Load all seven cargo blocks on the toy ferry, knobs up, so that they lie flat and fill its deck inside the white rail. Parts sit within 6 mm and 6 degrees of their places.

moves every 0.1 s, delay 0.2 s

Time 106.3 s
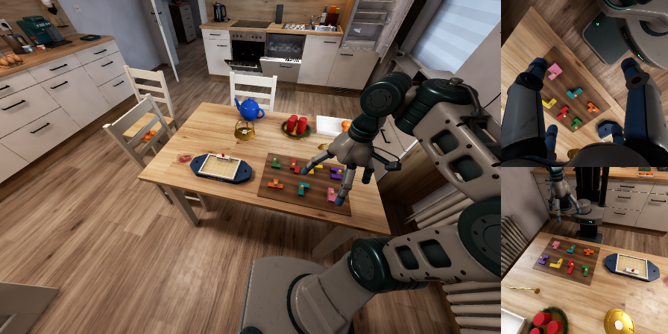C549 R567604331500600500402500520160t500407658i593500658m500593658r407500658e582548265

hold
B501500504
B505500516
B511500532
B515501546
R499500501 B519501556
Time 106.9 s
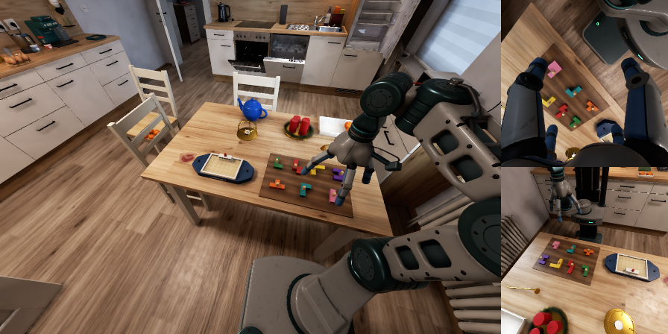C549 R567604331500600500402500520160t500407658i593500658m500593658r407500658e582548264

B522501564
B523501568
B523502570
R499500500 B522502567
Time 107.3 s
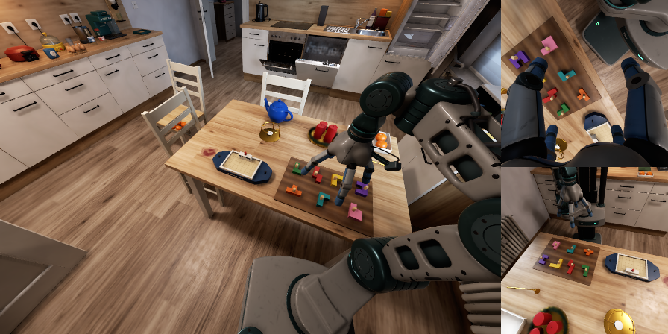C549 R567604331500600500402500520160t500407658i593500658m500593658r407500658e582548262

B520501559
B518501548
B514501538
B508500525
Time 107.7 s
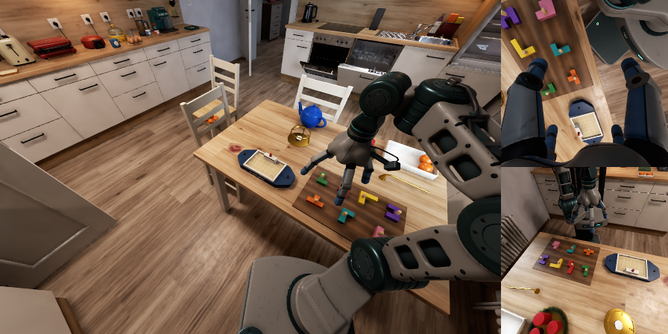C549 R566604331500600500402500520160t500407658i593500658m500593658r407500658e582548263

R501499498 B503500510
hold
R501500500
hold
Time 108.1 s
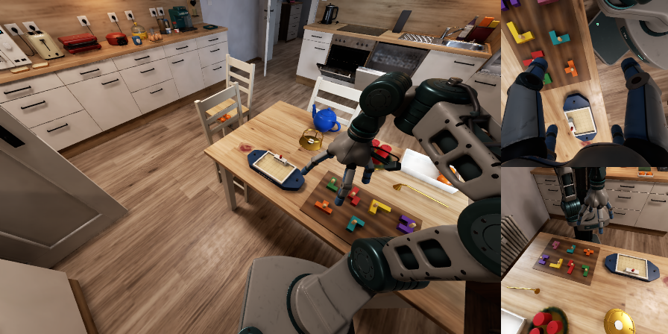C549 R567604331500600500402500520160t500407658i593500658m500593658r407500658e582548265

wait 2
Ri502500499r498500499
Ri510500495r490500495
Ri519500490r481500490
Ri519500490r481500490
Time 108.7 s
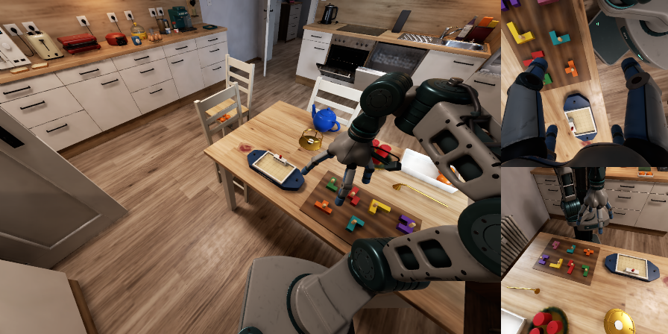C549 R567604331500600500402500520160t500407658i594500657m500593658r406500657e582548265

Ri520500487r480500487
Ri514500490r486500490
hold
Ri506500495r494500495
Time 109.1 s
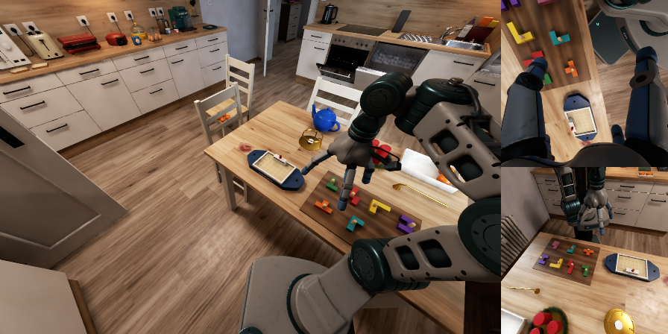C549 R567604331500600500402500520160t500407658i616500645m500593658r384500645e582548265

hold
R503502498500502501500t500512500m500488500
R508506496499505502500
R516512491498511503500t500511500m500489500
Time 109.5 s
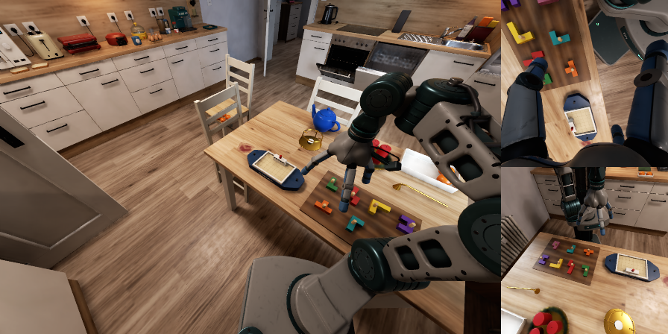C549 R567604331500600500402500520160t500407658i623500639m500593658r377500639e582548265

R525519486498517504500t500510499m500490499
R533526481499523505500t500511500m500489500
R540531477499528506500t500511500m500489500
R544533475499531505500t500512500m500489500
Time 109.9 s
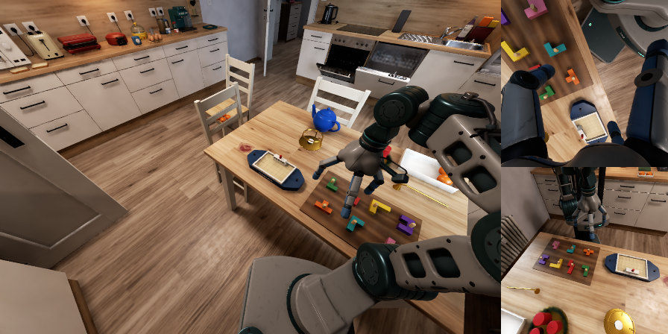C549 R575611326495600498408496538136t500423658i624500638m500578658r376500638e583548260

R545533474499531503500t500511500m500489500
R544533474500531501500t500511500m500489500e498500480
R544533475500531499500t500512500m500489500
R544533474499531498500t500512500m500489500
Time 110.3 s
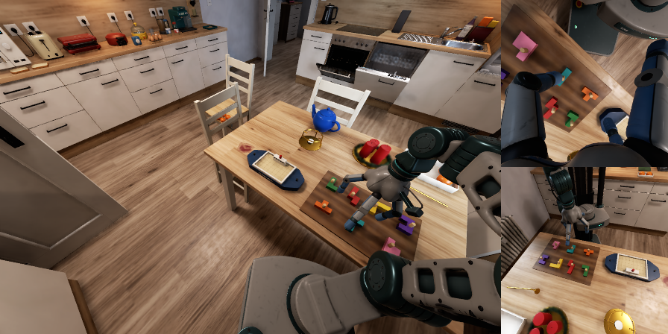C549 R593625316487599501434491575108t500438658i624500638m500565658r376500638e581549250

R544534475498532496500t500512500m500488500
R543533476497531495500t500512500m500488500
R541531477497529495500t500513500m500488500
R536528480496525494500t500513500m500487500
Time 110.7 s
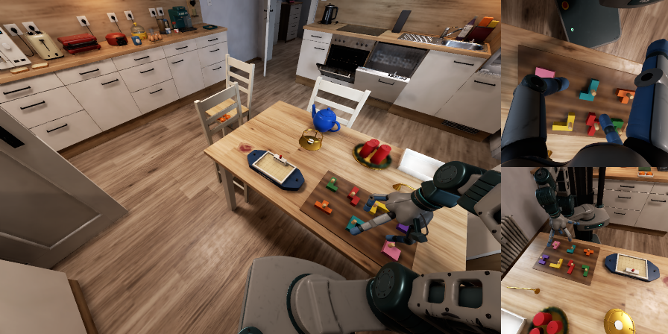C549 R612640305490599504475493597081t500452658i624500638m500552658r376500638e581548246

R529523483496521494500t500513500m500487500
R521516489497515495500t500513500m500487500
R513509493498510497500t500511500m500487500
R507505497499505498500t500506499m500487499
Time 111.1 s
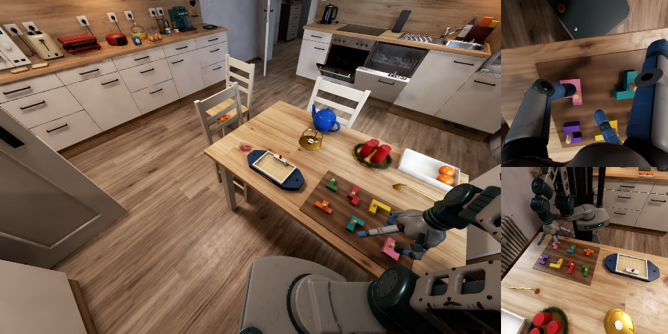C549 R626652296498600501510499600050t500468658i624500638m500537658r376500638e585548251

Rt500503499m500496499
Rt500507497i498500502m500491496r502500501
Rt500501500i500500499m500497499r500500499
Rt500505498i498500501m500491497r502500502
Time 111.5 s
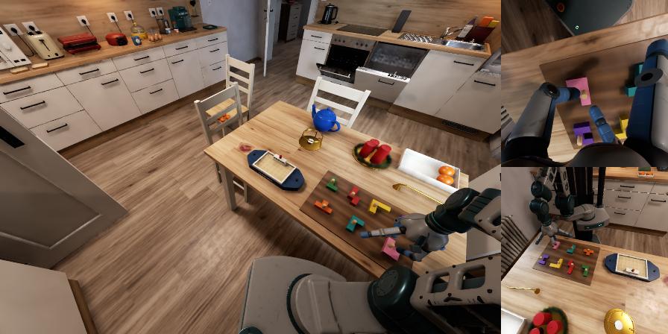C549 R629654295500600500516500599030t500477657i624500638m500526657r376500638e587548252

Rt500506497i495500504m500487495r505500504
R500501500t500509495i493500506m500485493r507500505
R501509500t500497502i502500498m500504502r498500498
R501516500t500492504m500510505
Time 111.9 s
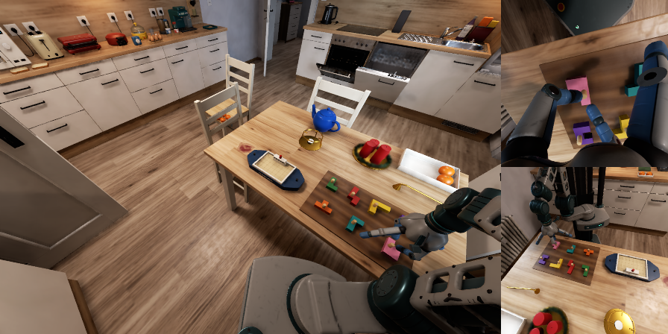C549 R629654295500600500516500599012t500484654i621500641m500515653r380500641e587548252

R501518500r496500497
R500514500500501500500t500501502m500502503r497500498e510501505
R500508500e507501501
Rt500505500m500497501
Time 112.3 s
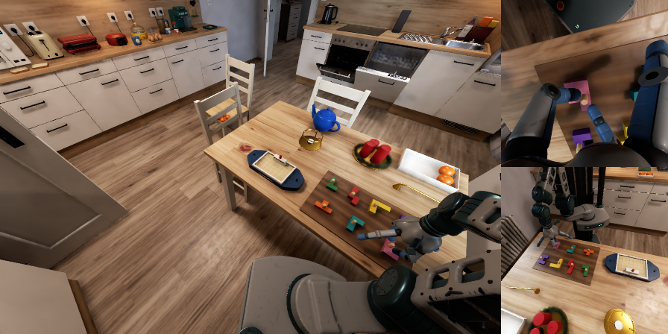C549 R629660295500600500516500599024t500478657i623500639m500521656r377500639e590548255

Rt500506500m500496501
Rm500495500
Rt500501500m500499500
Rt500504498i499500501m500493497r501500501
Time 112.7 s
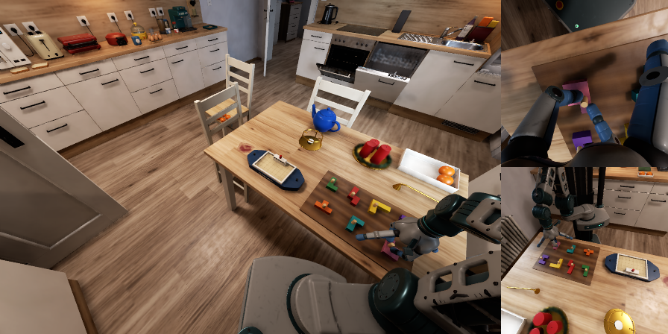C549 R629661295500600500517500599014t500484658i624500638m500518658r376500638e592548256

Rt500507496i496500503m500489494r505500504
R500499500t500509496i493500505m500486493r507500506
R500495500t500510495i493500505m500485492r507500506
R500490501t500510495i493500505m500484492r507500505
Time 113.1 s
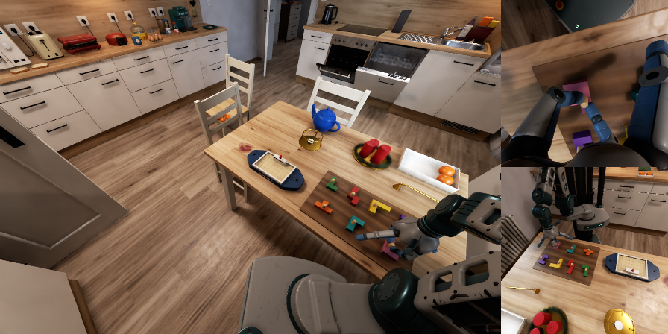C549 R629661295500600500517500599010t500486657i622500640m500515657r378500640e592548256

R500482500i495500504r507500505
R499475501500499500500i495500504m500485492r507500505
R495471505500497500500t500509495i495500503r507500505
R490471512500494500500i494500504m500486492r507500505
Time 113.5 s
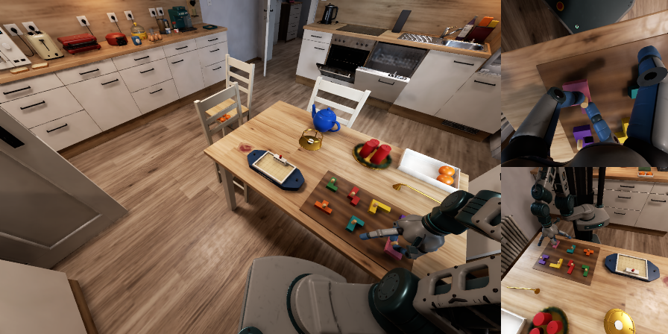C549 R629655295500600500517500599008t500487657i614500645m500515657r387500647e589548253

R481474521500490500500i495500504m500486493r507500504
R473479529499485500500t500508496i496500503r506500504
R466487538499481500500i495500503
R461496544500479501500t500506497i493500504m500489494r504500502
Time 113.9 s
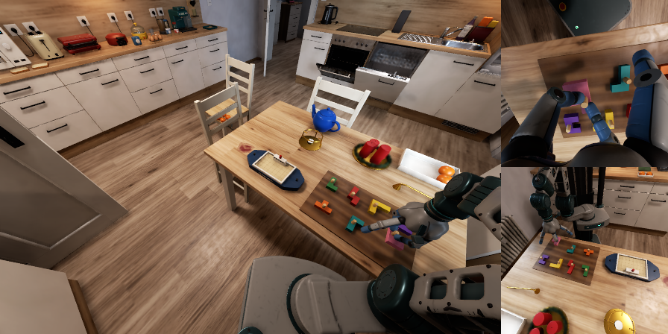C549 R623643302501600500505500600008t500487657i608500650m500515657r395500652e583548249

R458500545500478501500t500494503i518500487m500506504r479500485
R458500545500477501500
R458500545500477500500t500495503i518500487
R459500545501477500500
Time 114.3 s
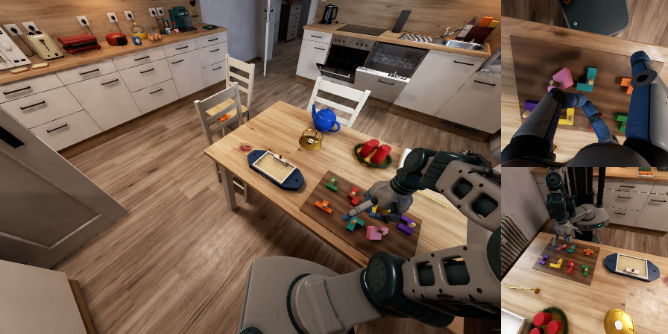C549 R607641320500600500474501597000t500490655i612500648m500509655r389500649e584548256

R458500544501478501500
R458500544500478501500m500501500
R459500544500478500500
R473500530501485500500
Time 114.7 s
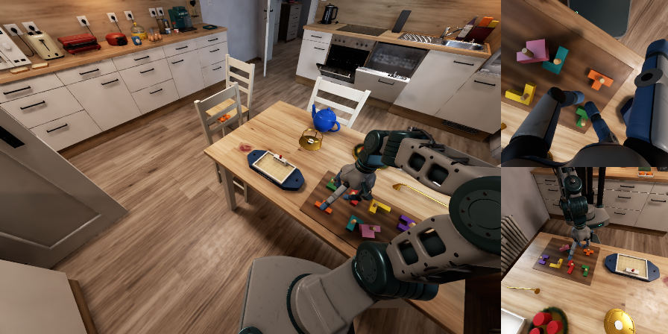C549 R589641339500600499443500582008t500486658i624500638m500513657r376500639e583548271

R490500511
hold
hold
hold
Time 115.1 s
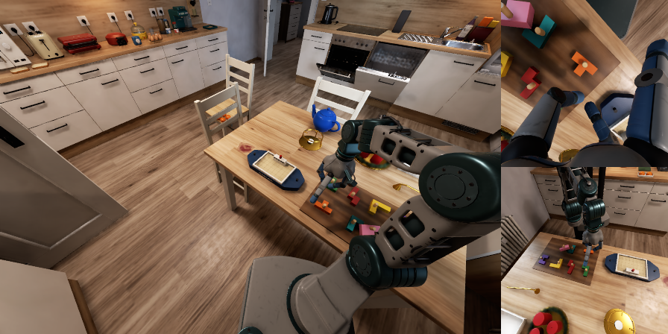C549 R580641349500600500430500571008t500486658i624500638m500513657r376500638e580549283

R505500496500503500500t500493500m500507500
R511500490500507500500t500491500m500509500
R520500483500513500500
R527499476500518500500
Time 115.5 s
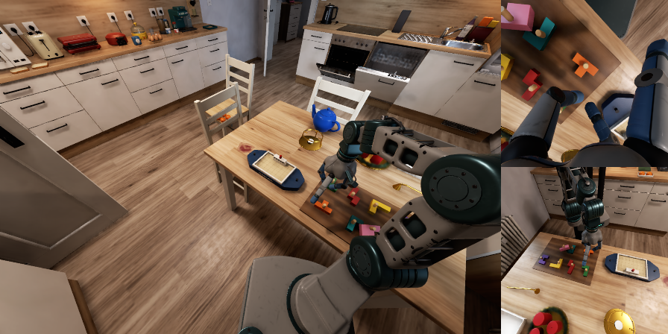C549 R581641348500600500432500573014t500483658i624500638m500516657r376500638e581548282

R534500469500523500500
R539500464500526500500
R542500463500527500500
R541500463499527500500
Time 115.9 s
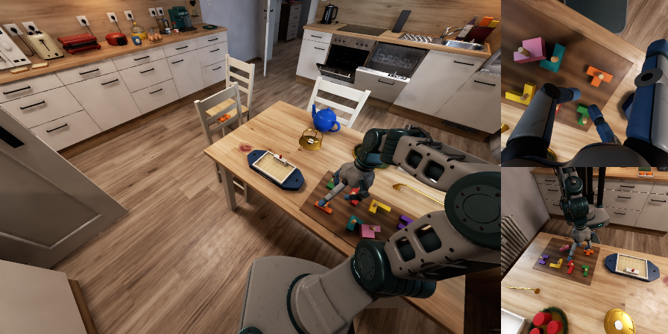C549 R593641337500600500456500590026t500477658i624500638m500522657r376500638e583548273

R539500465499526500500
R537500467500524500500
R531500472500520500500
R524500479499516500500
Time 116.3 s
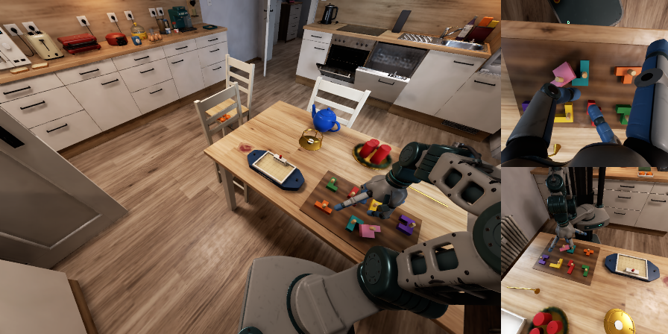C549 R611641321500600500494500600026t500477658i624500638m500522657r376500638e584548261

R516500486499511499500
R510500491500506499500
R504499496500503499500
hold
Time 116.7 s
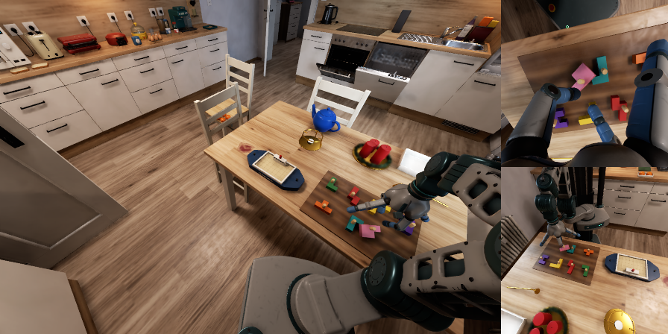C549 R620641313500600500515500599026t500477658i624500638m500522657r376500638e584548257

R500500501
hold
R500500500
R499501499503503500500
R498503496506507500500
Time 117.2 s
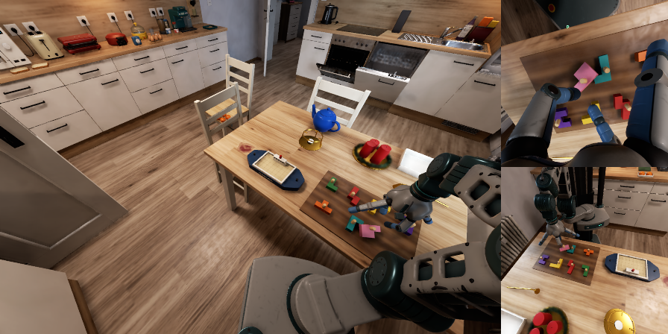C549 R621641312500600500517500599026t500477658i624500638m500522657r376500638e584548257

R497506492511514500500
R496510490515519501500e489502467
R495513487519522502500e492502460
R495515486521523504500e494501459
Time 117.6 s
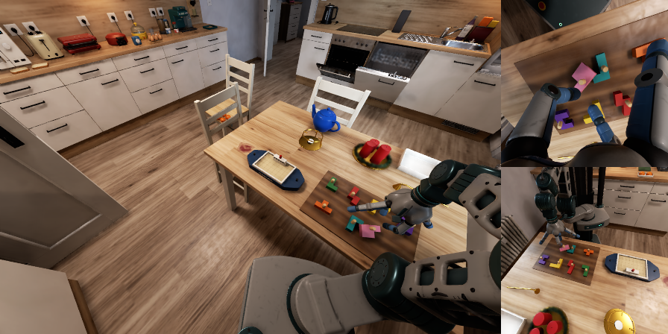C549 R620643311501600509528491596026t500477658i624500638m500522657r376500638e581548251

R495514488519521505500e499499466
R495513490515517505500e504497475
R496509493511511504500e504497485
R498505496507506502500e502498492
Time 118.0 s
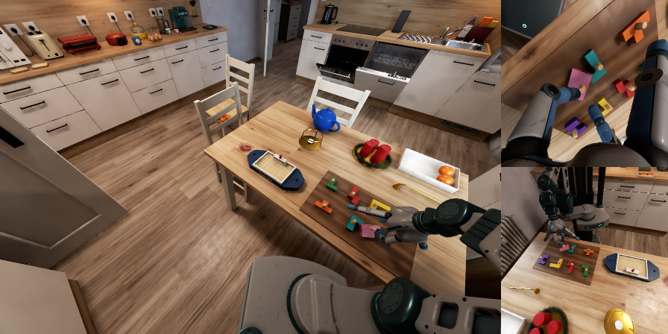C549 R618648307504594534557469576026t500477658i624500638m500522657r376500638e579549236

R499503499
hold
hold
hold
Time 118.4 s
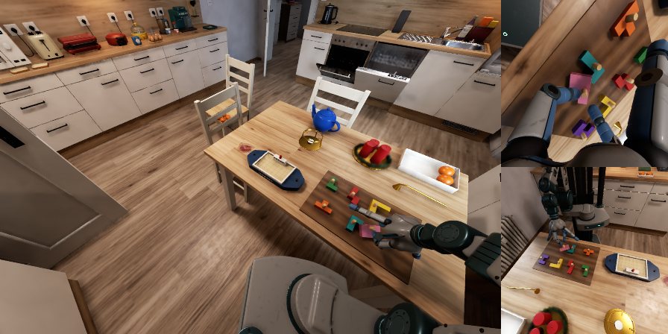C549 R617652305506590544566464566026t500477658i624500638m500522657r376500638e580548232

R501507503502500501500
R501515506503500501500
R501517507
R501513506t500505500m500495500
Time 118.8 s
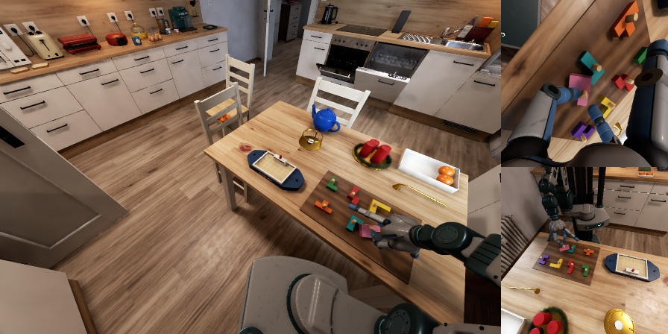C549 R617654306505589545566463565026t500477658i624500638m500522657r376500638e581548233

R500507503
R500502501t500506500m500495500
Rt500506500m500495500
Rt500502499m500498499
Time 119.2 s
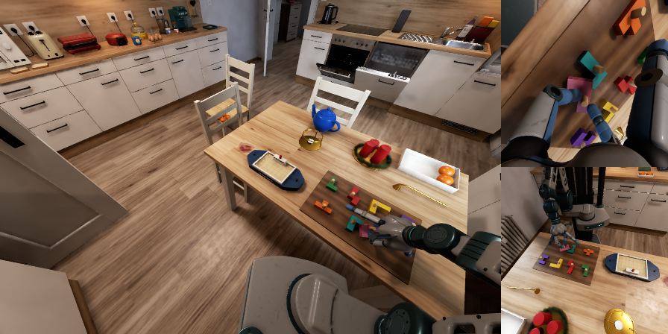C549 R617658308505589546566463565018t500481658i624500638m500519657r376500638e585548238

Rt500505497i499500501m500492496r501500501
Rt500509495i496500504m500486493r504500504
Rt500512494i493500506m500482491r507500506
Ri493500506m500484492r507500506
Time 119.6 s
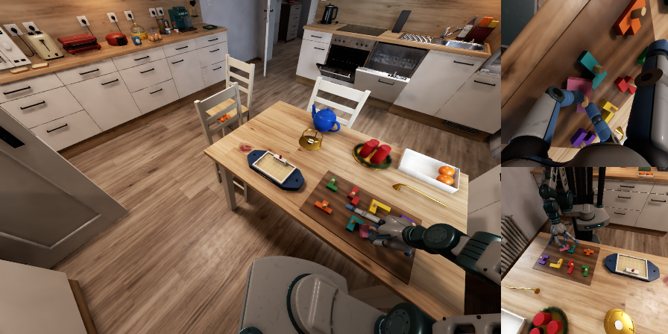C549 R617658308505589546566463565011t500485657i624500639m500515656r376500639e585548238

R500496500i493500506r507500506
R500490500i493500505m500484491r507500505
R500482501497500500500i493500505r507500505e493501487
R500476502493499501500i494500504r506500504
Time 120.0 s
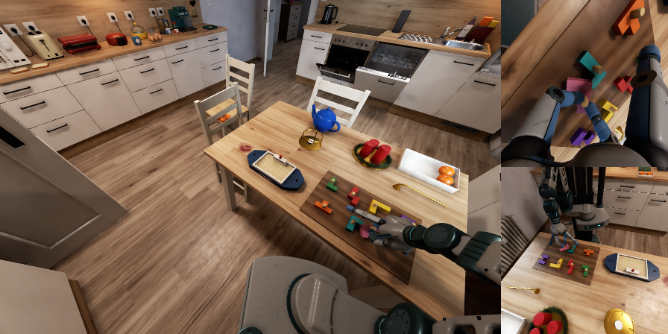C549 R617657308505589546566463565009t500486656i616500645m500514656r384500645e585548238

R495472506490496500500i493500504r507500504
R490473513487491498500
R482478522485483496500i494500504r506500504
R474484530484475495500i493500504r507500504
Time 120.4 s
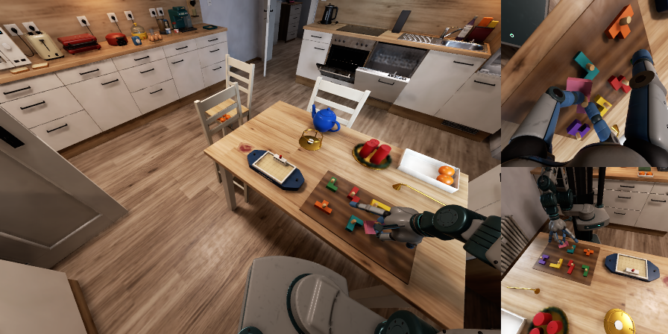C549 R616647309504593536563470571008t500486656i608500651m500514656r392500651e582548234

R467493539484468494500
R462498544485463495500i498500501r502500501
R459500545487461496500t500510495i499500500r501500500
R459500544490461497500
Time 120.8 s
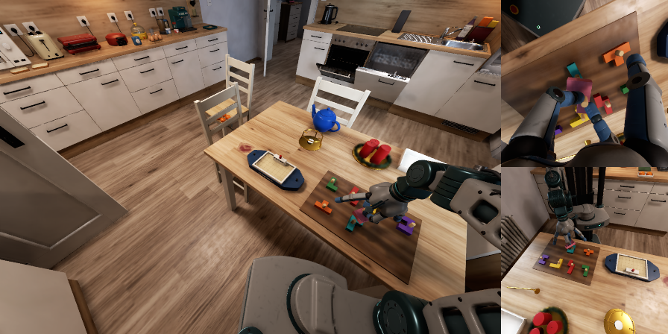C549 R604641322501599515528485595008t500486656i601500655m500514656r399500655e586548246

R459500544493461498500i499500500r502500501
R460501544495461499500i497500501r503500501
R460501544498461500500
R460500543500461500500e488513540
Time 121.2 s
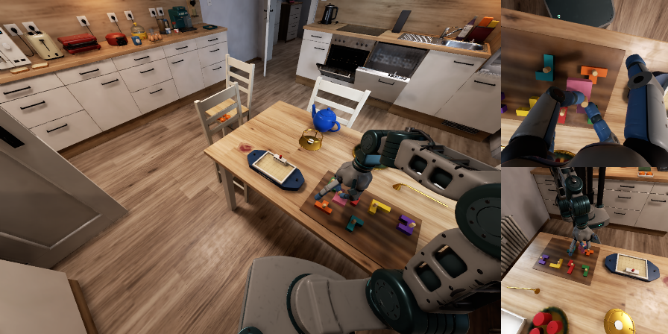C549 R587641341500600501470499595008t500486656i600500655m500514656r400500655e587550270

R460499543501461500500e485512540
R460500542501461500500e483512540
R460501544500461500500
R461500542500462500500
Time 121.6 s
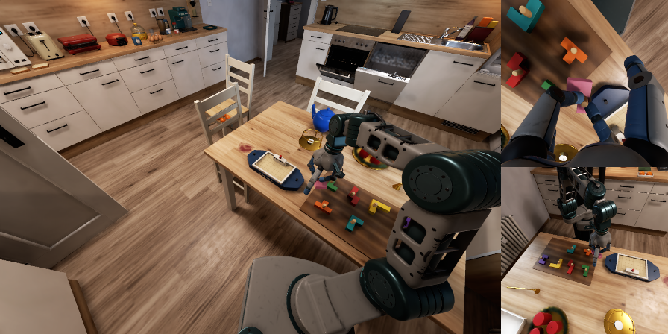C549 R570641360500600500422500563008t500486656i598500656m500514656r403500656e581554290

R462500541501463500500
R464500538501465500500
R470500532501471500500
R477501525501478500500
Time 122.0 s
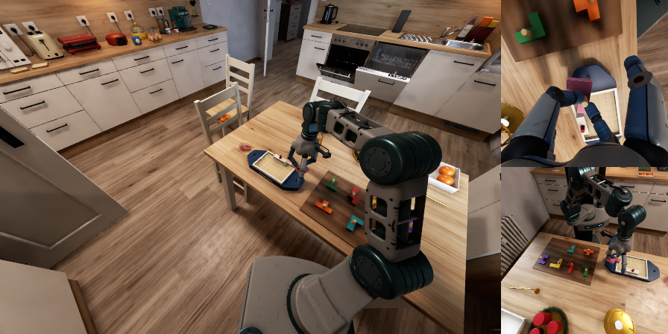C549 R554641378500600499401500511008t500486656i598500656m500514656r403500656e573560308

R485504516501485500500
R491506510501491500500
R496505505501496501500
hold
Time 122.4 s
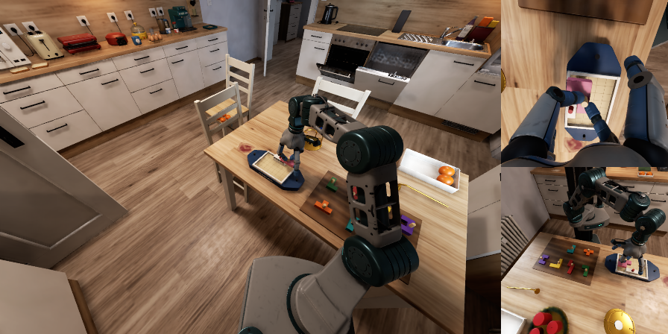C549 R545643387501600499402500481008t500486656i598500656m500514656r403500656e566565319

hold
hold
R499502501497500501500
R499505501494501502500
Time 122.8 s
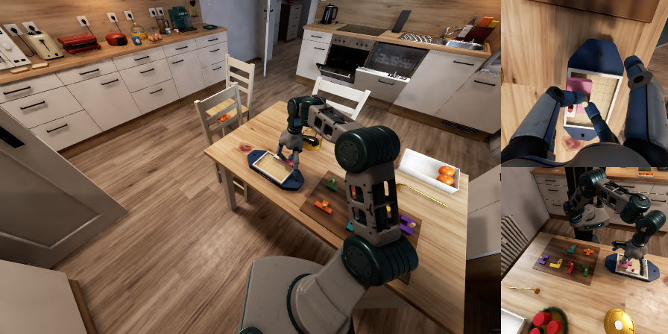C549 R544644388500600500402500479008t500486656i598500656m500514656r403500656e565566320

R500508501495501501500
R501509500
R501510500
R500511500
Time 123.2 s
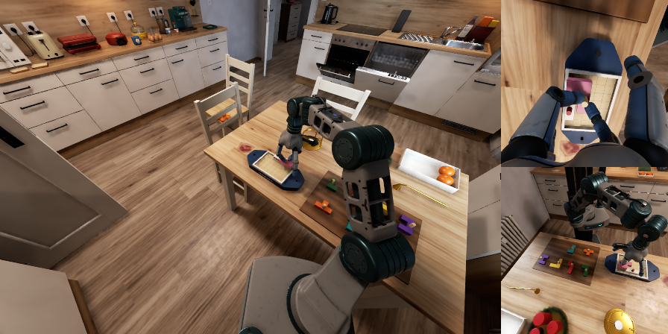C549 R544646388498600494402497480008t500486656i598500656m500514656r403500656e565568324

R499508501
R499505501
R500505500
R500507500
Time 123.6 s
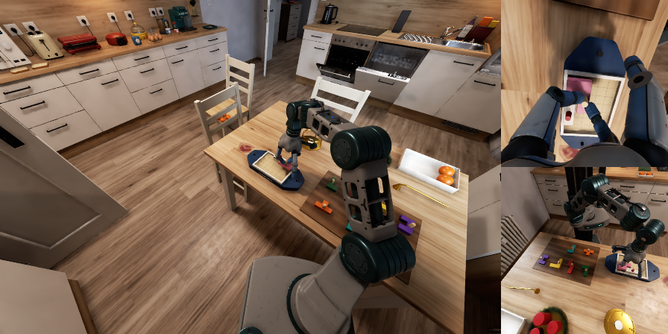C549 R544650388498600494402497480008t500486656i598500656m500514656r403500656e565569325

R500508500
R500509500
R501508500
R501506500
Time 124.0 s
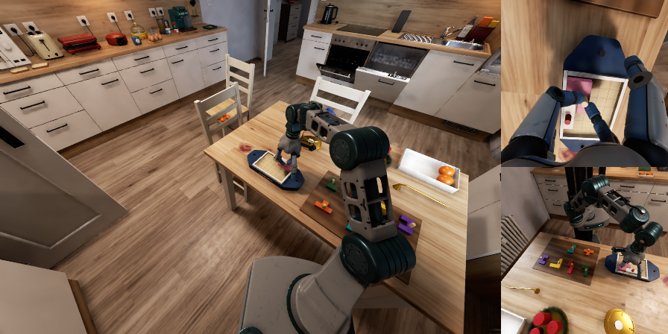C549 R544653389498600494402497480008t500486656i598500656m500514656r403500656e565570325

R501504500
R500502500
R500501500
Rm500483490
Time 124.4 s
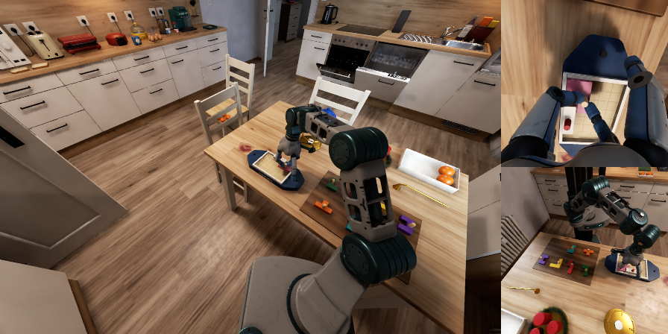C549 R544655389498600494402497480008t500486656i598500656m500514656r403500656e565571326

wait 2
Rt500505498m500491496
Rt500501500m500501500
Rt500498500m500502500
Rt500496500m500504500
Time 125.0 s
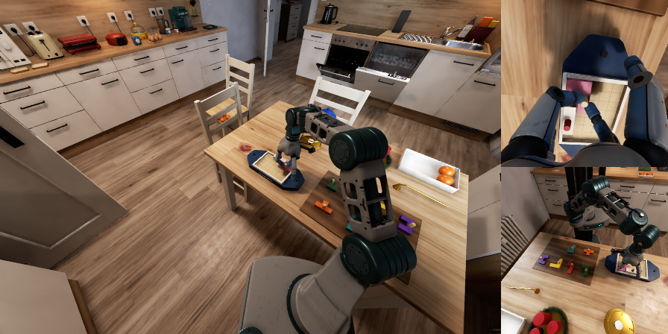C549 R544656389498600494402497480009t500486656i598500656m500514656r403500656e565571326

Rt500493500i508500496m500505500r492500496
Rt500493500i517500490m500506500r483500490
Rt500496500i518500489r482500489
Ri517500488r483500488
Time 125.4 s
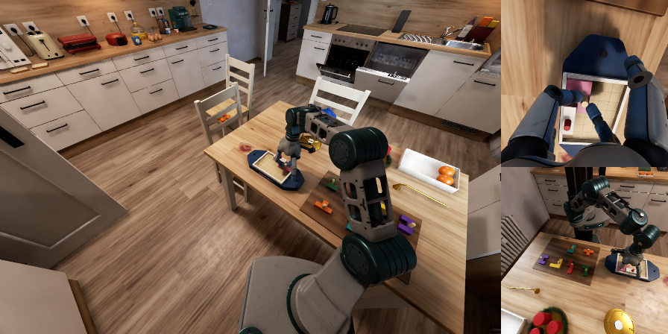C549 R544656389498600494402497480017t500482657i599500655m500518657r401500655e565571326

R500496500501500500500t500500501i512500491r488500491
R500490499505500499500m500500501e501496488
R503483496506501498500i505500496r495500496
R507479491504503499500
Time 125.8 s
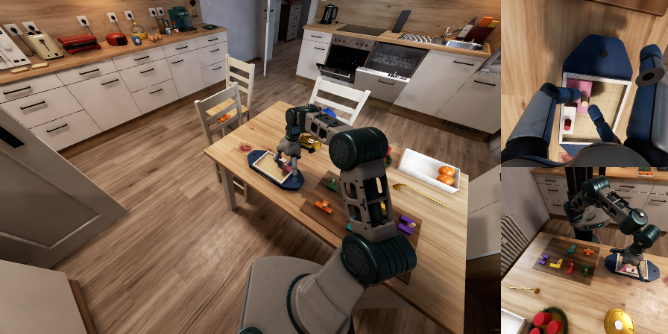C549 R544655389498600495402497480025t500478657i619500642m500522657r381500642e565571325

R515481483501506499500
R524485472499509500500r499500499
R532490462499512500500
R538496455500515500500
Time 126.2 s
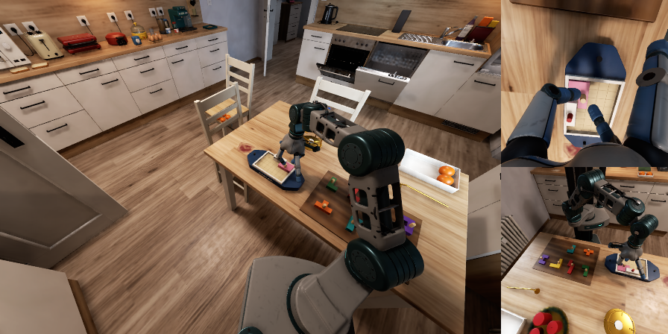C549 R547647385500600501401500485025t500478658i624500638m500522658r377500639e568566317

R541499451500517500500
R543500450499517500500
R543500450499517500500
R543500450499517500500
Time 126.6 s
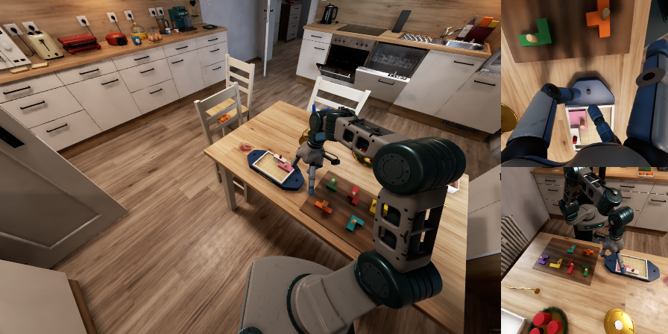C549 R563645367500600501400500506025t500478658i624500638m500522658r376500638e577557299

R543500450499517500500
R542503451499516500500
R541505452499516500500
R540508454499516500500
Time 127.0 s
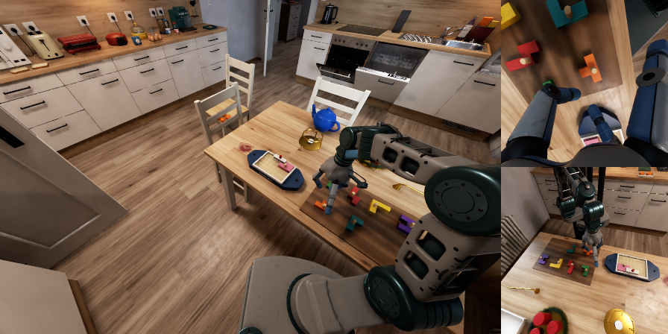C549 R581645345500600501405500531025t500478658i624500638m500522658r376500638e585552278

R535511459499514500500
R528513466499511500500
R520512476499508500500
R513511485499506500500
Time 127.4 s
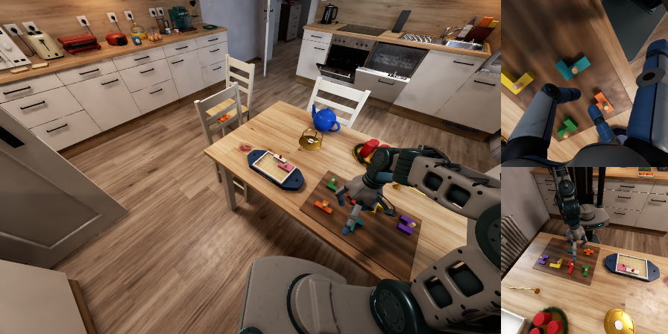C549 R597648325500600501414500552025t500478658i624500638m500522658r376500638e588549262

R508508492
R503504497
hold
hold
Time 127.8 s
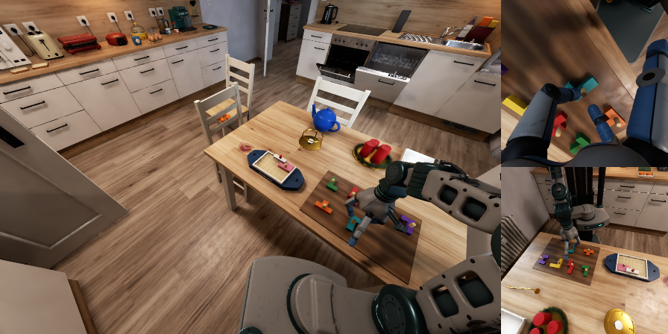C549 R604653318500600500419500559025t500478658i624500638m500522658r376500638e589549258

hold
R500509500
R500518500e502505507
R500519500
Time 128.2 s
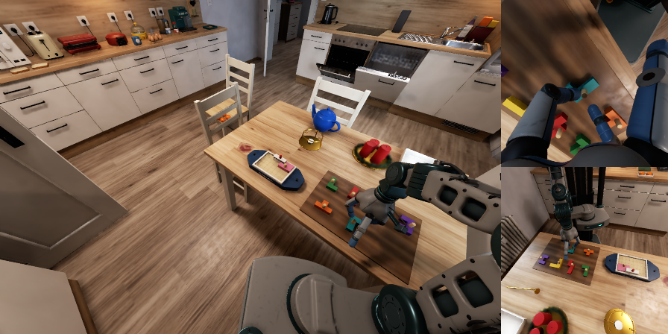C549 R604653317500600500419500559025t500478658i624500638m500522658r376500638e589549258

R500514500t500506500m500494500
R500508500
Rt500506500m500494500
Rt500502499m500497499
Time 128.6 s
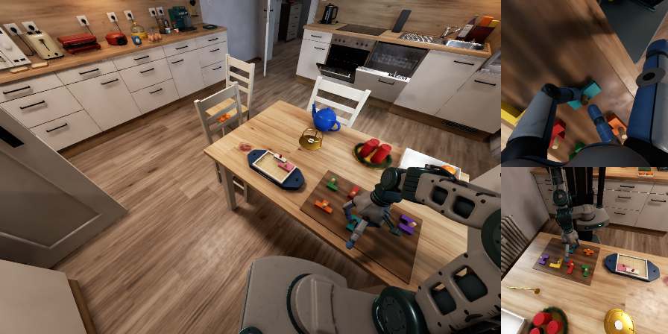C549 R604660317500600500419500559023t500479658i624500638m500521658r376500638e590551262

Rt500505498i498500502m500493497r502500502
Rt500509495i495500505m500487493r506500505
R500499500t500512494i493500506m500482490r507500506
R500495500i493500506r507500505
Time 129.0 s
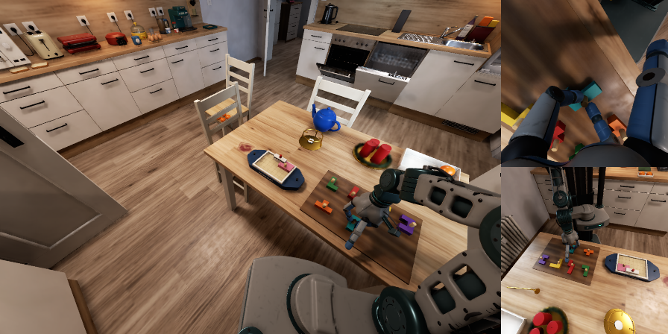C549 R604661317500600500419500559012t500485657i624500639m500516657r376500638e590551262

R500490500i493500505r507500505
R500482500i493500505m500483491r507500505
R499475501500501500500i493500505r507500505
R495471505500504500500i493500505r507500505
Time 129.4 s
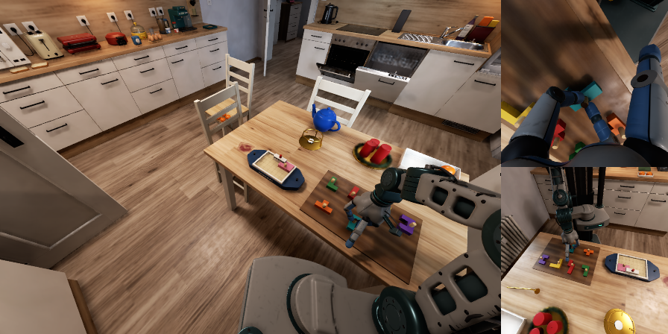C549 R604658317500600500419500559009t500487656i616500645m500514657r384500645e590550261

R489471511500507500500i493500505r507500504
R481474520500512500500r507500504
R473479528499518500500i498500501r508500504
R465487536499523500500i502500498
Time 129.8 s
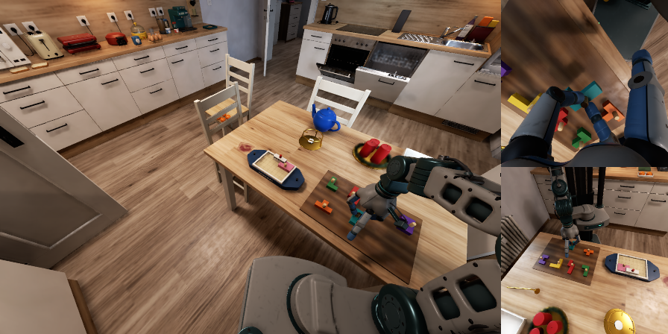C549 R602647320500600501423500563008t500486656i608500651m500514657r392500650e588549257

R460495541500526500500i503500498r506500503
R457500543500528501500i499500501
R457501543500528501500i495500503r503500502
R458500543501528500500i498500501
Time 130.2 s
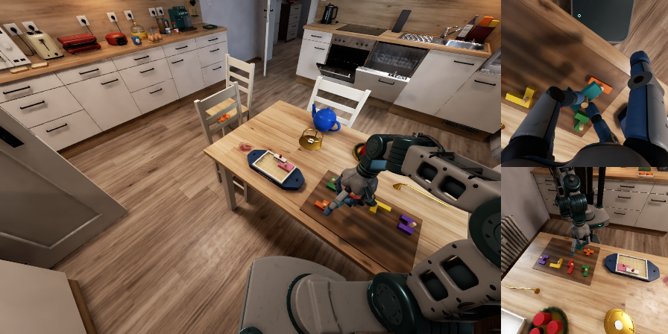C549 R588641334501600500447501585008t500486656i607500651m500514657r400500654e586549267

R458500542501528500500i501500499e486512541
R458500543501528501500i500500499e485515542
R458501542501528501500i498500501e482515541
R458501543501528500500i496500502
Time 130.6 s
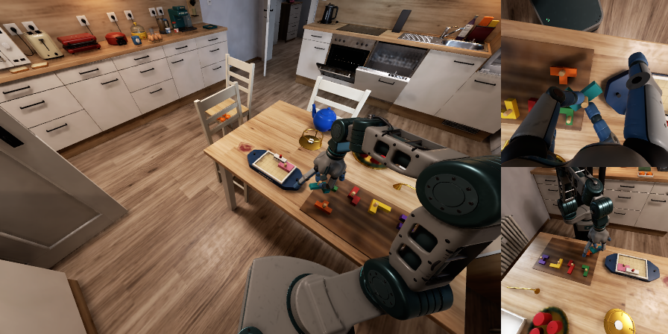C549 R570641353501600499486501599008t500487656i605500653m500514657r402500656e581553285

R458500543501528500500i494500503
R460500541501527500500
R463500538501525500500
R469500532501521501500
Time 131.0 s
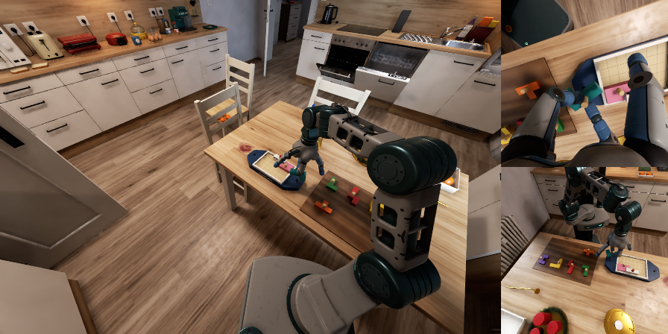C549 R552641371500600499528500596008t500487656i602500654m500514657r403500656e572560304

R475501525501517501500
R484504516501511500500
R490506510501506500500
R496505504501503500500
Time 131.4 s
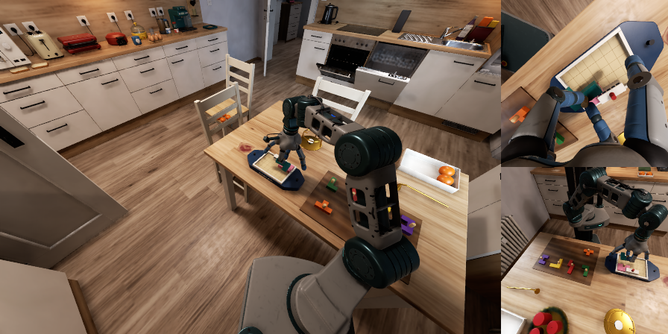C549 R538642385500600499557501582008t500487656i599500655m500514657r403500656e563565319

hold
hold
hold
R500506501500499500500
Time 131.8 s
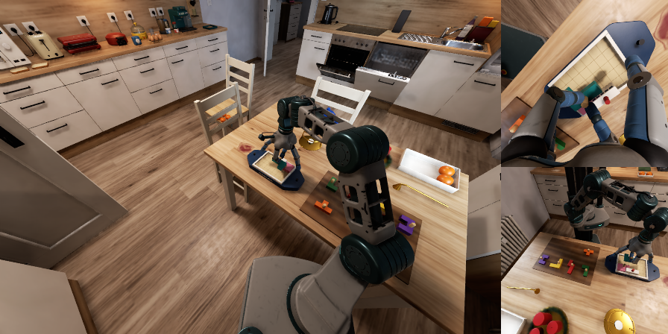C549 R535644388500600500562500579008t500487656i599500655m500514657r403500656e561567321

R500513501
R500516501500499499500
R500514500
R500512499
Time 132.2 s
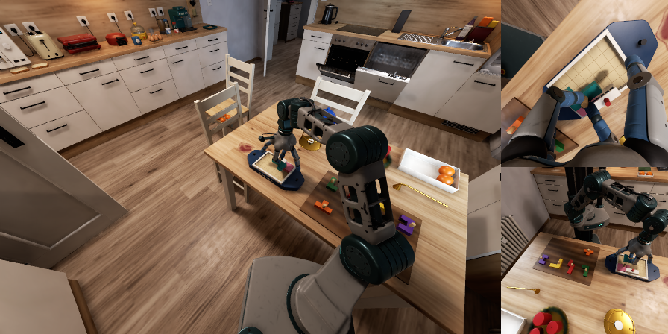C549 R535646388500600500561500579008t500487656i599500655m500514657r403500656e561568322

R501511500
R500510500
R499509500
R500507500
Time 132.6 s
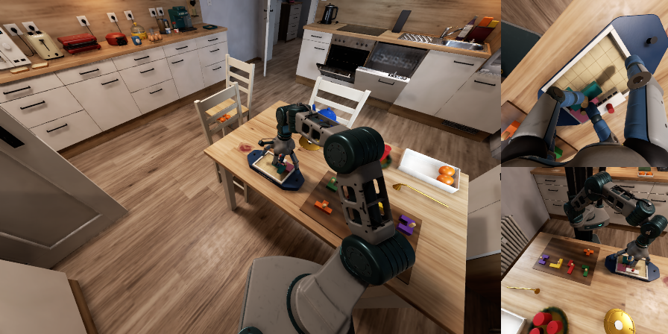C549 R536652388501600500561499579008t500487656i599500655m500514657r403500656e560569323

R501505501
R501504501
R500503500
hold
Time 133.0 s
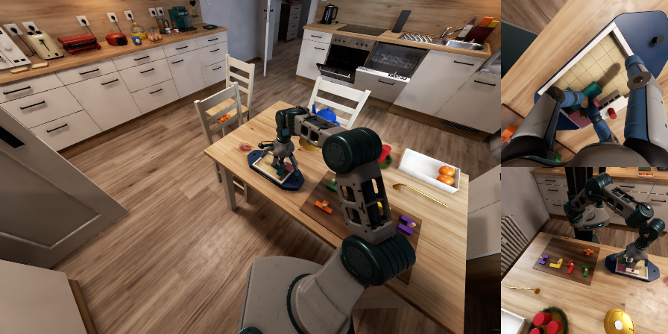C549 R536655388501600500561499579008t500487656i599500655m500514657r403500656e560570323

hold
hold
Rt500505498m500491496
Rt500500501m500499500
Rt500498500m500502500
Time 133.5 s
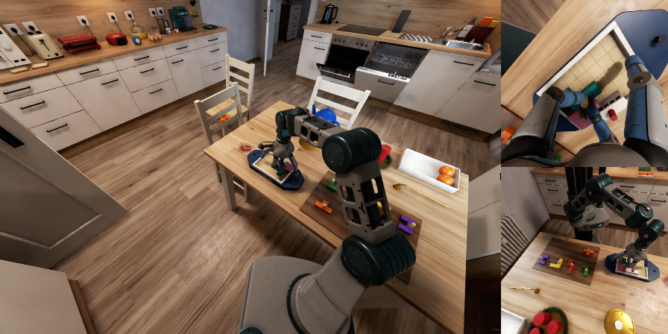C549 R536656388501600500561499580009t500486656i599500655m500514657r403500656e560570324

Rt500496500m500504500
Rt500493499i507500496m500507499r492500496
Rt500493500i515500491m500507500r485500491
Rt500496500i515500491m500505500r483500490
Rt500498501i514500490r484500489
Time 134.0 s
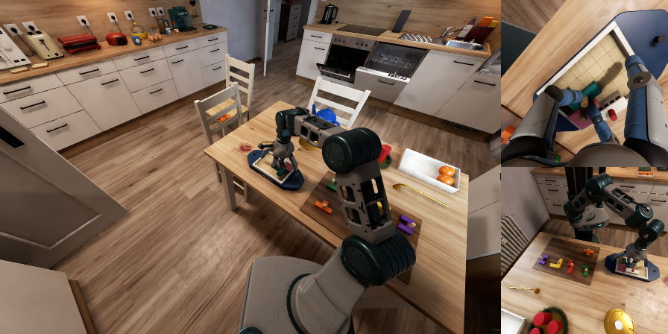C549 R536656388501600500561499579017t500482657i599500655m500518657r402500655e560570323

R500496500i512500491r488500491
R500490500500500501500i509500493r490500492e503501498
R504483499500502501500
R511479495500505501500i504500497
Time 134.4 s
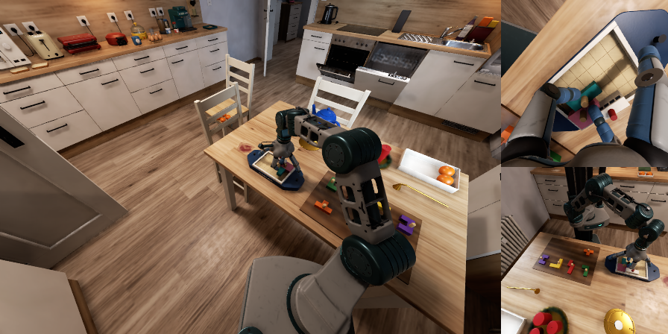C549 R536655388501600500561499580026t500477657i617500644m500523657r383500644e560570323

R520480490500509500500
R531485485500515500500
R543490480499521500500
R552495476499525500500
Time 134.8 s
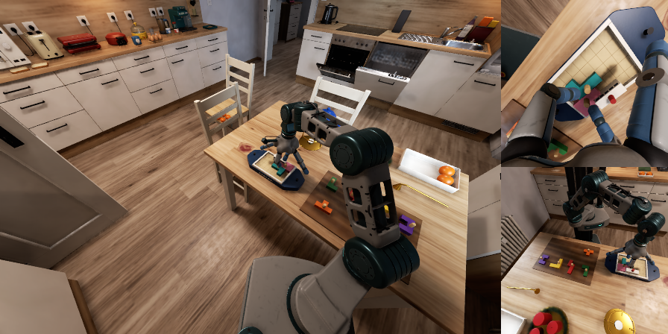C549 R540647386500600500566500575027t500477658i623500639m500523657r376500638e564567319

R556499474500527500500
R556500473500527500500
R557500473499527500500
R557500473499527500500e525495473
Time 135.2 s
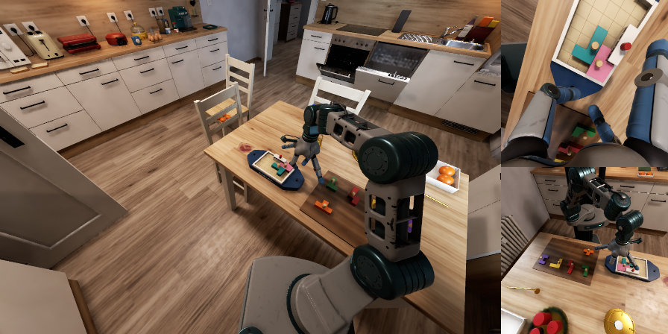C549 R561645376500600501588500547027t500477658i624500638m500523657r376500638e575561308

R557501473500528500500e524498472
R557502473500528500500
R555505474500526500500
R553508475499525500500
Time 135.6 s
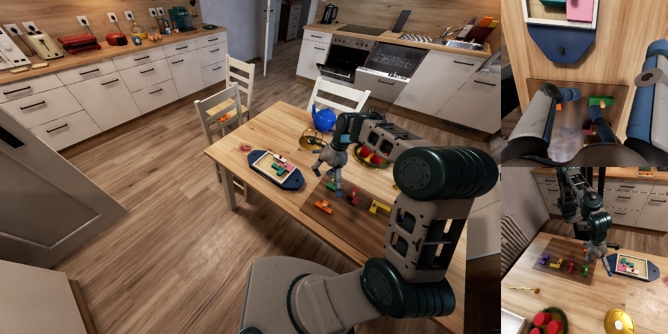C549 R585645365500600500600500508027t500477658i624500638m500523657r376500638e585559295

R547511478499523500500
R538513483500518500500
R527513487500513499500
R517511491500509499500
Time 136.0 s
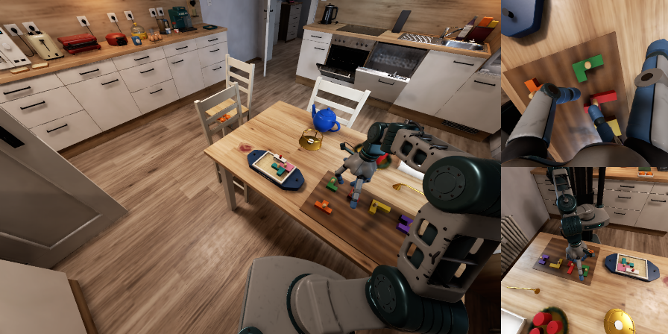C549 R607648354499600500596501471027t500477658i624500638m500523657r376500638e593558288

R509508496
R504504498500501500500
hold
hold
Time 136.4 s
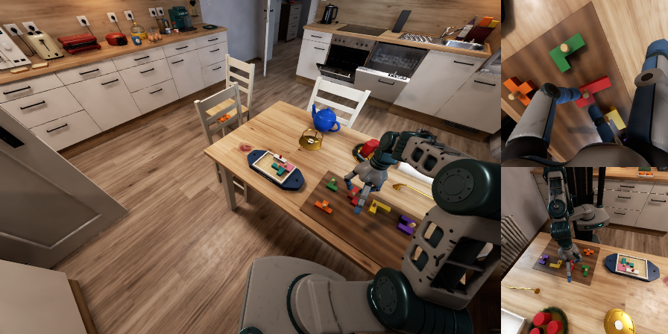C549 R616653350500600500591500458027t500477658i624500638m500523657r376500638e597558287

hold
R500509501
R500517501
R500519500
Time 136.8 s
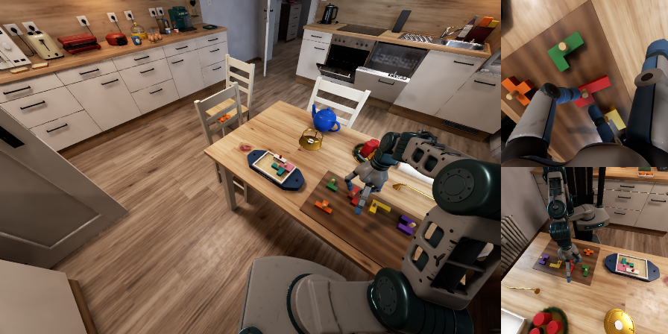C549 R616654350500600500591500457027t500477658i624500638m500523657r376500638e597558287

R500515500t500505500m500495500
R500508500m500491500
Rt500505500m500496501
Rt500505500m500496500
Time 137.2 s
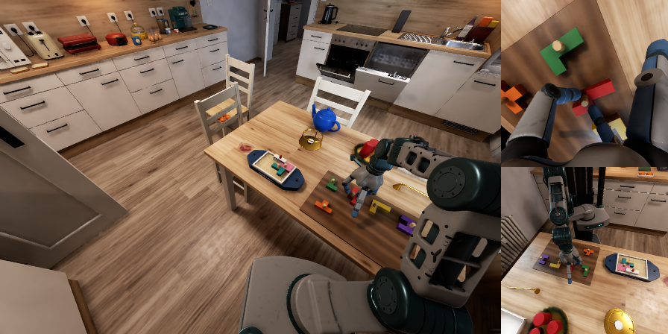C549 R616661350500600500591500458023t500479658i624500638m500521657r376500638e598560289

Rt500502499m500498499
Rt500506497i499500501m500491496r501500501
Rt500503499i500500499m500497499r500500499
Rt500506498i498500502m500491496r502500502
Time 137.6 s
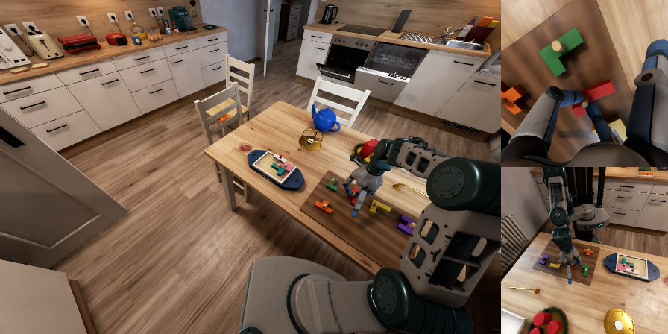C549 R616661350500600500591500458013t500484657i624500638m500516657r376500638e598561290

Rt500510495i494500505m500485492r506500505
Rt500511494i493500506m500483490r507500506
Ri493500505r507500505
R500496500i493500505m500483491r507500505
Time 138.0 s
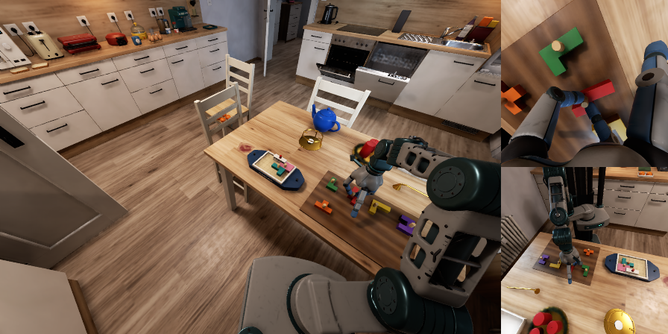C549 R616661350500600500591500458009t500487656i621500641m500514657r380500641e598561289

R500490500i493500505r507500505
R500481500i493500505r507500505
R499475500i493500505r507500505
R493471502500497500500i493500504r507500504
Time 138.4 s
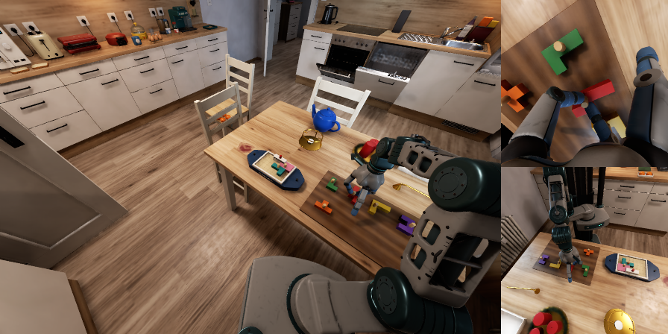C549 R616658350500600500591500458008t500487656i612500647m500514657r388500647e597560289

R485471505499493500500i493500504r507500504
R473474510499487500500i493500504r507500504
R463479513500481500500i493500504r507500504e487497502
R453487517500476500500e485501507
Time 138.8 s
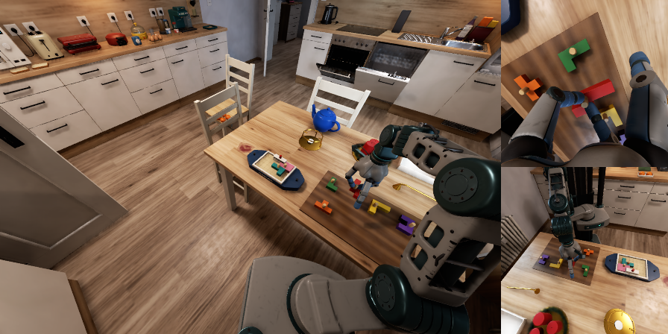C549 R612646351500600500593500464008t500487656i604500652m500514657r396500652e595557286

R446495519500473500500
R443500521499472500500
R442500520500472500500
R443500520500471500500
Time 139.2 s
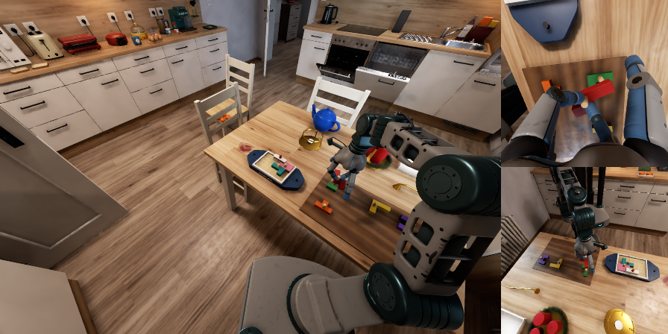C549 R591642359500600500600500500008t500487656i599500656m500514657r402500656e589556288

R443500520500471500500
R443500520500472501500
R443500520500472501500
R443500520500471500500e474512526
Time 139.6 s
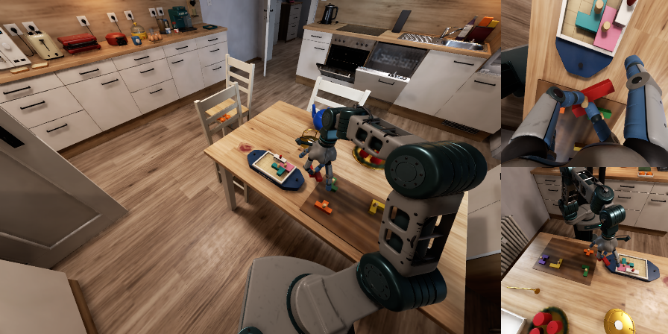C549 R566642368501600500591500541008t500487656i598500656m500514657r402500656e579557298

R443500520500472500500
R446500518501473501500
R449500518501475501500
R457500515500479500500
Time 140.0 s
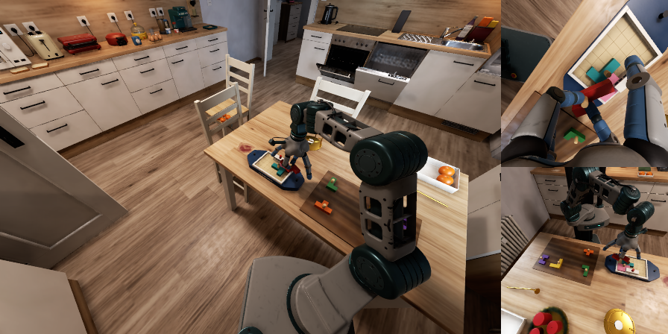C549 R542642376500600499566500575008t500487656i598500656m500514657r402500656e568562309

R466501512500483500500
R478504508501489500500
R487506505501494500500
R494505502501497501500
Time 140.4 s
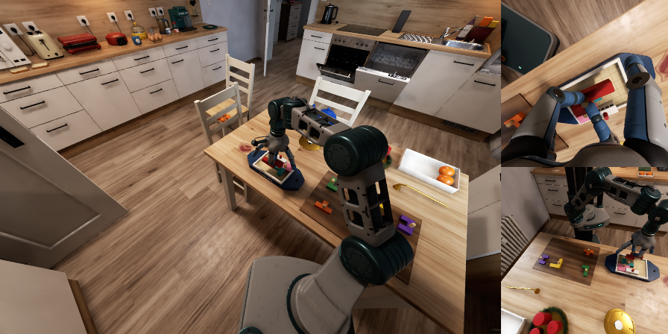C549 R525642382500600499541501591008t500487656i598500656m500514657r402500656e558565318

hold
R501500499500500500500
hold
hold
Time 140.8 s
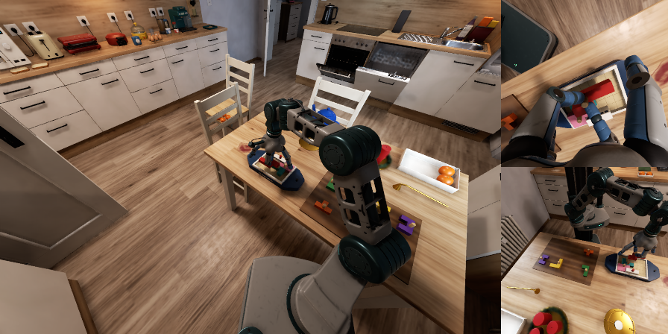C549 R523644383500600500537500593008t500487656i598500656m500514657r402500656e556566320

R500505500501500501500
R499511499
R499515499501500501500
R500514500
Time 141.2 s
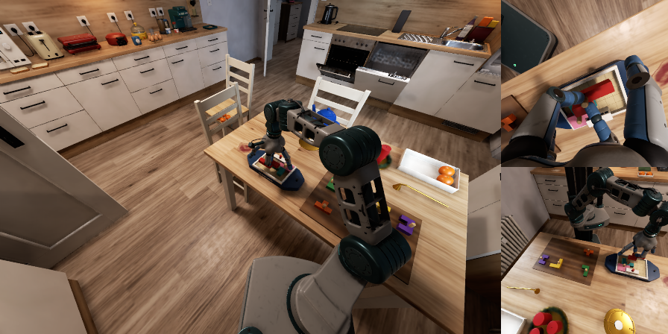C549 R523645383499600501537500593008t500487656i598500656m500514657r402500656e556566320

R501512500
R500509500
R500505500
R501503501
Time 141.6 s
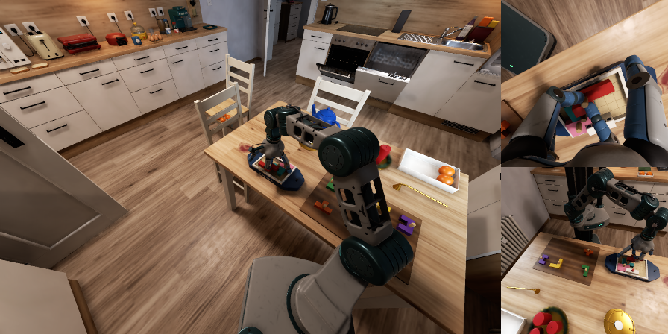C549 R523651383499600501537499593008t500487656i598500656m500514657r402500656e556568320

R502504501
R501506500
R500506499
R499506499
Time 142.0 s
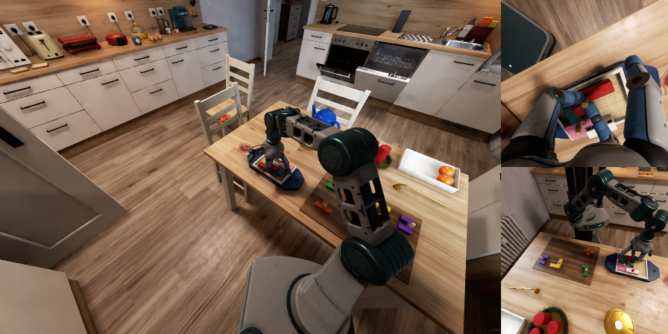C549 R523653383499600501537499593008t500487656i598500656m500514657r402500656e556568321

R500504500
R500503500
hold
hold
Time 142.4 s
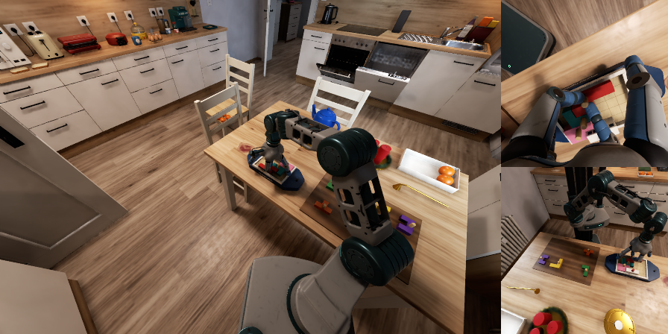C549 R523655383499600501537499593008t500487656i598500656m500514657r402500656e556569321

hold
Rt500505498m500491496
Rt500499500m500499500
Rt500498500m500502500
Rt500496500m500504500
Rt500494500i507500496m500506500r493500496
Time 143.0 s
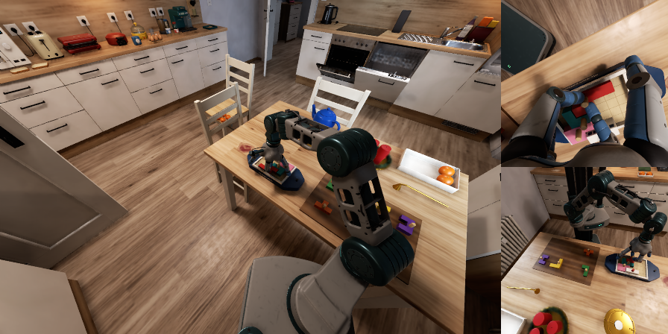C549 R523656383499600501537499593010t500486657i598500656m500515657r402500656e556569321

Rt500494501i515500491m500506500r485500491
Ri515500491r480500487
Ri514500490r484500489
R500496500t500499500i513500490r488500490
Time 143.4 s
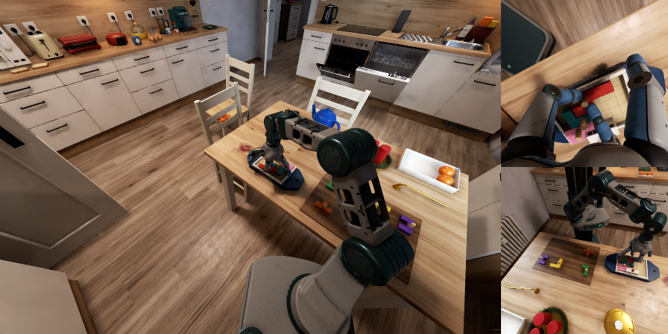C549 R523656383499600501537499593021t500480657i604500653m500520657r396500653e556569321

R500490500499500499500i510500492r492500494
R504484499499499499500e502499498
R511480498499497499500i504500497r497500498
R523480496499495499500r499500499
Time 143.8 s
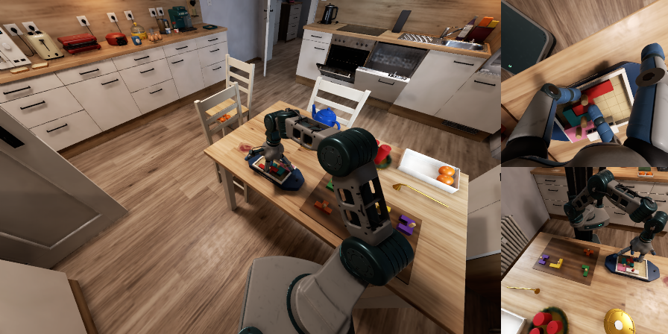C549 R523654383499600501537499593025t500478657i620500641m500522657r379500641e555568321

R535486494500492500500
R548493491500489500500
R558497489500486500500
R562499489499485500500
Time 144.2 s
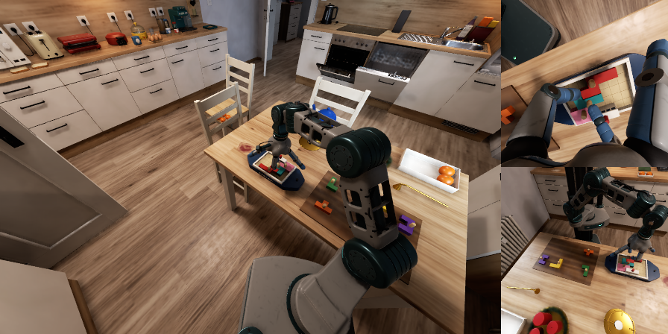C549 R532646381500600500530500595026t500478657i624500638m500522657r376500638e561565317

R564500488499485500500
R564501488500485499500e528498482
R563502488500485499500
R562505488500485500500
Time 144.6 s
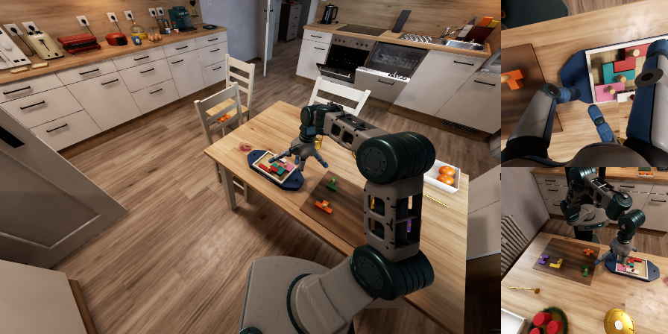C549 R558645376499600500509500600026t500478657i624500638m500522657r376500638e574561308

R560509489500486500500
R552511490500488499500
R542512492500490499500
R530513495500493499500
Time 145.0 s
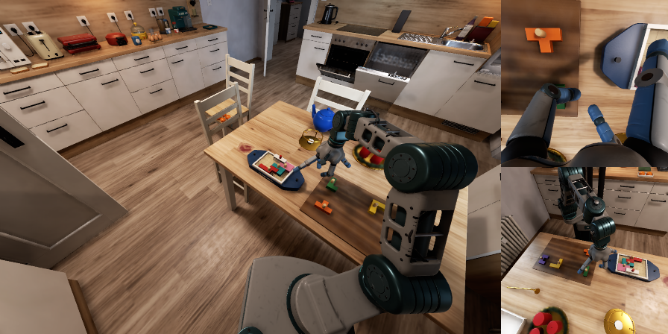C549 R584648371499600500486500599026t500478657i624500638m500522657r376500638e585561302

R520512496500496500500
R510508498500498500500
R504504499
R501501500500500499500
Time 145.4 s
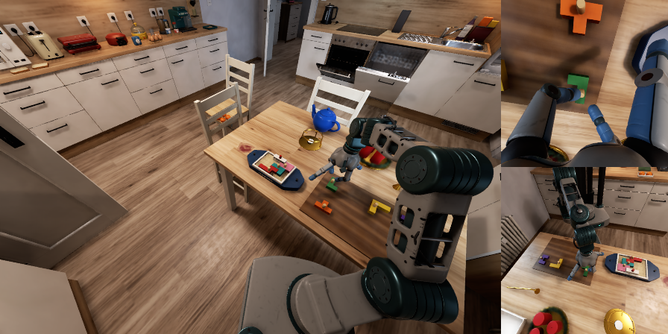C549 R598653368500600500475500597026t500478657i624500638m500522657r376500638e591563301

hold
hold
R500508500
R500516500
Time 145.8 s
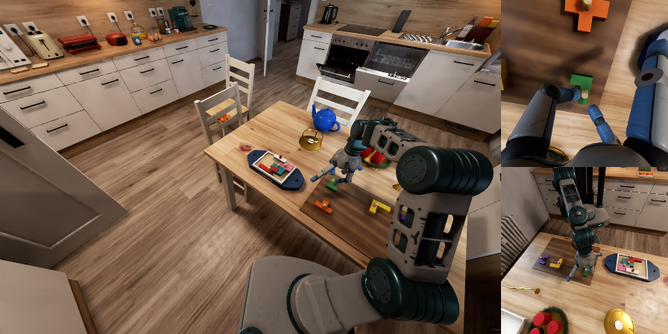C549 R599654368500600500474500597026t500478657i624500638m500522657r376500638e591563301

R500518500e501508504
R500515500t500505500m500495500e501507503
R500508500e501505501
Rt500505500
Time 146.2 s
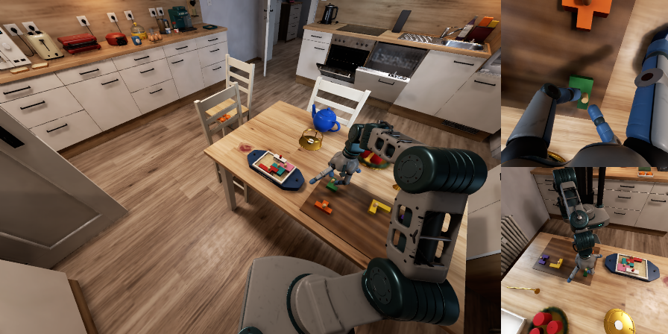C549 R599659368500600500474500597026t500478657i624500638m500522657r376500638e591565302

Rt500505500m500495500
Rt500501500m500499500
Rt500504498i499500501m500494497r501500501
Rt500508496i496500503m500488494r504500503
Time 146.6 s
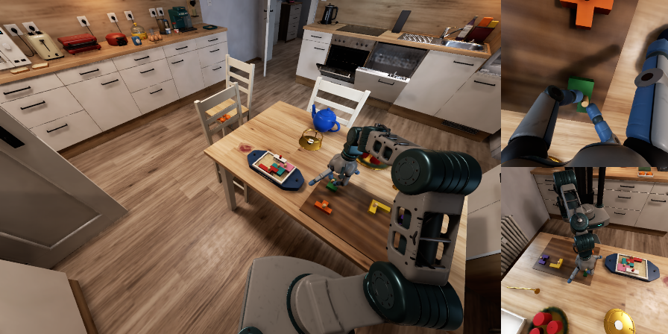C549 R599661368500600500475500597015t500484657i624500638m500517657r376500638e591567303

Rt500512494i493500506m500482490r507500506
R500499500m500483491r507500506
R500496500i493500505r507500505
R500490500i493500505r507500505
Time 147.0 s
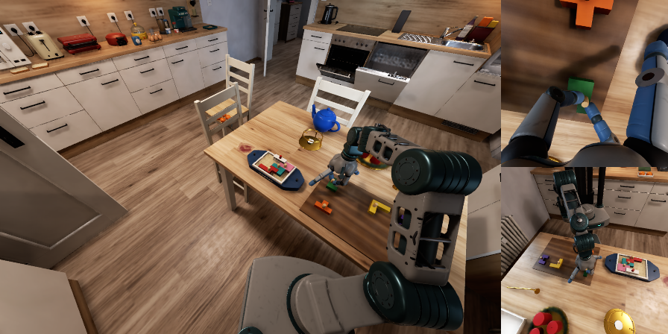C549 R599661368500600500475500597009t500486656i621500641m500514656r379500641e591567303

R500481500i493500505r507500505
R498474500i493500505r507500505
R493471502500503500500i493500505r507500505
R485471505500508500500i493500504r507500504
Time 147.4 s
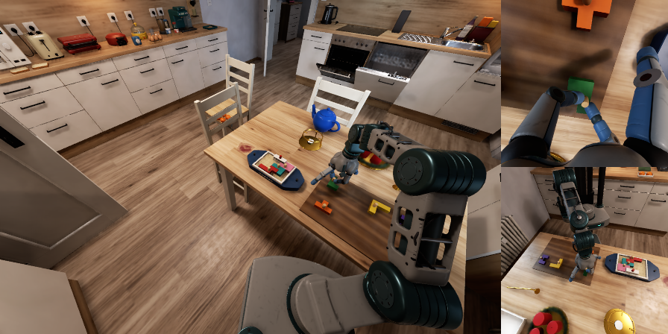C549 R599657368500600500475500597009t500486656i613500647m500514656r388500647e591565302

R474474510500515500500i493500504r506500503
R463479513499521500500
R452487516499526500500i494500503r505500502
R445495518500530500500r505500503
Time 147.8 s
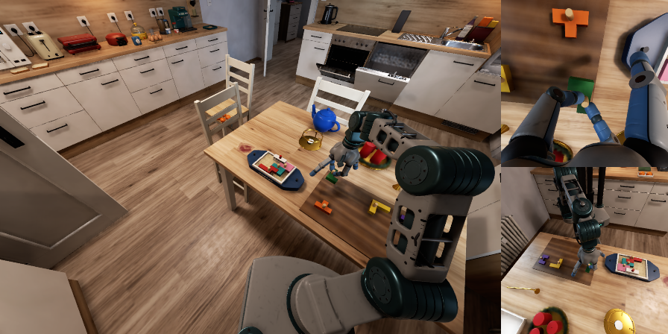C549 R593645370500600501486499599009t500486656i605500652m500514656r396500653e588561300

R443500519500532501500
R443500520500532501500i497500501e476508523
R443500520500532500500e474510521
R442500519500532500500
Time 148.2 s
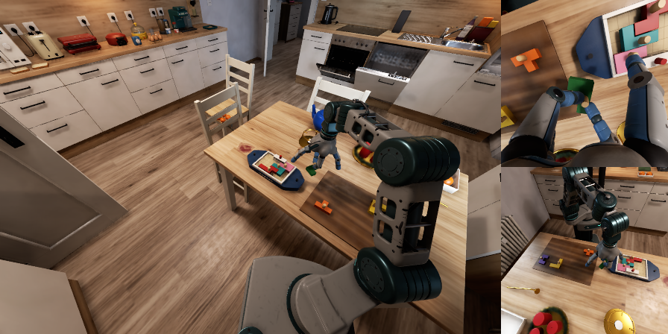C549 R571642378500600500529500596008t500486656i599500655m500514656r401500655e579561308

R442500519501532500500
R443501519501532500500r499500499
R445500518501531501500
R449500517500528501500
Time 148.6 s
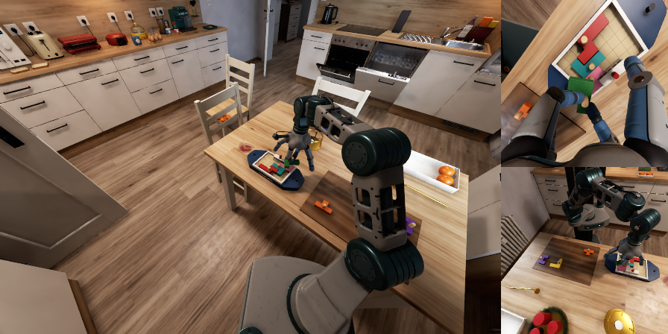C549 R546642386501600499570500572008t500486656i597500656m500514656r402500656e566565318

R458500514500524500500r501500500
R467501511501519500500
R478503507501513500500e486509508
R487506504501507501500
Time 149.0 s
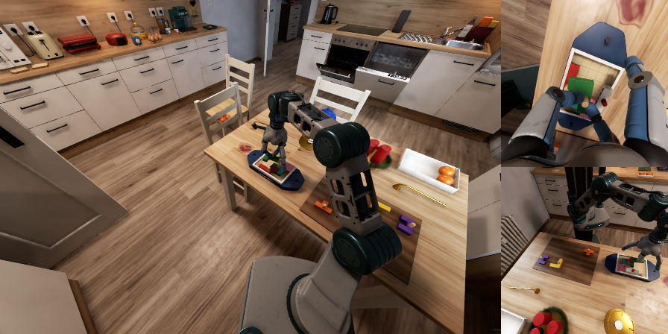C549 R525642394500600499593500537008t500486656i597500656m500514656r401500655e553569328

R494505502501503501500
hold
R500500500500500500500
hold
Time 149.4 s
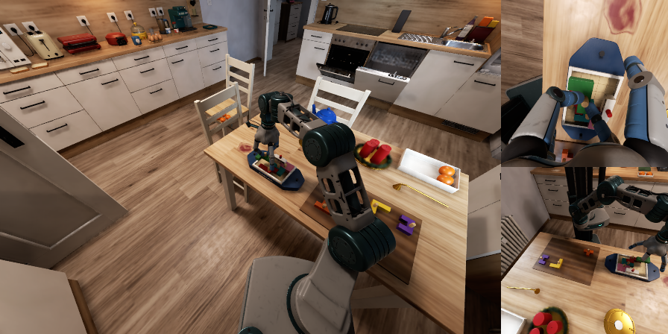C549 R518644396500600500597500524008t500486656i597500656m500514656r403500656e549572331

hold
R500506500500501501500
R499512500501502501500
R500515500
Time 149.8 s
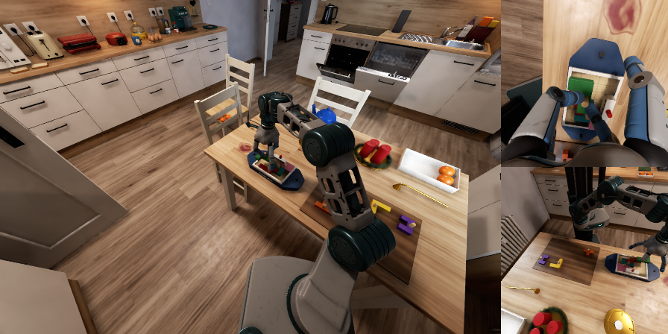C549 R518644396500600500597500524008t500486656i597500656m500514656r403500656e549572331

R500514500
R500512500
R500509500
R500505499
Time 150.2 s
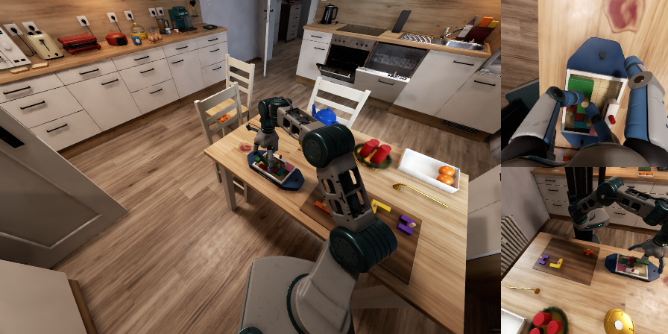C549 R518649396499600501597501522008t500486656i597500656m500514656r403500656e549573331

R501504499
R501504499
R500505500
R499506500
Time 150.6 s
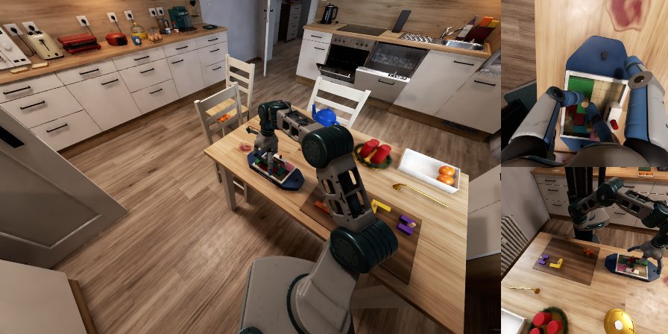C549 R518652396499600501597501523008t500486656i597500656m500514656r403500656e549574331

R499506500
R500505500
R500503500
hold
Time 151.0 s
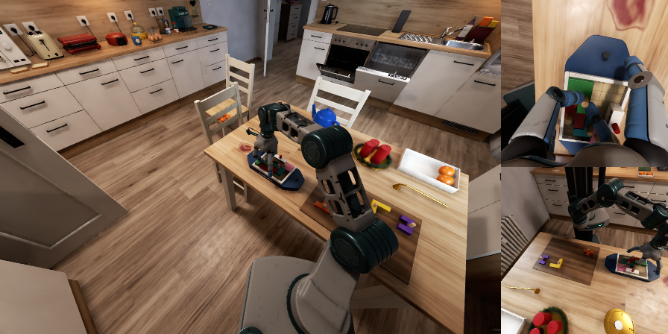C549 R518655396499600501597501523008t500486656i597500656m500514656r403500656e549575332

hold
Rt500508496m500488494
R500500500t500503499m500496498
Rt500499500m500501500
Rt500497500m500503500
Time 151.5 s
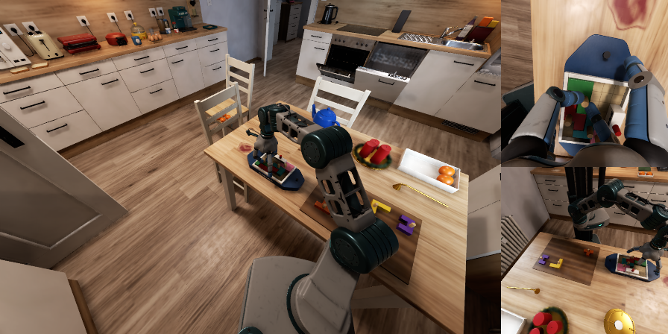C549 R518656396499600501597501523009t500486656i597500656m500514656r403500656e549575332

Rt500495500m500505500
Rt500493500i512500494m500506500r487500493
Ri518500490r485500492
Ri516500491m500503501r481500489
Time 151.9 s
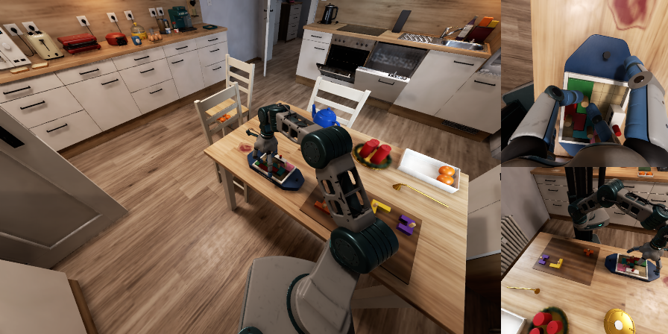C549 R518656396499600501597501523015t500483657i597500656m500517657r403500656e549575332

R500499499t500499501i514500490r484500489
R500493499i512500491r488500491
R501487499499500499500r492500493
R505481496499502499500i506500495
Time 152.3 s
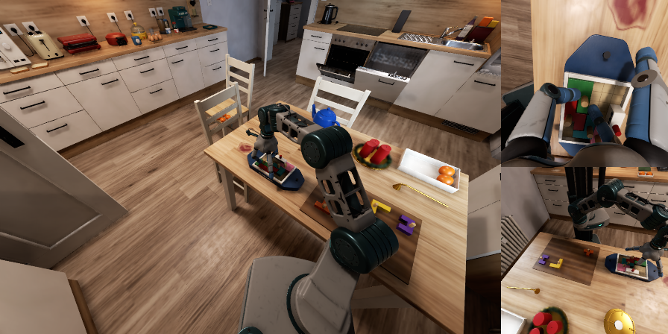C549 R518656396499600501597501523025t500478657i614500646m500522657r384500645e549575332

R511479490500505500500
R521482480500509500500
R529488472500512500500
R536495465500515500500e529483466
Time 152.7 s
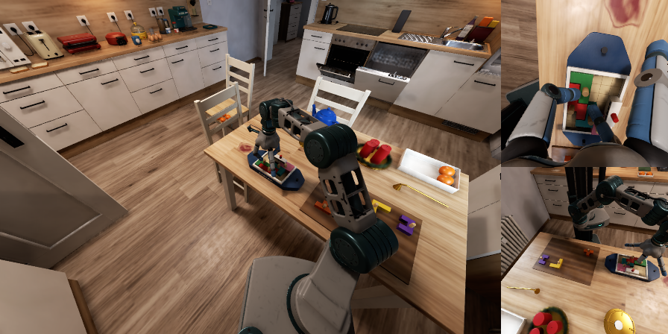C549 R520648393500600500598500519025t500478658i623500639m500522658r377500639e551571329

R541498460499517500500
R544499458499518500500
R543500458499518500500
R544500458499518500500
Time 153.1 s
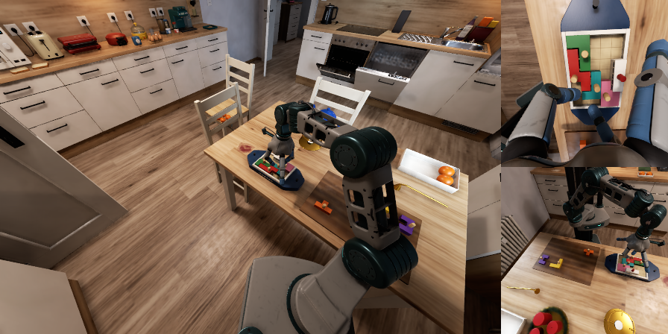C549 R535646379500600501600500498025t500478658i624500638m500522658r376500639e562564314

R544500458499518500500
R544501458499518500500
R543504458499518500500
R542507459499517500500
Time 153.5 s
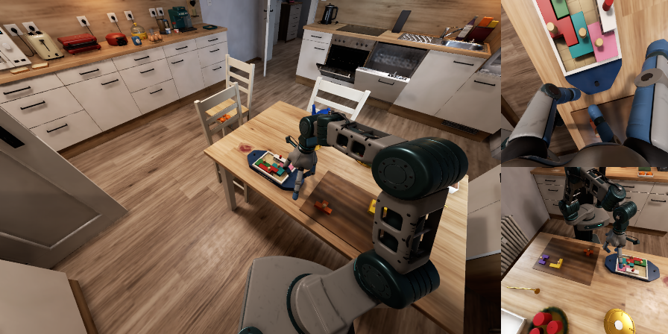C549 R553646361500600501596500471025t500478658i624500638m500522658r376500638e574556296

R539509462499516500500
R532511469499513500500
R525513476499511500500
R517513484499507500500
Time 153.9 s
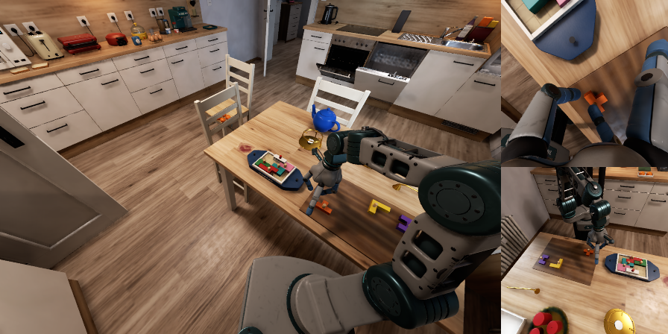C549 R571648344500600501585500448025t500478658i624500638m500522658r376500638e582552279

R511510490500504500500
R505506495
hold
hold
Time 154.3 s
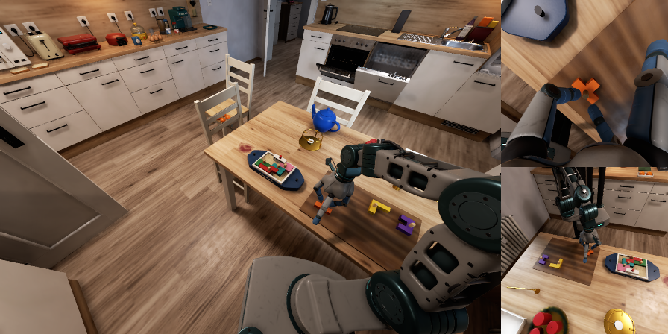C549 R579654336499600500579501438025t500478658i624500638m500522658r376500638e585551274

hold
R500508501e499505503
R500516501
R500517500
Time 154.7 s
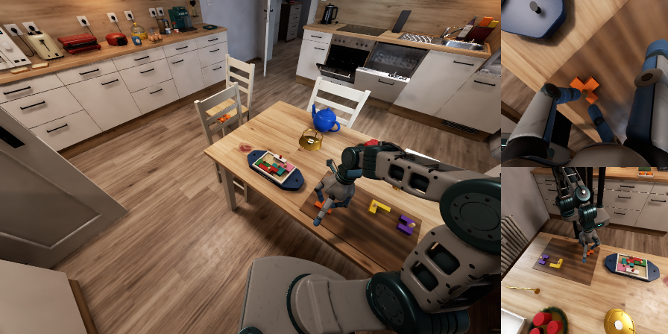C549 R579654335500600500579500438025t500478658i624500638m500522658r376500638e585551274

R500514500t500505500m500495500
R500508499
Rt500506500m500495500
R500500500t500505500m500495500
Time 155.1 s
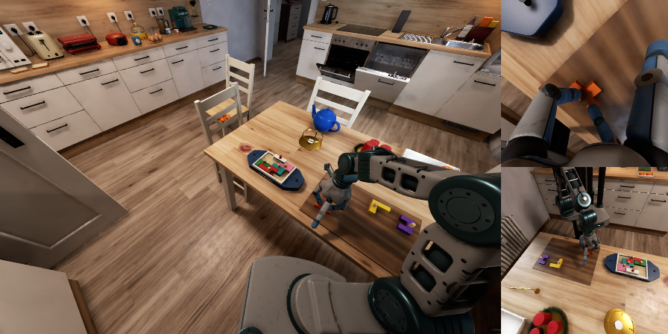C549 R579661335500600500579500438021t500480658i624500638m500520658r376500638e584553277

Rt500503499m500496499
Rt500506497i498500502m500490496r502500502
R500499500t500510495i495500505m500485492r505500505
R500496500t500510494i493500506m500484491r507500506
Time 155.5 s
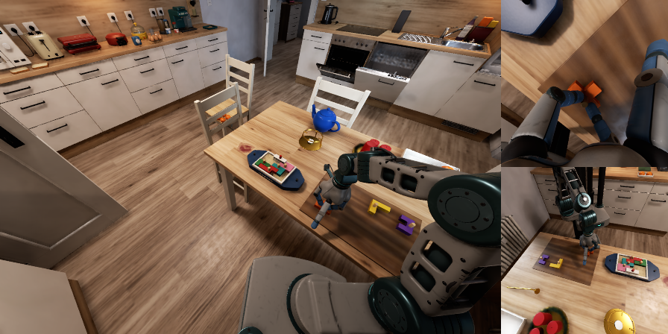C549 R579661335500600500579500438012t500485658i624500638m500516658r376500638e584553277

R500490500t500510495i493500506r507500506
R500482500i493500506m500485492r507500506
R499475501t500510495i493500505m500484491r507500505
R497471504500496500500i494500504m500483491r506500504
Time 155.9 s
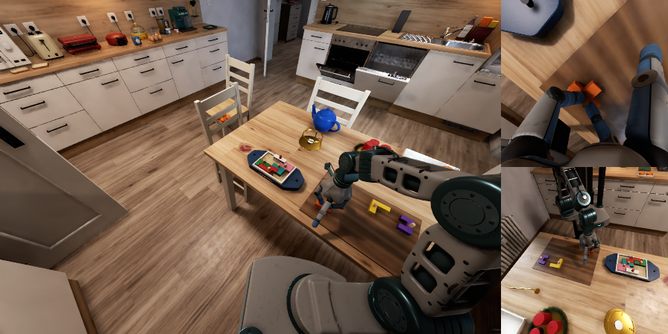C549 R579658335500600500579500438009t500487656i617500645m500514657r383500645e584553276

R495470508500490499500
R490474513499482499500i494500504r506500504
R486479518499475500500i493500504m500484491r507500504
R482488524500468500500
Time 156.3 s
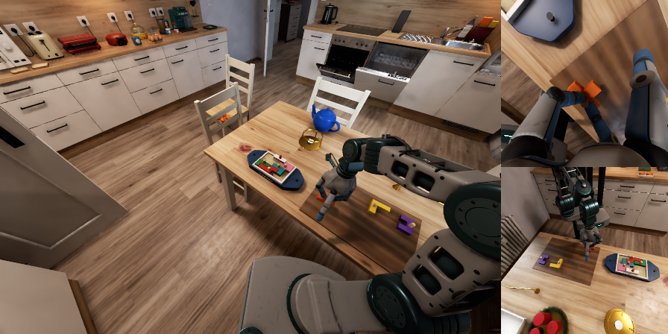C549 R578646338500600501585500447008t500487657i610500649m500514657r390500649e584551272

R479496527500463500500
R478500529500461500500i496500502r504500502
R478500529500461500500i496500502r504500502
R478500528500461500500
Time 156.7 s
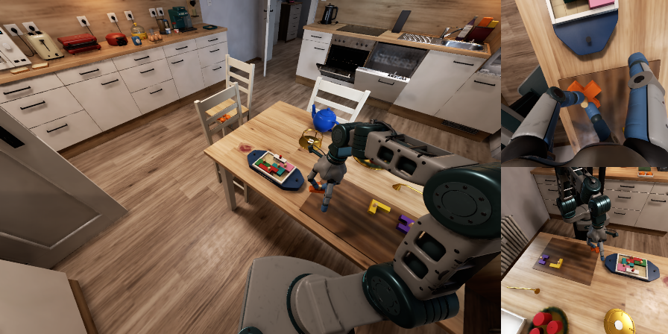C549 R570642348500600500600500493008t500487657i603500653m500514657r397500653e582551280

R478501529500462500500i496500502r504500502
R478501529501462500500e488510528
R478500529501461500500e488512526
R478499528501461500500
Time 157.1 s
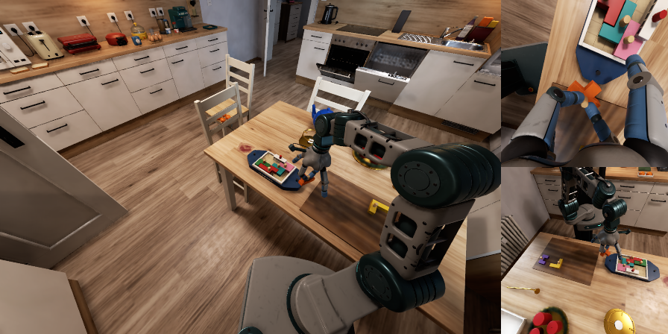C549 R561642360500600499587500549008t500487657i599500655m500514657r401500655e578554293

R478500528500461500500
R478500528500461500500
R478500529501461500500
R478500528501461500500
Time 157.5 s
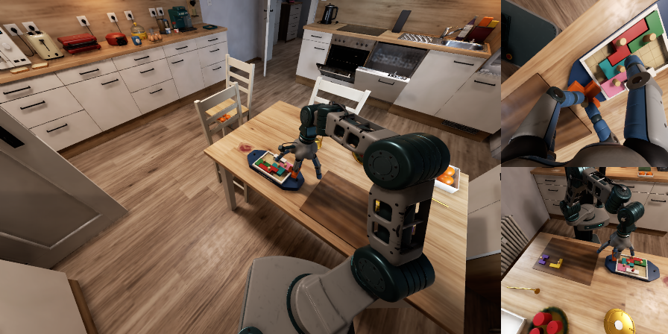C549 R551642373500600499546501589008t500487657i598500656m500514657r402500656e572559304

R478500528501461500500
R479500529501461500500
R479500529501462500500
R479500527500463500500e483517526
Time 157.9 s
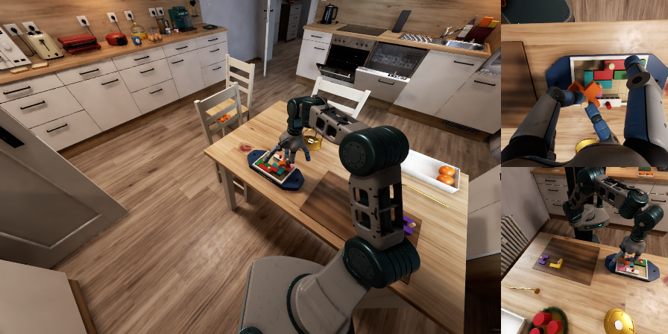C549 R542642385500600500489500599008t500487657i598500656m500514657r402500656e566563316

R480500525500465500500e484518524
R484500521501471500500
R487501516501478500500
R491504511501485500500
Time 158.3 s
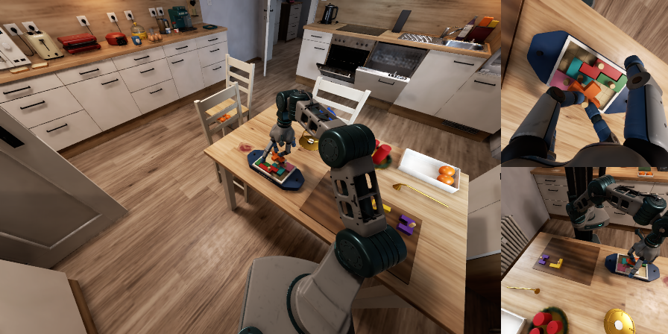C549 R534642396500600499440501580008t500487657i598500656m500514657r402500656e559570328

R495507507501491500500
R498505503500496500500
hold
R499500500501500500500
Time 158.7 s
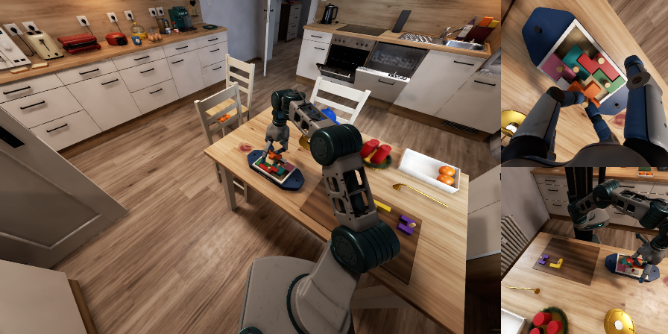C549 R530644401500600500425500566008t500487657i598500656m500514657r402500656e555574333

hold
hold
R500506500499501500500
R500513500
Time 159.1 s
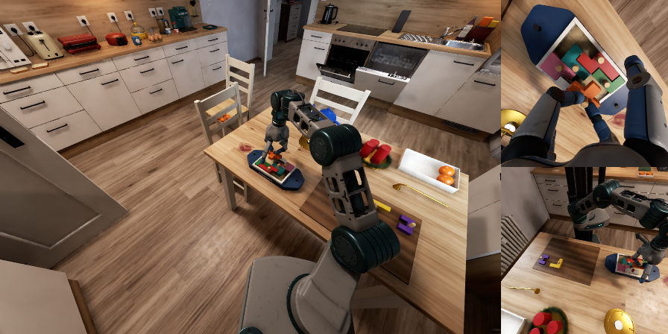C549 R530644401500600500425500566008t500487657i598500656m500514657r402500656e555574333

R500515500499501500500
R500512499
R501507500
R501505501
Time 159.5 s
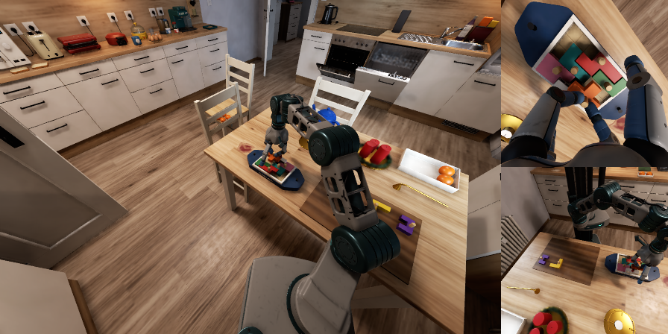C549 R530649401500600499426501567008t500487657i598500656m500514657r402500656e555575334

R501505501
R501507500
R500508499
R500509499
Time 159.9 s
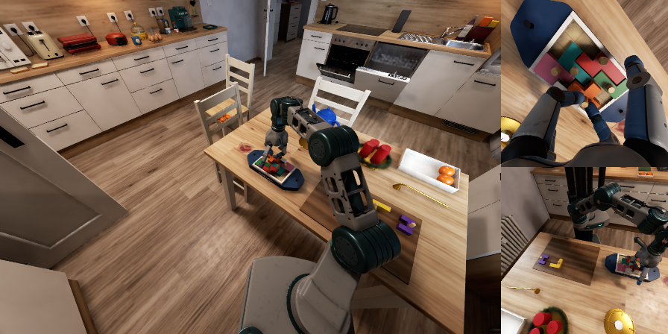C549 R530651401500600499426501567008t500487657i598500656m500514657r402500656e555576334

R500508499
R501506500
R500504500t500509496i499500500r501500500
R500503500
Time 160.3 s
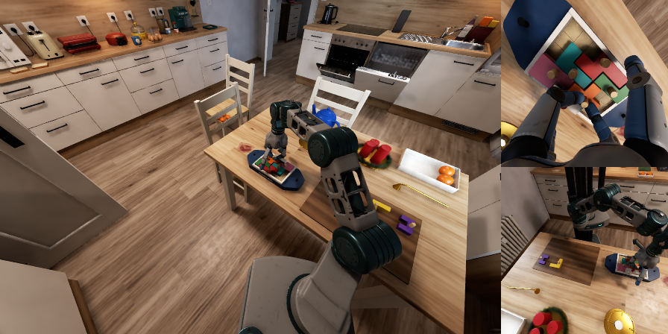C549 R530655401500600499426501567008t500487657i598500656m500514657r402500656e555577334

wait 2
Rt500507497m500488494
Rt500502499m500496498
Rt500499500m500501500
Rt500497500m500503500
Rt500495500m500505500
Rt500492500i512500493m500507500r488500493
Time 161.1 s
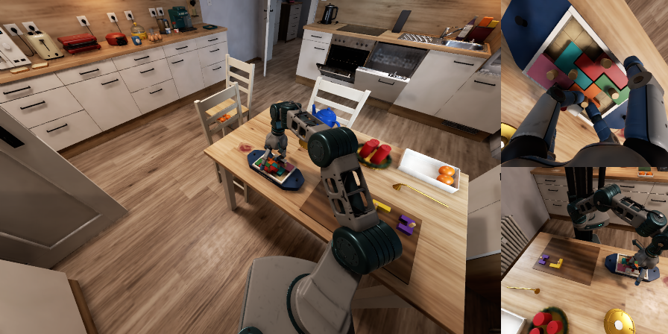C549 R531656401500600499426501567011t500485657i597500656m500515657r403500656e555577335

Rt500494500i515500492r482500490
Ri520500488
R500499500i516500489m500501500r487500491
R500493500i512500490r489500491
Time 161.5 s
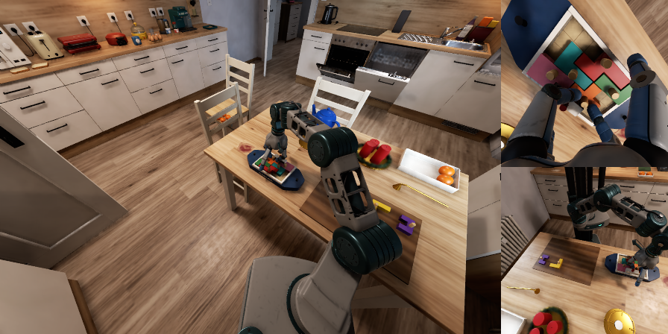C549 R531656401500600499426501567024t500478657i605500652m500521657r394500651e555577335

R501486499501500500500i508500493r491500492
R506481496
R513479492r497500497
R523482486500499500500
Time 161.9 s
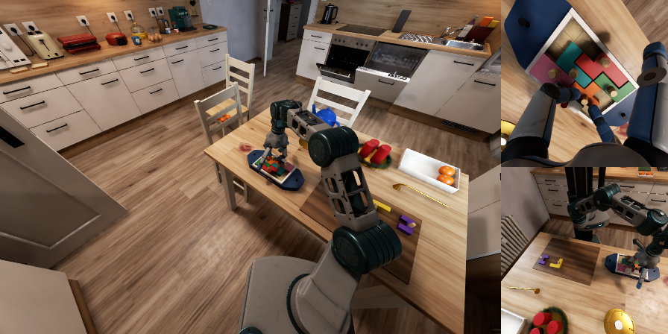C549 R531653401500600500426500567026t500477657i621500640m500522657r379500641e555576334

R533488480500498500500e524488477
R543494474500498500500
R549498470499498500500r500500501
R551499469499498500500
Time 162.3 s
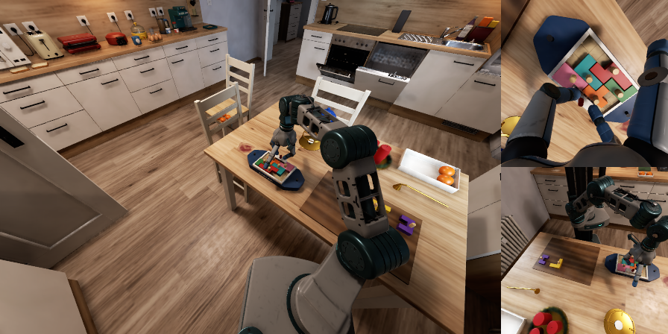C549 R540646395500600501425500566026t500477657i624500638m500522657r377500638e562571326

R551500469499498500500r499500500
R551500469499498500500
R551500469499498500500
R551499469500498500500
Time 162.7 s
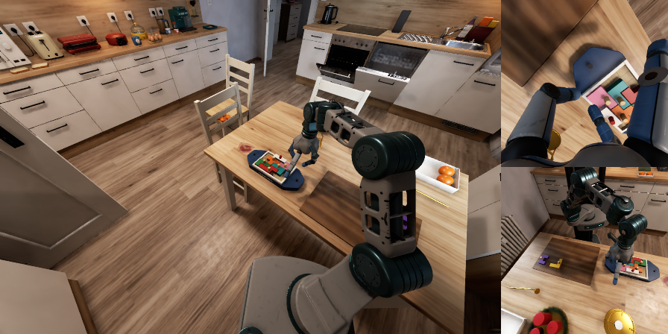C549 R561645382500600500423500564026t500477657i624500638m500522657r376500638e574564312

R551499469e522493470
R551500469499498499500e520496471
R551500469499498499500
R551500469500498500500
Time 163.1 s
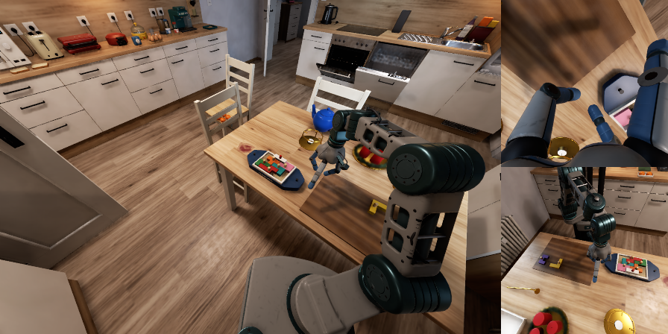C549 R583645368500600501421499561026t500477657i624500638m500522657r376500638e585559299

R551500469500498500500
R551502469
R550504470499498500500
R549507471
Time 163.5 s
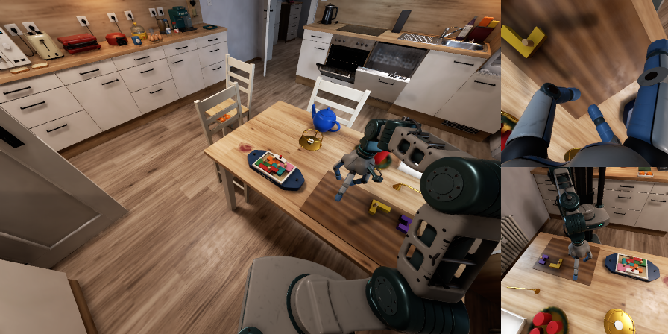C549 R605645355500600501419499559026t500477657i624500638m500522657r376500638e592557287

R546509472500499499500
R538511476500499499500
R529513482
R519513489500499500500e509506497
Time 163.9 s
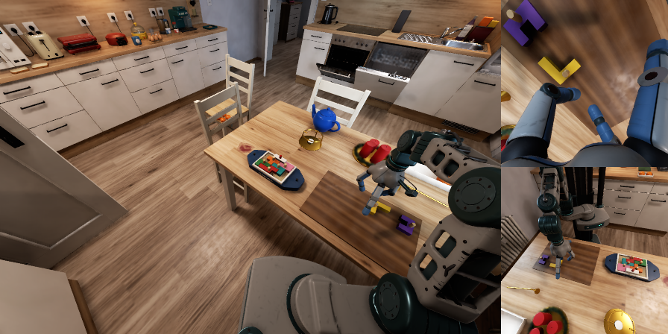C549 R625648342500600500417499556026t500477657i624500638m500522657r376500638e599557280

R512510493e507507498
R505505497
R501502499500500499500
hold
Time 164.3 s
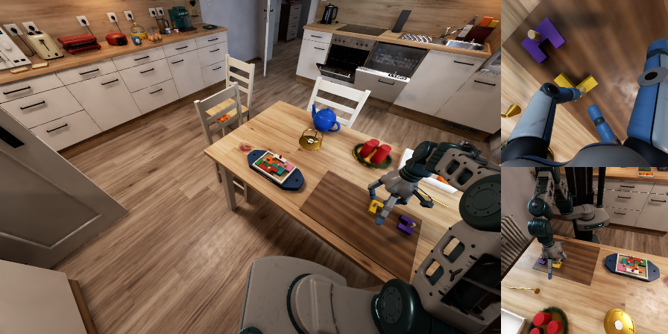C549 R635653336499600500417499555026t500477657i624500638m500522657r376500638e603560278

hold
R500509500
R500517500
R500518500
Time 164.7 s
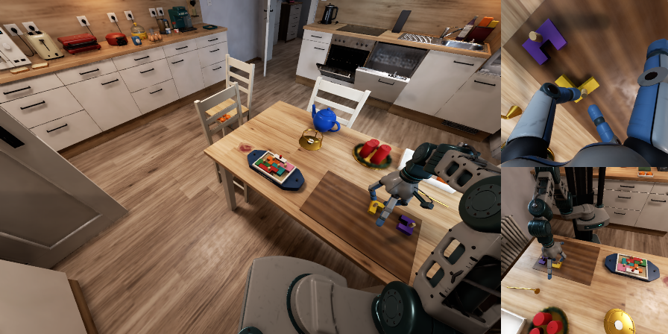C549 R635654336500600500417500555026t500477657i624500638m500522657r376500638e603560278

R500514500t500504500m500495500
R500508500
Rt500504500
Rt500505500m500495500
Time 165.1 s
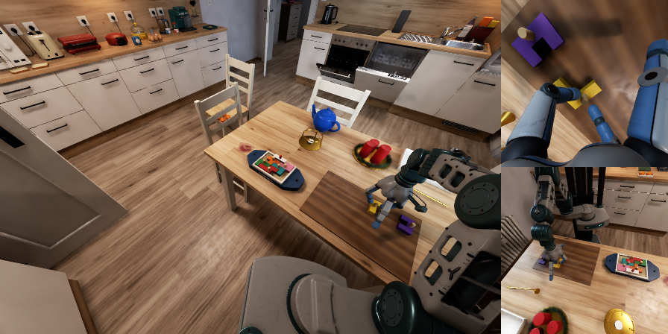C549 R635661336500600500417500555025t500478657i624500638m500522657r375500638e605562280

Rm500495500
Rm500498500
Rt500503498i499500501m500495497r501500501
Rt500507496i494500505m500488494r504500504
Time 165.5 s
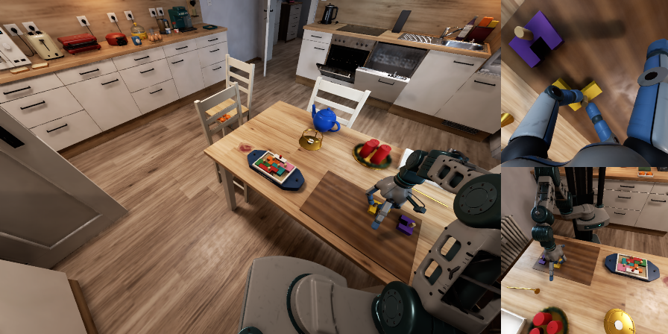C549 R635661336500600500417500555013t500484657i624500638m500516657r375500638e605562280

Rt500511494i493500506m500482490r507500506
Ri493500506r507500506
Ri493500505r507500506
R500496500i493500505m500485492r507500505
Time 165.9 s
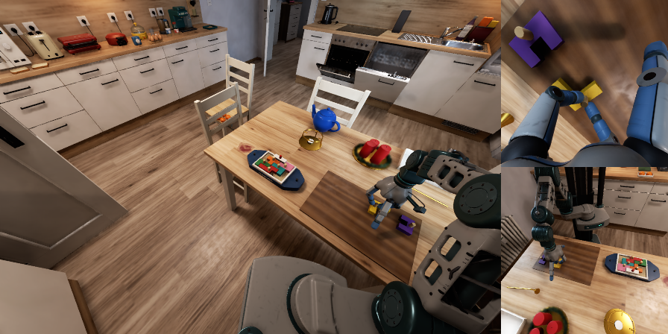C549 R635661336500600500417500555009t500485656i620500641m500513656r379500641e605562280

R500490500i493500505r507500505
R500481500i493500505r507500505
R499474501500501500500i493500505m500485491r507500505
R495470503500505500500i493500504r507500505
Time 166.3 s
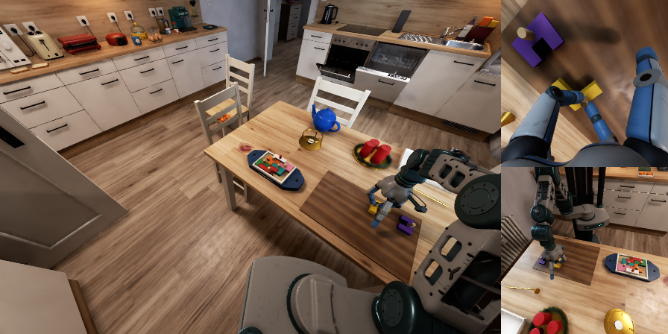C549 R635659336500600500417500555009t500486656i612500647m500513656r387500647e604561279

R489471504499510500500i493500504r504500502
R481474508499518500500r499500500
R473479511500526500500i495500503r496500498
R465488514500533501500
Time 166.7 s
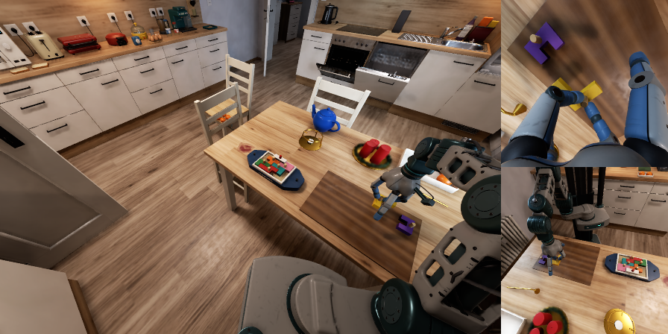C549 R633648337500600500421500561009t500486656i604500653m500513656r394500652e601557277

R460496516500538501500
R459499518500540500500e488501509
R458500517500540500500
R459500516500540501500
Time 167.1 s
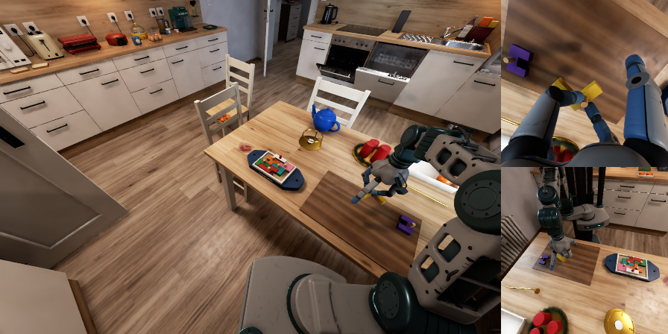C549 R619642343500600500457500590009t500486656i599500655m500513656r391500650e596555278

R459500518500540501500
R458500517500541501500
R458500517500541501500
R459500517500540500500
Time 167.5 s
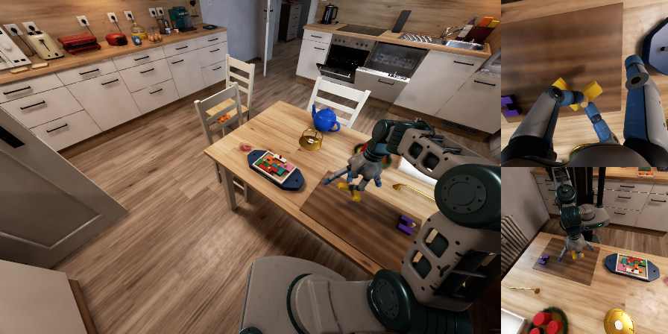C549 R601642350501600500516500599009t500486656i599500656m500513656r391500650e591555282

R459500517500540500500
R458500517501540500500
R458500517501541501500
R458500517501541501500e486506517
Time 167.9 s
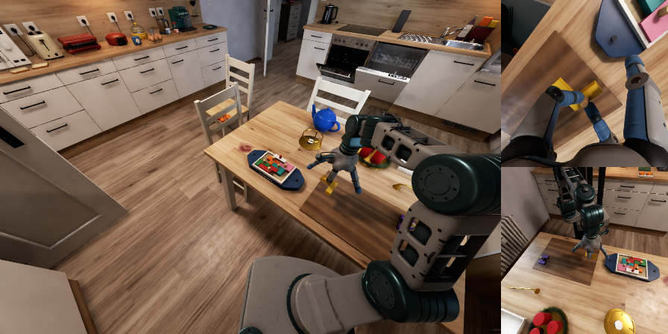C549 R583642358501600499569500572008t500486656i599500656m500513656r391500650e585555289

R459500517500540500500
R459500516500540500500
R459500517501540501500
R461499516501539501500
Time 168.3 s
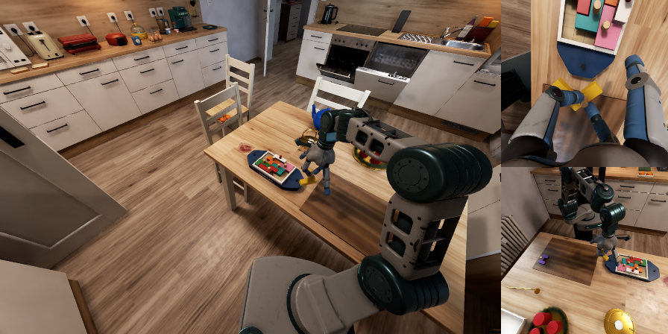C549 R566642365501600500598500520008t500486656i599500656m500513656r391500650e578557297

R463500515500536500500
R468500513500530500500
R476501510500524500500
R485503506501516500500
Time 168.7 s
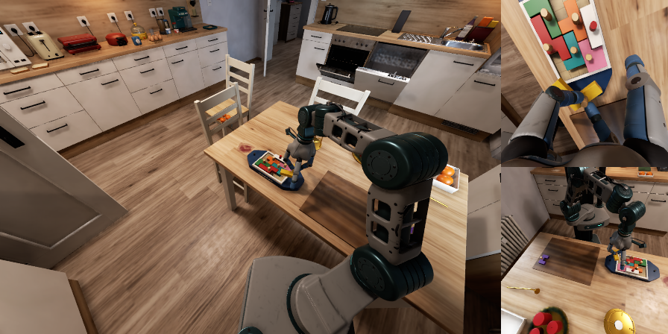C549 R549642372500600500593500464008t500486656i599500656m500513656r391500650e570559306

R490506504501510500500
R495505501
hold
hold
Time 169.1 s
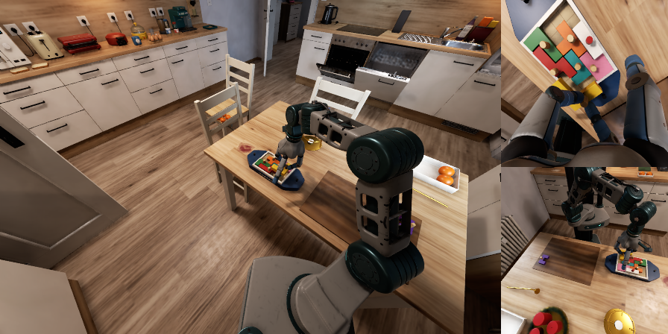C549 R541643375501600500581499441008t500486656i599500656m500513656r391500650e566560310

hold
R501503501498499502500
R501506501497499503500
R501508501
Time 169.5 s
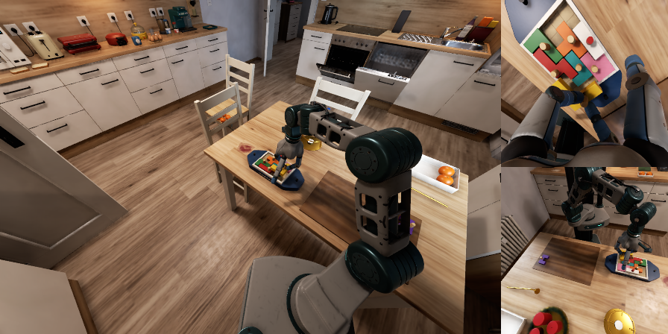C549 R540644375500600500580500440008t500486656i599500656m500513656r391500650e566560310

R500509500499500501500
R500512500
R501513500e500506503
R500512500e500507502
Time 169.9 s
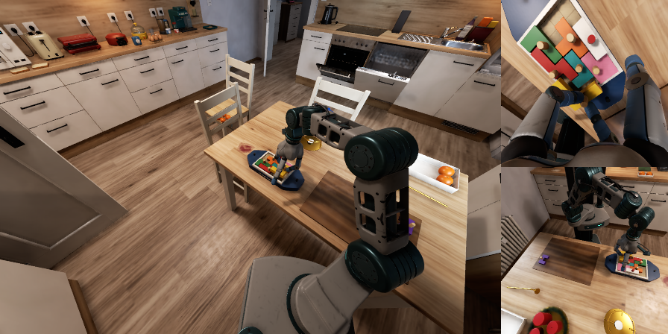C549 R541648376498600497581500441008t500486656i599500656m500513656r391500650e567562313

R500509500
R500505501
R500503501
R500504501
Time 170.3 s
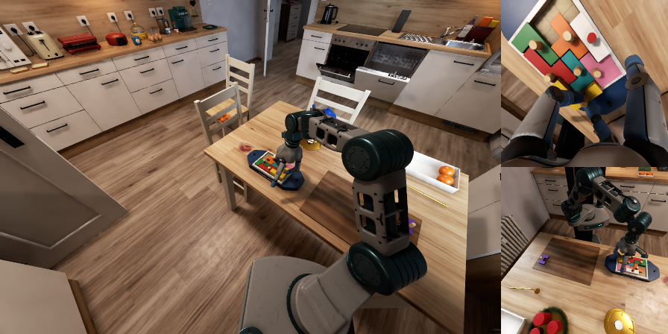C549 R541652376498600497581500441008t500486656i599500656m500513656r391500650e567564314

R500506500
R500506500
R500505499
R500504499
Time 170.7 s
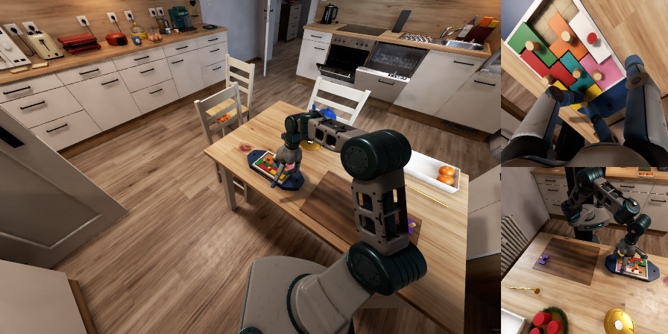C549 R541654376498600497581500441008t500486656i599500656m500513656r391500650e566565314

R500503500
hold
R500501500
hold
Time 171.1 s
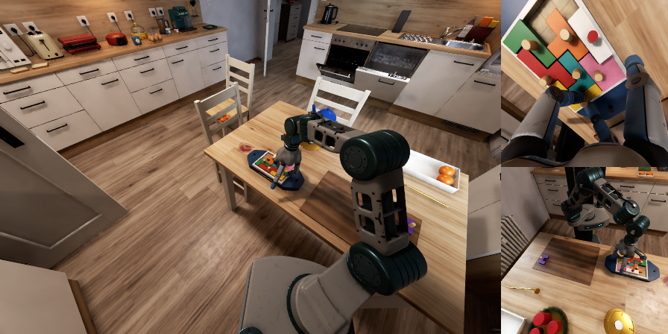C549 R541656376498600497581500441008t500486656i599500656m500513656r391500650e566565315

R500500500
Rt500508496m500489494
Rt500503499m500496498
Rt500499500m500501500
Rt500497500m500503500
Rt500495500m500505500
Rt500493500i512500493m500507500r493500495
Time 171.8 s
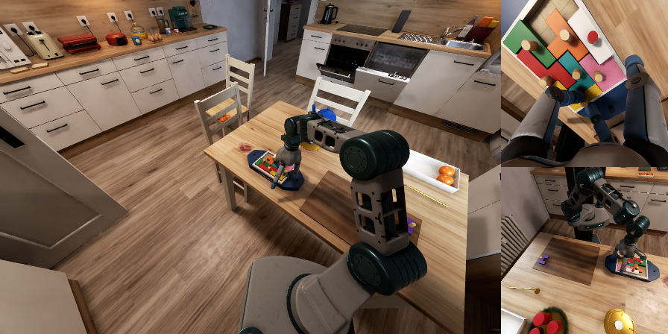C549 R541656376497600497581500441011t500484657i599500656m500515657r391500650e566565315

Rt500495501i514500491r490500492
Ri514500491m500504501
R500499500i513500491r491500492
R500493500502500499500i512500491
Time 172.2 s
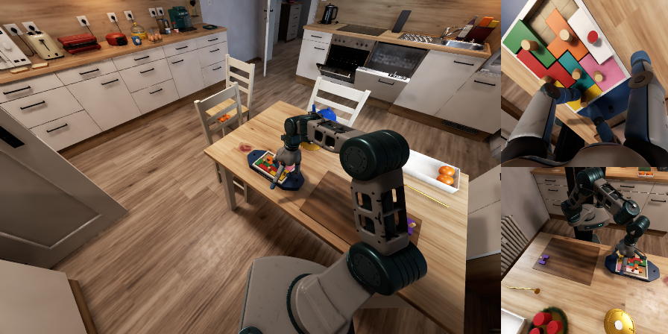C549 R541656376497600497581500441024t500478657i609500650m500521657r384500645e566565315

R501486499503500497500i509500492r495500496
R507481496
R514479492501499499500i503500497
R527482486r499500499
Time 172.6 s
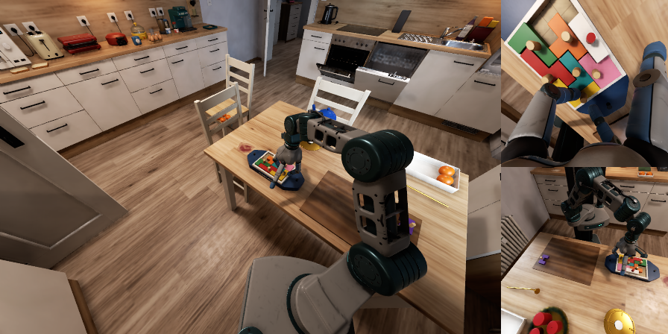C549 R541652376500600500581500441026t500478657i622500640m500522657r377500639e566564313

R538487480500498500500
R549494476499497500500
R555498472499496500500
R558500470500496500500
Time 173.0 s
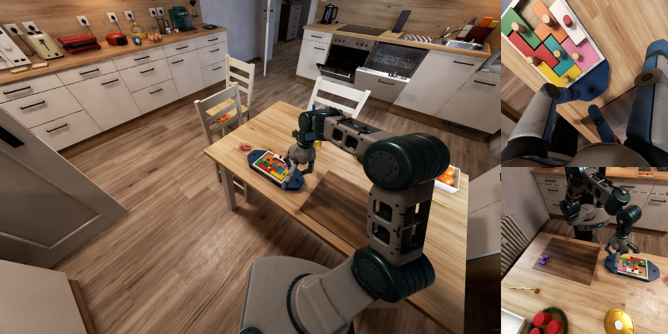C549 R554645369500600501582500443026t500478657i624500638m500522657r376500638e572559304

R559500470500497500500
R559500470499497500500
R558500471499497499500e519498471
R558500471500497499500
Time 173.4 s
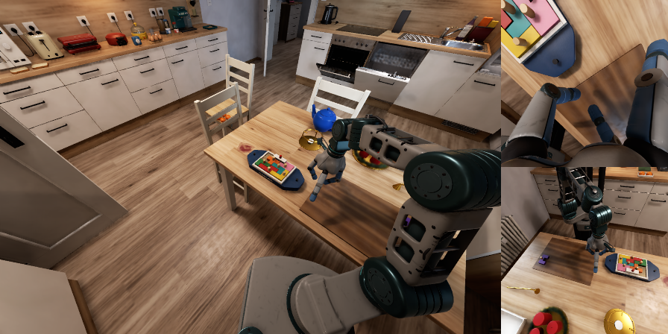C549 R579645356500600501585501447026t500478657i624500638m500522657r376500638e583554290

R558499470500497500500
R559500470499497500500
R559500470499497499500
R558500470500496499500
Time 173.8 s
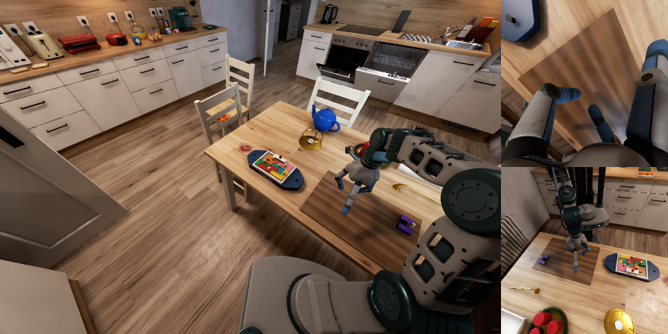C549 R604645343500600501588501452026t500478657i624500638m500522657r376500638e590553278

R558500471500496500500
R558502471500497500500
R558504471500497499500e520508490
R556507472500497499500
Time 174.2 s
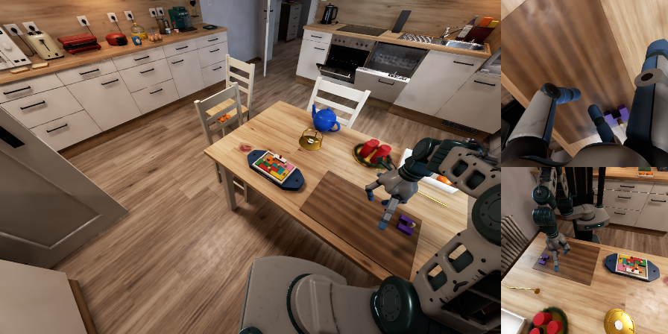C549 R629645330499600500590501457026t500478657i624500638m500522657r376500638e597553271

R552509473500497499500
R543512479
R534513483500498499500
R523512488
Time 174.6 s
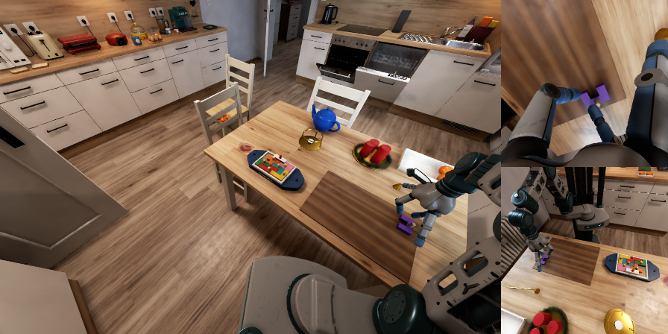C549 R652649318500600500592501461026t500478657i624500638m500522657r376500638e606557268

R513510493
R506506498
hold
hold
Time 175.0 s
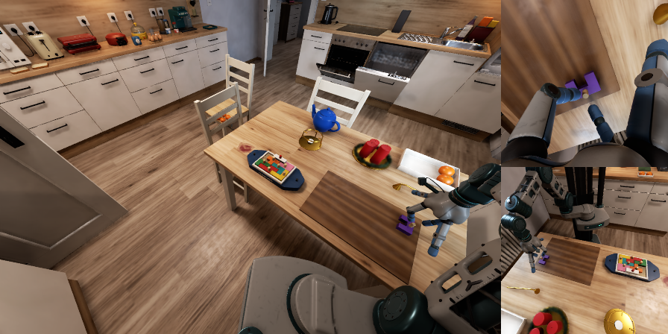C549 R661654314500600500593500463026t500478657i624500638m500522657r376500638e612560268

hold
hold
hold
R500508500
R500517500
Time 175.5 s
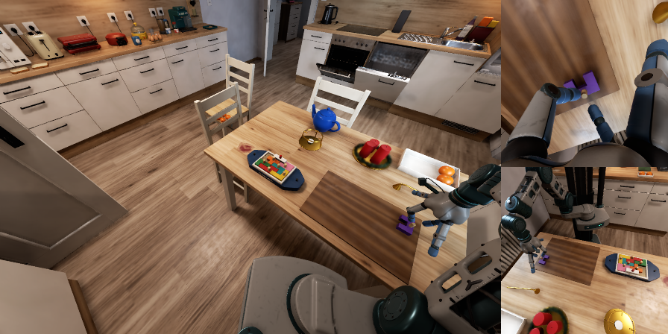C549 R661654314500600500593500463026t500478657i624500638m500522657r376500638e613560268

R500519500
R500514499t500505500m500495500
R500508499
R500502500t500505500m500495500
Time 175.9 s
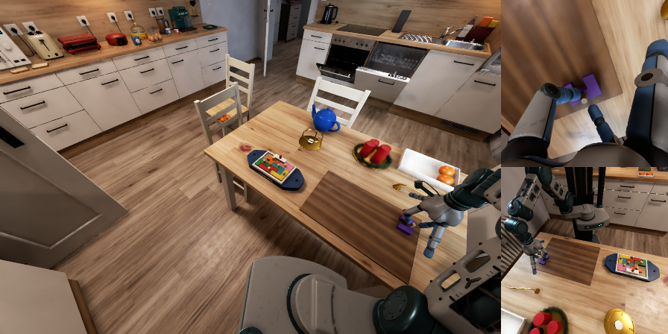C549 R661659314500600500593500463026t500478657i624500638m500522657r376500638e614561269

Rt500505500m500495500
Rt500502499m500497499
Rt500505497i499500501m500492496r501500501
R500500500t500502499i500500499m500496498r500500499
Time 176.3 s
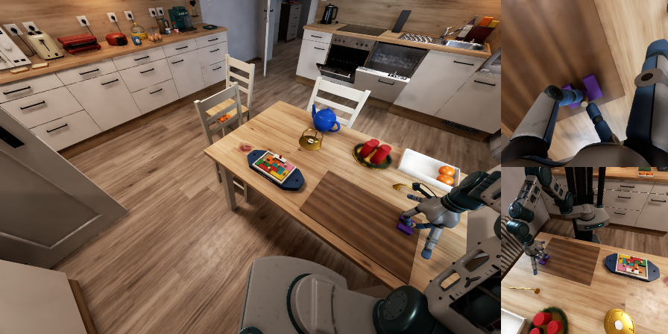C549 R661661314500600500593500463015t500483658i624500638m500517658r376500638e614562270

Rt500506498i498500502m500491496r502500502
Rt500510495i494500505m500485492r506500505
Rt500512494i493500506m500483491r507500506
R500499500i493500505r507500505
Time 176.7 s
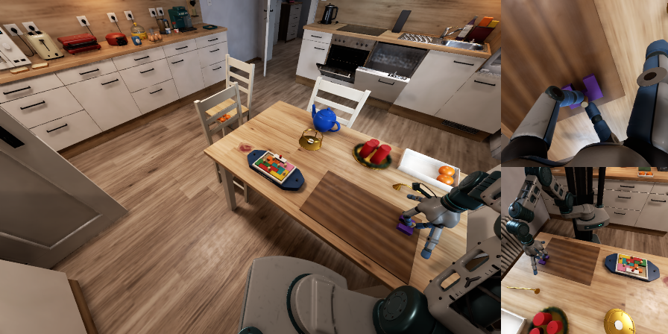C549 R661661314500600500593500463010t500485657i623500639m500515657r377500639e614562270

R500495500t500510495i493500505r507500505
R500490500i493500505r507500505
R500482500i493500505r507500505
R499475501499499500500i493500505r507500505e494496494
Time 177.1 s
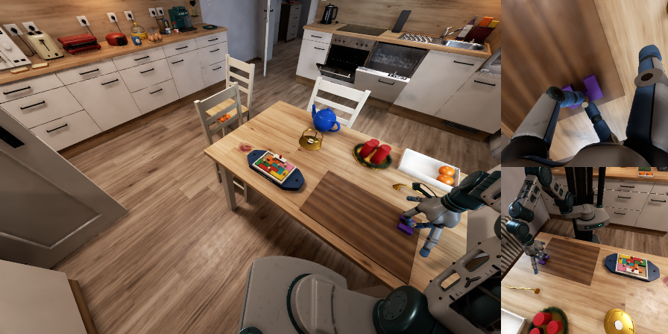C549 R661660314500600500593500463008t500487656i615500645m500514656r385500645e614562269

R494470505499496500500i493500504r507500504
R486471509500492501500i493500504r507500504
R476474516500485501500i493500504r508500504
R466479522500478500500i492500504r508500504
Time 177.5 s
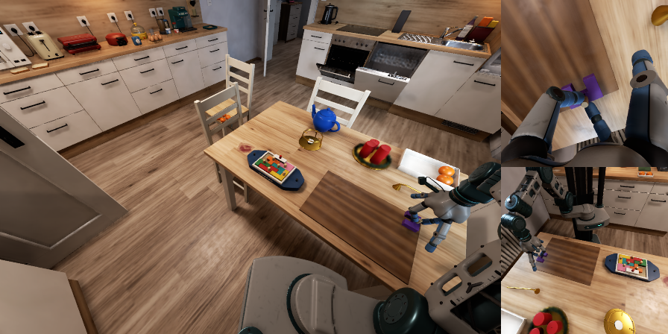C549 R660651314501600500594499465008t500487656i607500651m500514656r393500651e611560267

R457487529500472500500
R451496533499469500500
R449500535499467500500
R448500535500467500500
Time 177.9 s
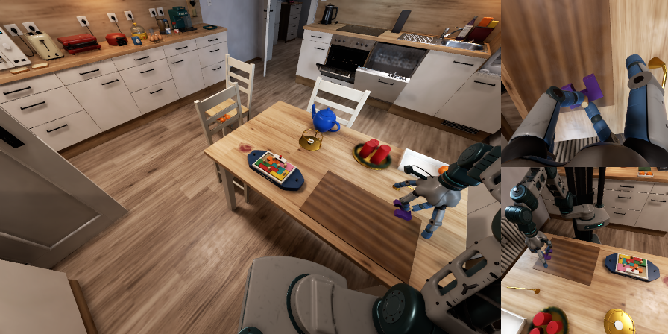C549 R646642324500600500600500495008t500487656i599500655m500514656r401500655e604556268

R448499535500467501500
R448500535500467501500e487504519
R448500536500466501500
R448500534500467500500
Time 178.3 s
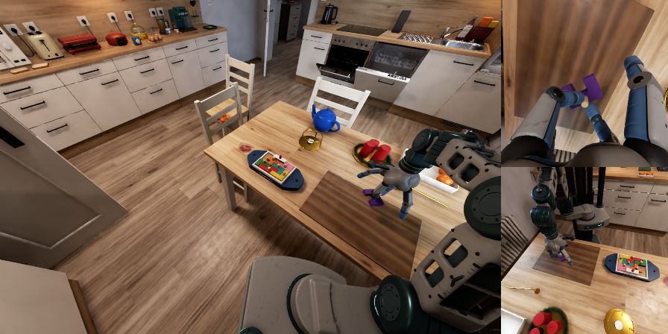C549 R624642339501600500591500543008t500487656i598500656m500514656r402500656e597555275

R448500535500467500500
R448500535500467500500
R449500535500467501500
R449500535500467501500
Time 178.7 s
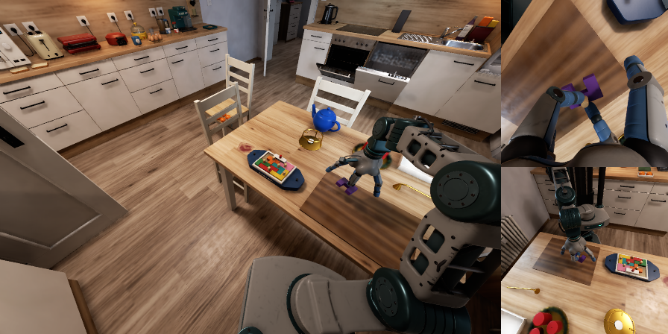C549 R602641354501600500559500581008t500487656i597500656m500514656r402500656e591556285

R449500534501467500500
R448500534501467500500e479513532
R448500535500467500500
R448501535500467500500
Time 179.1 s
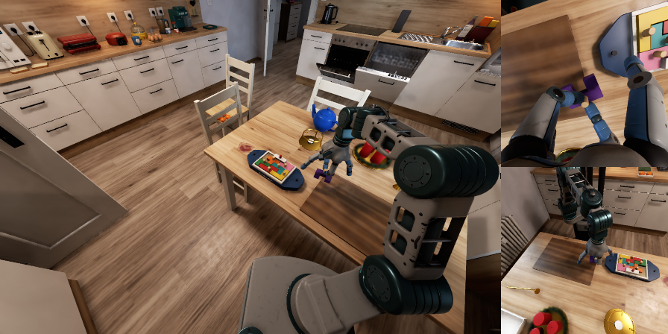C549 R580641369500600500513500599008t500487656i597500656m500514656r402500656e583559299

R448500535501467500500
R448500534501467500500
R449500534501467500500
R448500535500467500500
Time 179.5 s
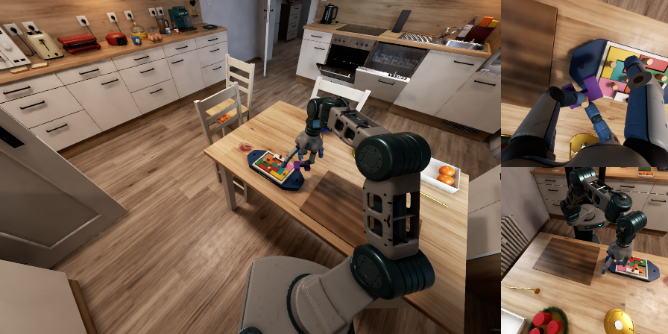C549 R558642384500600500464501593008t500487656i597500656m500514656r402500656e573565314

R450500534501468500500e465521536
R454501531501471500500e467524531
R462500525501476500500e470519526
R470501520501481500500
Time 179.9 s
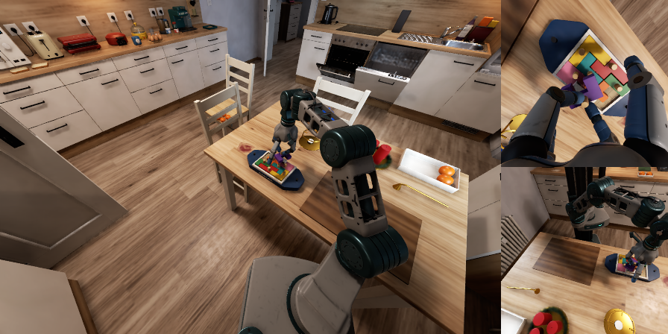C549 R536642399500600499424501565008t500487656i597500656m500514656r402500656e558573331

R479504514501487500500
R488507508501492500500
R495505504
hold
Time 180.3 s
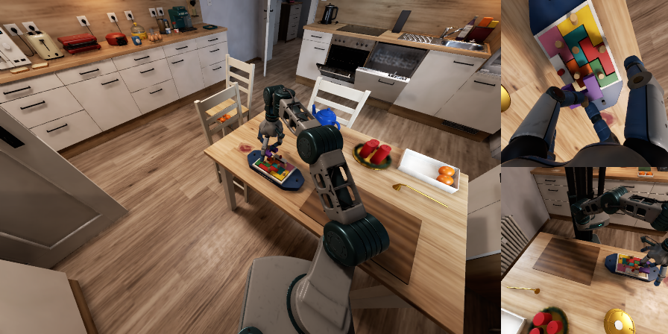C549 R523643408500600500408501540008t500487656i597500656m500514656r402500656e548580340

hold
hold
R501506499499500501500
R501513499498499501500
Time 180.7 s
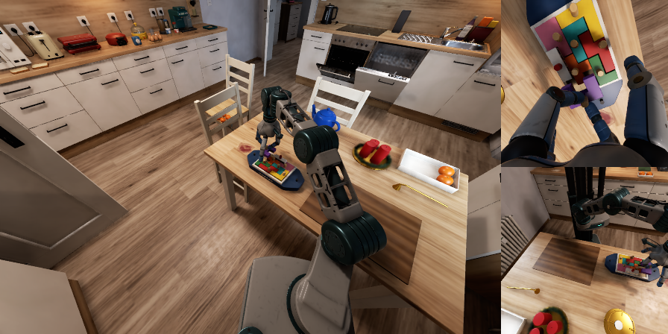C549 R521644409500600500407500537008t500487656i597500656m500514656r402500656e546581341

R501516500
R500515500
R500512500
R501511500
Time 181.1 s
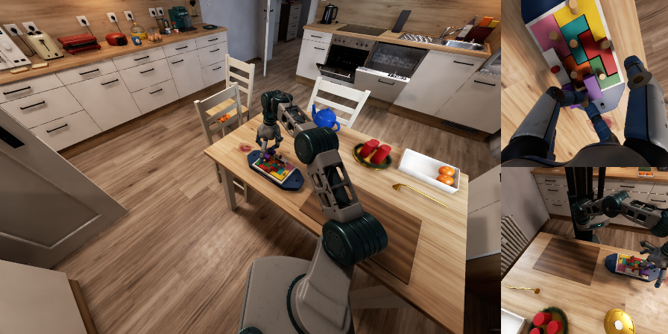C549 R521649409500600499407500536008t500487656i597500656m500514656r402500656e548583342

R500510500
R500508500
R500506500
R500505500
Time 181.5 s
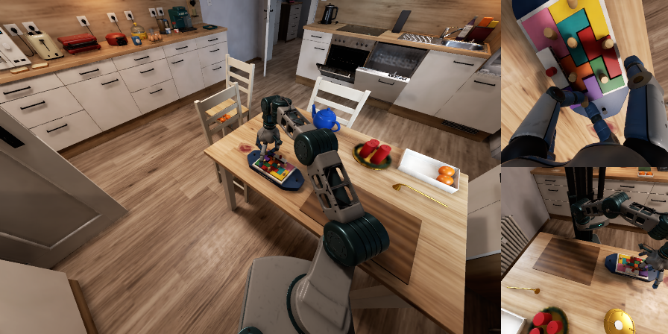C549 R522654409500600499407500536008t500487656i597500656m500514656r402500656e548584342

R500504500
R500503500
hold
R500501499
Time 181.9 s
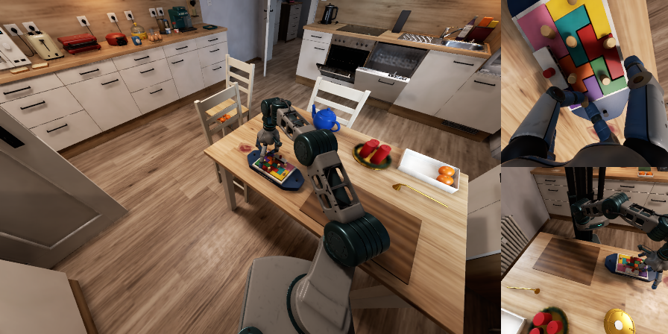C549 R522656409499600499407500536008t500487656i597500656m500514656r402500656e548585343

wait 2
Rt500507496m500487493
Rt500502499m500496498
Rt500499500m500501500
Rt500497500m500503500
Rt500495500m500505500
Rt500493500i513500493m500507500r487500493
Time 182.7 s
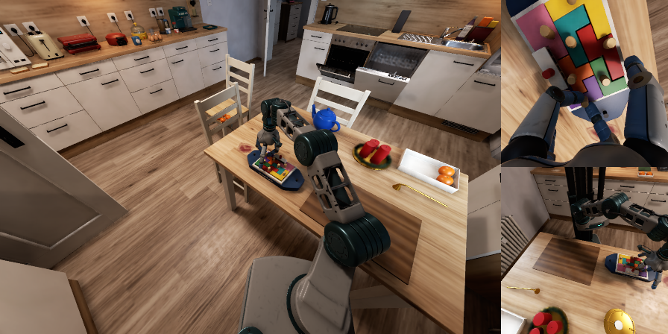C549 R522656409499600499407500536010t500486656i597500656m500515657r402500656e548585342

Rt500494501i518500489r482500489
Ri520500488m500503501r482500489
R500498500i516500489r484500489
R500493500i510500492r489500492
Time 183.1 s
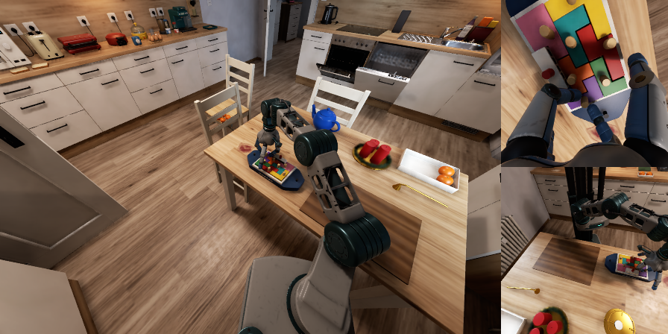C549 R522656409500600499407500536023t500479657i606500651m500521657r393500651e548585342

R500486500i506500495r493500494
R500477500
R500469499t500494500i502500498m500506500r498500498
R501462494t500483500m500517500
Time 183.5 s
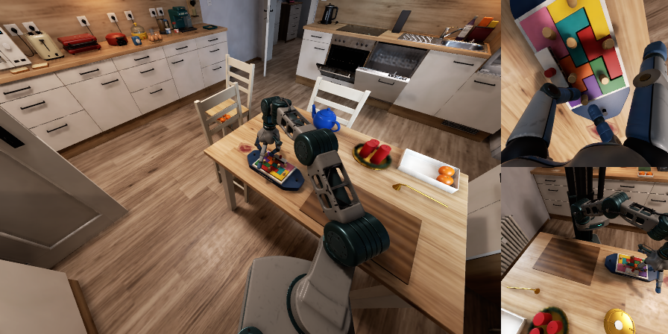C549 R522654409500600499407500536026t500478657i622500640m500522658r378500640e548584342

R501457489
R503457483
R502462479
R503470479
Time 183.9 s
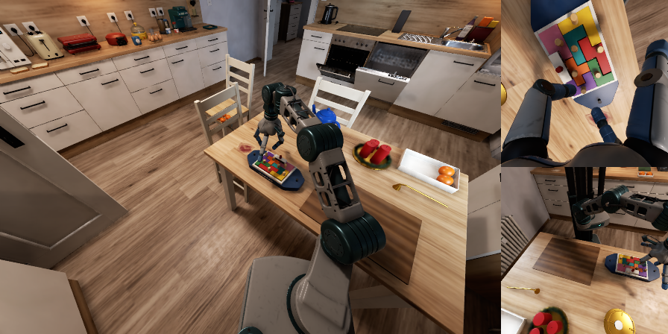C549 R522638406499600499407500536051t500464657i624500639m500534658r376500638e548577340

R502480483
R501491491
R500498497
hold
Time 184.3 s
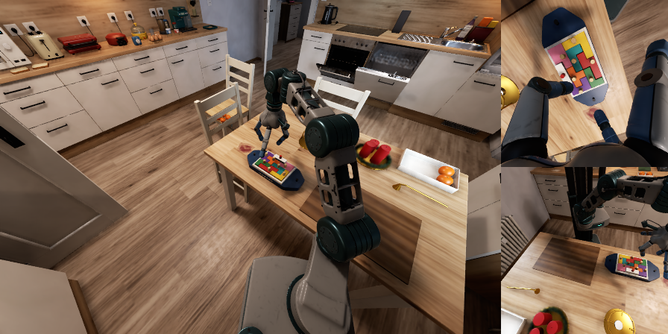C549 R523625398499600499407500536059t500461657i624500638m500539658r376500638e550566333

hold
hold
hold
hold
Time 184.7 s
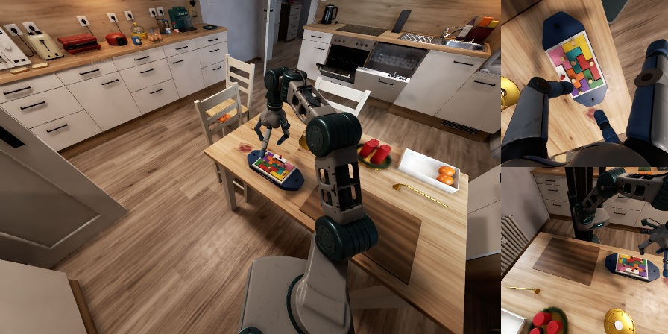C549 R523624398500600499407500536059t500461657i624500638m500539658r376500638e549565332

hold
hold
hold
hold
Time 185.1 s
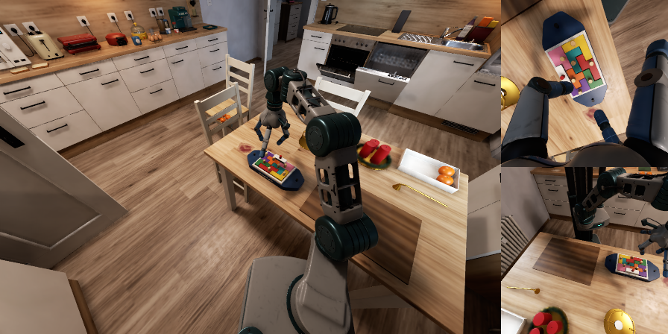C549 R523624398500600499407500536059t500461657i624500638m500539658r376500638e549565332

hold
hold
hold
hold
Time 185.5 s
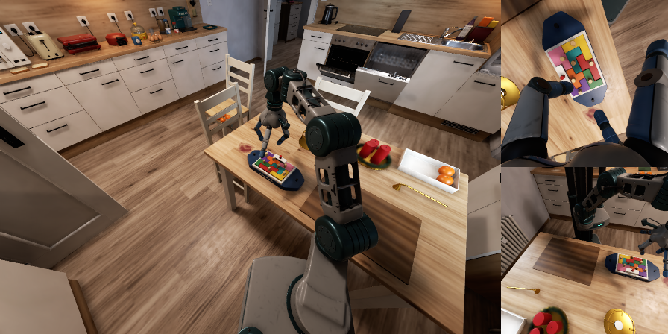C549 R523624398500600499407500536059t500461657i624500638m500539658r376500638e549565332

done
